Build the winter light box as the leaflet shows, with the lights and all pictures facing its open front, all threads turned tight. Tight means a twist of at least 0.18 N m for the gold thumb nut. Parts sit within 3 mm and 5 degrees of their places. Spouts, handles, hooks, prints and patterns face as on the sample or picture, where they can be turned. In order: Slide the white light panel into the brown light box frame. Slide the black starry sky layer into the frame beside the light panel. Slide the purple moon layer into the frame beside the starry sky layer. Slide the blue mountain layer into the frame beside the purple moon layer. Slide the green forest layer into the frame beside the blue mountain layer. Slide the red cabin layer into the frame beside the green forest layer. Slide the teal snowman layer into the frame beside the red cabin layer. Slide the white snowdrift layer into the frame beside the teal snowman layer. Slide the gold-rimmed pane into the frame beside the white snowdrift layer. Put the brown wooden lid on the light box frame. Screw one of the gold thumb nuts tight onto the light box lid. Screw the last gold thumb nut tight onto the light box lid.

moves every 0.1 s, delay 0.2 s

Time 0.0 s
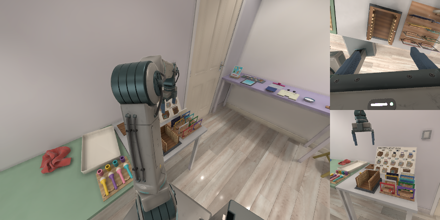C538 R501611393500600501557499582110e478533310

hold
B496500501
B486500505
B473500511
B459499517
B448499521
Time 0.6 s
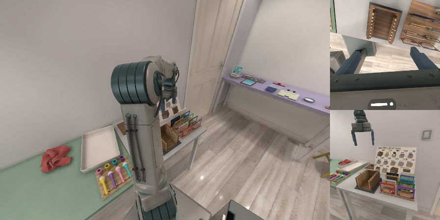C538 R501611393500600501557499582110e477533311

B440499524
B436499524
R500500500 B435498526
B437498525
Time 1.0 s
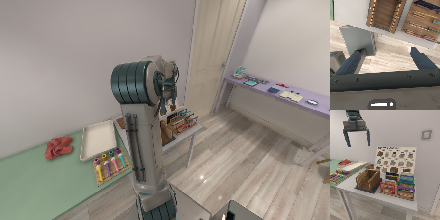C538 R501611393500600501557499582110e478533310

B442499522
B450499517
B461499514
B475499511
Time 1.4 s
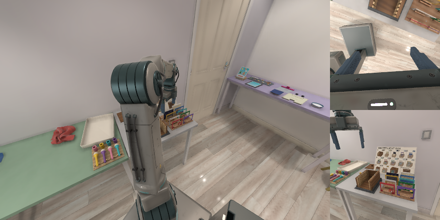C538 R500611393500600501557499582110e476533311

B489500503
B498500494
B500500482
B499500468
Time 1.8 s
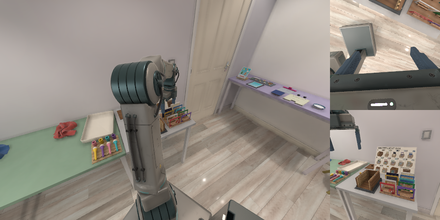C538 R500611393500600501557499582110e478533309

R503499499 B497500455
B496500444
R501500500 B496500435
R501500500 B495500428
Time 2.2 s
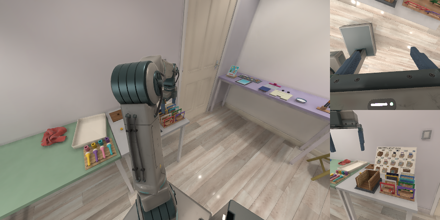C538 R501611393500600501557499582110e477533309

B495500422
B495500419
B495500418
B495500421
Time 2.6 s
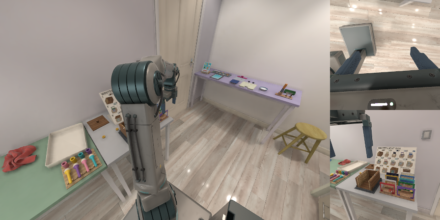C538 R501611393500600501557499582110e478533310

B495500425
B496500431
B496500440
B497500451
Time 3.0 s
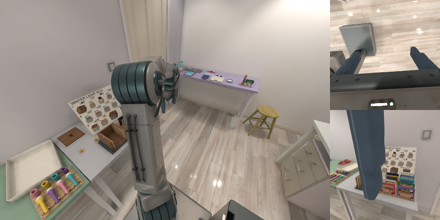C538 R501611393500600501557499582110e478533310

B497500464
R499500500 B498500478
B500500491
R498500500 B507500501
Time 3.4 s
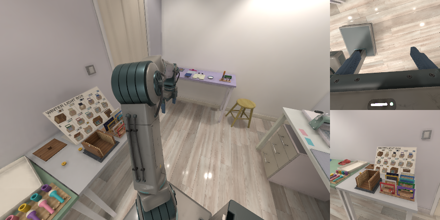C538 R501611393500600501557499582110e478533310

B519500506
B533500511
B545500515
B555501518
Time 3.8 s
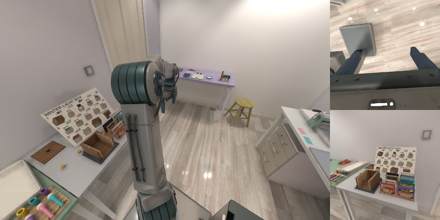C538 R500611393500600501557499582110e478533310

B562501519
B566501519
B566501517
B563501517
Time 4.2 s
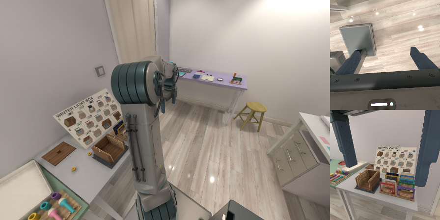C538 R501611393500600501557499582110e478533310

B558501516
B549501513
B538501510
B525500506
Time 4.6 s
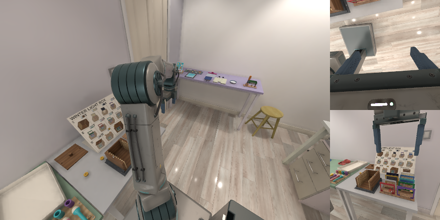C538 R501611393500600501557499582110e479533309

B511500502
hold
hold
hold
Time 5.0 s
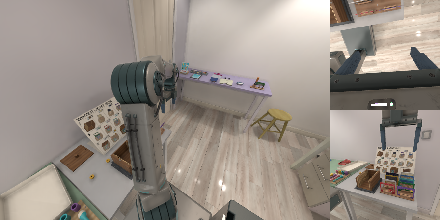C538 R501611393500600501557499582110e478533310

hold
hold
hold
R495502503500504500500 B500500500
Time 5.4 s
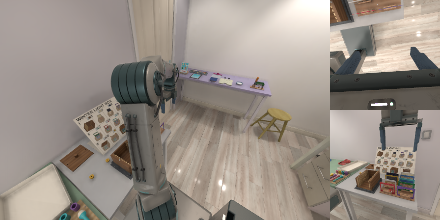C538 R501611393500600501557499582110e478533310

R488506508499509500500
R477511516499517500500
R468515522499524500500
R461518527500529499500
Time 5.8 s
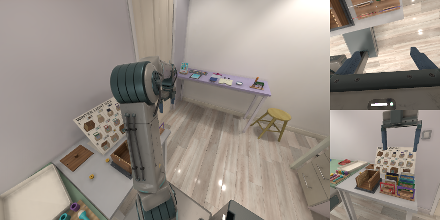C538 R494614398500600500570500571110e475535313

R457520529500532499500
R456521529501533500500
R457521529501533500500
R457520530501533500500
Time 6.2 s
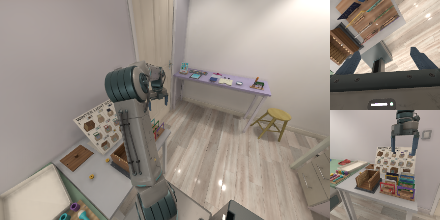C538 R477622409500600500594500533110e465542324

R457521530500533500500
R457521530500534500500
R458520529500533500500
R459519528501531500500
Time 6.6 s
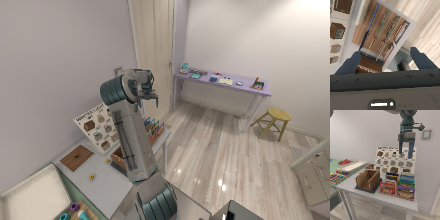C538 R459631422500600499599499486110e454554335

R463518525501528500500
R473513519501521500500
R483508512500514500500e491519510
R493503505e495510505
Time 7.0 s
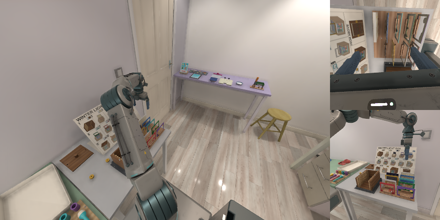C538 R446637431501600500588499453110e447568343

hold
hold
hold
R500505501500500500460
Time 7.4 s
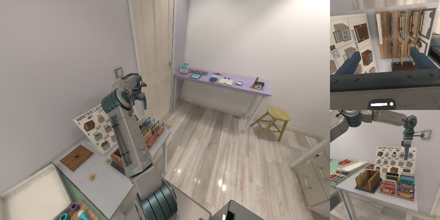C538 R444638432500600500586499450110e445570345

R499511503500500500460
R499522505500500500460
R499532508500500500464
R499540509
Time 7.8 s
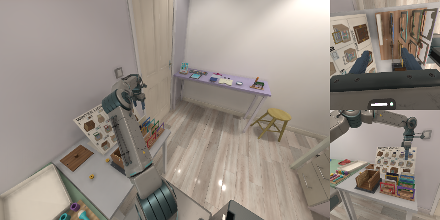C538 R444644434500600500586499450044e445572346

R499544510
R498542509
R498537508
R499526506
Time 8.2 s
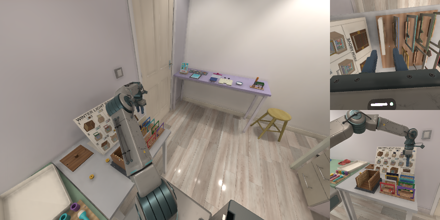C538 R443659437500600499586499450034e445582352

R500517503
R500507502
hold
hold
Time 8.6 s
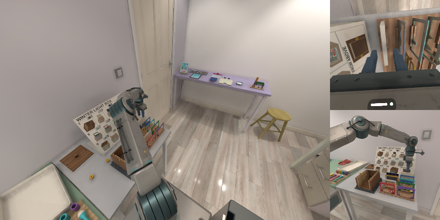C538 R443668439500600499586499450034e445587354

hold
R499506500
R499513500
R499516500500501500500
R500514500
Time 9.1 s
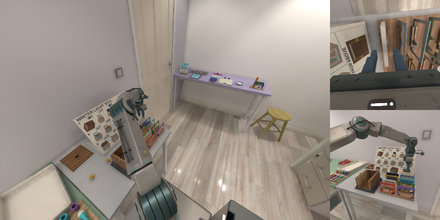C538 R443671439500600499586499450034e445588355

R500508500
hold
hold
R500500500500500500466
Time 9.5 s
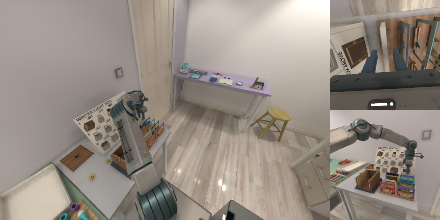C538 R443674439500600500586500449034e444590355

hold
hold
hold
hold
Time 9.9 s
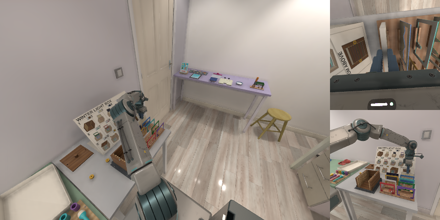C538 R443674439500600500586500449010e444590355

hold
R500493500
R500484500
R500470500e500488494
R500459500e502484493
R499450498e504479491
R498449493e502476488
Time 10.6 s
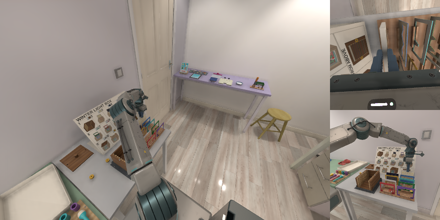C538 R443665439500600500586500449010e445585353

R494459478e493467476
R489472462e485461464
R486486451
R485495447
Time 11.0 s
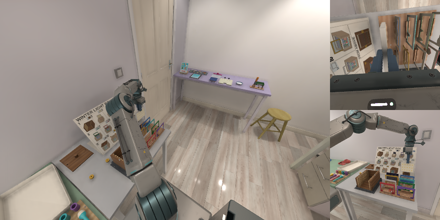C538 R440646431500600500586500449010e442572344

R486499447
R486499446
R485499446
R485500446
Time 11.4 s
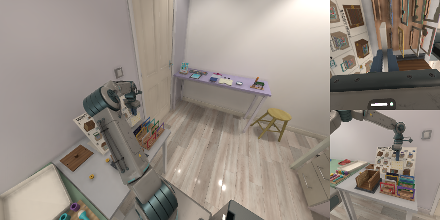C538 R434645409500600500586500449010e437557326

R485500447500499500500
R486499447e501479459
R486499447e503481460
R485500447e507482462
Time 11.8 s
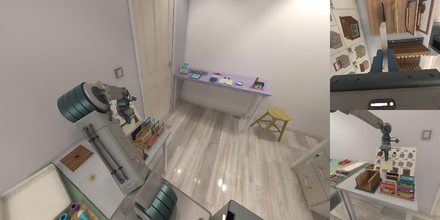C538 R429645390500600500586500450010e437547309

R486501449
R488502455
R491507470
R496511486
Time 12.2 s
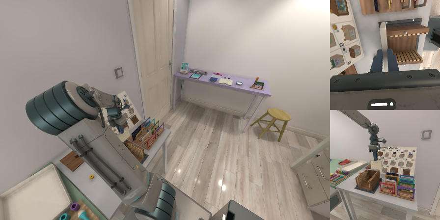C538 R422646367500600500586500450010e441540295

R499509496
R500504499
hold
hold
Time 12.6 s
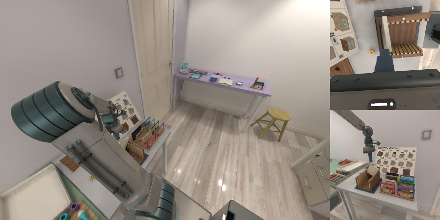C538 R421649362500600500586500449000e441540293

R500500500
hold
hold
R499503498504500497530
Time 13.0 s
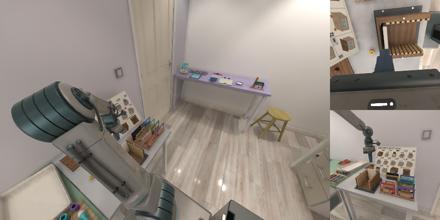C538 R421649363500600500586500450000e441540293

R498507496509500495500
R497510493514500492500
R497511492516500491500
R496512492518500490500
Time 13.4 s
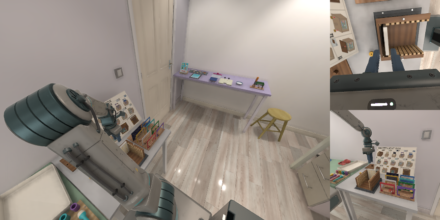C538 R420651361506599511586500449030e438541288

R496512492518500490500
R496511491518499490500
R496511491518499490500
R496511491518500490500
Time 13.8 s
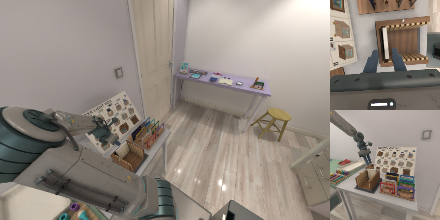C538 R418656358518593532586500449030e427548271

R496510491518500490500
R496509492518500490500
R496509491517500490500
R496508492515500491500
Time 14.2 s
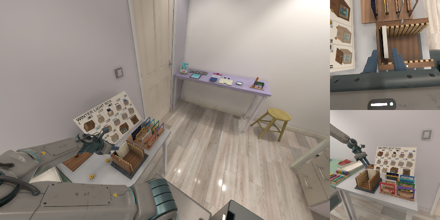C538 R417660354531579554587500450030e414566250

R497506494512500493500
R499503497
R500502499502500499500
hold
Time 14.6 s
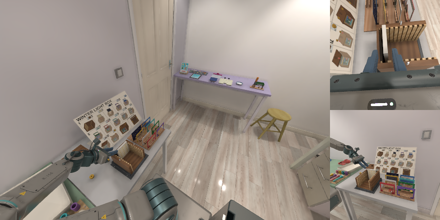C538 R415663351539563568587500450030e409584236

hold
R501503503
R503506506
R505510510
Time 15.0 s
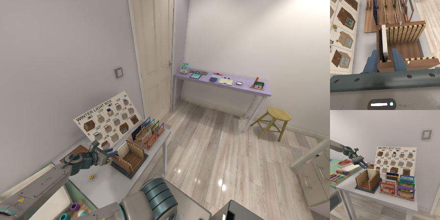C538 R415664351539562568587500450030e408585236

R506512511
R506511510
R505508507
R503504504
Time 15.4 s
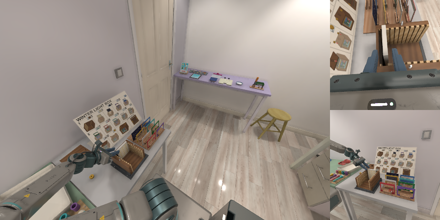C538 R417668355539562568587500450030e405587240

hold
hold
R500500500500500500470
hold
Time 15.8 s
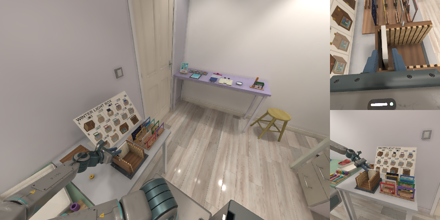C538 R418669356539562568587500450030e404587241

hold
hold
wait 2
R500494500
R500485500
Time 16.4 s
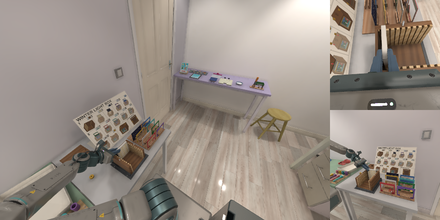C538 R418669356539562568587500450010e404587241

R500474499
R500465499
R499459499
R499458499500500500500
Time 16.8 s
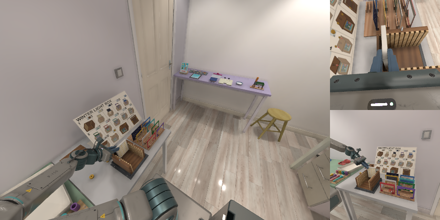C538 R418660356539562568587500450010e408581240

R498460497497500501500
R498464495494500503500
R497474492489500506500
R496485490485500508500
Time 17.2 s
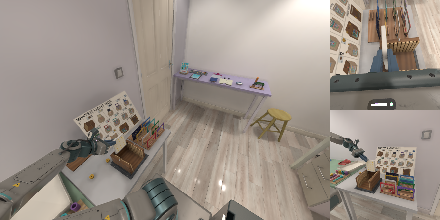C538 R417643355537566565587500450010e417569239

R495492488483500510500
R496494488482500510500
R496494488482500510500
R496495488482500510500
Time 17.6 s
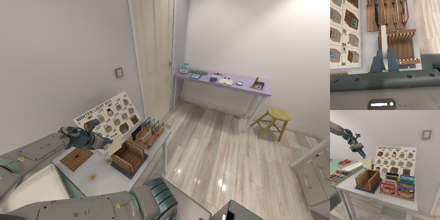C538 R415638349526585545587500450010e429550249

R495497488483500510500
R496499488483500510500
R496502488482500510500
R496505489482500510500
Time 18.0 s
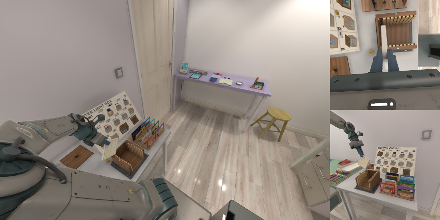C538 R414637345514596526587500450010e442539262

R496509489482501510500
R496512489482500510500
R497514490482500510500
R497515491482500510500
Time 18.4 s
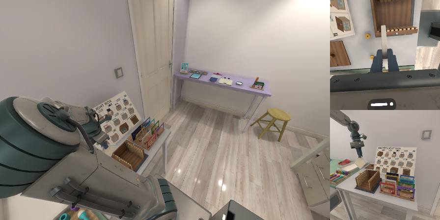C538 R412640341500600501587500450010e447535274

R497516490482500510500
R497516490482500510500
R497515491483501510500
R497516491483501510500
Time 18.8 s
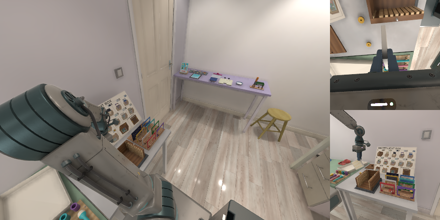C538 R411647336484595472587500450010e444537285

R497519491482500510500e478518530
R498523492483500509500e475523533
R499529494486500507500e475526532
R500535496491500505500e476527530
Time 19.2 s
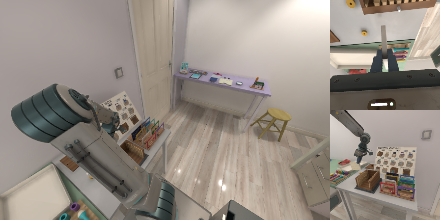C538 R409655333473584453587500450010e435544298

R500539498495500503500e477528526
R500539500e480526521
R501532501e485521515
R501522501e490515509
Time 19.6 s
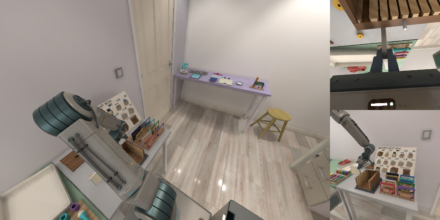C538 R409670332469578446587500450010e426556309

R501511500
R501504500
hold
hold
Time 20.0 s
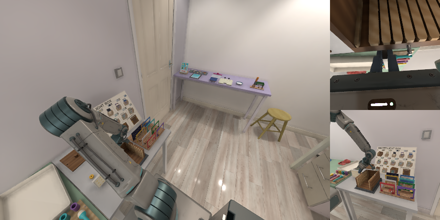C538 R410676332469578446587500450010e423560311

R500502500
R500505500
R500506500
R500505500
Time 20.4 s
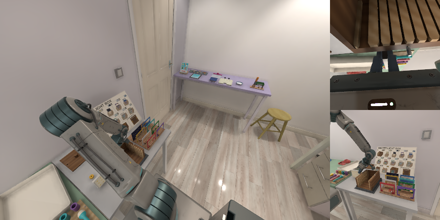C538 R410677332469578446587500450010e423560312

R500504500
R500503500
hold
hold
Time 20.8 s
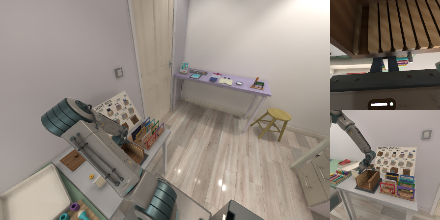C538 R410679332469578446587500450010e422562313

R500500500
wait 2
R500501500
R500501500500500500524
R500501500
hold
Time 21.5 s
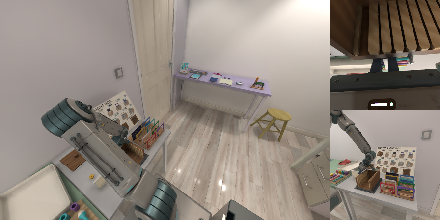C538 R409679332469578446587500450013e422562313

hold
hold
hold
R500493500
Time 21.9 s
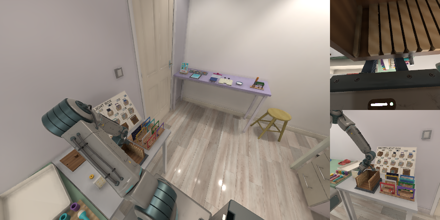C538 R409679332469578446587500450034e422562313

R499486499502500499500
R498485495508500496500
R496487491513500492500
R495491489516500491500
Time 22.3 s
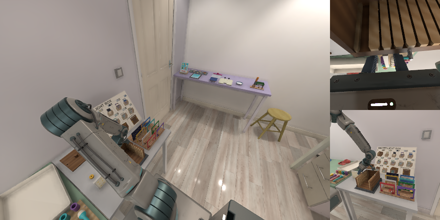C538 R409676332470580448587500450034e424557308

R494493490518500490500
R495494491518500490500e504485452
R494494491518500490500
R495494491518499490500
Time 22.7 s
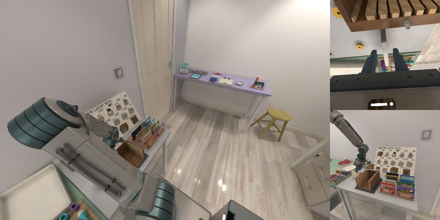C538 R407672328481593468587500450034e426549289

R495494491517499490500
R495494492515500492500
R496496494512500494500
R498497497507500496500
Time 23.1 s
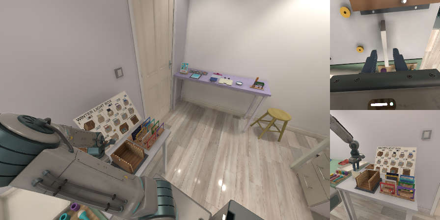C538 R404670324496600494587500450034e428547271

hold
R500500500
hold
hold
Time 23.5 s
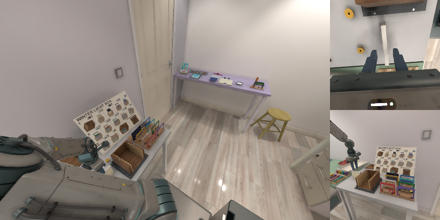C538 R404669323500600500587500450034e428547266

hold
R500504500
R500508500
R500513499
R500514499
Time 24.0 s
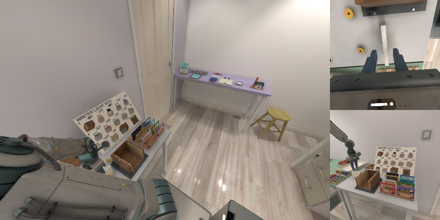C538 R404671323500600500587500450034e427548266

R500513500
R500510500
hold
R500501500
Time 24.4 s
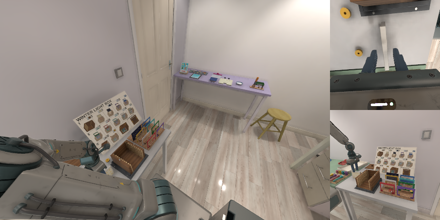C538 R404675322500600500587500450034e423551268

hold
R500500500500500500466
hold
R500500500
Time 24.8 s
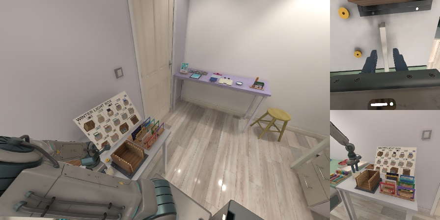C538 R404676322500600500587500450023e423551268

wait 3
R500493500
R500485500
R500472500
R500461500e524484485
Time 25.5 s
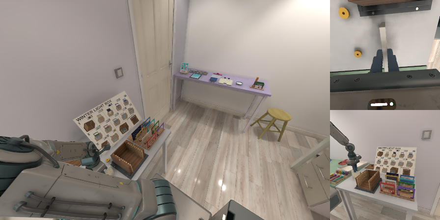C538 R404674322500600500587500450010e425549267

R500451501
R501449504
R506455517
R512467531
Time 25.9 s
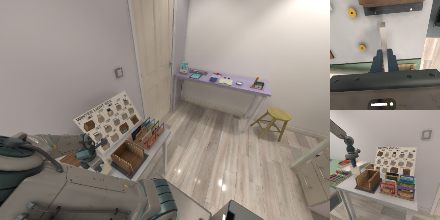C538 R404657323500600500587500450010e437541262

R516482543
R519493549
R520499551e484507530
R520501551e483509531
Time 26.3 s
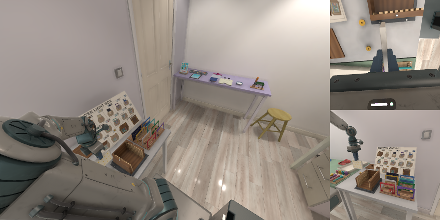C538 R409646336500600500587500450010e439539271

R519502548e484510532
R517504543
R511508528
R505511514
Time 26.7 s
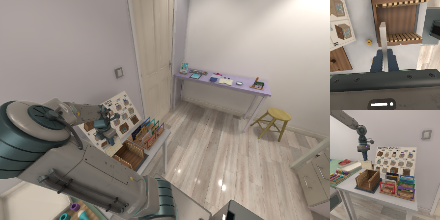C538 R418647358500600500587500450010e433543284

R501508503
hold
hold
hold
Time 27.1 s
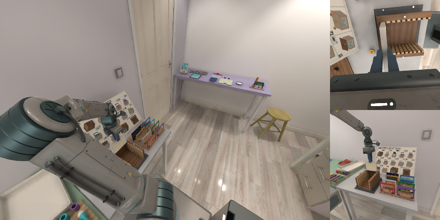C538 R420650362500600500587500450010e431545287

R500501500
R500503500
R500505500
R500507500
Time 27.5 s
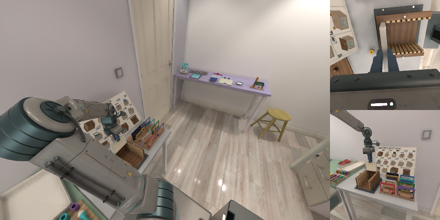C538 R420651362500600500587500450010e431545287

R501512500
R501518500
R501526499
R501532500
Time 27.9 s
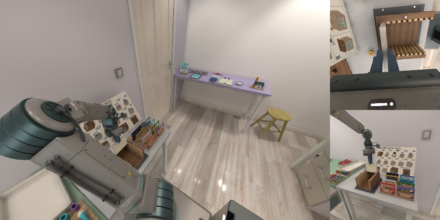C538 R420655362500600500587500450010e429547289

R500533500
R501530500
R501521499
R500512499
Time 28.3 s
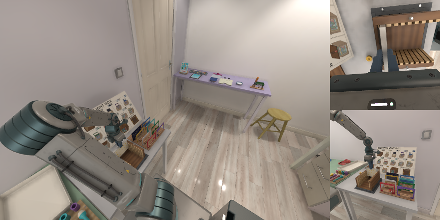C538 R420668362500600500587500450010e424552295

R500505500
hold
hold
R500500500500500500512
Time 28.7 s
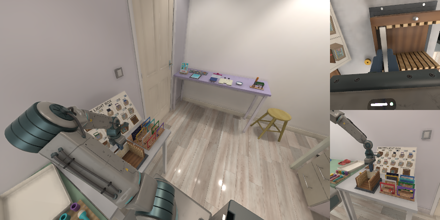C538 R420672362500600500587500450010e423554296

hold
hold
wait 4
R501493501e500499496
R502486505
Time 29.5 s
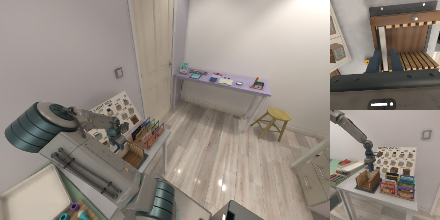C538 R420671362500600500587500450022e423554296

R506484519
R513488535
R518494548
R519498552
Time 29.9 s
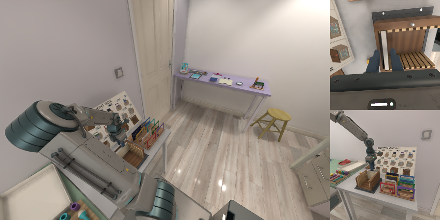C538 R424666371500600500587500450022e424554299

R520501553e500520541
R520503554500500500504
R519505552
R518507547
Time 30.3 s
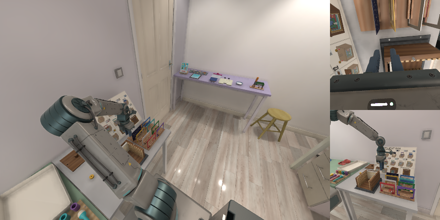C538 R431666391500600500587500450026e425561316

R513506535
R508504522
R503502510
hold
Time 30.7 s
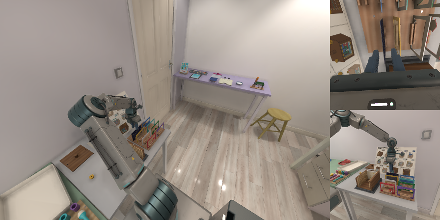C538 R437668406500600500587500450026e427568328

hold
hold
hold
R499504500
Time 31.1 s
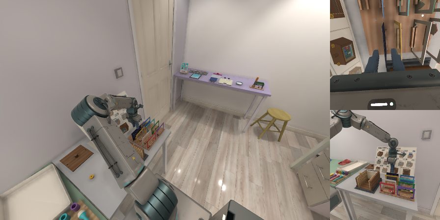C538 R437669407500600500587500450026e428569329

R499509500
R499516499
R499519500
R500518500e495511505
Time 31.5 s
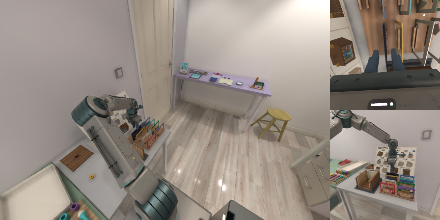C538 R437673406500600500587500450026e427570330

R500513500
R500507499
hold
hold
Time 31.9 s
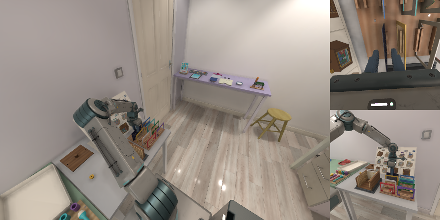C538 R437678406500600500587500450026e426574332

R500500500500500500474
hold
hold
hold
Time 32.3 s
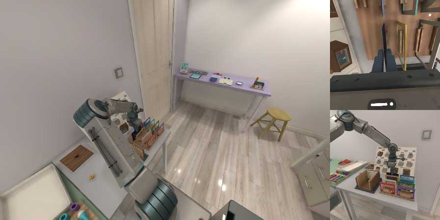C538 R437678406500600500587500450001e426574332

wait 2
R500492500
R500483500
R500469500
R500459500
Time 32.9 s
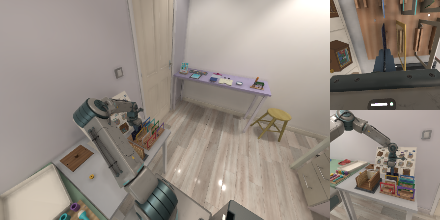C538 R437673406500600500587500450002e426572331

R499450498
R497449492e507476480
R494459476499500501500e504475471
R490473459498500501500
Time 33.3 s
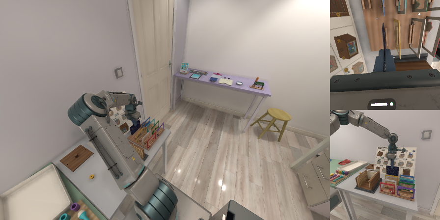C538 R436656405500600500587500450002e429563324

R487487448497500501500
R487495445
R487499444497500501500
R487499444e507480460
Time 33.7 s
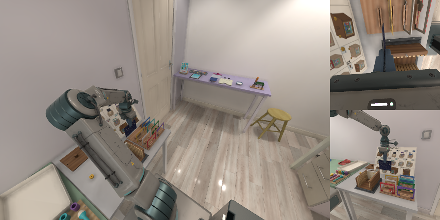C538 R432648386498600498587500450002e431551308

R488499447498500501500e508482463
R488502452498500501500
R492507468
R497511484
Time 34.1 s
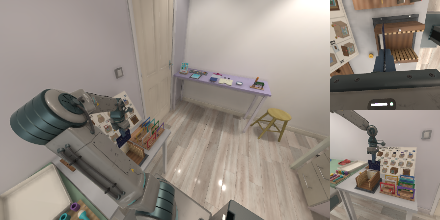C538 R426649364497600495587501450002e434544293

R499509496499500500500
hold
hold
R500500500
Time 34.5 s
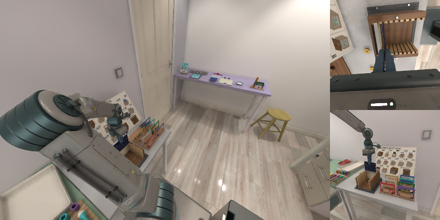C538 R425652360496600494587500450002e434544291

hold
R500501500
R500502500
R500507501
R501512501
R500517500501500499500
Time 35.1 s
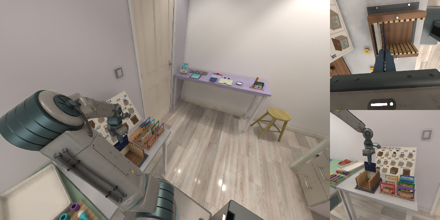C538 R425653360496600494587500450002e433544292

R499521498503500498500
R499529497505500498500
R499536497505500498500
R501538498
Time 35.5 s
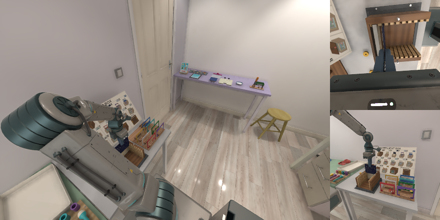C538 R425662360499600497587500450002e429548293

R500534499e484518512
R501522500e489513509
R500511500e495506505
R500503500
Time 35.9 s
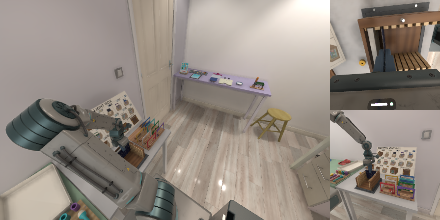C538 R425675359500600500587500450002e423554297

hold
R500500500
hold
R500500500500500500510
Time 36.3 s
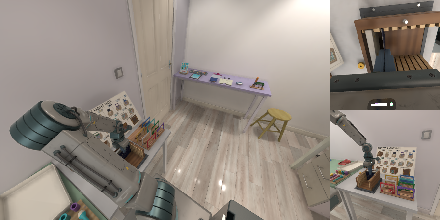C538 R425676359500600500587500450002e423554298

R501500500500500500507
R501500499
hold
hold
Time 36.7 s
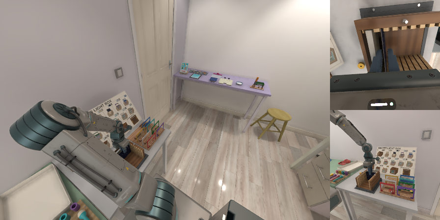C538 R425676359500600500587500450007e423554298

hold
hold
hold
R500494500
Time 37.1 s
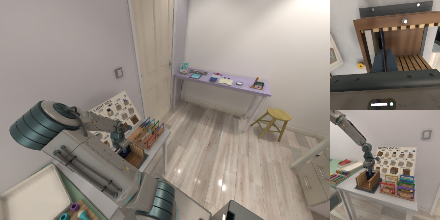C538 R425676359500600500587500450007e423554298

R501488500
R501481501
R503478503
R513479514
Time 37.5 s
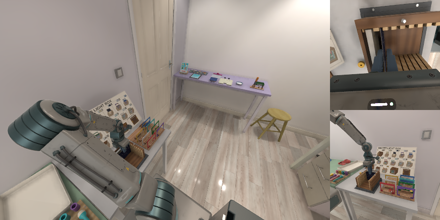C538 R425672359500600500587500450007e425552296

R526484526
R536492535
R539498539500500500519
R540500539e507510536
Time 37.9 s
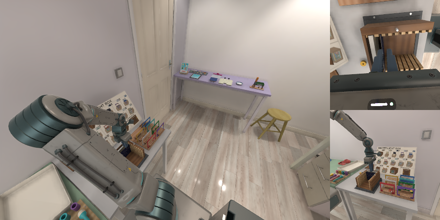C538 R432666366500600500587500450007e430550301

R540500539
R540500539
R541500539
R541501539
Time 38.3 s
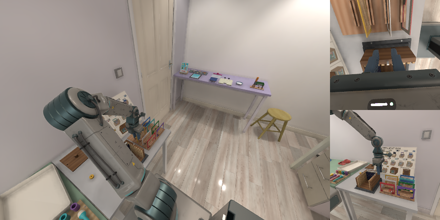C538 R449665382500600500587500450026e434553316

R540501539500500500500
R539501539e515518536
R539502539e516520536
R538505537
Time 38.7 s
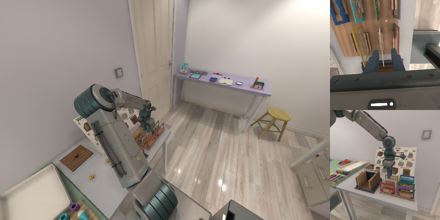C538 R466665398500600500587500450026e440559332

R535507534
R526506526
R516504516
R507502507
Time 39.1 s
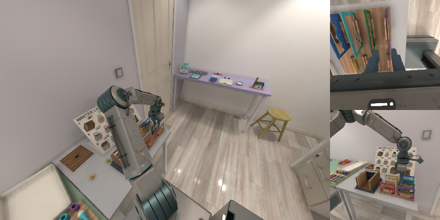C538 R481668413500600500587500450026e448567344

hold
hold
hold
hold
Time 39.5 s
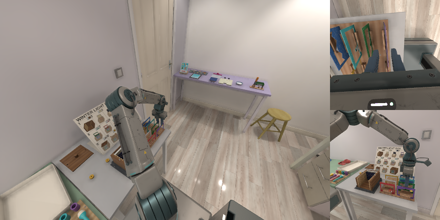C538 R484669416500600500587500450026e449569346

R500504500
R500509499
R500516498
R501519499
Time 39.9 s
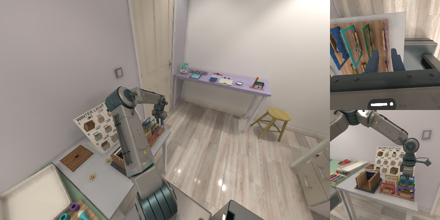C538 R484670415500600500587500450026e449569346

R500518499
R500513500
R500507500
hold
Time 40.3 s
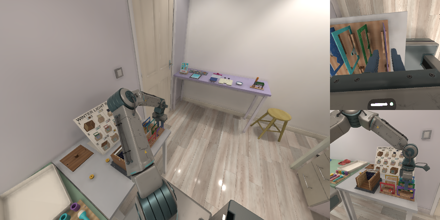C538 R484677415500600500587500450026e450572349

hold
R500500499500500500474
hold
hold
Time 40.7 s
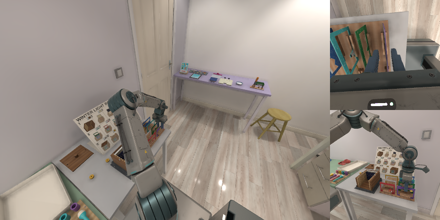C538 R485678415500600500587500450026e450573349

hold
hold
hold
R500493500
R500484500
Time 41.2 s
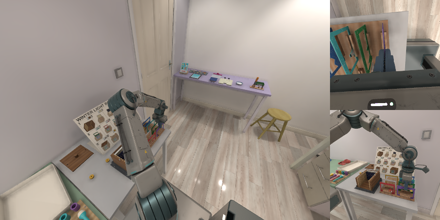C538 R485678415500600500587500450001e450573349

R499470501e498488490
R499459500e498484486
R498451499e500479483
R496449495e500476480
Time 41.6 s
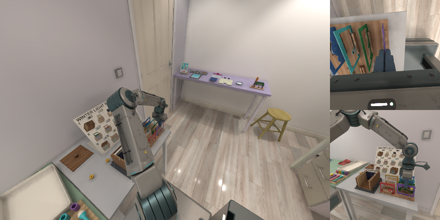C538 R484669415500600500587500450001e449568345

R485458484499500500500
R473472472
R464486464499500501500
R462495461499500501500
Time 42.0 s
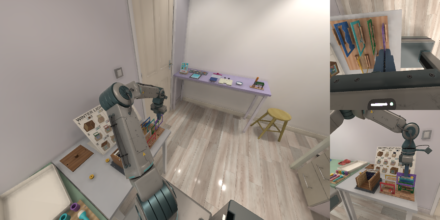C538 R480651411500600500587500450001e447558334

R462499460498500501500
R462499460e485486464
R462499460498500500500
R461500460
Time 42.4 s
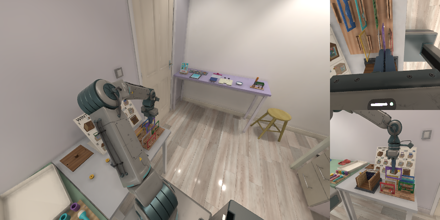C538 R465649395498600498587500450001e441550319

R461500460498500501500
R462499460
R462498461
R461499461499500501500e497492466
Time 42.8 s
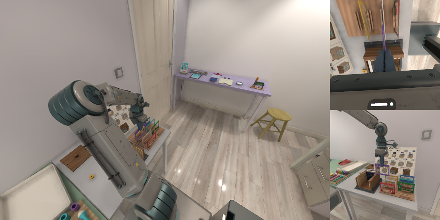C538 R448649378498600496587500450001e438544304

R463501462498500501500
R468503466
R479507478
R489510489
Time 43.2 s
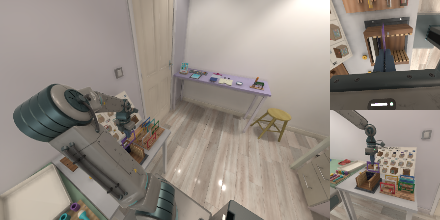C538 R431649361497600495587500450001e438541291

R497509497
hold
hold
hold
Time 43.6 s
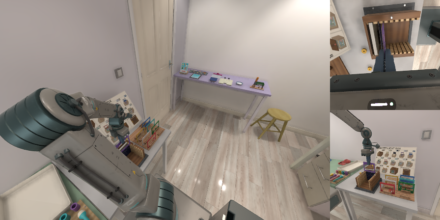C538 R428652358497600494587500450001e436542290

R500501501
R500503501
R501508501
R501513501
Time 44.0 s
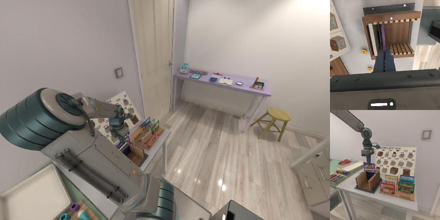C538 R428652359497600494587500450001e436542291

R500517499501500499500
R499520498503500498500
R499528497504500498500
R499535497504500498500
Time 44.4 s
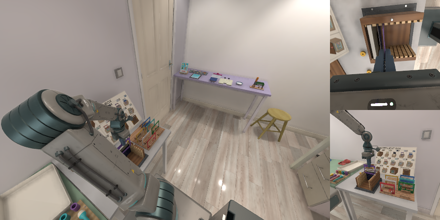C538 R428659358498600496587500450001e433545292

R500538499503500498500
R500534499e483517513
R501522500e489512510
R501511500e496506505
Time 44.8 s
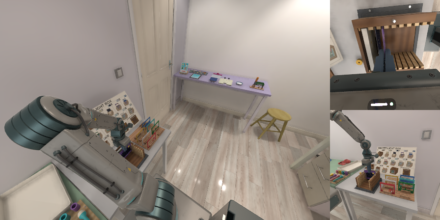C538 R428674358500600500587500450001e426551297

R500504500e500502502
hold
hold
hold
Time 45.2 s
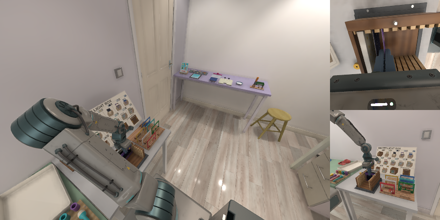C538 R428676358500600500587500450001e425553298

R501500499500500500510
R501500499500500500507
hold
hold
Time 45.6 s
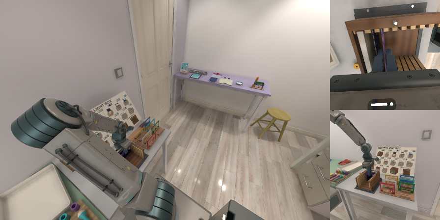C538 R428676357500600500587500450007e425552298

hold
hold
R501494500
R501488500
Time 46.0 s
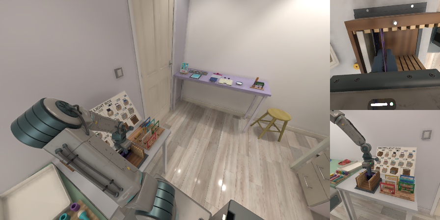C538 R428676357500600500587500450007e425552298

R500481500
R500478504
R505480518
R511485534
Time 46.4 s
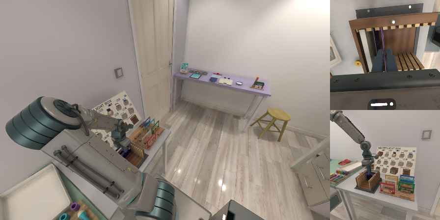C538 R428669358500600500587500450007e428549295

R515492547e497511529
R516497552500500500519e496516536
R516500553e497519540
R517501553e501520540
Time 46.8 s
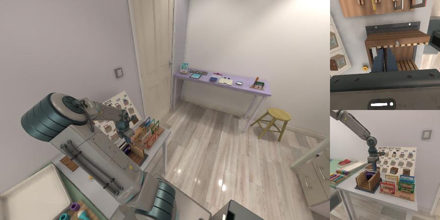C538 R435665378500600500587500450026e428553305

R517501553e503521540
R517500553e506522540
R516500553e508523540
R516501553e510525540
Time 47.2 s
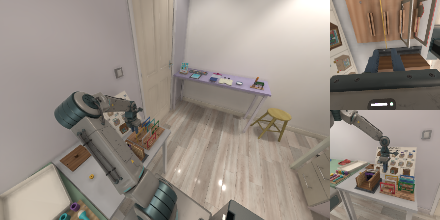C538 R441665397500600500587499450026e429561322

R517501553e513527540
R517502552e515529540
R516505550e518530538
R514508545e519530535
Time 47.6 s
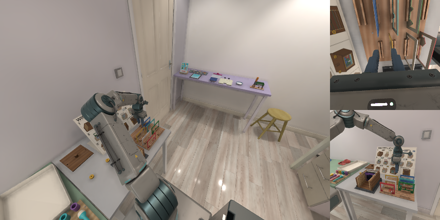C538 R448665418501600500587499450026e434573339

R511507534500500501500e517524526
R507504522e511516516
R502502510
R500501503
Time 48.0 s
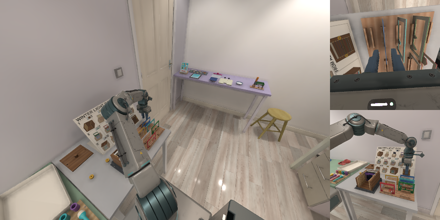C538 R453668433500600499587500450026e441583350

hold
hold
hold
R500504499
R500509498
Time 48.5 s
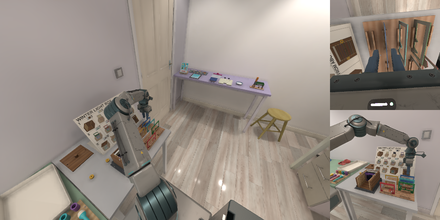C538 R453668434500600500587500450026e441584351

R500516498
R500519498
R501518499
R501513500
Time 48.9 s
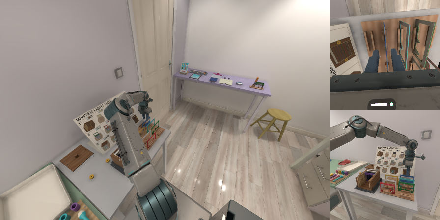C538 R453675433500600499587500450026e440586351

R500507500
hold
hold
R500499500501500500474
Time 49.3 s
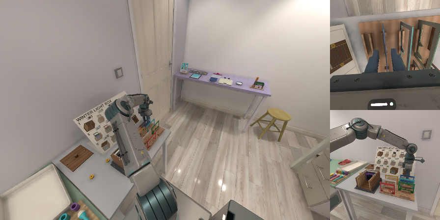C538 R453678433500600500587500450026e440588352

hold
R500499500500500500500
R500500500
hold
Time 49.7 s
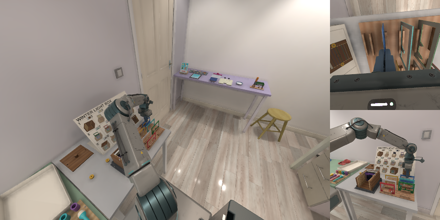C538 R453678433500600500587500450001e440587352

hold
hold
R500493500
R500484500
R500471500
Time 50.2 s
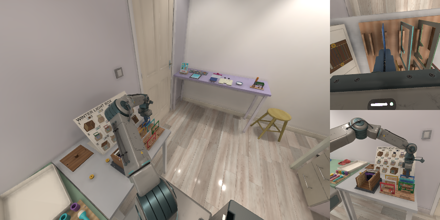C538 R454677433500600500587500450001e440587352

R500460500
R499451498
R498449493e500477486
R494458479
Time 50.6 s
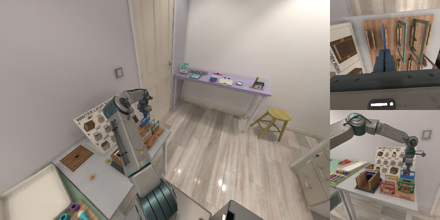C538 R453662433500600500587500450001e442579349

R490472463499500500500
R487485452498500501500
R485494447
R485499446
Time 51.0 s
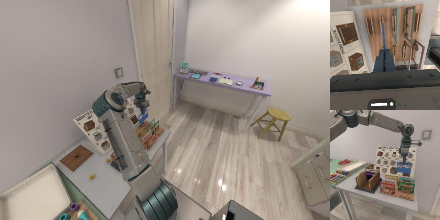C538 R450648420499600499587500450001e438566337

R485499446498500500500e489475458
R486499446
R486499447498500500500
R485499446
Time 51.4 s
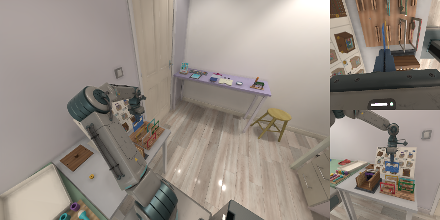C538 R443648398498600498587500450001e434555319

R485499446498500501500
R485499447
R486499448e508482461
R486500449498500500500e509485463
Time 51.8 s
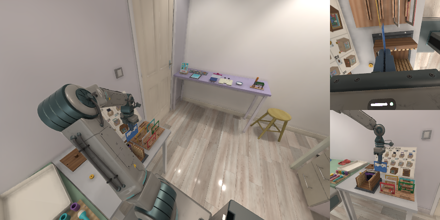C538 R437648376497600496587501450001e436545302

R487502454e510487469
R493507471e506493483
R497511486e499499495
R499509496e497502501
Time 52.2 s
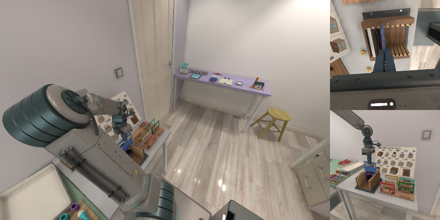C538 R432649358497600494587500450001e440540290

Re498501501
R500500500
hold
hold
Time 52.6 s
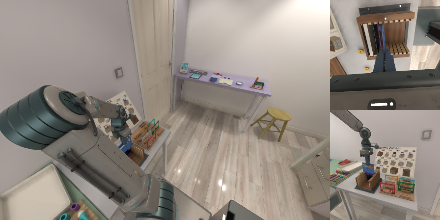C538 R431652356497600494587500450001e439540290

hold
R500501501
R499504501
R500508502
R501513502
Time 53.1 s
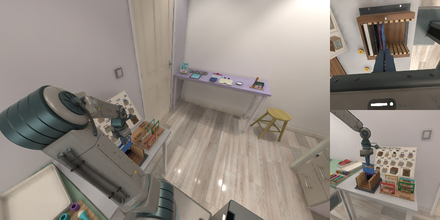C538 R431652357497600494587500450001e438541290

R500517500501500500500
R499521497503500499500
R499528497505500498500
R499535497505500497500
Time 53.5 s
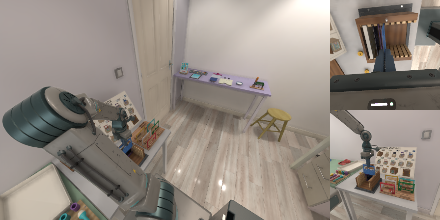C538 R431658357497600495587500450001e435543292

R500537498
R501534499e484517515
R501522500
R500511500
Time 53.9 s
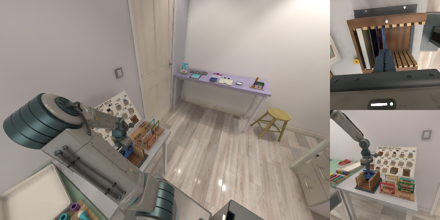C538 R431672356500600500587500450001e428550297

hold
hold
hold
R500500500
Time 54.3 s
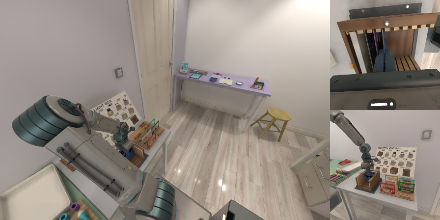C538 R431676356500600500587500450001e427551298

R501500500500500500510
R501500500500500500507
R501500499
hold
hold
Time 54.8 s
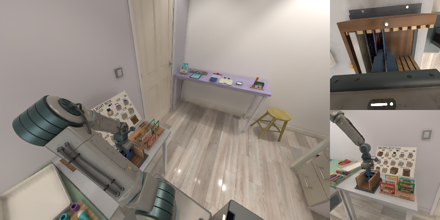C538 R431676356500600500587500450007e427551298

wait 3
R500494500
R501488500
R501482501
R502479503
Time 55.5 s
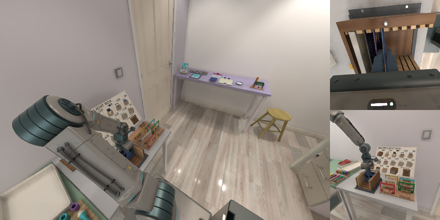C538 R431675356500600500587500450007e428550297

R509480515
R518484528
R524491540
R527497545500500500519
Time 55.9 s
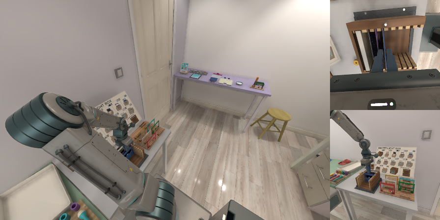C538 R434667360500600500587500450007e432547298

R529500546e501514538
R530500546e502515538
R529500546e505516538
R529501546e508517538
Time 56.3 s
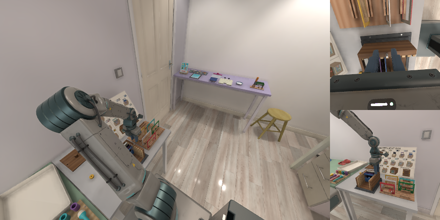C538 R447665380500600500587500450026e433552312

R529501546e510519538
R529500546e512519538
R529501546e514520537
R529503546e515523537
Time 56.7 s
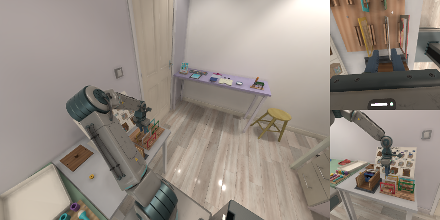C538 R458665397500600500587500450026e437559328

R527505543e516525536
R524507539500500501500e517524532
R518506529
R512504518
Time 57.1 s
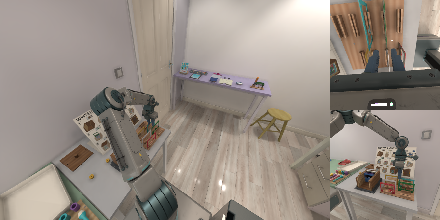C538 R469667415500600500587500450026e443569343

R505501508
hold
hold
R500500500
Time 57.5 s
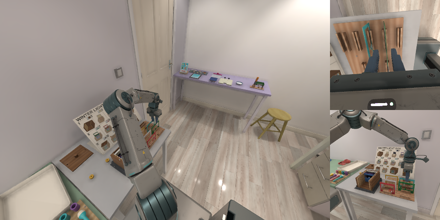C538 R474668422500600500587500450026e446572347

R500501500
R500505500
R501509499
R501515499
R500519499
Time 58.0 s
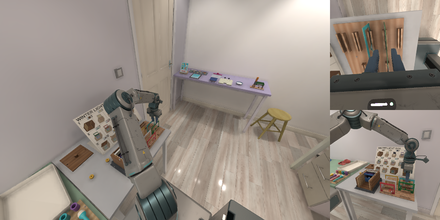C538 R474670421500600500587500450026e446573347

R499518499
R500513499
R500507499
hold
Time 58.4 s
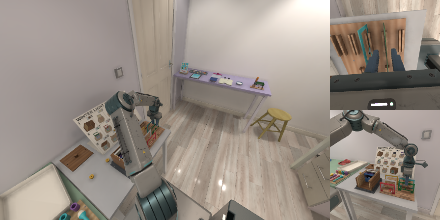C538 R474677421500600500587500450026e446576349

hold
R500499500500500500474
hold
hold
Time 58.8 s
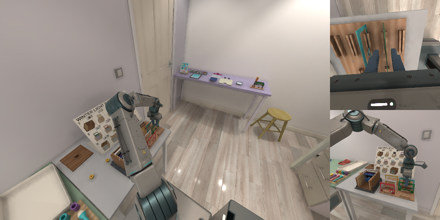C538 R474677421500600500587500450018e446576349

hold
R500500500
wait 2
R500494500
R500485500
R500472500
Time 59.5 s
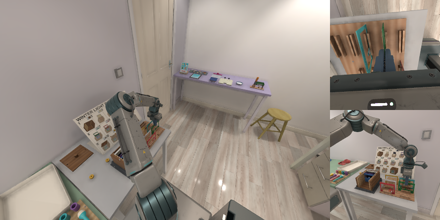C538 R474677421500600500587500450001e446576349

R500461500
R499452499e500479485
R497450495
R489458483
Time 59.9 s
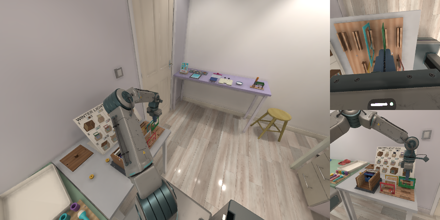C538 R474662421500600500587500450001e446569345

R482470469499500500500
R476484458
R474493454498500501500
R473499453e487480462
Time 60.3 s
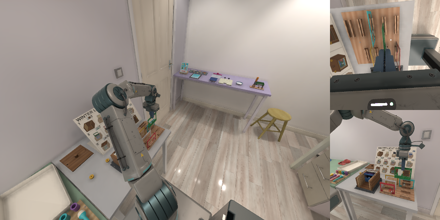C538 R467649410499600500587500450001e444558332

R473499453
R472499453498500500500
R473499453
R474500453498500501500
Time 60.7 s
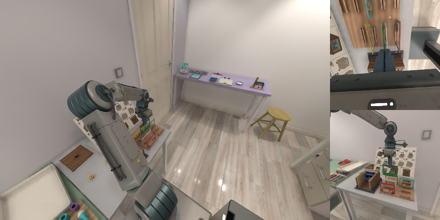C538 R454648388498600497587500450001e440549316

R473499453
R473498452e503485462
R473499453498500500500e504487463
R474501456e506489468
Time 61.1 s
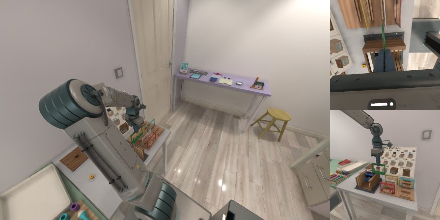C538 R444648371497600496587501450001e440542300

R477503461498500501500e507491473
R485507474
R493511487
R498508497
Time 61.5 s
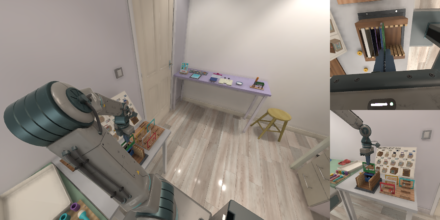C538 R435650355496600494587500450001e443538289

R500503500
hold
hold
R500502500
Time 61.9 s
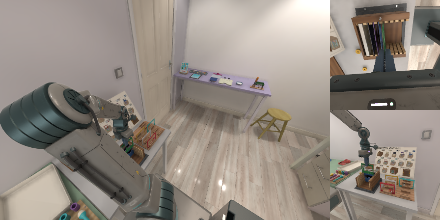C538 R435651355496600494587500450001e442539289

R500504500
R501508501
R502513501
R501517500502500499500
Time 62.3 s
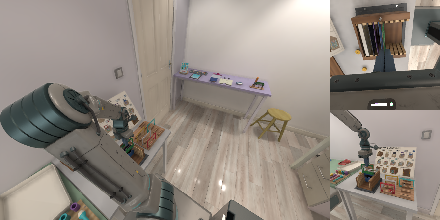C538 R435654355496600494587500450001e441539290

R499521498503500498500
R498528498504500498500
R499535498504500498500
R500537498503500498500
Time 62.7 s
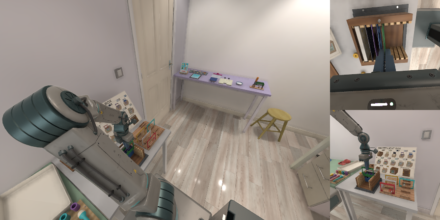C538 R434662354498600497587500450001e436543293

R501533499
R501522500
R500511500
hold
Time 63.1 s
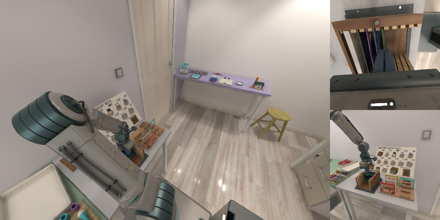C538 R434676354500600499587500450001e430549298

hold
hold
R501500500501500500510
R501500500501500500507
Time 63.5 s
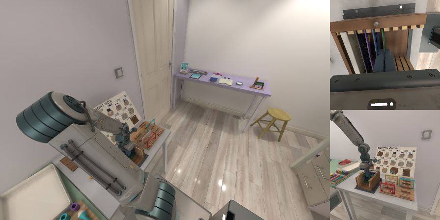C538 R434676354500600500587500450001e430549299

R501500500500500500500
hold
hold
hold
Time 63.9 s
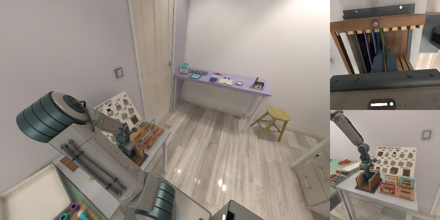C538 R435676354500600500587500450007e430549299

hold
R500494500
R500487500
R501480500
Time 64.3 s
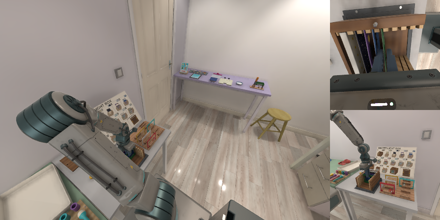C538 R435675354500600500587500450007e430548299

R503477503e508491487
R514480515e508494499
R526486528e508499516
R536493538e508504530
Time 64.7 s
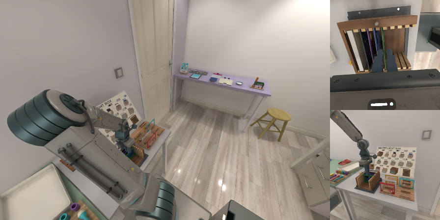C538 R437667356500600500587500450007e434545295

R538498541500500500519e506508536
R539501541e506511539
R539503541
R538505540
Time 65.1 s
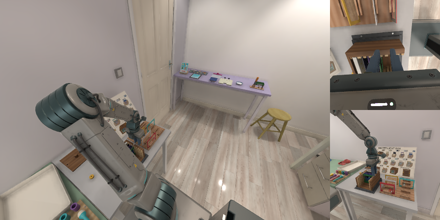C538 R452665372500600500587500450026e437547309

R534507536
R525507527
R516505517
R507502508
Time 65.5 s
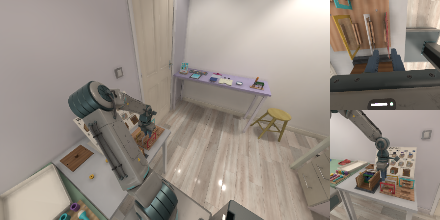C538 R467668387500600500587500450026e440553323

hold
R500500500500500500500
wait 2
R500504500
R500509499
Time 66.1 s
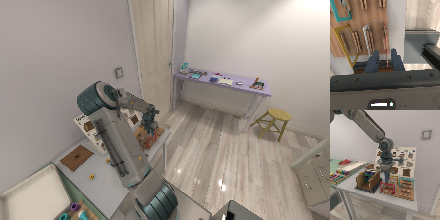C538 R468668388500600500587500450026e441554326

R500516499
R500519499
R500517499
R500513500
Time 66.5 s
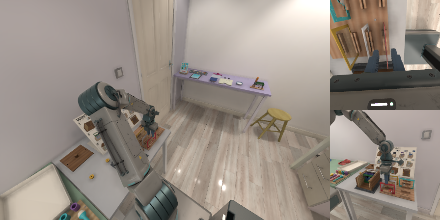C538 R468673388500600500587500450026e441557329

R500507500
hold
hold
R500499500500500500474
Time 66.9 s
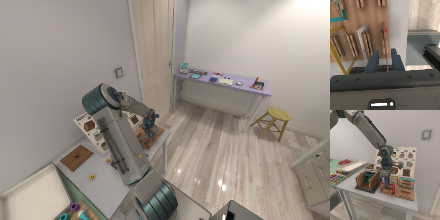C538 R468678388500600500587500450026e441558330

hold
R500500500
Re497502500
hold
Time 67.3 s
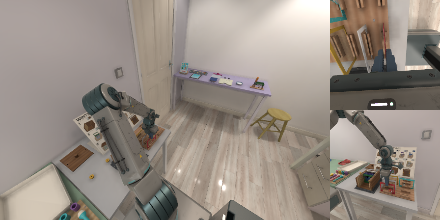C538 R468678388500600500587500450001e441558330

hold
R500493500
R500484500
R500470500
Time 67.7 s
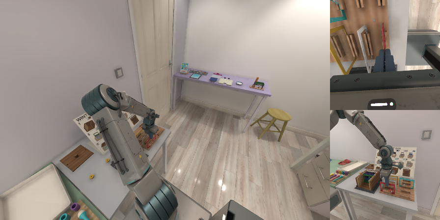C538 R468678388500600500587500450001e440558330

R499459500
R498451498
R495449494
R485459483499500501500e503479465
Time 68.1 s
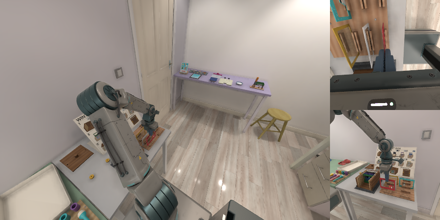C538 R468661388500600500587500450001e442551321

R474473470498500501500
R466487461498500501500
R464494457498500501500
R464498457497500501500
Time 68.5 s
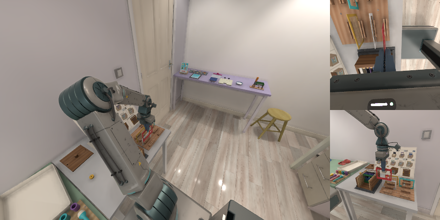C538 R460649379499600499587500450001e444542306

R464499457497500501500
R465501459498500501500e503492469
R469502463498500501500e502495474
R479507476
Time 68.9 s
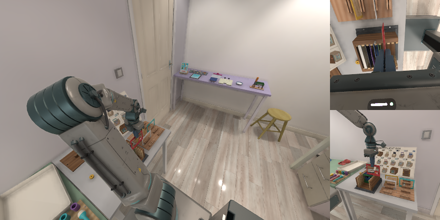C538 R445648362497600496587500450001e445537291

R490511488
R498509497
hold
hold
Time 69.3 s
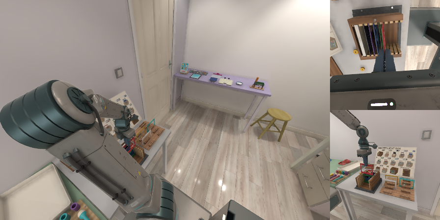C538 R438651353497600494587500450001e444537288

R500500500
hold
R500501500
R500504500
R501509500
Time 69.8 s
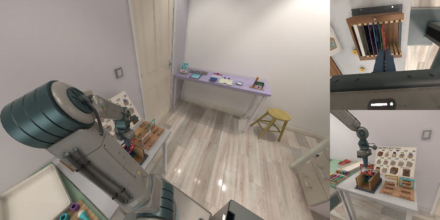C538 R438652353497600494587500450001e444537288

R501513501
R500516500501500499500
R499520498503500498500
R499528497504500498500
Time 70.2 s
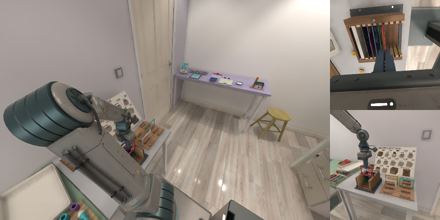C538 R438657353497600494587500450001e441539291

R500535497504500498500
R500537499503500499500
R500534499
R500522500
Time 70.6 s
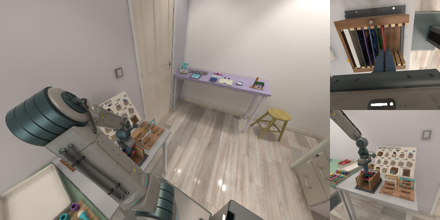C538 R437670352500600499587500450001e434544295

R500511500
R500503500
hold
R500501500
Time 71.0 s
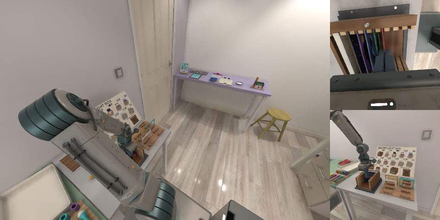C538 R437676352500600500587500450001e432547300

hold
R500501500500500499510
R501501500500500499507
R501500499500500500500
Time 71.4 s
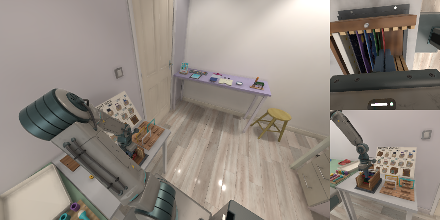C538 R437676352500600500587500450011e432547299

hold
hold
hold
hold
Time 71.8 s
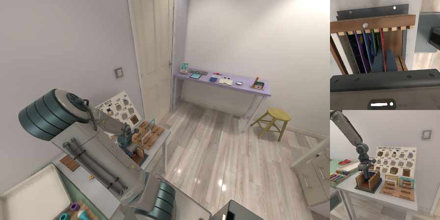C538 R438676352500600500587500450007e432547299

hold
R500494500
R500488500e502496490
R500482501
R501479504
R506480518
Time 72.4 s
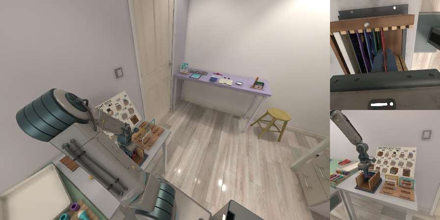C538 R438672352500600500587500450007e433545296

R511484534
R515492546
R516498551500500500519
R517500552
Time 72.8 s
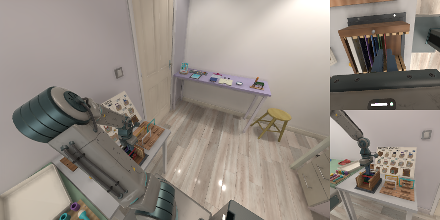C538 R442665364500600500587500450007e434546300

R517500553e496521539
R517501553
R517501553
R518500553
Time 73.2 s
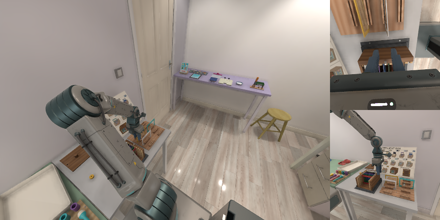C538 R449665385500600500587500450026e433554317

R518500552
R517501552
R516503552e510529538
R516506550e512531537
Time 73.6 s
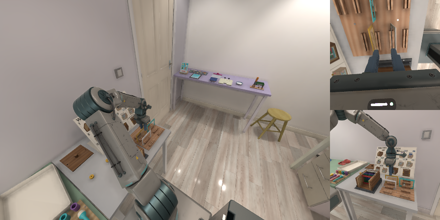C538 R457665407500600500587500450026e437564333

R515507545e514530534
R511506534
R507504521
R503502509
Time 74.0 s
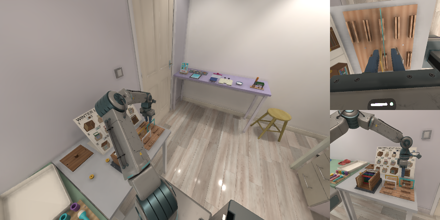C538 R463668425500600500587499450026e442575346

hold
hold
R499500500
hold
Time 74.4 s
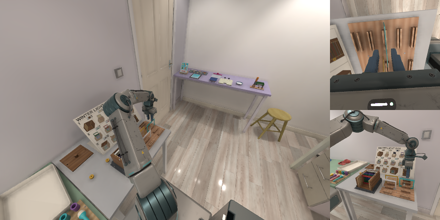C538 R464668428500600500587500450026e443577348

R500504500
R501509499
R501516498
R500519498
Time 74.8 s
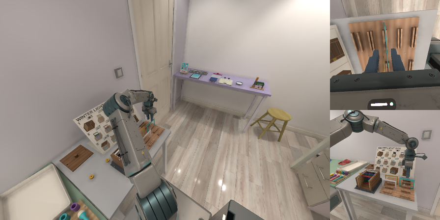C538 R464669428500600500587500450026e443578349

R500518499
R500513500
R500507500
hold
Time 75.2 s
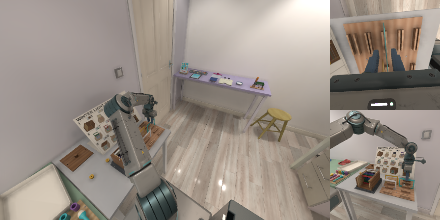C538 R464676427500600500587500450026e443581350

hold
R501500500500500500474
hold
hold
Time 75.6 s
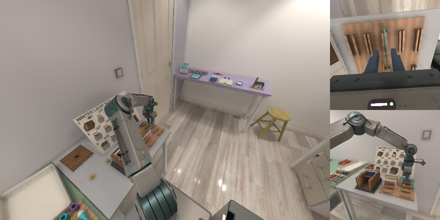C538 R464677427500600500587500450026e443581350

hold
hold
hold
R500493500
R500484500
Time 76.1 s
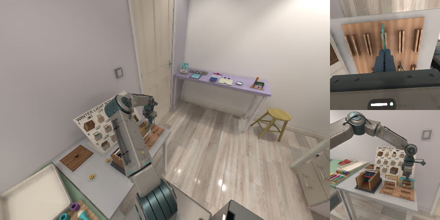C538 R464677427500600500587500450001e443581350

R499471500
R499460499
R499451498e501479487
R498449494e500477484
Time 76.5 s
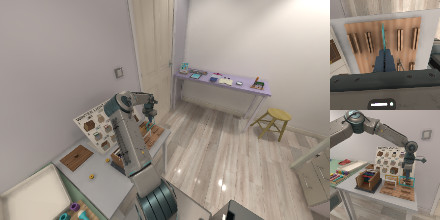C538 R464669427500600500587500450001e444576348

R493458479499500501500e496472476
R489471463
R486485452498500500500
R485495448498500500500
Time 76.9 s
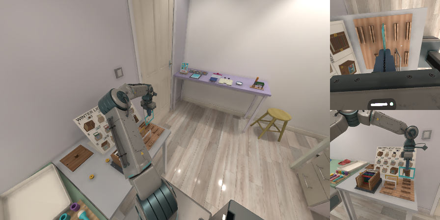C538 R461650419499600500587501450001e442564338

R485499447
R485499446499500501500
R484499446498500501500e497477459
R485499446
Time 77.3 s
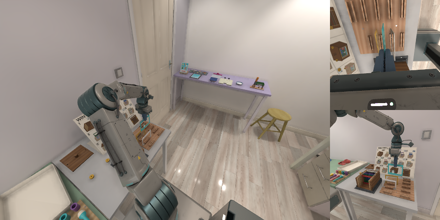C538 R456649400499600498587500450001e439552321

R485499447498500500500
R485498447
R485499447498500500500
R485499447
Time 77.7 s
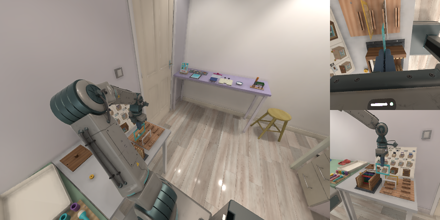C538 R448648376498600497586500450001e441543304

R486500450498500501500e516484465
R487502455
R491508470
R496511486
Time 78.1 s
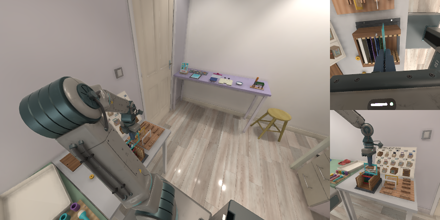C538 R442648355496600495587500450001e448536289

R499509496
hold
hold
hold
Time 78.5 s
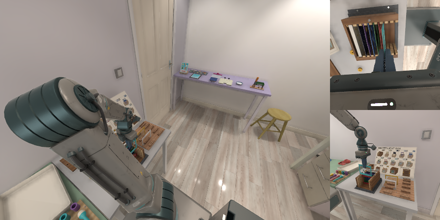C538 R441652351497600494586500450001e448536288

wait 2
R500501501
R500503502
R501508502
R501513501
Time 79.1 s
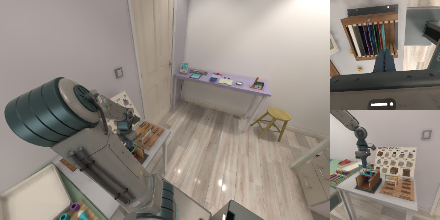C538 R441652351496600494587500450001e447536288

R500517499501500499500
R499521498503500498500
R499528497504500498500
R500535498504500498500
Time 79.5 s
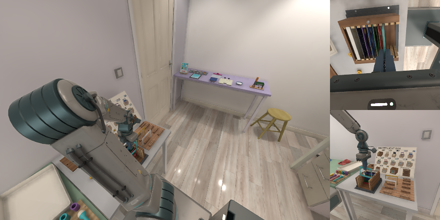C538 R441658351497600495587500450001e443539291

R500537499503500498500
R500534499
R500522500
R501511500
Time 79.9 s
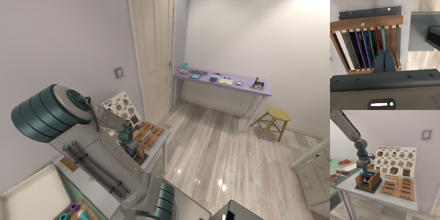C538 R441673351500600500586499450001e435545298

hold
hold
hold
R500500500500500500510
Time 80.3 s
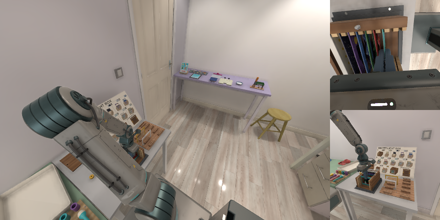C538 R441676351500600500587500450001e434546300

R501500499500500500507
hold
hold
hold
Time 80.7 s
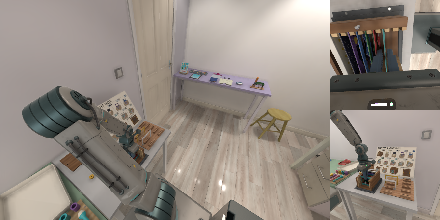C538 R441676350500600500587500450007e434546300

hold
hold
R500494500
R500488500
R500481501e506492485
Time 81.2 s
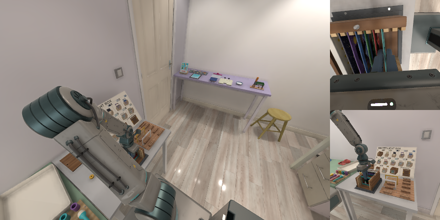C538 R441676350500600500587500450007e435545299

R502478504e507492486
R507480519e505496499
R513485535e502503516
R517493548e497510529
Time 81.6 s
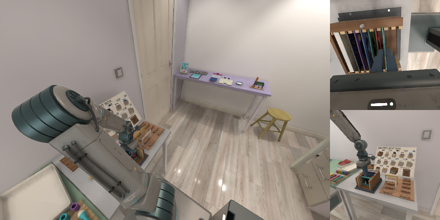C538 R442667353500600500587500450007e437543296

R518498552500500500519e495515537
R519501553e496518540
R519503552e498520541
R519505550e500522540
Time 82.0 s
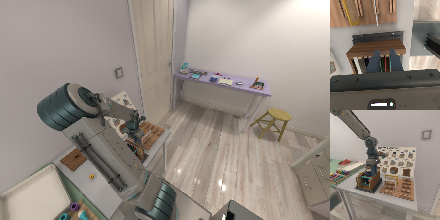C538 R450665374500600500587500450026e436548309

R517507545e501522537
R513507534e502517528
R508504522e502511518
R503502510e502505508
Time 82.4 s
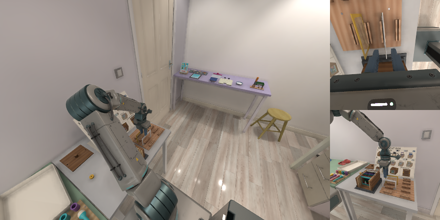C538 R457668392501600500587499450026e436557324

Re501502502
R500500500
hold
hold
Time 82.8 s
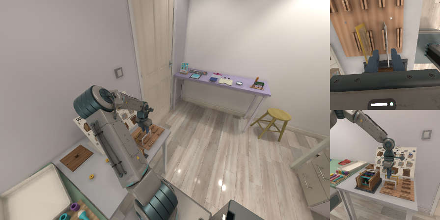C538 R458668395500600500587500450026e437558326

R501504499
R501509499
R501516499
R501519499
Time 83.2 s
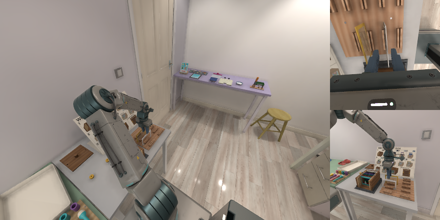C538 R458670394500600500587500450026e437558327

R500518499
R500513500
R500507500
hold
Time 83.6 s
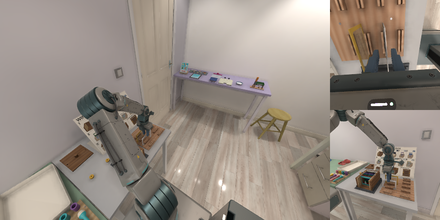C538 R458677394500600500587500450026e436562330

hold
R500499500500500501474
hold
hold
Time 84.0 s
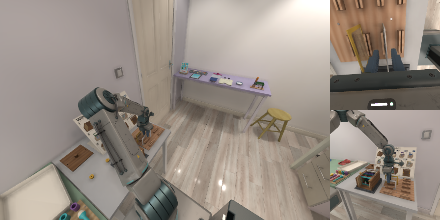C538 R458677394500600500587500450001e436562331

hold
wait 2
R500493500
R500484500
R500470500
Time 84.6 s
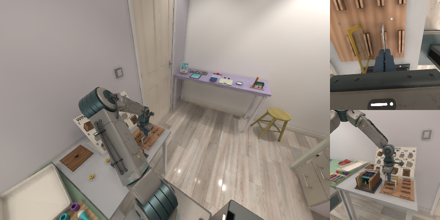C538 R458677394500600500587500450001e437561330

R499460499e502483481
R499451498
R497449493
R493459477499500500500
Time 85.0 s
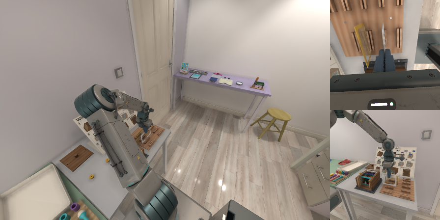C538 R458664394499600500587501450001e438554323

R488473461498500500500
R485487450498500501500
R484494447497500501500e510479459
R484498446497500501500e511482460
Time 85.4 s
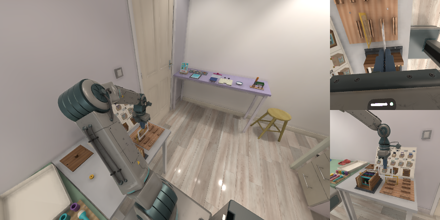C538 R454649380499600499586500450001e442543307

R484499446497500501500e515482461
R485500448
R487502454498500501500
R490507469
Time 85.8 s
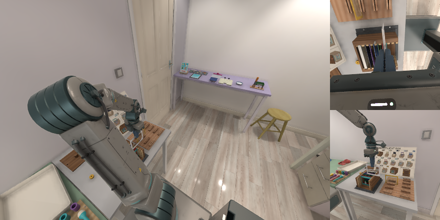C538 R448648361497600496586500450001e449536291

R495511484
R498509496
hold
hold
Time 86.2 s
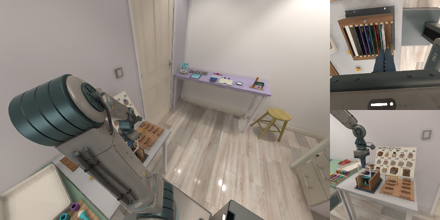C538 R444651349497600494586500450001e451534287

hold
R501501500
R501504500
R501508501
R501513502
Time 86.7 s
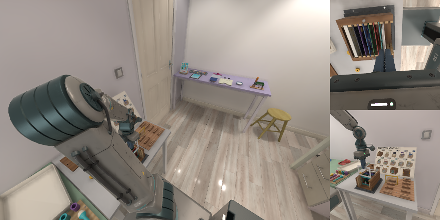C538 R444652349496600494586500450001e450535288

R500517500501500499500
R500521498503500498500
R500529497504500498500
R499535498505500498500
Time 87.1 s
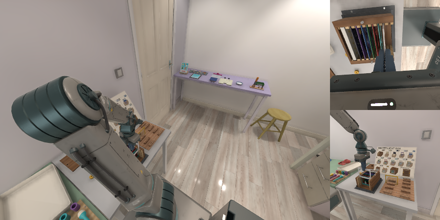C538 R444658349497600495587500450001e445537290

R500537499
R500533499
R501522499500500500500
R500511500
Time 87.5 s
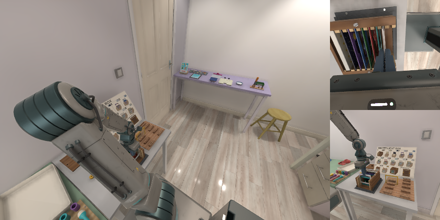C538 R444672349500600500587500450001e438543298

hold
hold
R501500500500500500510
R501500499500500500507
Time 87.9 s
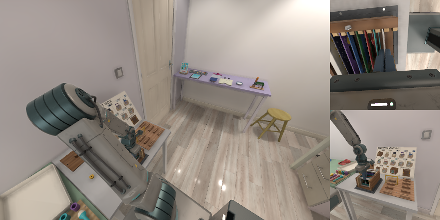C538 R444676349500600500587500450001e437544300

hold
R500500500
hold
hold
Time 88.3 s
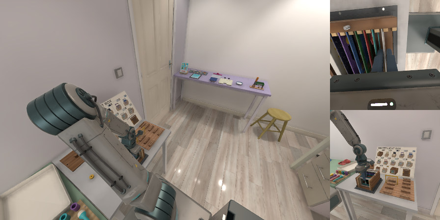C538 R444676348500600500587500450007e437544300

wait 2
R500495500
R501489500
R500483500e504493484
R500480503
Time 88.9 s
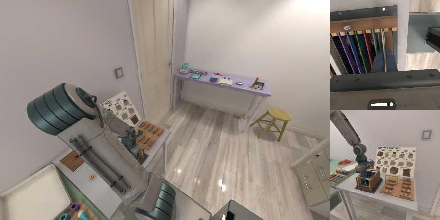C538 R444674348500600500587500450007e438543299

R500480515
R501482529
R502490543
R502497550500500500519
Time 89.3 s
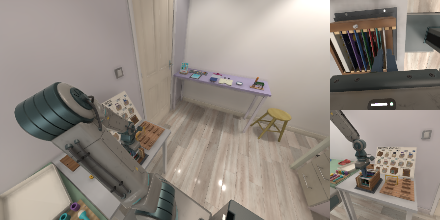C538 R444667352500600500587500450007e439542296

R503501552
R503501552
R503502552
R503503552
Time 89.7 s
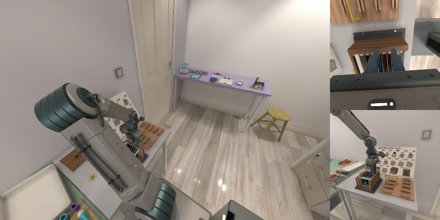C538 R446665375500600500587500450026e435549309

R503506549
R502507544e495525531
R502506532
R501504520
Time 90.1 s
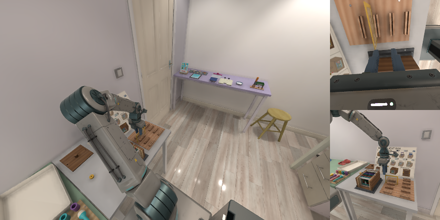C538 R447667393500600499587500450026e433559324

R501501509
hold
hold
hold
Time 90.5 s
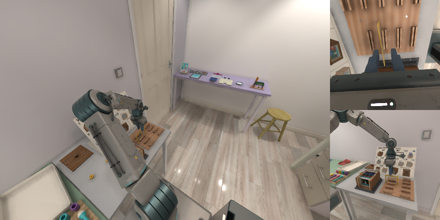C538 R448668401500600500587500450026e433562328

R500504504
R501509507
R502515509
R502519509
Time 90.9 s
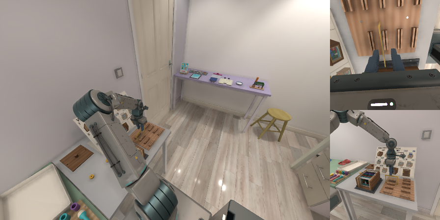C538 R448671402500600500587500450026e433564329

R501518506
R500514502
R500507500
hold
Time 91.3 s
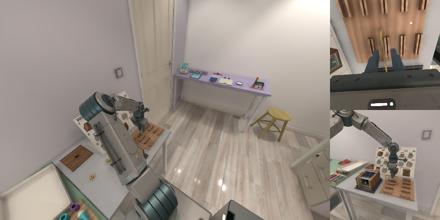C538 R448677404500600500587500450026e432568334

hold
R500500500500500500474
hold
hold
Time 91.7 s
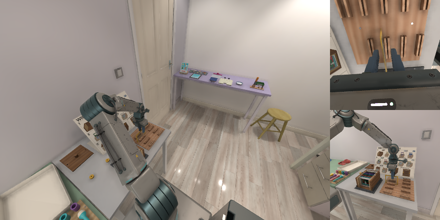C538 R448678404500600500587500450011e432569334

hold
hold
hold
R501493499
R501484499
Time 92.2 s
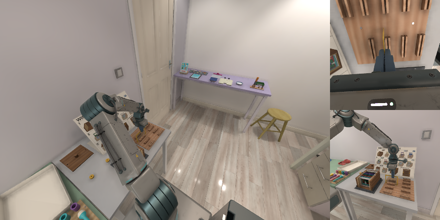C538 R448677405499600500587501450001e433568334

R501471500
R501460500
R500451498e504479481
R500449493e505477477
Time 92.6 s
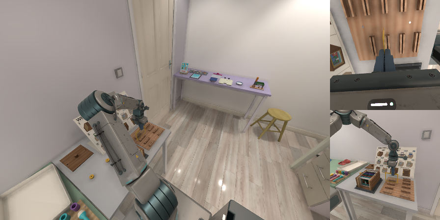C538 R448664404500600500587500450001e434563330

R499458477499500500500
R500471461
R500485450498500501500
R499494445498500501500
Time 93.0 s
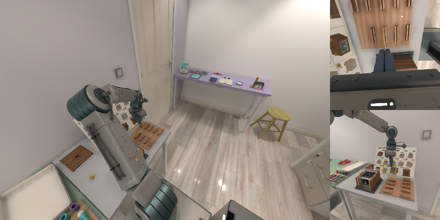C538 R448650396500600500587500450001e437552318

R500499445498500501500
R500499444498500500500
R500499444498500501500e518479462
R499499445498500501500e523480463
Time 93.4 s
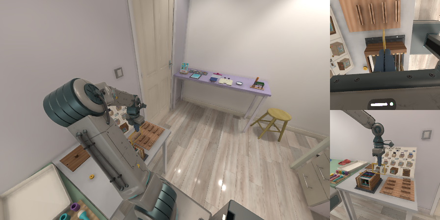C538 R448648370498600497587500450001e443541302

R500500447498500501500
R500502452498500500500
R500507468498500500500
R499511485
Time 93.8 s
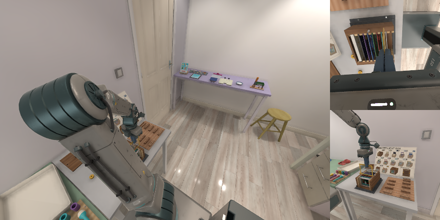C538 R447649350496600495587501450001e454533287

R500509497
hold
hold
hold
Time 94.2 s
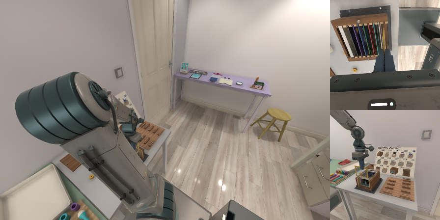C538 R447652348497600494587500450001e454533287

R501500502
R503500504
R504499506
R504499507
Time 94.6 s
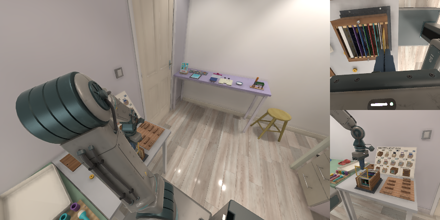C538 R448652349497600494587500450001e454533288

R503500504
hold
hold
hold
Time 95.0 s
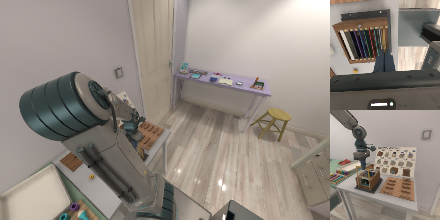C538 R449652350497600494587500450001e453533289

R500502501
R500505501
R500510501
R501513501
R501517500501500499500
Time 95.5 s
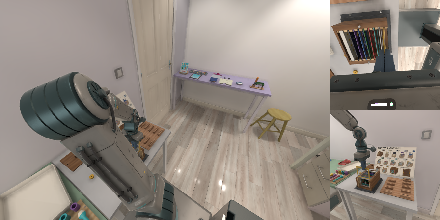C538 R449654350497600494587500450001e452534290

R499520498503500498500
R499527497505500498500
R500534497505500498500
R500536499
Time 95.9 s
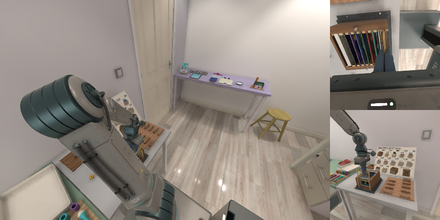C538 R449664350499600498587500450001e446537294

R500533500
R500522500e487512516
R501511499e492507507
R500503499e497502502
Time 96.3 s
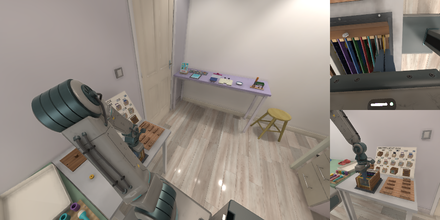C538 R449675349500600500587500450001e439543302

Re500500501
hold
hold
R501500500500500500510
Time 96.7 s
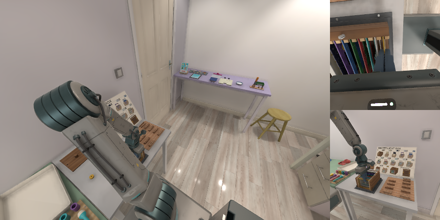C538 R449676349500600500587500450001e439544302

R501500500500500500508
hold
hold
hold
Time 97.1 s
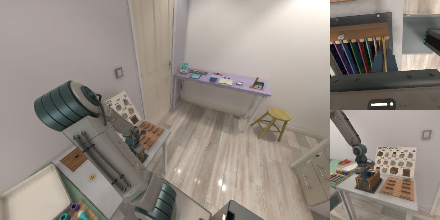C538 R449676349500600500587500450007e439544303

hold
R500493500
R499485500
R495473500
R487467501
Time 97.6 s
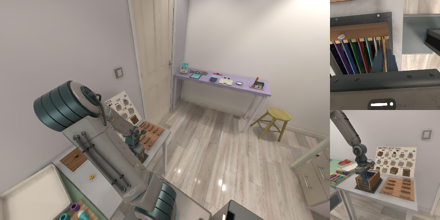C538 R449674349500600500587500450007e440542300

R470477503499500500500
R454493505
R445504506499499500500
R444506505499499501540
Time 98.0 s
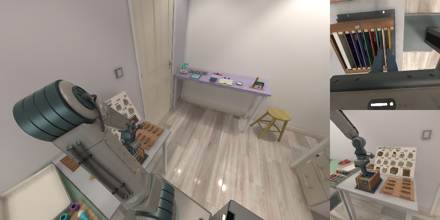C538 R440664350499600499587500450007e438541292

R446506505499500501540
R445506506499500501522
R444506505499499501500
R445506505498499501500e474523499
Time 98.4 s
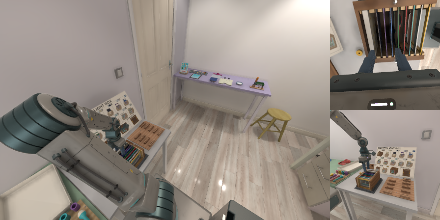C538 R418666352499600498587500450050e427548290

R446506505e474525500
R445506506499500501500e476525502
R445506505499499502500e478525504
R446506506
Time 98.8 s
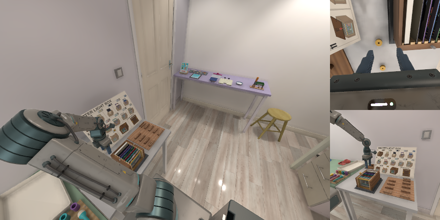C538 R395669355499600496587499451050e417558291

R446506506499500501500
R445506505499500501500
R445506506499500502500
R445506505499499502500
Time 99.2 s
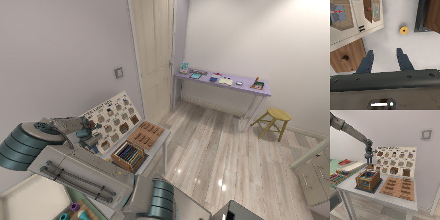C538 R369671357498600494588499452050e408570293

R446506506
R447507505499500501500
R452514505499500501500
R461520505
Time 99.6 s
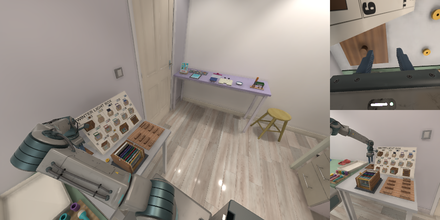C538 R349673359497600493588499453050e401585300

R477522503499500501500
R491518502
R499509501
R500503501
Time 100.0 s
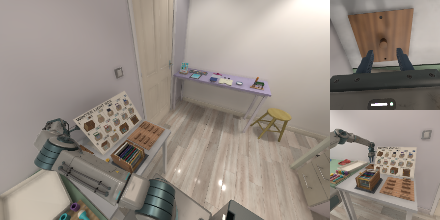C538 R336681360496600491588499453050e399599307

hold
hold
R500505500
R500512500
R500519500e497512499
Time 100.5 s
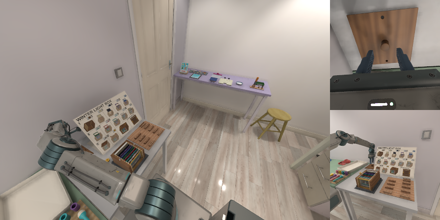C538 R336683361496599491588500453050e399600307

R500521501e497515499
R500520500e499512500
R500515500e500508501
R500508500
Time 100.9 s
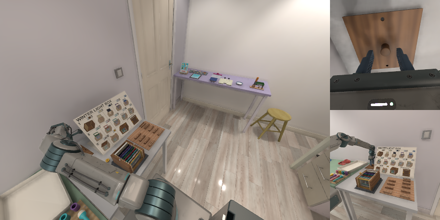C538 R336690361496600491588500453050e398605307

hold
hold
R500500500500499501460
R500500500500499500460
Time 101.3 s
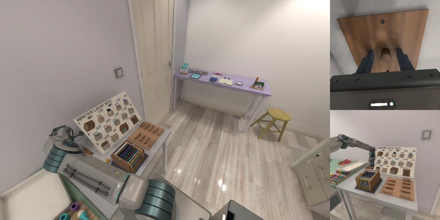C538 R336694361496599491588500453050e397606308

R500500500500500500460
R500500500500500500478
hold
R500500500500500500500
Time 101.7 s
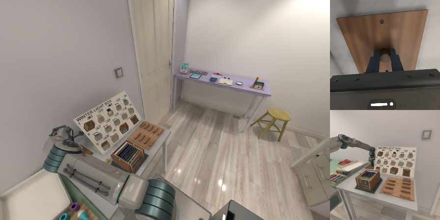C538 R336694361495599491588500453022e398606308

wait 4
R500493500
R501484500
R505470498
R511461495
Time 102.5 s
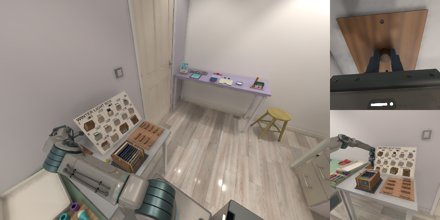C538 R336692361495599491588500453022e398604307

R522459490
R533464485500501500500
R542471481e513450469
R546476480500501499500
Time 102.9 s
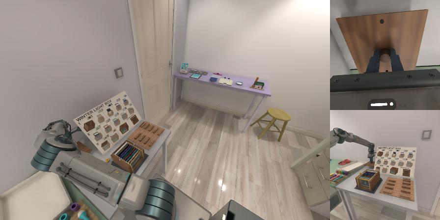C538 R342677358495599491588500453022e401586300

R548479480
R549480482500501499500
R551483486
R552486490
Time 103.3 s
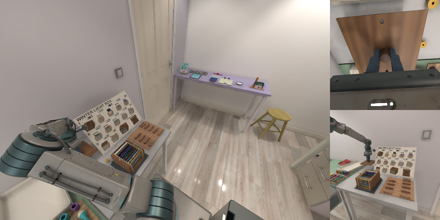C538 R361668350495599491588501452022e409567289

R553488495
R554490499500501499500e524474496
R555494504e522479500
R554497507e521482505
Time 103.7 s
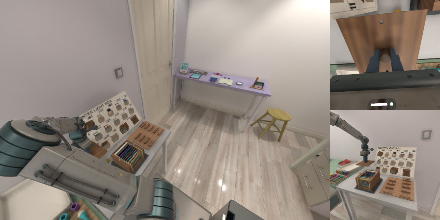C538 R382662346495599491587501451022e420554286

R554498511e520484510
R554498512e520486512
R553499512e519488514
R553500512500501500500e519490514
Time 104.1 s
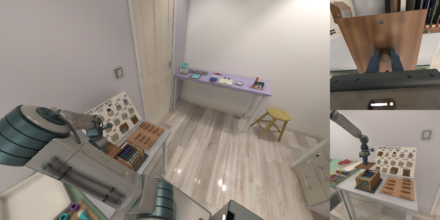C538 R404661349495600492587500451022e429547289

R551500512
R545501510
R531505507
R516509503
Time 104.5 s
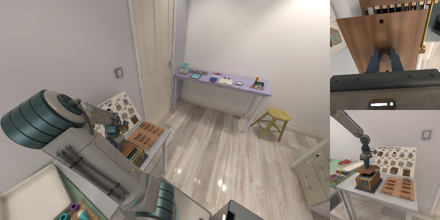C538 R426661354494599492587501450022e436543294

R505508501
hold
hold
hold
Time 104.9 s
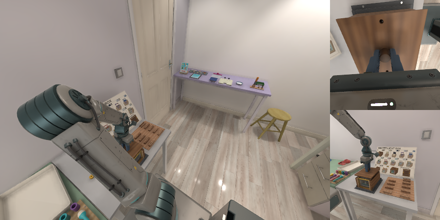C538 R432664355495600492586500450022e436544297

R500501499
R501502499500501500500
R501503499
R501504500
R500506500
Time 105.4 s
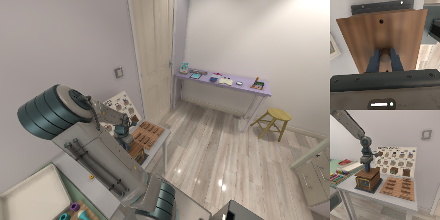C538 R432664355495600492586500449022e436544297

R500507500
R500508500
R500507500
R500504500
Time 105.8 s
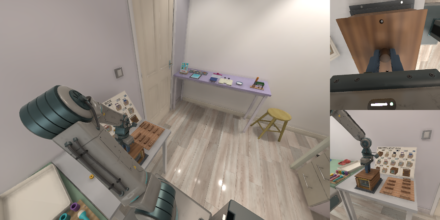C538 R433668355495600492586500449022e435545299

hold
hold
R500500500500500500520
hold
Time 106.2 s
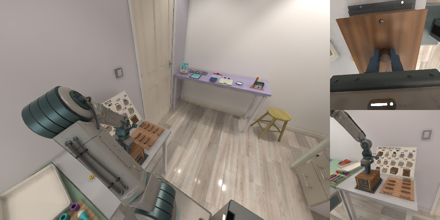C538 R432669355495600492586500449022e434546300

hold
hold
hold
hold
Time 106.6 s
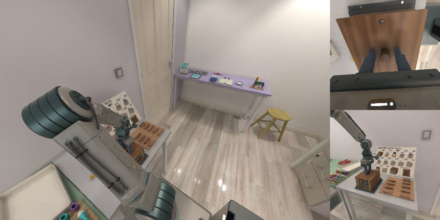C538 R432669355495600492586500449042e434546300

R500493500
R499485500500498500500
R494476500501489501500
R486474500501478502500
R477484499502464502500
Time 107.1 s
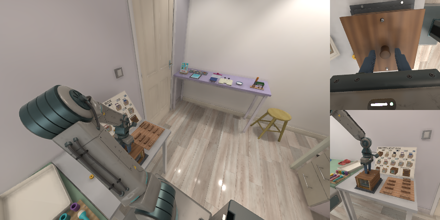C538 R432663355495600492589501454042e437543297

R470499499504454502500e498500499
R466508499504448502500e492505503
R466510499504447502500e492506506
R467509498503447502500e494506507
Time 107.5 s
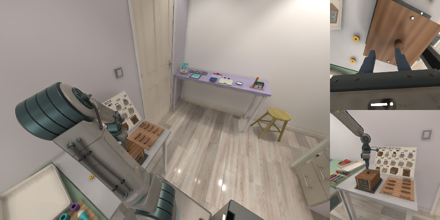C538 R419661354497600494597504523042e438542296

R467509498503447502500e493507508
R466512498503447501500
R467516499503448500500
R469525499502452500500
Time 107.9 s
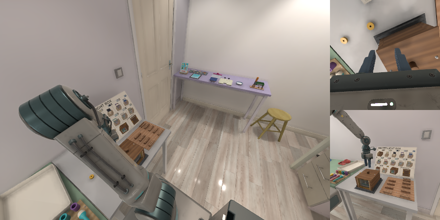C538 R406665354499600497562503578042e435545299

R474534499501458500500
R482541499501470500500
R489541499501482500500
R495533499500491501500
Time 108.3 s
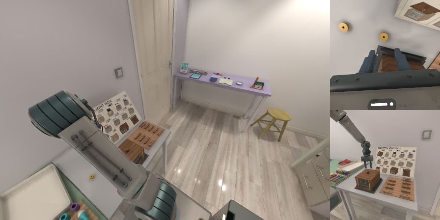C538 R396678354501600500508500600042e428553306

R498522500
R500511501
hold
hold
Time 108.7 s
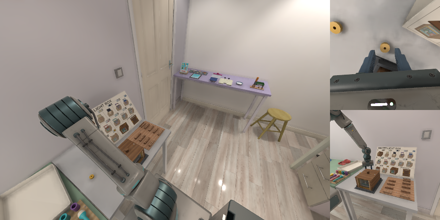C538 R394688353500600499500501600042e424559311

hold
hold
R500503500
R499508500
R499513500
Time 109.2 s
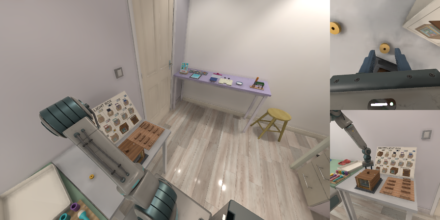C538 R394689354500600500500500600042e423559311

R499515500e491510502
R500513500e492509501
R500510500e495507502
R501506500e498504503
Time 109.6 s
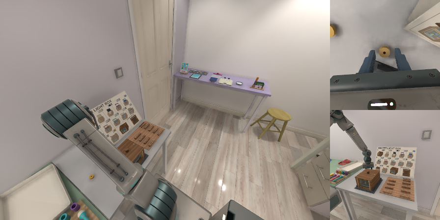C538 R394694354500600500500500600042e421563312

Re499501501
hold
R500500500500500500460
R500500500500500500460
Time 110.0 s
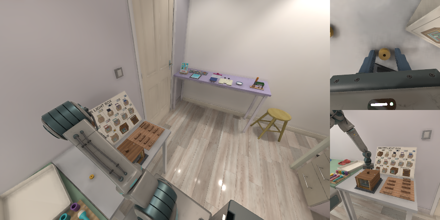C538 R394696354500600500500500600042e420564313

R500500500500500500460
hold
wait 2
R500493500
R500484501
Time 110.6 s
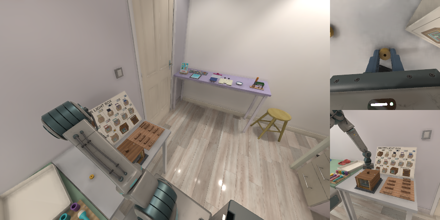C538 R394696354500600500500500600023e420564313

R501470501500498500500
R504460502500495500500
R510452503500487500500
R518451505500479500500
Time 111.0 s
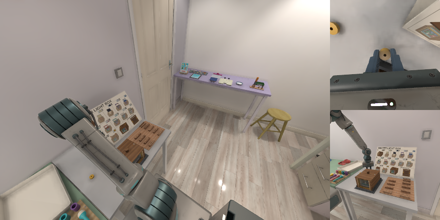C538 R394685354500600500497500600023e425557309

R527456509500467500500
R534464511500458500500
R538474513499452500500
R540482513499450500500
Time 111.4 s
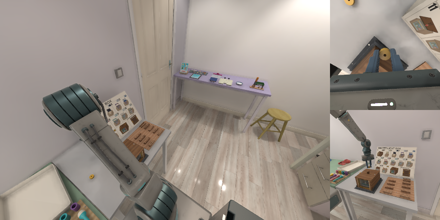C538 R406665358499600500447499585023e440545308

R541488513500449500500e533489507
R541490513500448500500e531490505
R541490513500448500500e531491505
R540490514500450500500e530492505
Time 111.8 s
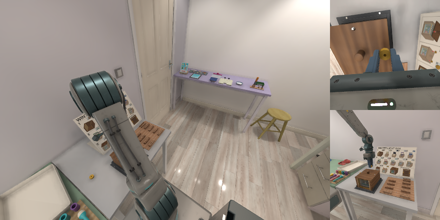C538 R421660362500600500407500537023e455539311

R534492511500458500500e524494503
R526494508499466500500e520496503
R521496507499471500500e523498506
R516502506500479500500e523500511
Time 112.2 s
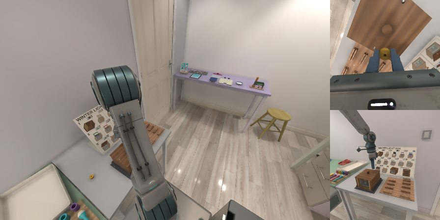C538 R437657367500600500404500472023e466536313

R511507504500488500500e519502514
R504507501500494500500e511502510
Re504501504
hold
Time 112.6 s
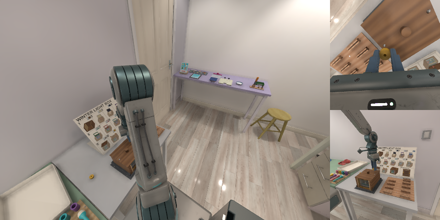C538 R441659368501600500410500456023e473537317

hold
R500506501
R500512502
R500515502e503507515
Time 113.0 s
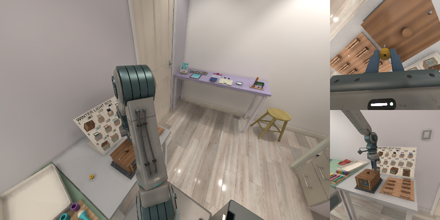C538 R441660369500600500410500456023e473537318

R500515502e506508516
R501512500500500501500e506506512
R501509498e503504507
R500506498e503502505
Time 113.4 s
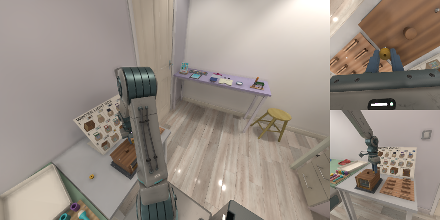C538 R441666369500600500410500456023e474540323

R501505498e503503505
R501505499e504503505
R500504499e503503504
Re502502503
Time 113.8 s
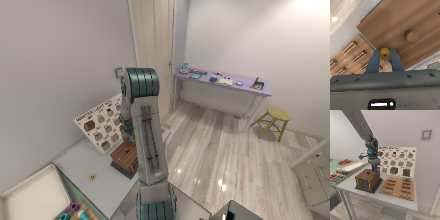C538 R441668368500600500410500456023e476541325

hold
hold
hold
R500502500500523500500
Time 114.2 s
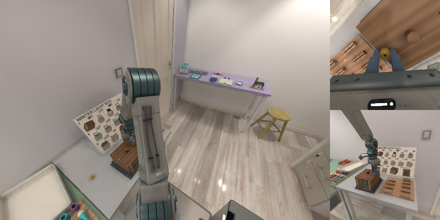C538 R441668368500600500410500456023e476541326

R500502500500545500500
R500502500500557500500
R500502500500558500500
R500502500500558499500
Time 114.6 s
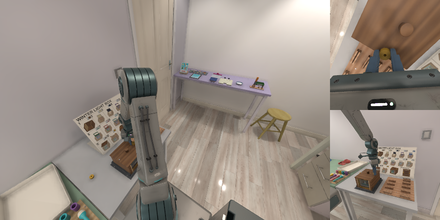C538 R441668368500600500401500515023e473541324

R500502500500558499500
R500502500500558499500
R500502500500558499500
R500502500500558499500
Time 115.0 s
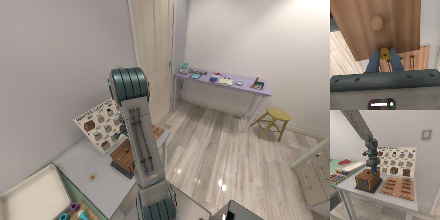C538 R441668368500600500443500582023e467540321

R500502500500558499500
R500502501500558499500
R500502501500558499500
R500502501500558499500
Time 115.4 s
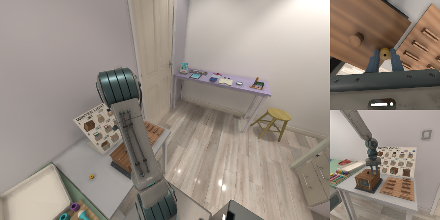C538 R441668368500600500521500598023e461540318

R500502501500558499500
R500502501500558499500
R500502501500558499500
R500502501500558500500e479505492
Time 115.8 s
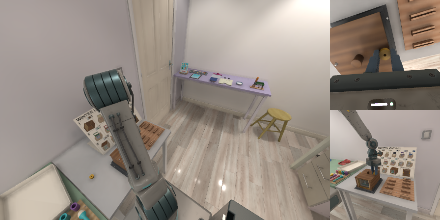C538 R441668369500600500580500560023e455541315

R500502501500558500500
R500502501500558499500
R500501501500558499500
R500501501500558499500
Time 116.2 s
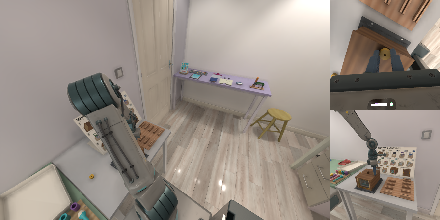C538 R441668369500600500596500473023e447543312

R500501501501558499500
R500501501501558499500
R501501501500558499500
R501501501500558499500
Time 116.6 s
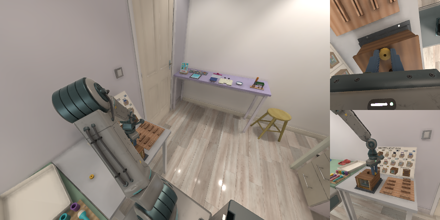C538 R441668369499600500555501417023e440545309

R501501501500558499500
R501501501500558499500
R501501501500558499500
R501501500500558498500
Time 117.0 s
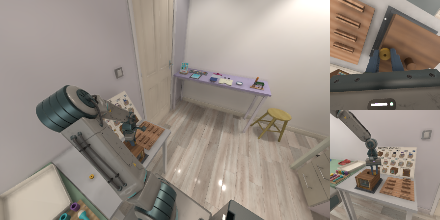C538 R441668369499600500477500403023e432549305

R501501500500556498500
R501501500500544499500
R501500501500530499511e484513495
R501500501500516499500
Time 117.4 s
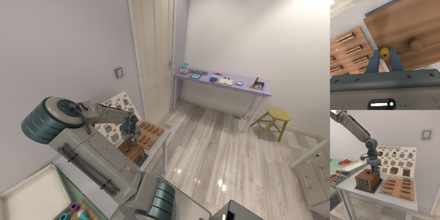C538 R441668368500600500417500444023e423555302

R499500500
R500500500
R500500500500496500500
R500500500500477500500
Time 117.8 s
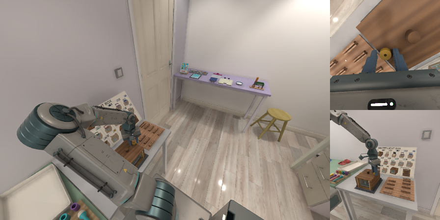C538 R441669368500600500410500456034e420557301

R500500500500457501500
R500500500500446501500
R500500501500443500500
R499500500499442500500
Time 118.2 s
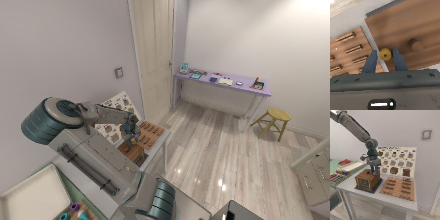C538 R441669368500600500451500413034e426553303

R500500500499443500500
R500500500499443501500
R500500500500443501500
R499499500500443501500
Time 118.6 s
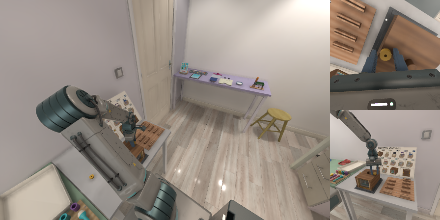C538 R441669369500600500521500402034e436547307

R500499500500443500500
R500500500499443500500e515495507
R500501500499443500500
R499500499499443500500
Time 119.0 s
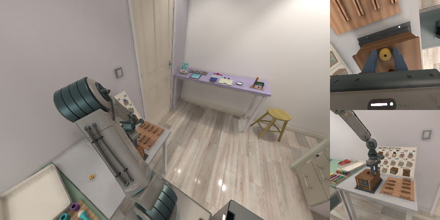C538 R441668369500600500590500457034e444544311

R500499499500443501500
R500500500500443501500
R500500500499443501500
R499500500499443500500
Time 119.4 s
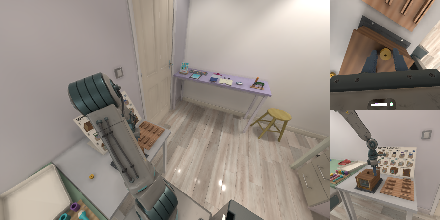C538 R441668369500600500596500527034e451542314

R500500500500443500500
R500500499500443501500
R500500499500444501500
R500500500500444500500
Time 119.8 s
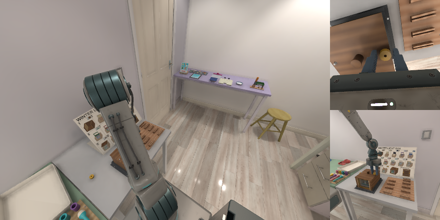C538 R441668368500600500546500589034e458541317

R500500500500443500500
R500500500499443501500
R501500500499443501500
R501500500500443501500e511500506
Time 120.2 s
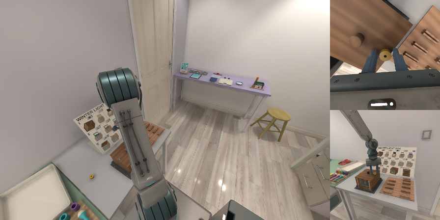C538 R441668368500600500467500595034e464540320

R500500500500443501500
R500500500500443500500
R500500500500443500500
R500500500500443501500
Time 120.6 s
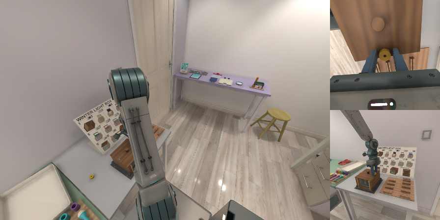C538 R441669369500600500409500541034e469541323

R500500500500445501500
R500500500500457501500
R500500500500471500500
R500500500500485500500
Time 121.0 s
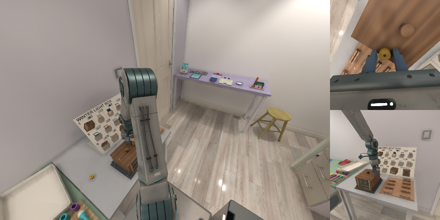C538 R441669368500600500405500468034e475542326

hold
hold
R499500500500501500466
hold
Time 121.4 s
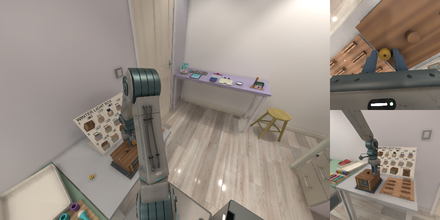C538 R441669369500600500410500456034e476542326

R500500500500500500500
hold
hold
hold
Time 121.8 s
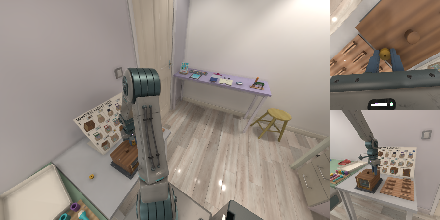C538 R441669369500600500410500456023e476542326

R500500500500523500500
R500500499500545500500
R500500499500556500500
R500500499500557499500
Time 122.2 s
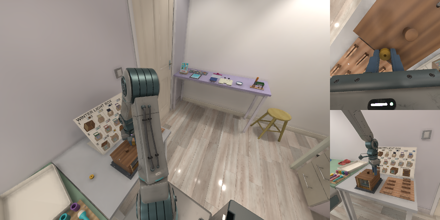C538 R441669368500600500401500485023e474541325

R500500500500557499500
R500500500500557499500
R500500500500557499500
R500500500500557499500
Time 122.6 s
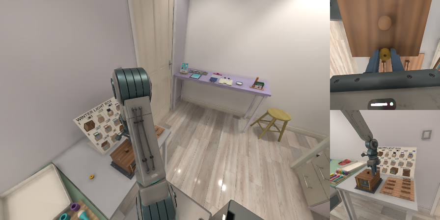C538 R441669368499600500428499569023e468541322

R500500500500557499500
R500500500499557499500
R500500500499557499500
R500500500500557499500
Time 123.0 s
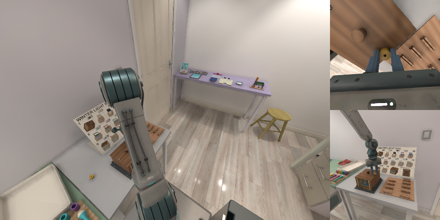C538 R441669368500600500491500600023e462540319

R500500500500557499500
R500500500500557499500
R500500501500557499500
R500500501500557499500
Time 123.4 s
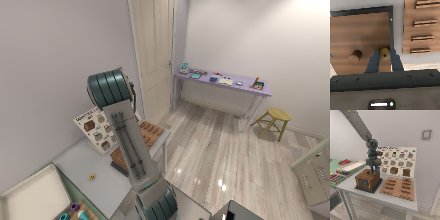C538 R441669368500600500566500575023e456541316

R501500500500557499500
R501500500500557499500
R501500500500557499500
R500500501500557498500
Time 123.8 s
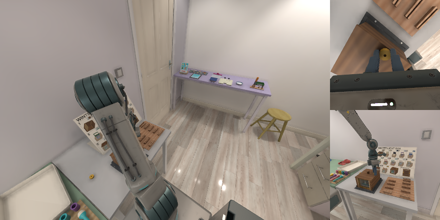C538 R441669368499600500600501503023e450542314

R500500500500557498500
R501500500500557499500
R501500500500557499500
R501500500500557499500
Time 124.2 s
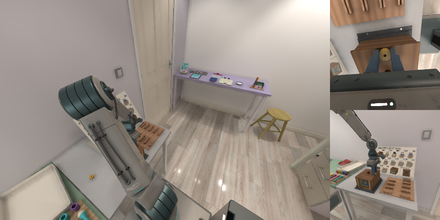C538 R441669369499600500571501429023e443544310

R501500500500557499500
R501500500500557499500e476512489
R501500501500557499500
R501500501500557499500
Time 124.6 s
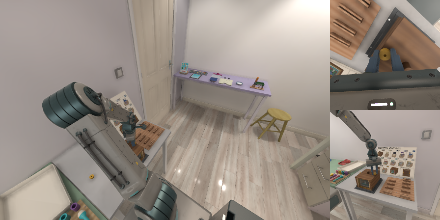C538 R441669368499600500497500400023e434548306

R501500500500557499500
R501499500500555499500
R501499500501543499500
R501499500501529499511
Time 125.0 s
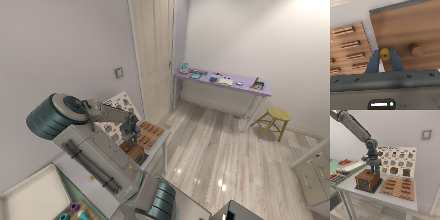C538 R441669368499600500426499433023e425554303

R501500501500515499500
hold
hold
R500500499500496500500
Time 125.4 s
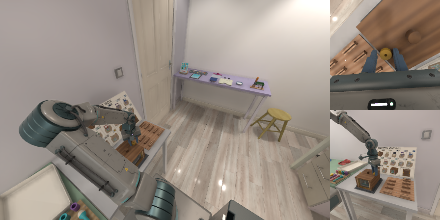C538 R441669369500600500410500456034e422556301

R500500499500477500500
R500500500500457500500
R500500501500445501500
R500499500499443501500
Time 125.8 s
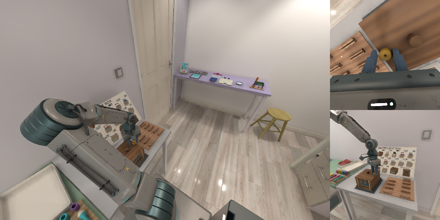C538 R441669368500600500428500431034e425554303

R500499500499443500500e519488508
R500500500500443500500
R500501500500443500500
R500500500499443501500
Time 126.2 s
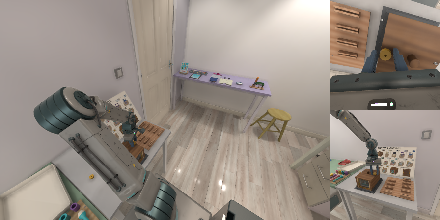C538 R441669369500600500511500401034e434548306

R499499500499443501500
R499500500500443500500
R500500500500443500500
R500500500499443500500
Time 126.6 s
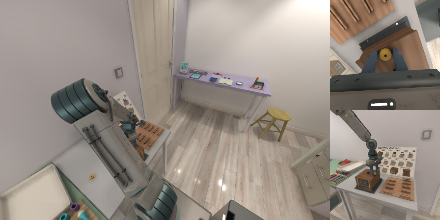C538 R441669369500600500573500432034e443544310

R500500500499443501500
R500500499500443501500
R500499499500443501500
R500500499500443500500
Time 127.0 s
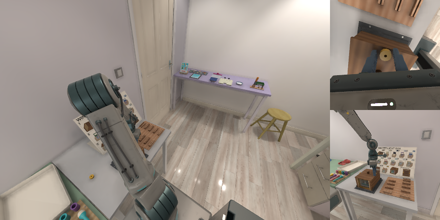C538 R441669368500600500599500517034e451542314

R500500500499443500500
R500500500499443500500e512499506
R500500500500443501500
R500500499500443501500
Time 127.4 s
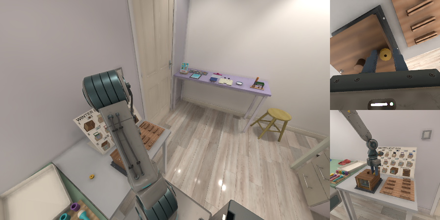C538 R441669368500600500563500578034e457541317

R500500500500443500500
R500500500500443500500
R500500500500443500500
R501500500499444501500
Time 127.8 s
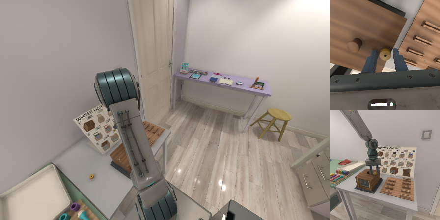C538 R441669368500600500477500597034e463541319

R500500500499444501500
R500500500500443501500
R500500500500443501500
R500500500500443500500
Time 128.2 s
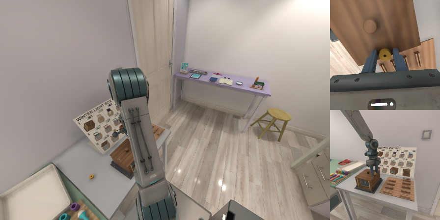C538 R441669368500600500419500559034e469541323

R500500500500443500500
R500500500500445501500
R500499500500457501500e510501505
R500500500500471501500
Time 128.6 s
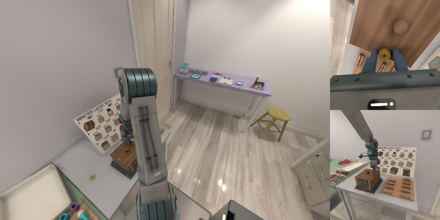C538 R441669368500600500402500482034e476542326

R499500500500485500500
hold
hold
R500500500500500500466
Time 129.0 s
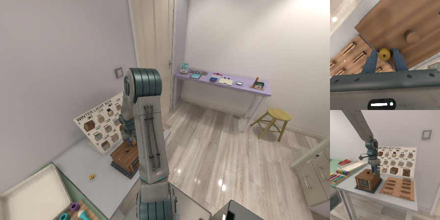C538 R441669369500600500410500456034e477542327

hold
hold
hold
hold
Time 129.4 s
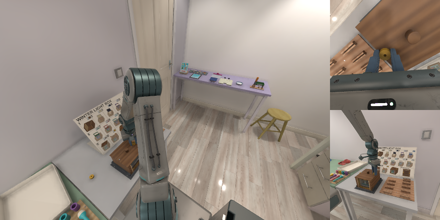C538 R441669369500600500410500456023e477542327

hold
R500500500500523500500
R500500499500546500500
R500500499500557499500
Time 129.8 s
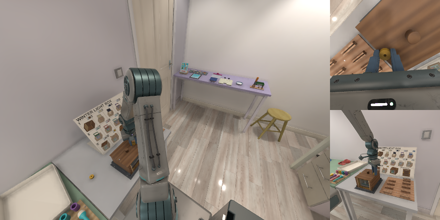C538 R441669369500600500406500466023e476542326

R500500499500557499500
R500500500500557499500
R500500500500557499500
R500500500500557499500
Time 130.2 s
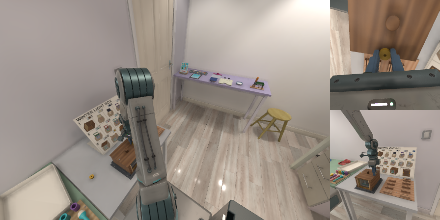C538 R441669368500600500411500545023e470541323

R500500500500557499500
R500500500500557499500
R500500500500557499500
R500500500500557499500
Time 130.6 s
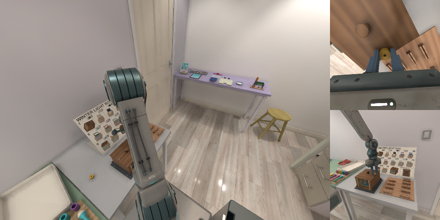C538 R441669368500600500481500598023e464540320

R500500500500557499500
R500500501500557499500
R500500501500557499500
R500500500500557499500
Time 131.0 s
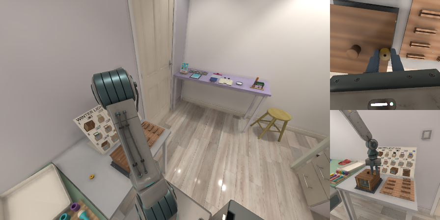C538 R441669368500600500550500586023e458541317

R500500500500556499500
R501500500500556499500
R501500500500557499500
R501500500500557499500
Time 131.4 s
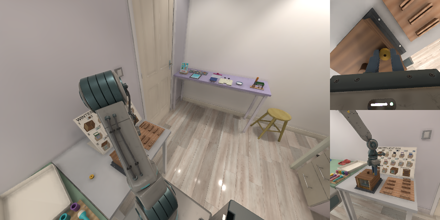C538 R441669369499600500597501523023e452542315

R500500500500557498500
R500500500500557498500
R501500500500557499500
R501501500500557499500
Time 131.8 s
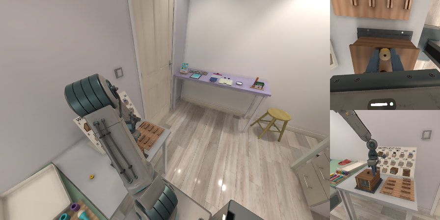C538 R441669369500600500578500437023e445544311

R501500500500557499500
R501500501500557499500
R501500501500558499500
R501500501500558499500
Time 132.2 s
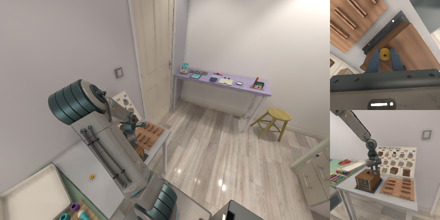C538 R441669368499600500508500400023e438546308

R501500501500558499500
R501500501501559499500e474516489
R501500501501557499500
R500500501501546499500
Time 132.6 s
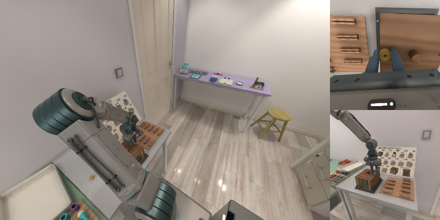C538 R441669368500600500434500425026e429551304

R501500501500531500500
R501500501500516500500
hold
hold
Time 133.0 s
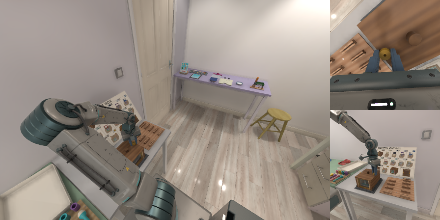C538 R441669368500600500411500455023e423555302

R501500501500501500515
hold
hold
hold
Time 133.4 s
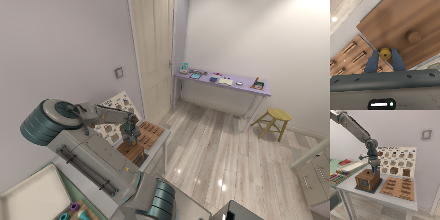C538 R441669368500600500410499455038e423555302

hold
hold
R500494500
R499486499500499500500
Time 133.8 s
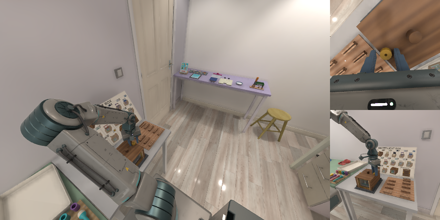C538 R441669368500600500410500456038e423555302

R495476496500491500500
R488473491500481500500
R479485486500467500500
R471501480500455500500
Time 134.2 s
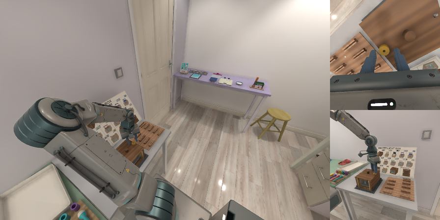C538 R439661367500600500417500445038e427550296

R467510478500449500500
R467510477500448500504
R468510477500449500500
R467510477499449500500
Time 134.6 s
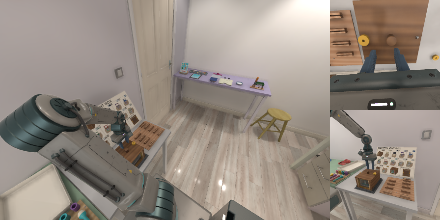C538 R426663358500600500470500405042e431546292

R467511477499448500500
R467511477499448501500
R468510477499449501500
R468510478499449501500
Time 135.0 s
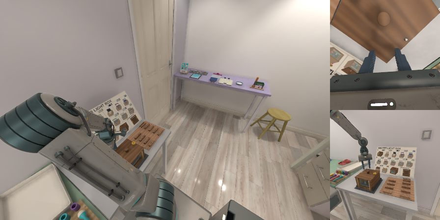C538 R412667349500600500543500410042e432545291

R467510477500448500500
R467511477500448500500e492506499
R467511477499449500500e491507500
R467511478499449501500e492507503
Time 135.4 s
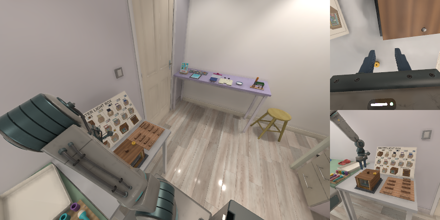C538 R397672338501600500596500471042e430546291

R468512478499449501500
R469515478499450500500
R474524482500459500500
R482531487500471501500
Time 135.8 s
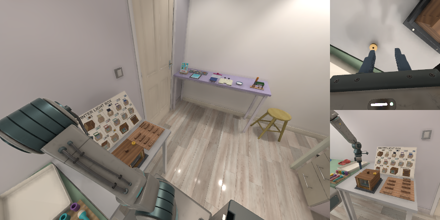C538 R385676331500600500594500534042e426550293

R491529493500485501500
R497520498500494500500
R500510500
R500503500
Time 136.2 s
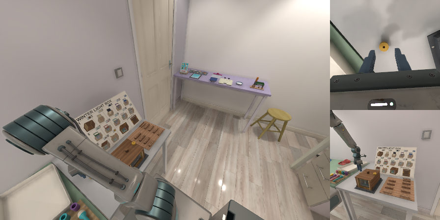C538 R380687327500600500581500559042e420557296

hold
hold
R499504500
R498508501
R498513501
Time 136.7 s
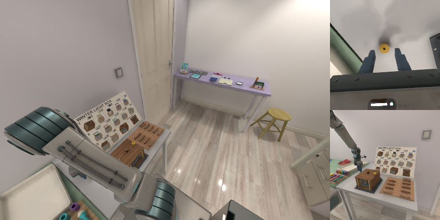C538 R380688327500600500581500559042e419558296

R499515500
R500514500
R500510500
R500505501
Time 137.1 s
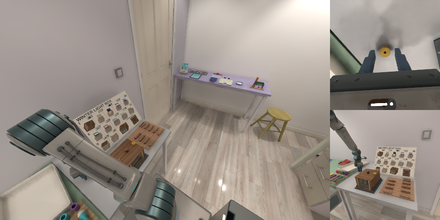C538 R379694327500600500581500559042e416562298

R500502500
hold
R500500500500500500460
R500500500500500500460
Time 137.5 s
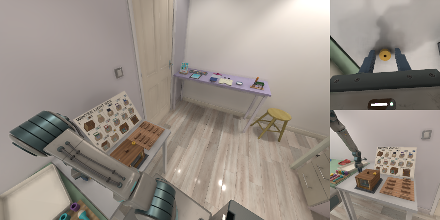C538 R379696327500600500581500559042e415562299

R500500500500500500475
hold
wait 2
R500493500
R501483501500499500500
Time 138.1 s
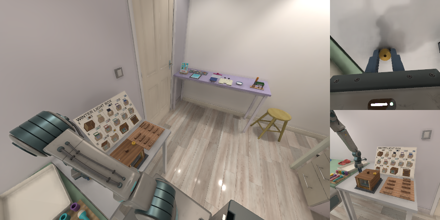C538 R379696327500600500581500559024e415563299

R503468502500494500500
R507458502499485500500
R515458504499469500500
R522465507499456500500
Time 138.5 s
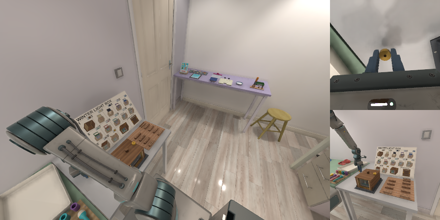C538 R380684328500600500575500566024e422555297

R525475508500448500500
R526483508500446500500
R526487508499446500500
R526487508499446500500
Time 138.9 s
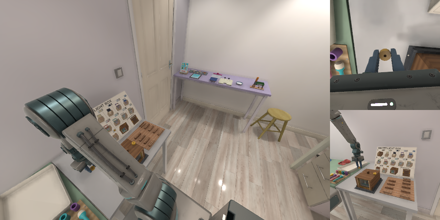C538 R391672331500600500506500600024e436545302

R526487508499446500500
R526487508500446500500
R526487508500446500500
R526487508499446500500
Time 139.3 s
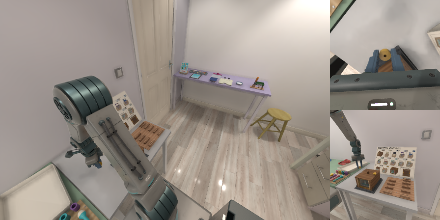C538 R401668334500600500442500582024e449540308

R526487508499446500500
R525487508499447501500
R526488507499446501500e526491498
R526487508500446500500
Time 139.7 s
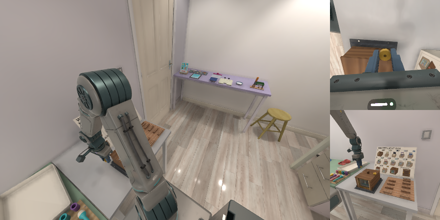C538 R412662337500600500402500519024e461536310

R525487508500447500500
R524489508500450500500
R518498505499464500500
R510506503499479500500
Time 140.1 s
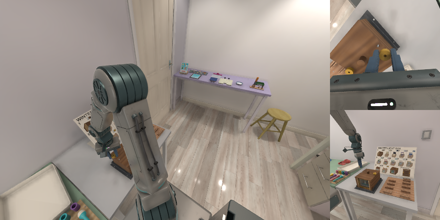C538 R422657340500600500415500447024e471533307

R503507501500491500500
hold
hold
hold
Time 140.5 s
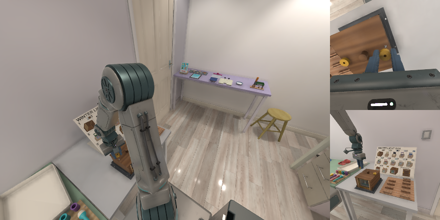C538 R425659341500600500427500431024e472534309

R499506501
R498512501
R498515502
R498515502
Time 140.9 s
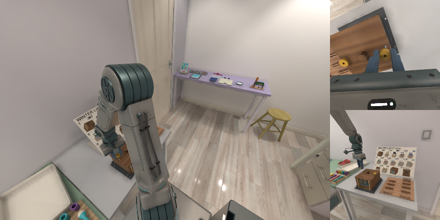C538 R424661341500600500427500432024e471535311

R500512500
R501509498
R501506498
R501505498
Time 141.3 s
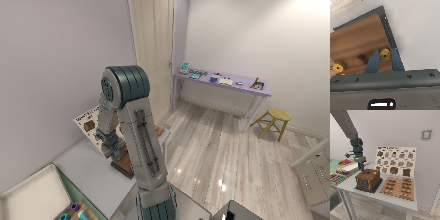C538 R424667341500600500427500432024e469537315

R501505499
R501504499
hold
R501502500
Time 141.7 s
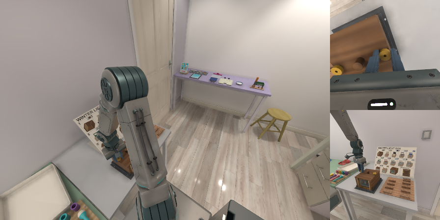C538 R424668341500600500427500432024e468537316

hold
hold
R500502500500522500500
R500502500500545500500
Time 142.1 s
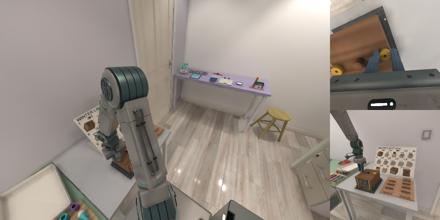C538 R424668341500600500427500432024e468538316

R500502500500556499500
R500502500500557499500
R500502500500558499500
R500502500500559499500
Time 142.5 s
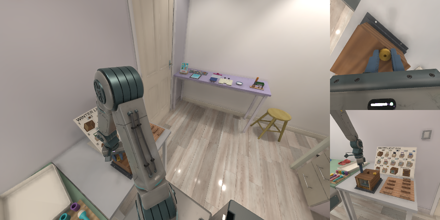C538 R424668341500600500400500494024e464537312

R500502500500558499500
R500502500500558499500
R500502501500558499500
R500502501500558498500
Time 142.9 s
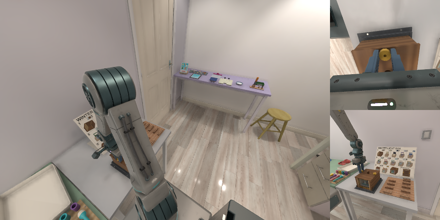C538 R424668341499600500428499569024e460536308

R500502501500558498500
R500502501500558499500
R500502501500558500500
R500502501500558499500
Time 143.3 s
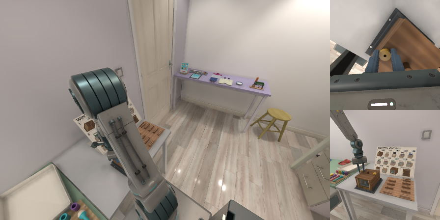C538 R424668341500600500501500600024e456536305

R500502501500558499500
R500502501500558499500
R501502501501558500500
R501502501501558499500
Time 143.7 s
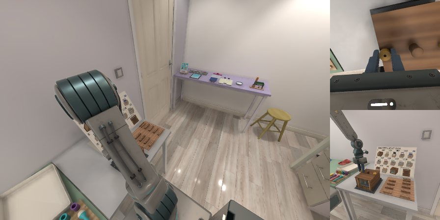C538 R424668341500600500574500568024e451537301

R501501501501558499500
R501501501500558499500e484504487
R501501501500558499500
R501501500501557499500
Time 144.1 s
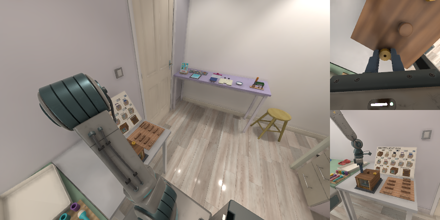C538 R424668341499600500600501493024e447538297

R501501500501557499500
R501501500501558499500
R501501500500558499500
R501501500500557499500
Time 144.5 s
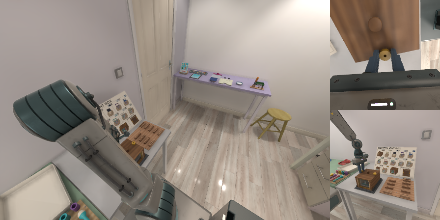C538 R424668341499600500563500422024e441539291

R501501500500557499500
R500501500500557499500
R500501500500557499500
R500500500501555499500
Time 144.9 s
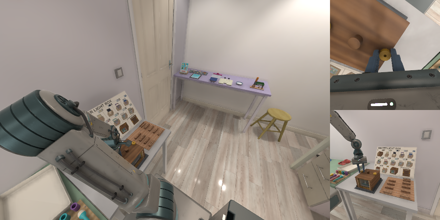C538 R425669341500600500476500403024e435542286

R500500500501544499500
R500500500501530500510
R501500501501515500500
hold
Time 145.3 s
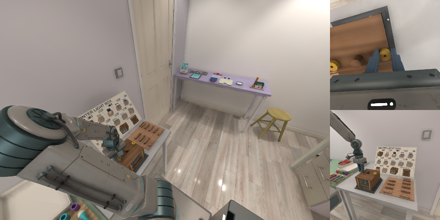C538 R424669341499600500430499428026e429546280

R500500500
R500500499500496499500
R500500500500477500500
R500501501499456500500
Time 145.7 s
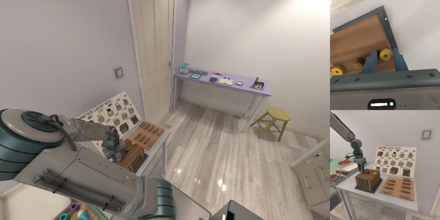C538 R425669341500600500428500430034e428546280

R501500501499445500500
R500500501499443500500
R500500500500443500500
R500500501500443501500
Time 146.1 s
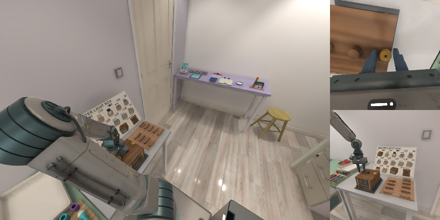C538 R425669341500600500490500400034e435542286

R499500500499443501500
R499500500499443500500
R499500501500443500500
R499500501500443500500
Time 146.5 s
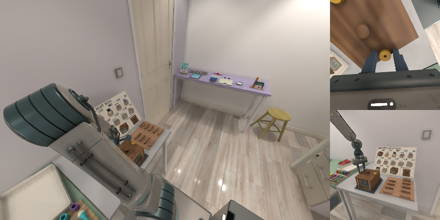C538 R424669341500600500573500432034e442539292

R500500500499443500500e510497510
R499500500499443500500
R499500499499443500500
R500500500499443501500
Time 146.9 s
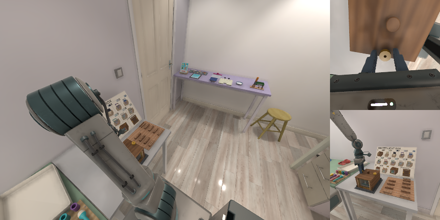C538 R424669341500600500600500496034e446538297

R500500500499444501500
R499500499500444500500
R499500499500443500500
R500500499500443500500
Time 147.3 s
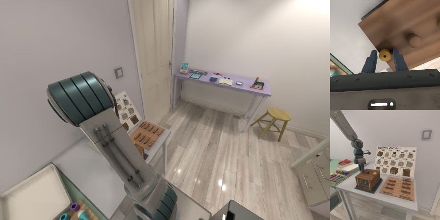C538 R424669341500600500572500570034e451537301

R500500500499443501500
R500500499499443501500
R500500499499443500500
R501500499500443500500
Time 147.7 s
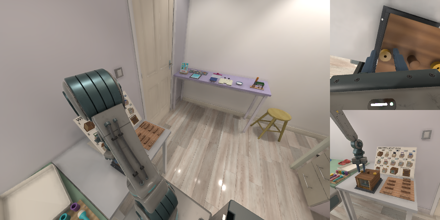C538 R424669341500600500488500599034e456537305

R500500499500443501500
R500500499500443501500
R501500500500443500500e508500507
R501500500500443500500
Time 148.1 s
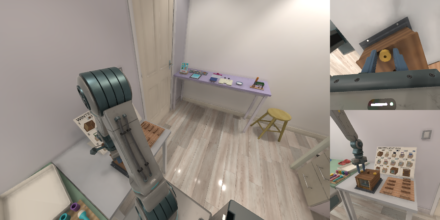C538 R424669341500600500426500567034e460537309

R501500499499443500500
R501500500499443500500
R501500501499443501500
R500500500500446501500
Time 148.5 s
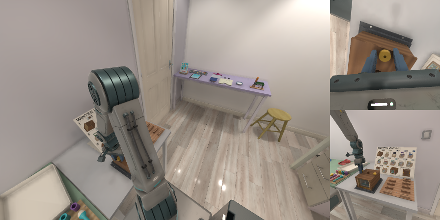C538 R424669341501600500400501491034e464537313

R501500500500457501500
R500500500500471500500
R500500500500485500500
hold
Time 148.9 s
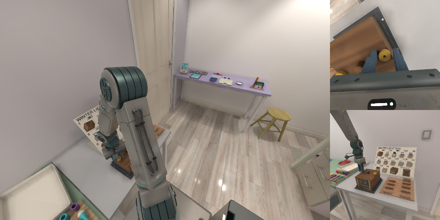C538 R424669341500600500424500435034e468538317

hold
R500500500500500500465
hold
hold
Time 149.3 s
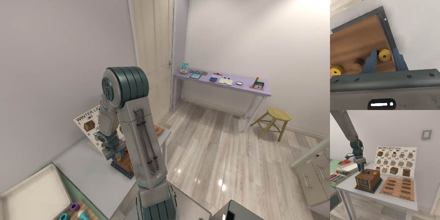C538 R424669341500600500428500431024e468538317

hold
hold
hold
R500500500500523500500
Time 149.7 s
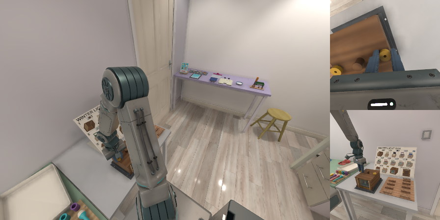C538 R424669341500600500428500431024e468538317

R500500500500546500500
R500500500500557500500
R500500500500557500500
R499500500500557499500
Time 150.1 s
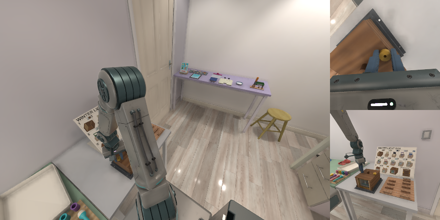C538 R424669341500600500403500476024e465537314

R499500500500557499500
R499500500500557499500
R500500500500557499500e487499487
R500500500500557499500
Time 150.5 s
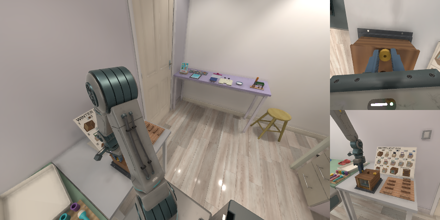C538 R424669341499600500416499554024e461537310

R500500500500557499500
R500500501500557499500
R500500501500557499500
R500500501500557499500
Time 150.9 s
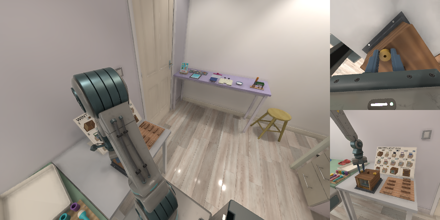C538 R424669341499600500492500600024e456536305

R501500501500557499500
R501500501500557499500
R501500501500557499500
R501500501500557499500
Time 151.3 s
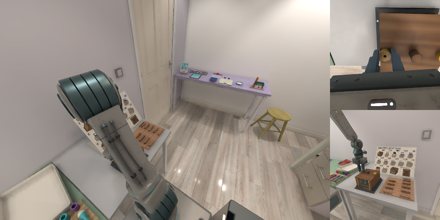C538 R424669341500600500559500581024e452537302

R501500501500557499500
R501500500500557499500
R501500500501556499500
R501500500501556499500
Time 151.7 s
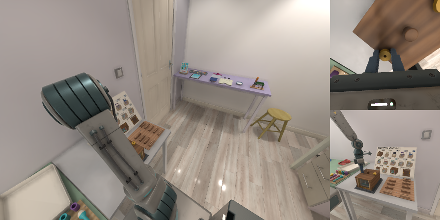C538 R424669341499600500600501502024e448538298

R501500500500557499500
R501500500500557499500
R501500500500557499500
R501500500500557499500e482507483
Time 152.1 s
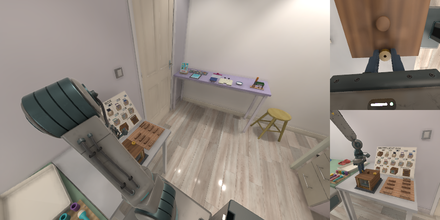C538 R424669341499600500570500429024e443539293

R501500500500557499500
R500500500501557499500
R501500500500557499500
R501500500500557499500
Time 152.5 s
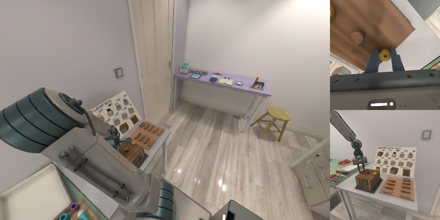C538 R425669341499600500507500400024e436542287

R500500500501555499500
R500500500501544499500
R500499500501530500510
R501499500500515500500
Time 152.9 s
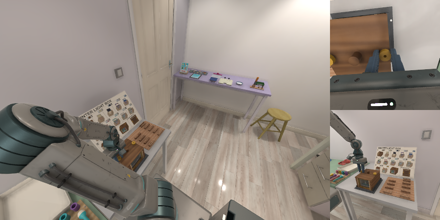C538 R425669341500600500433500426027e429546281

hold
hold
R500500500500496499500
R500500500500477500500
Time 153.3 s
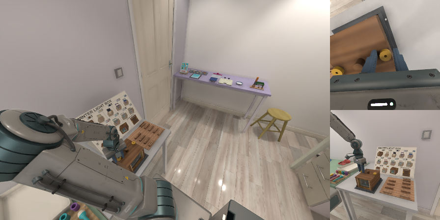C538 R425669341500600500427500431034e428547279

R500500501500456500500
R501500501500445500500
R500500501500443500500
R500500500499443500500
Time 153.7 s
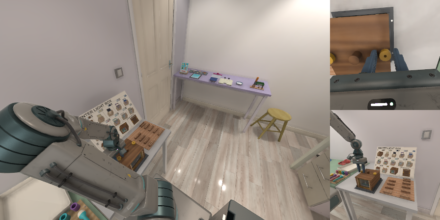C538 R425669341500600500470500405034e432544283

R500500501499443500500
R500500501499443501500
R499500501499443501500
R499500500499443500500
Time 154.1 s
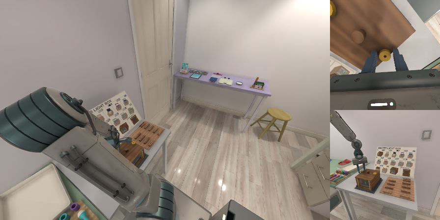C538 R425669341500600500549500413034e440540290

R499500500500443500500
R499500500500443501500
R500500500499443501500
R499500500499443500500
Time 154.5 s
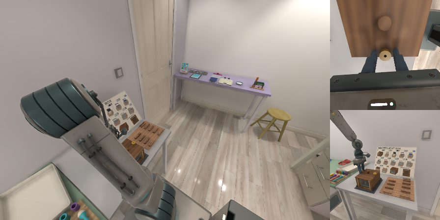C538 R424669341500600500597500476034e446538296

R499500499500443500500
R499500499500443500500
R500500500499444500500
R500500500499443500500
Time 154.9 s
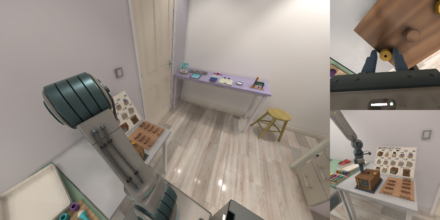C538 R424669341500600500578500563034e450537300

R500500499499443501500e508498508
R500499499500443501500
R500500499500443500500
R500500499500443500500
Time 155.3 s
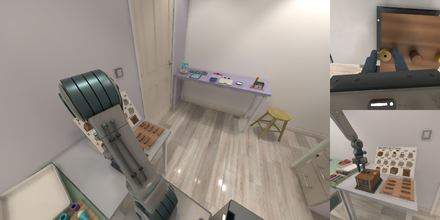C538 R424669341500600500508500600034e454537304

R500500499499443500500
R500500499499443501500
R501500500499443501500
R501500500500443501500
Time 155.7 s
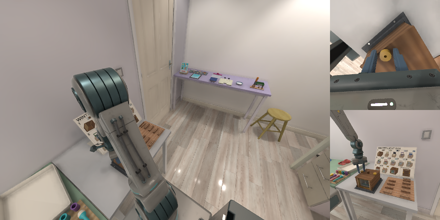C538 R424669341500600500433500574034e458537308

R501500499500443500500
R501500499500443500500
R501500500500444501500
R501500501499444501500
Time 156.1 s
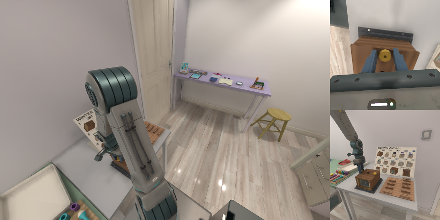C538 R424669341500600500401500512034e463537312

R500500501500445500500
R500500501500456500500
R500500499500471500500
R500500499499485501500
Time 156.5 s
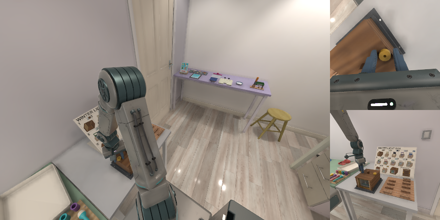C538 R424669341500600500419501441034e467538316

R500500500
R500500500500500500500
R500500500500501500465
hold
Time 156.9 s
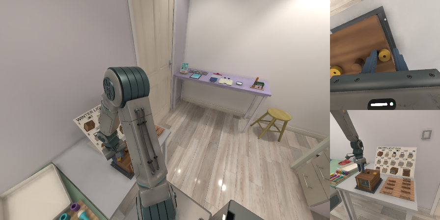C538 R424669341500600500427500431034e468538317

R501500501500500500500
hold
R500500500
hold
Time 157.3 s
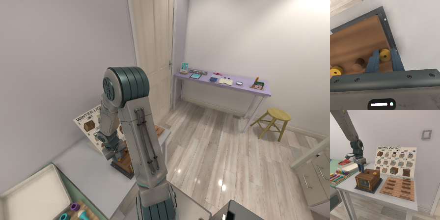C538 R425669341500600500428500431024e468538317

hold
R500500500500523500500
R500500500500545499500
R499500499500556499500
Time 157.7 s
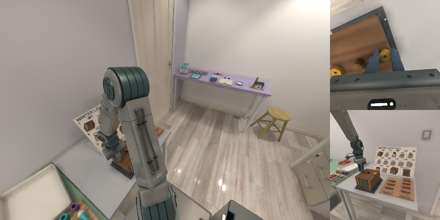C538 R425669341500600500420500440024e468538317

R499500499501557499500
R500500500501557499500
R500500500500557499500e486499487
R500500500500557499500
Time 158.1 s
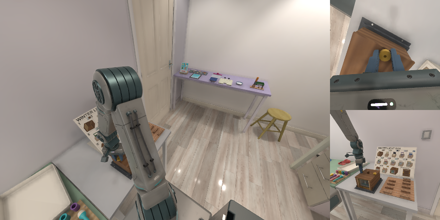C538 R424669341499600500401499516024e463537312

R499500500500556498500
R500500501500556498500
R500500501500557499500
R500500501500557499500
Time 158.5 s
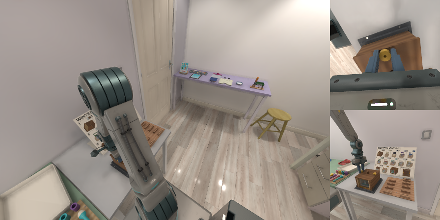C538 R424669341500600500443499582024e458537307

R500500501500557499500
R500500501500556499500
R500500501500557499500
R501500501500557499500
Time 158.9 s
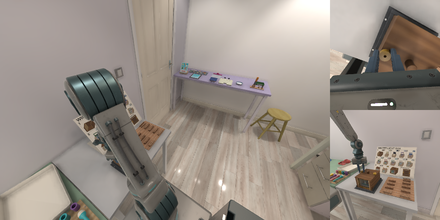C538 R424669341500600500521500598024e454537304

R501500501500557499500
R501500500500556500500
R501500500501556500500
R501500501501557499500
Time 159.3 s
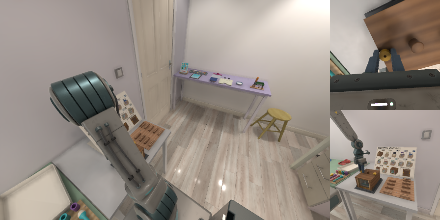C538 R424669341500600500585500552024e450537300

R501500501501557499500
R501500501500557499500
R501500500500557499500
R501500500501556499500
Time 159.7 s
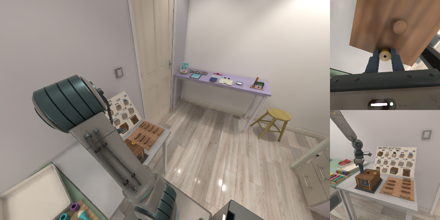C538 R424669341499600500593500464024e445538296

R501500500501556499500e483506484
R501500500500557499500
R501500500500555499500
R501500500500544499500
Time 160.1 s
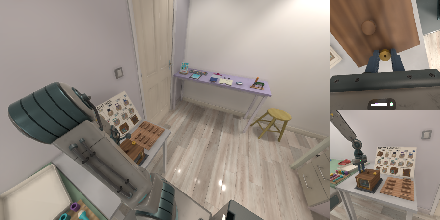C538 R425669341499600500548500412024e439540290

R500500500501530500500
R499500500501516500500
hold
hold
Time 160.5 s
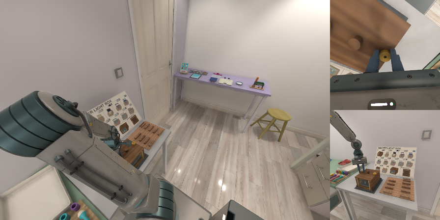C538 R425669341500600500504500400023e435542287

hold
R500500501500500500515
hold
R500500500
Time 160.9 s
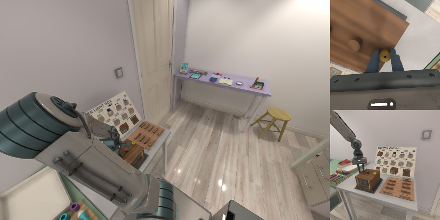C538 R425669341500600500503500400038e435542287

hold
hold
hold
R500500500500500500462
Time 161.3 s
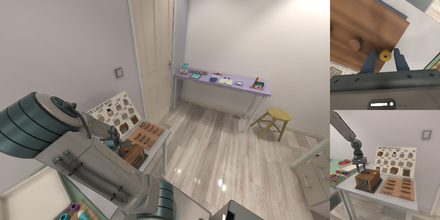C538 R425669341500600500503500400038e435542286

hold
hold
hold
R500500501500510500500
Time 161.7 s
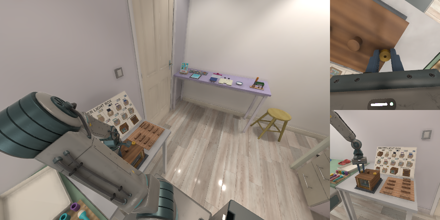C538 R425669341500600500503500400023e435542287

R500500500500527500500
R500500500500535500500
R500500501501530500500
R500500501501519500500
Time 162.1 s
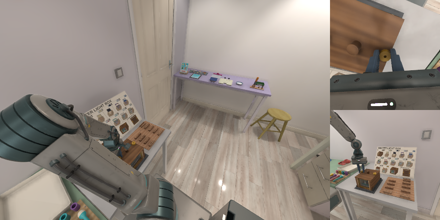C538 R425669341500600500476500403023e433543285

R500500501500510500500
hold
hold
R500500501501502500515
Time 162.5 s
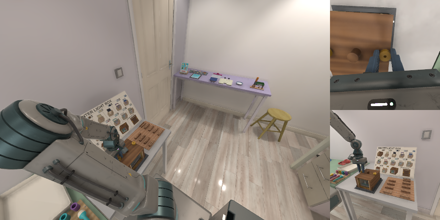C538 R425669341500600500461500408023e431544283

hold
hold
hold
hold
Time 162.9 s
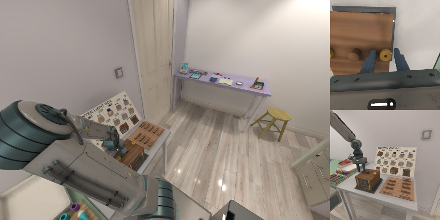C538 R425669341500600500459500409038e431544283

hold
R500494500
R501487500
R501474499
R502464498499500500522
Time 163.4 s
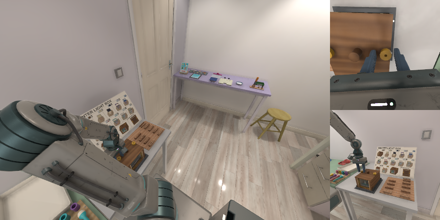C538 R425667341500600501459500409038e433543281

R506457493
R512457488500500500500
R514463485
R514472485
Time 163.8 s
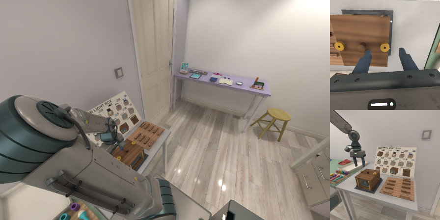C538 R427650338499600500459500409060e447535273

R512478487
R510483490
R507489493
R503495496
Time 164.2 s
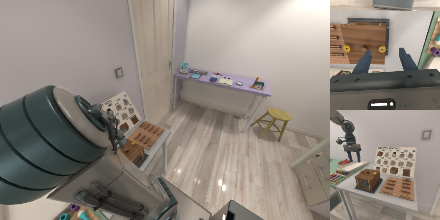C538 R432640332499600500459500409060e462530268

hold
R501500500
hold
hold
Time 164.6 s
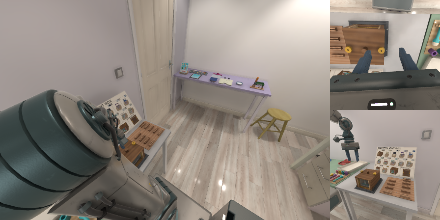C538 R433639332500600500459500409060e463530266

hold
hold
hold
hold
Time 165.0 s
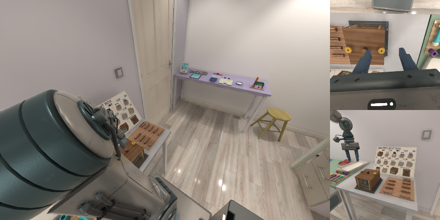C538 R433639332500600500459500409060e463530266

hold
hold
hold
hold
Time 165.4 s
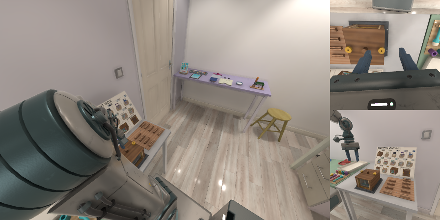C538 R433639332500600500459500409060e463530266

done
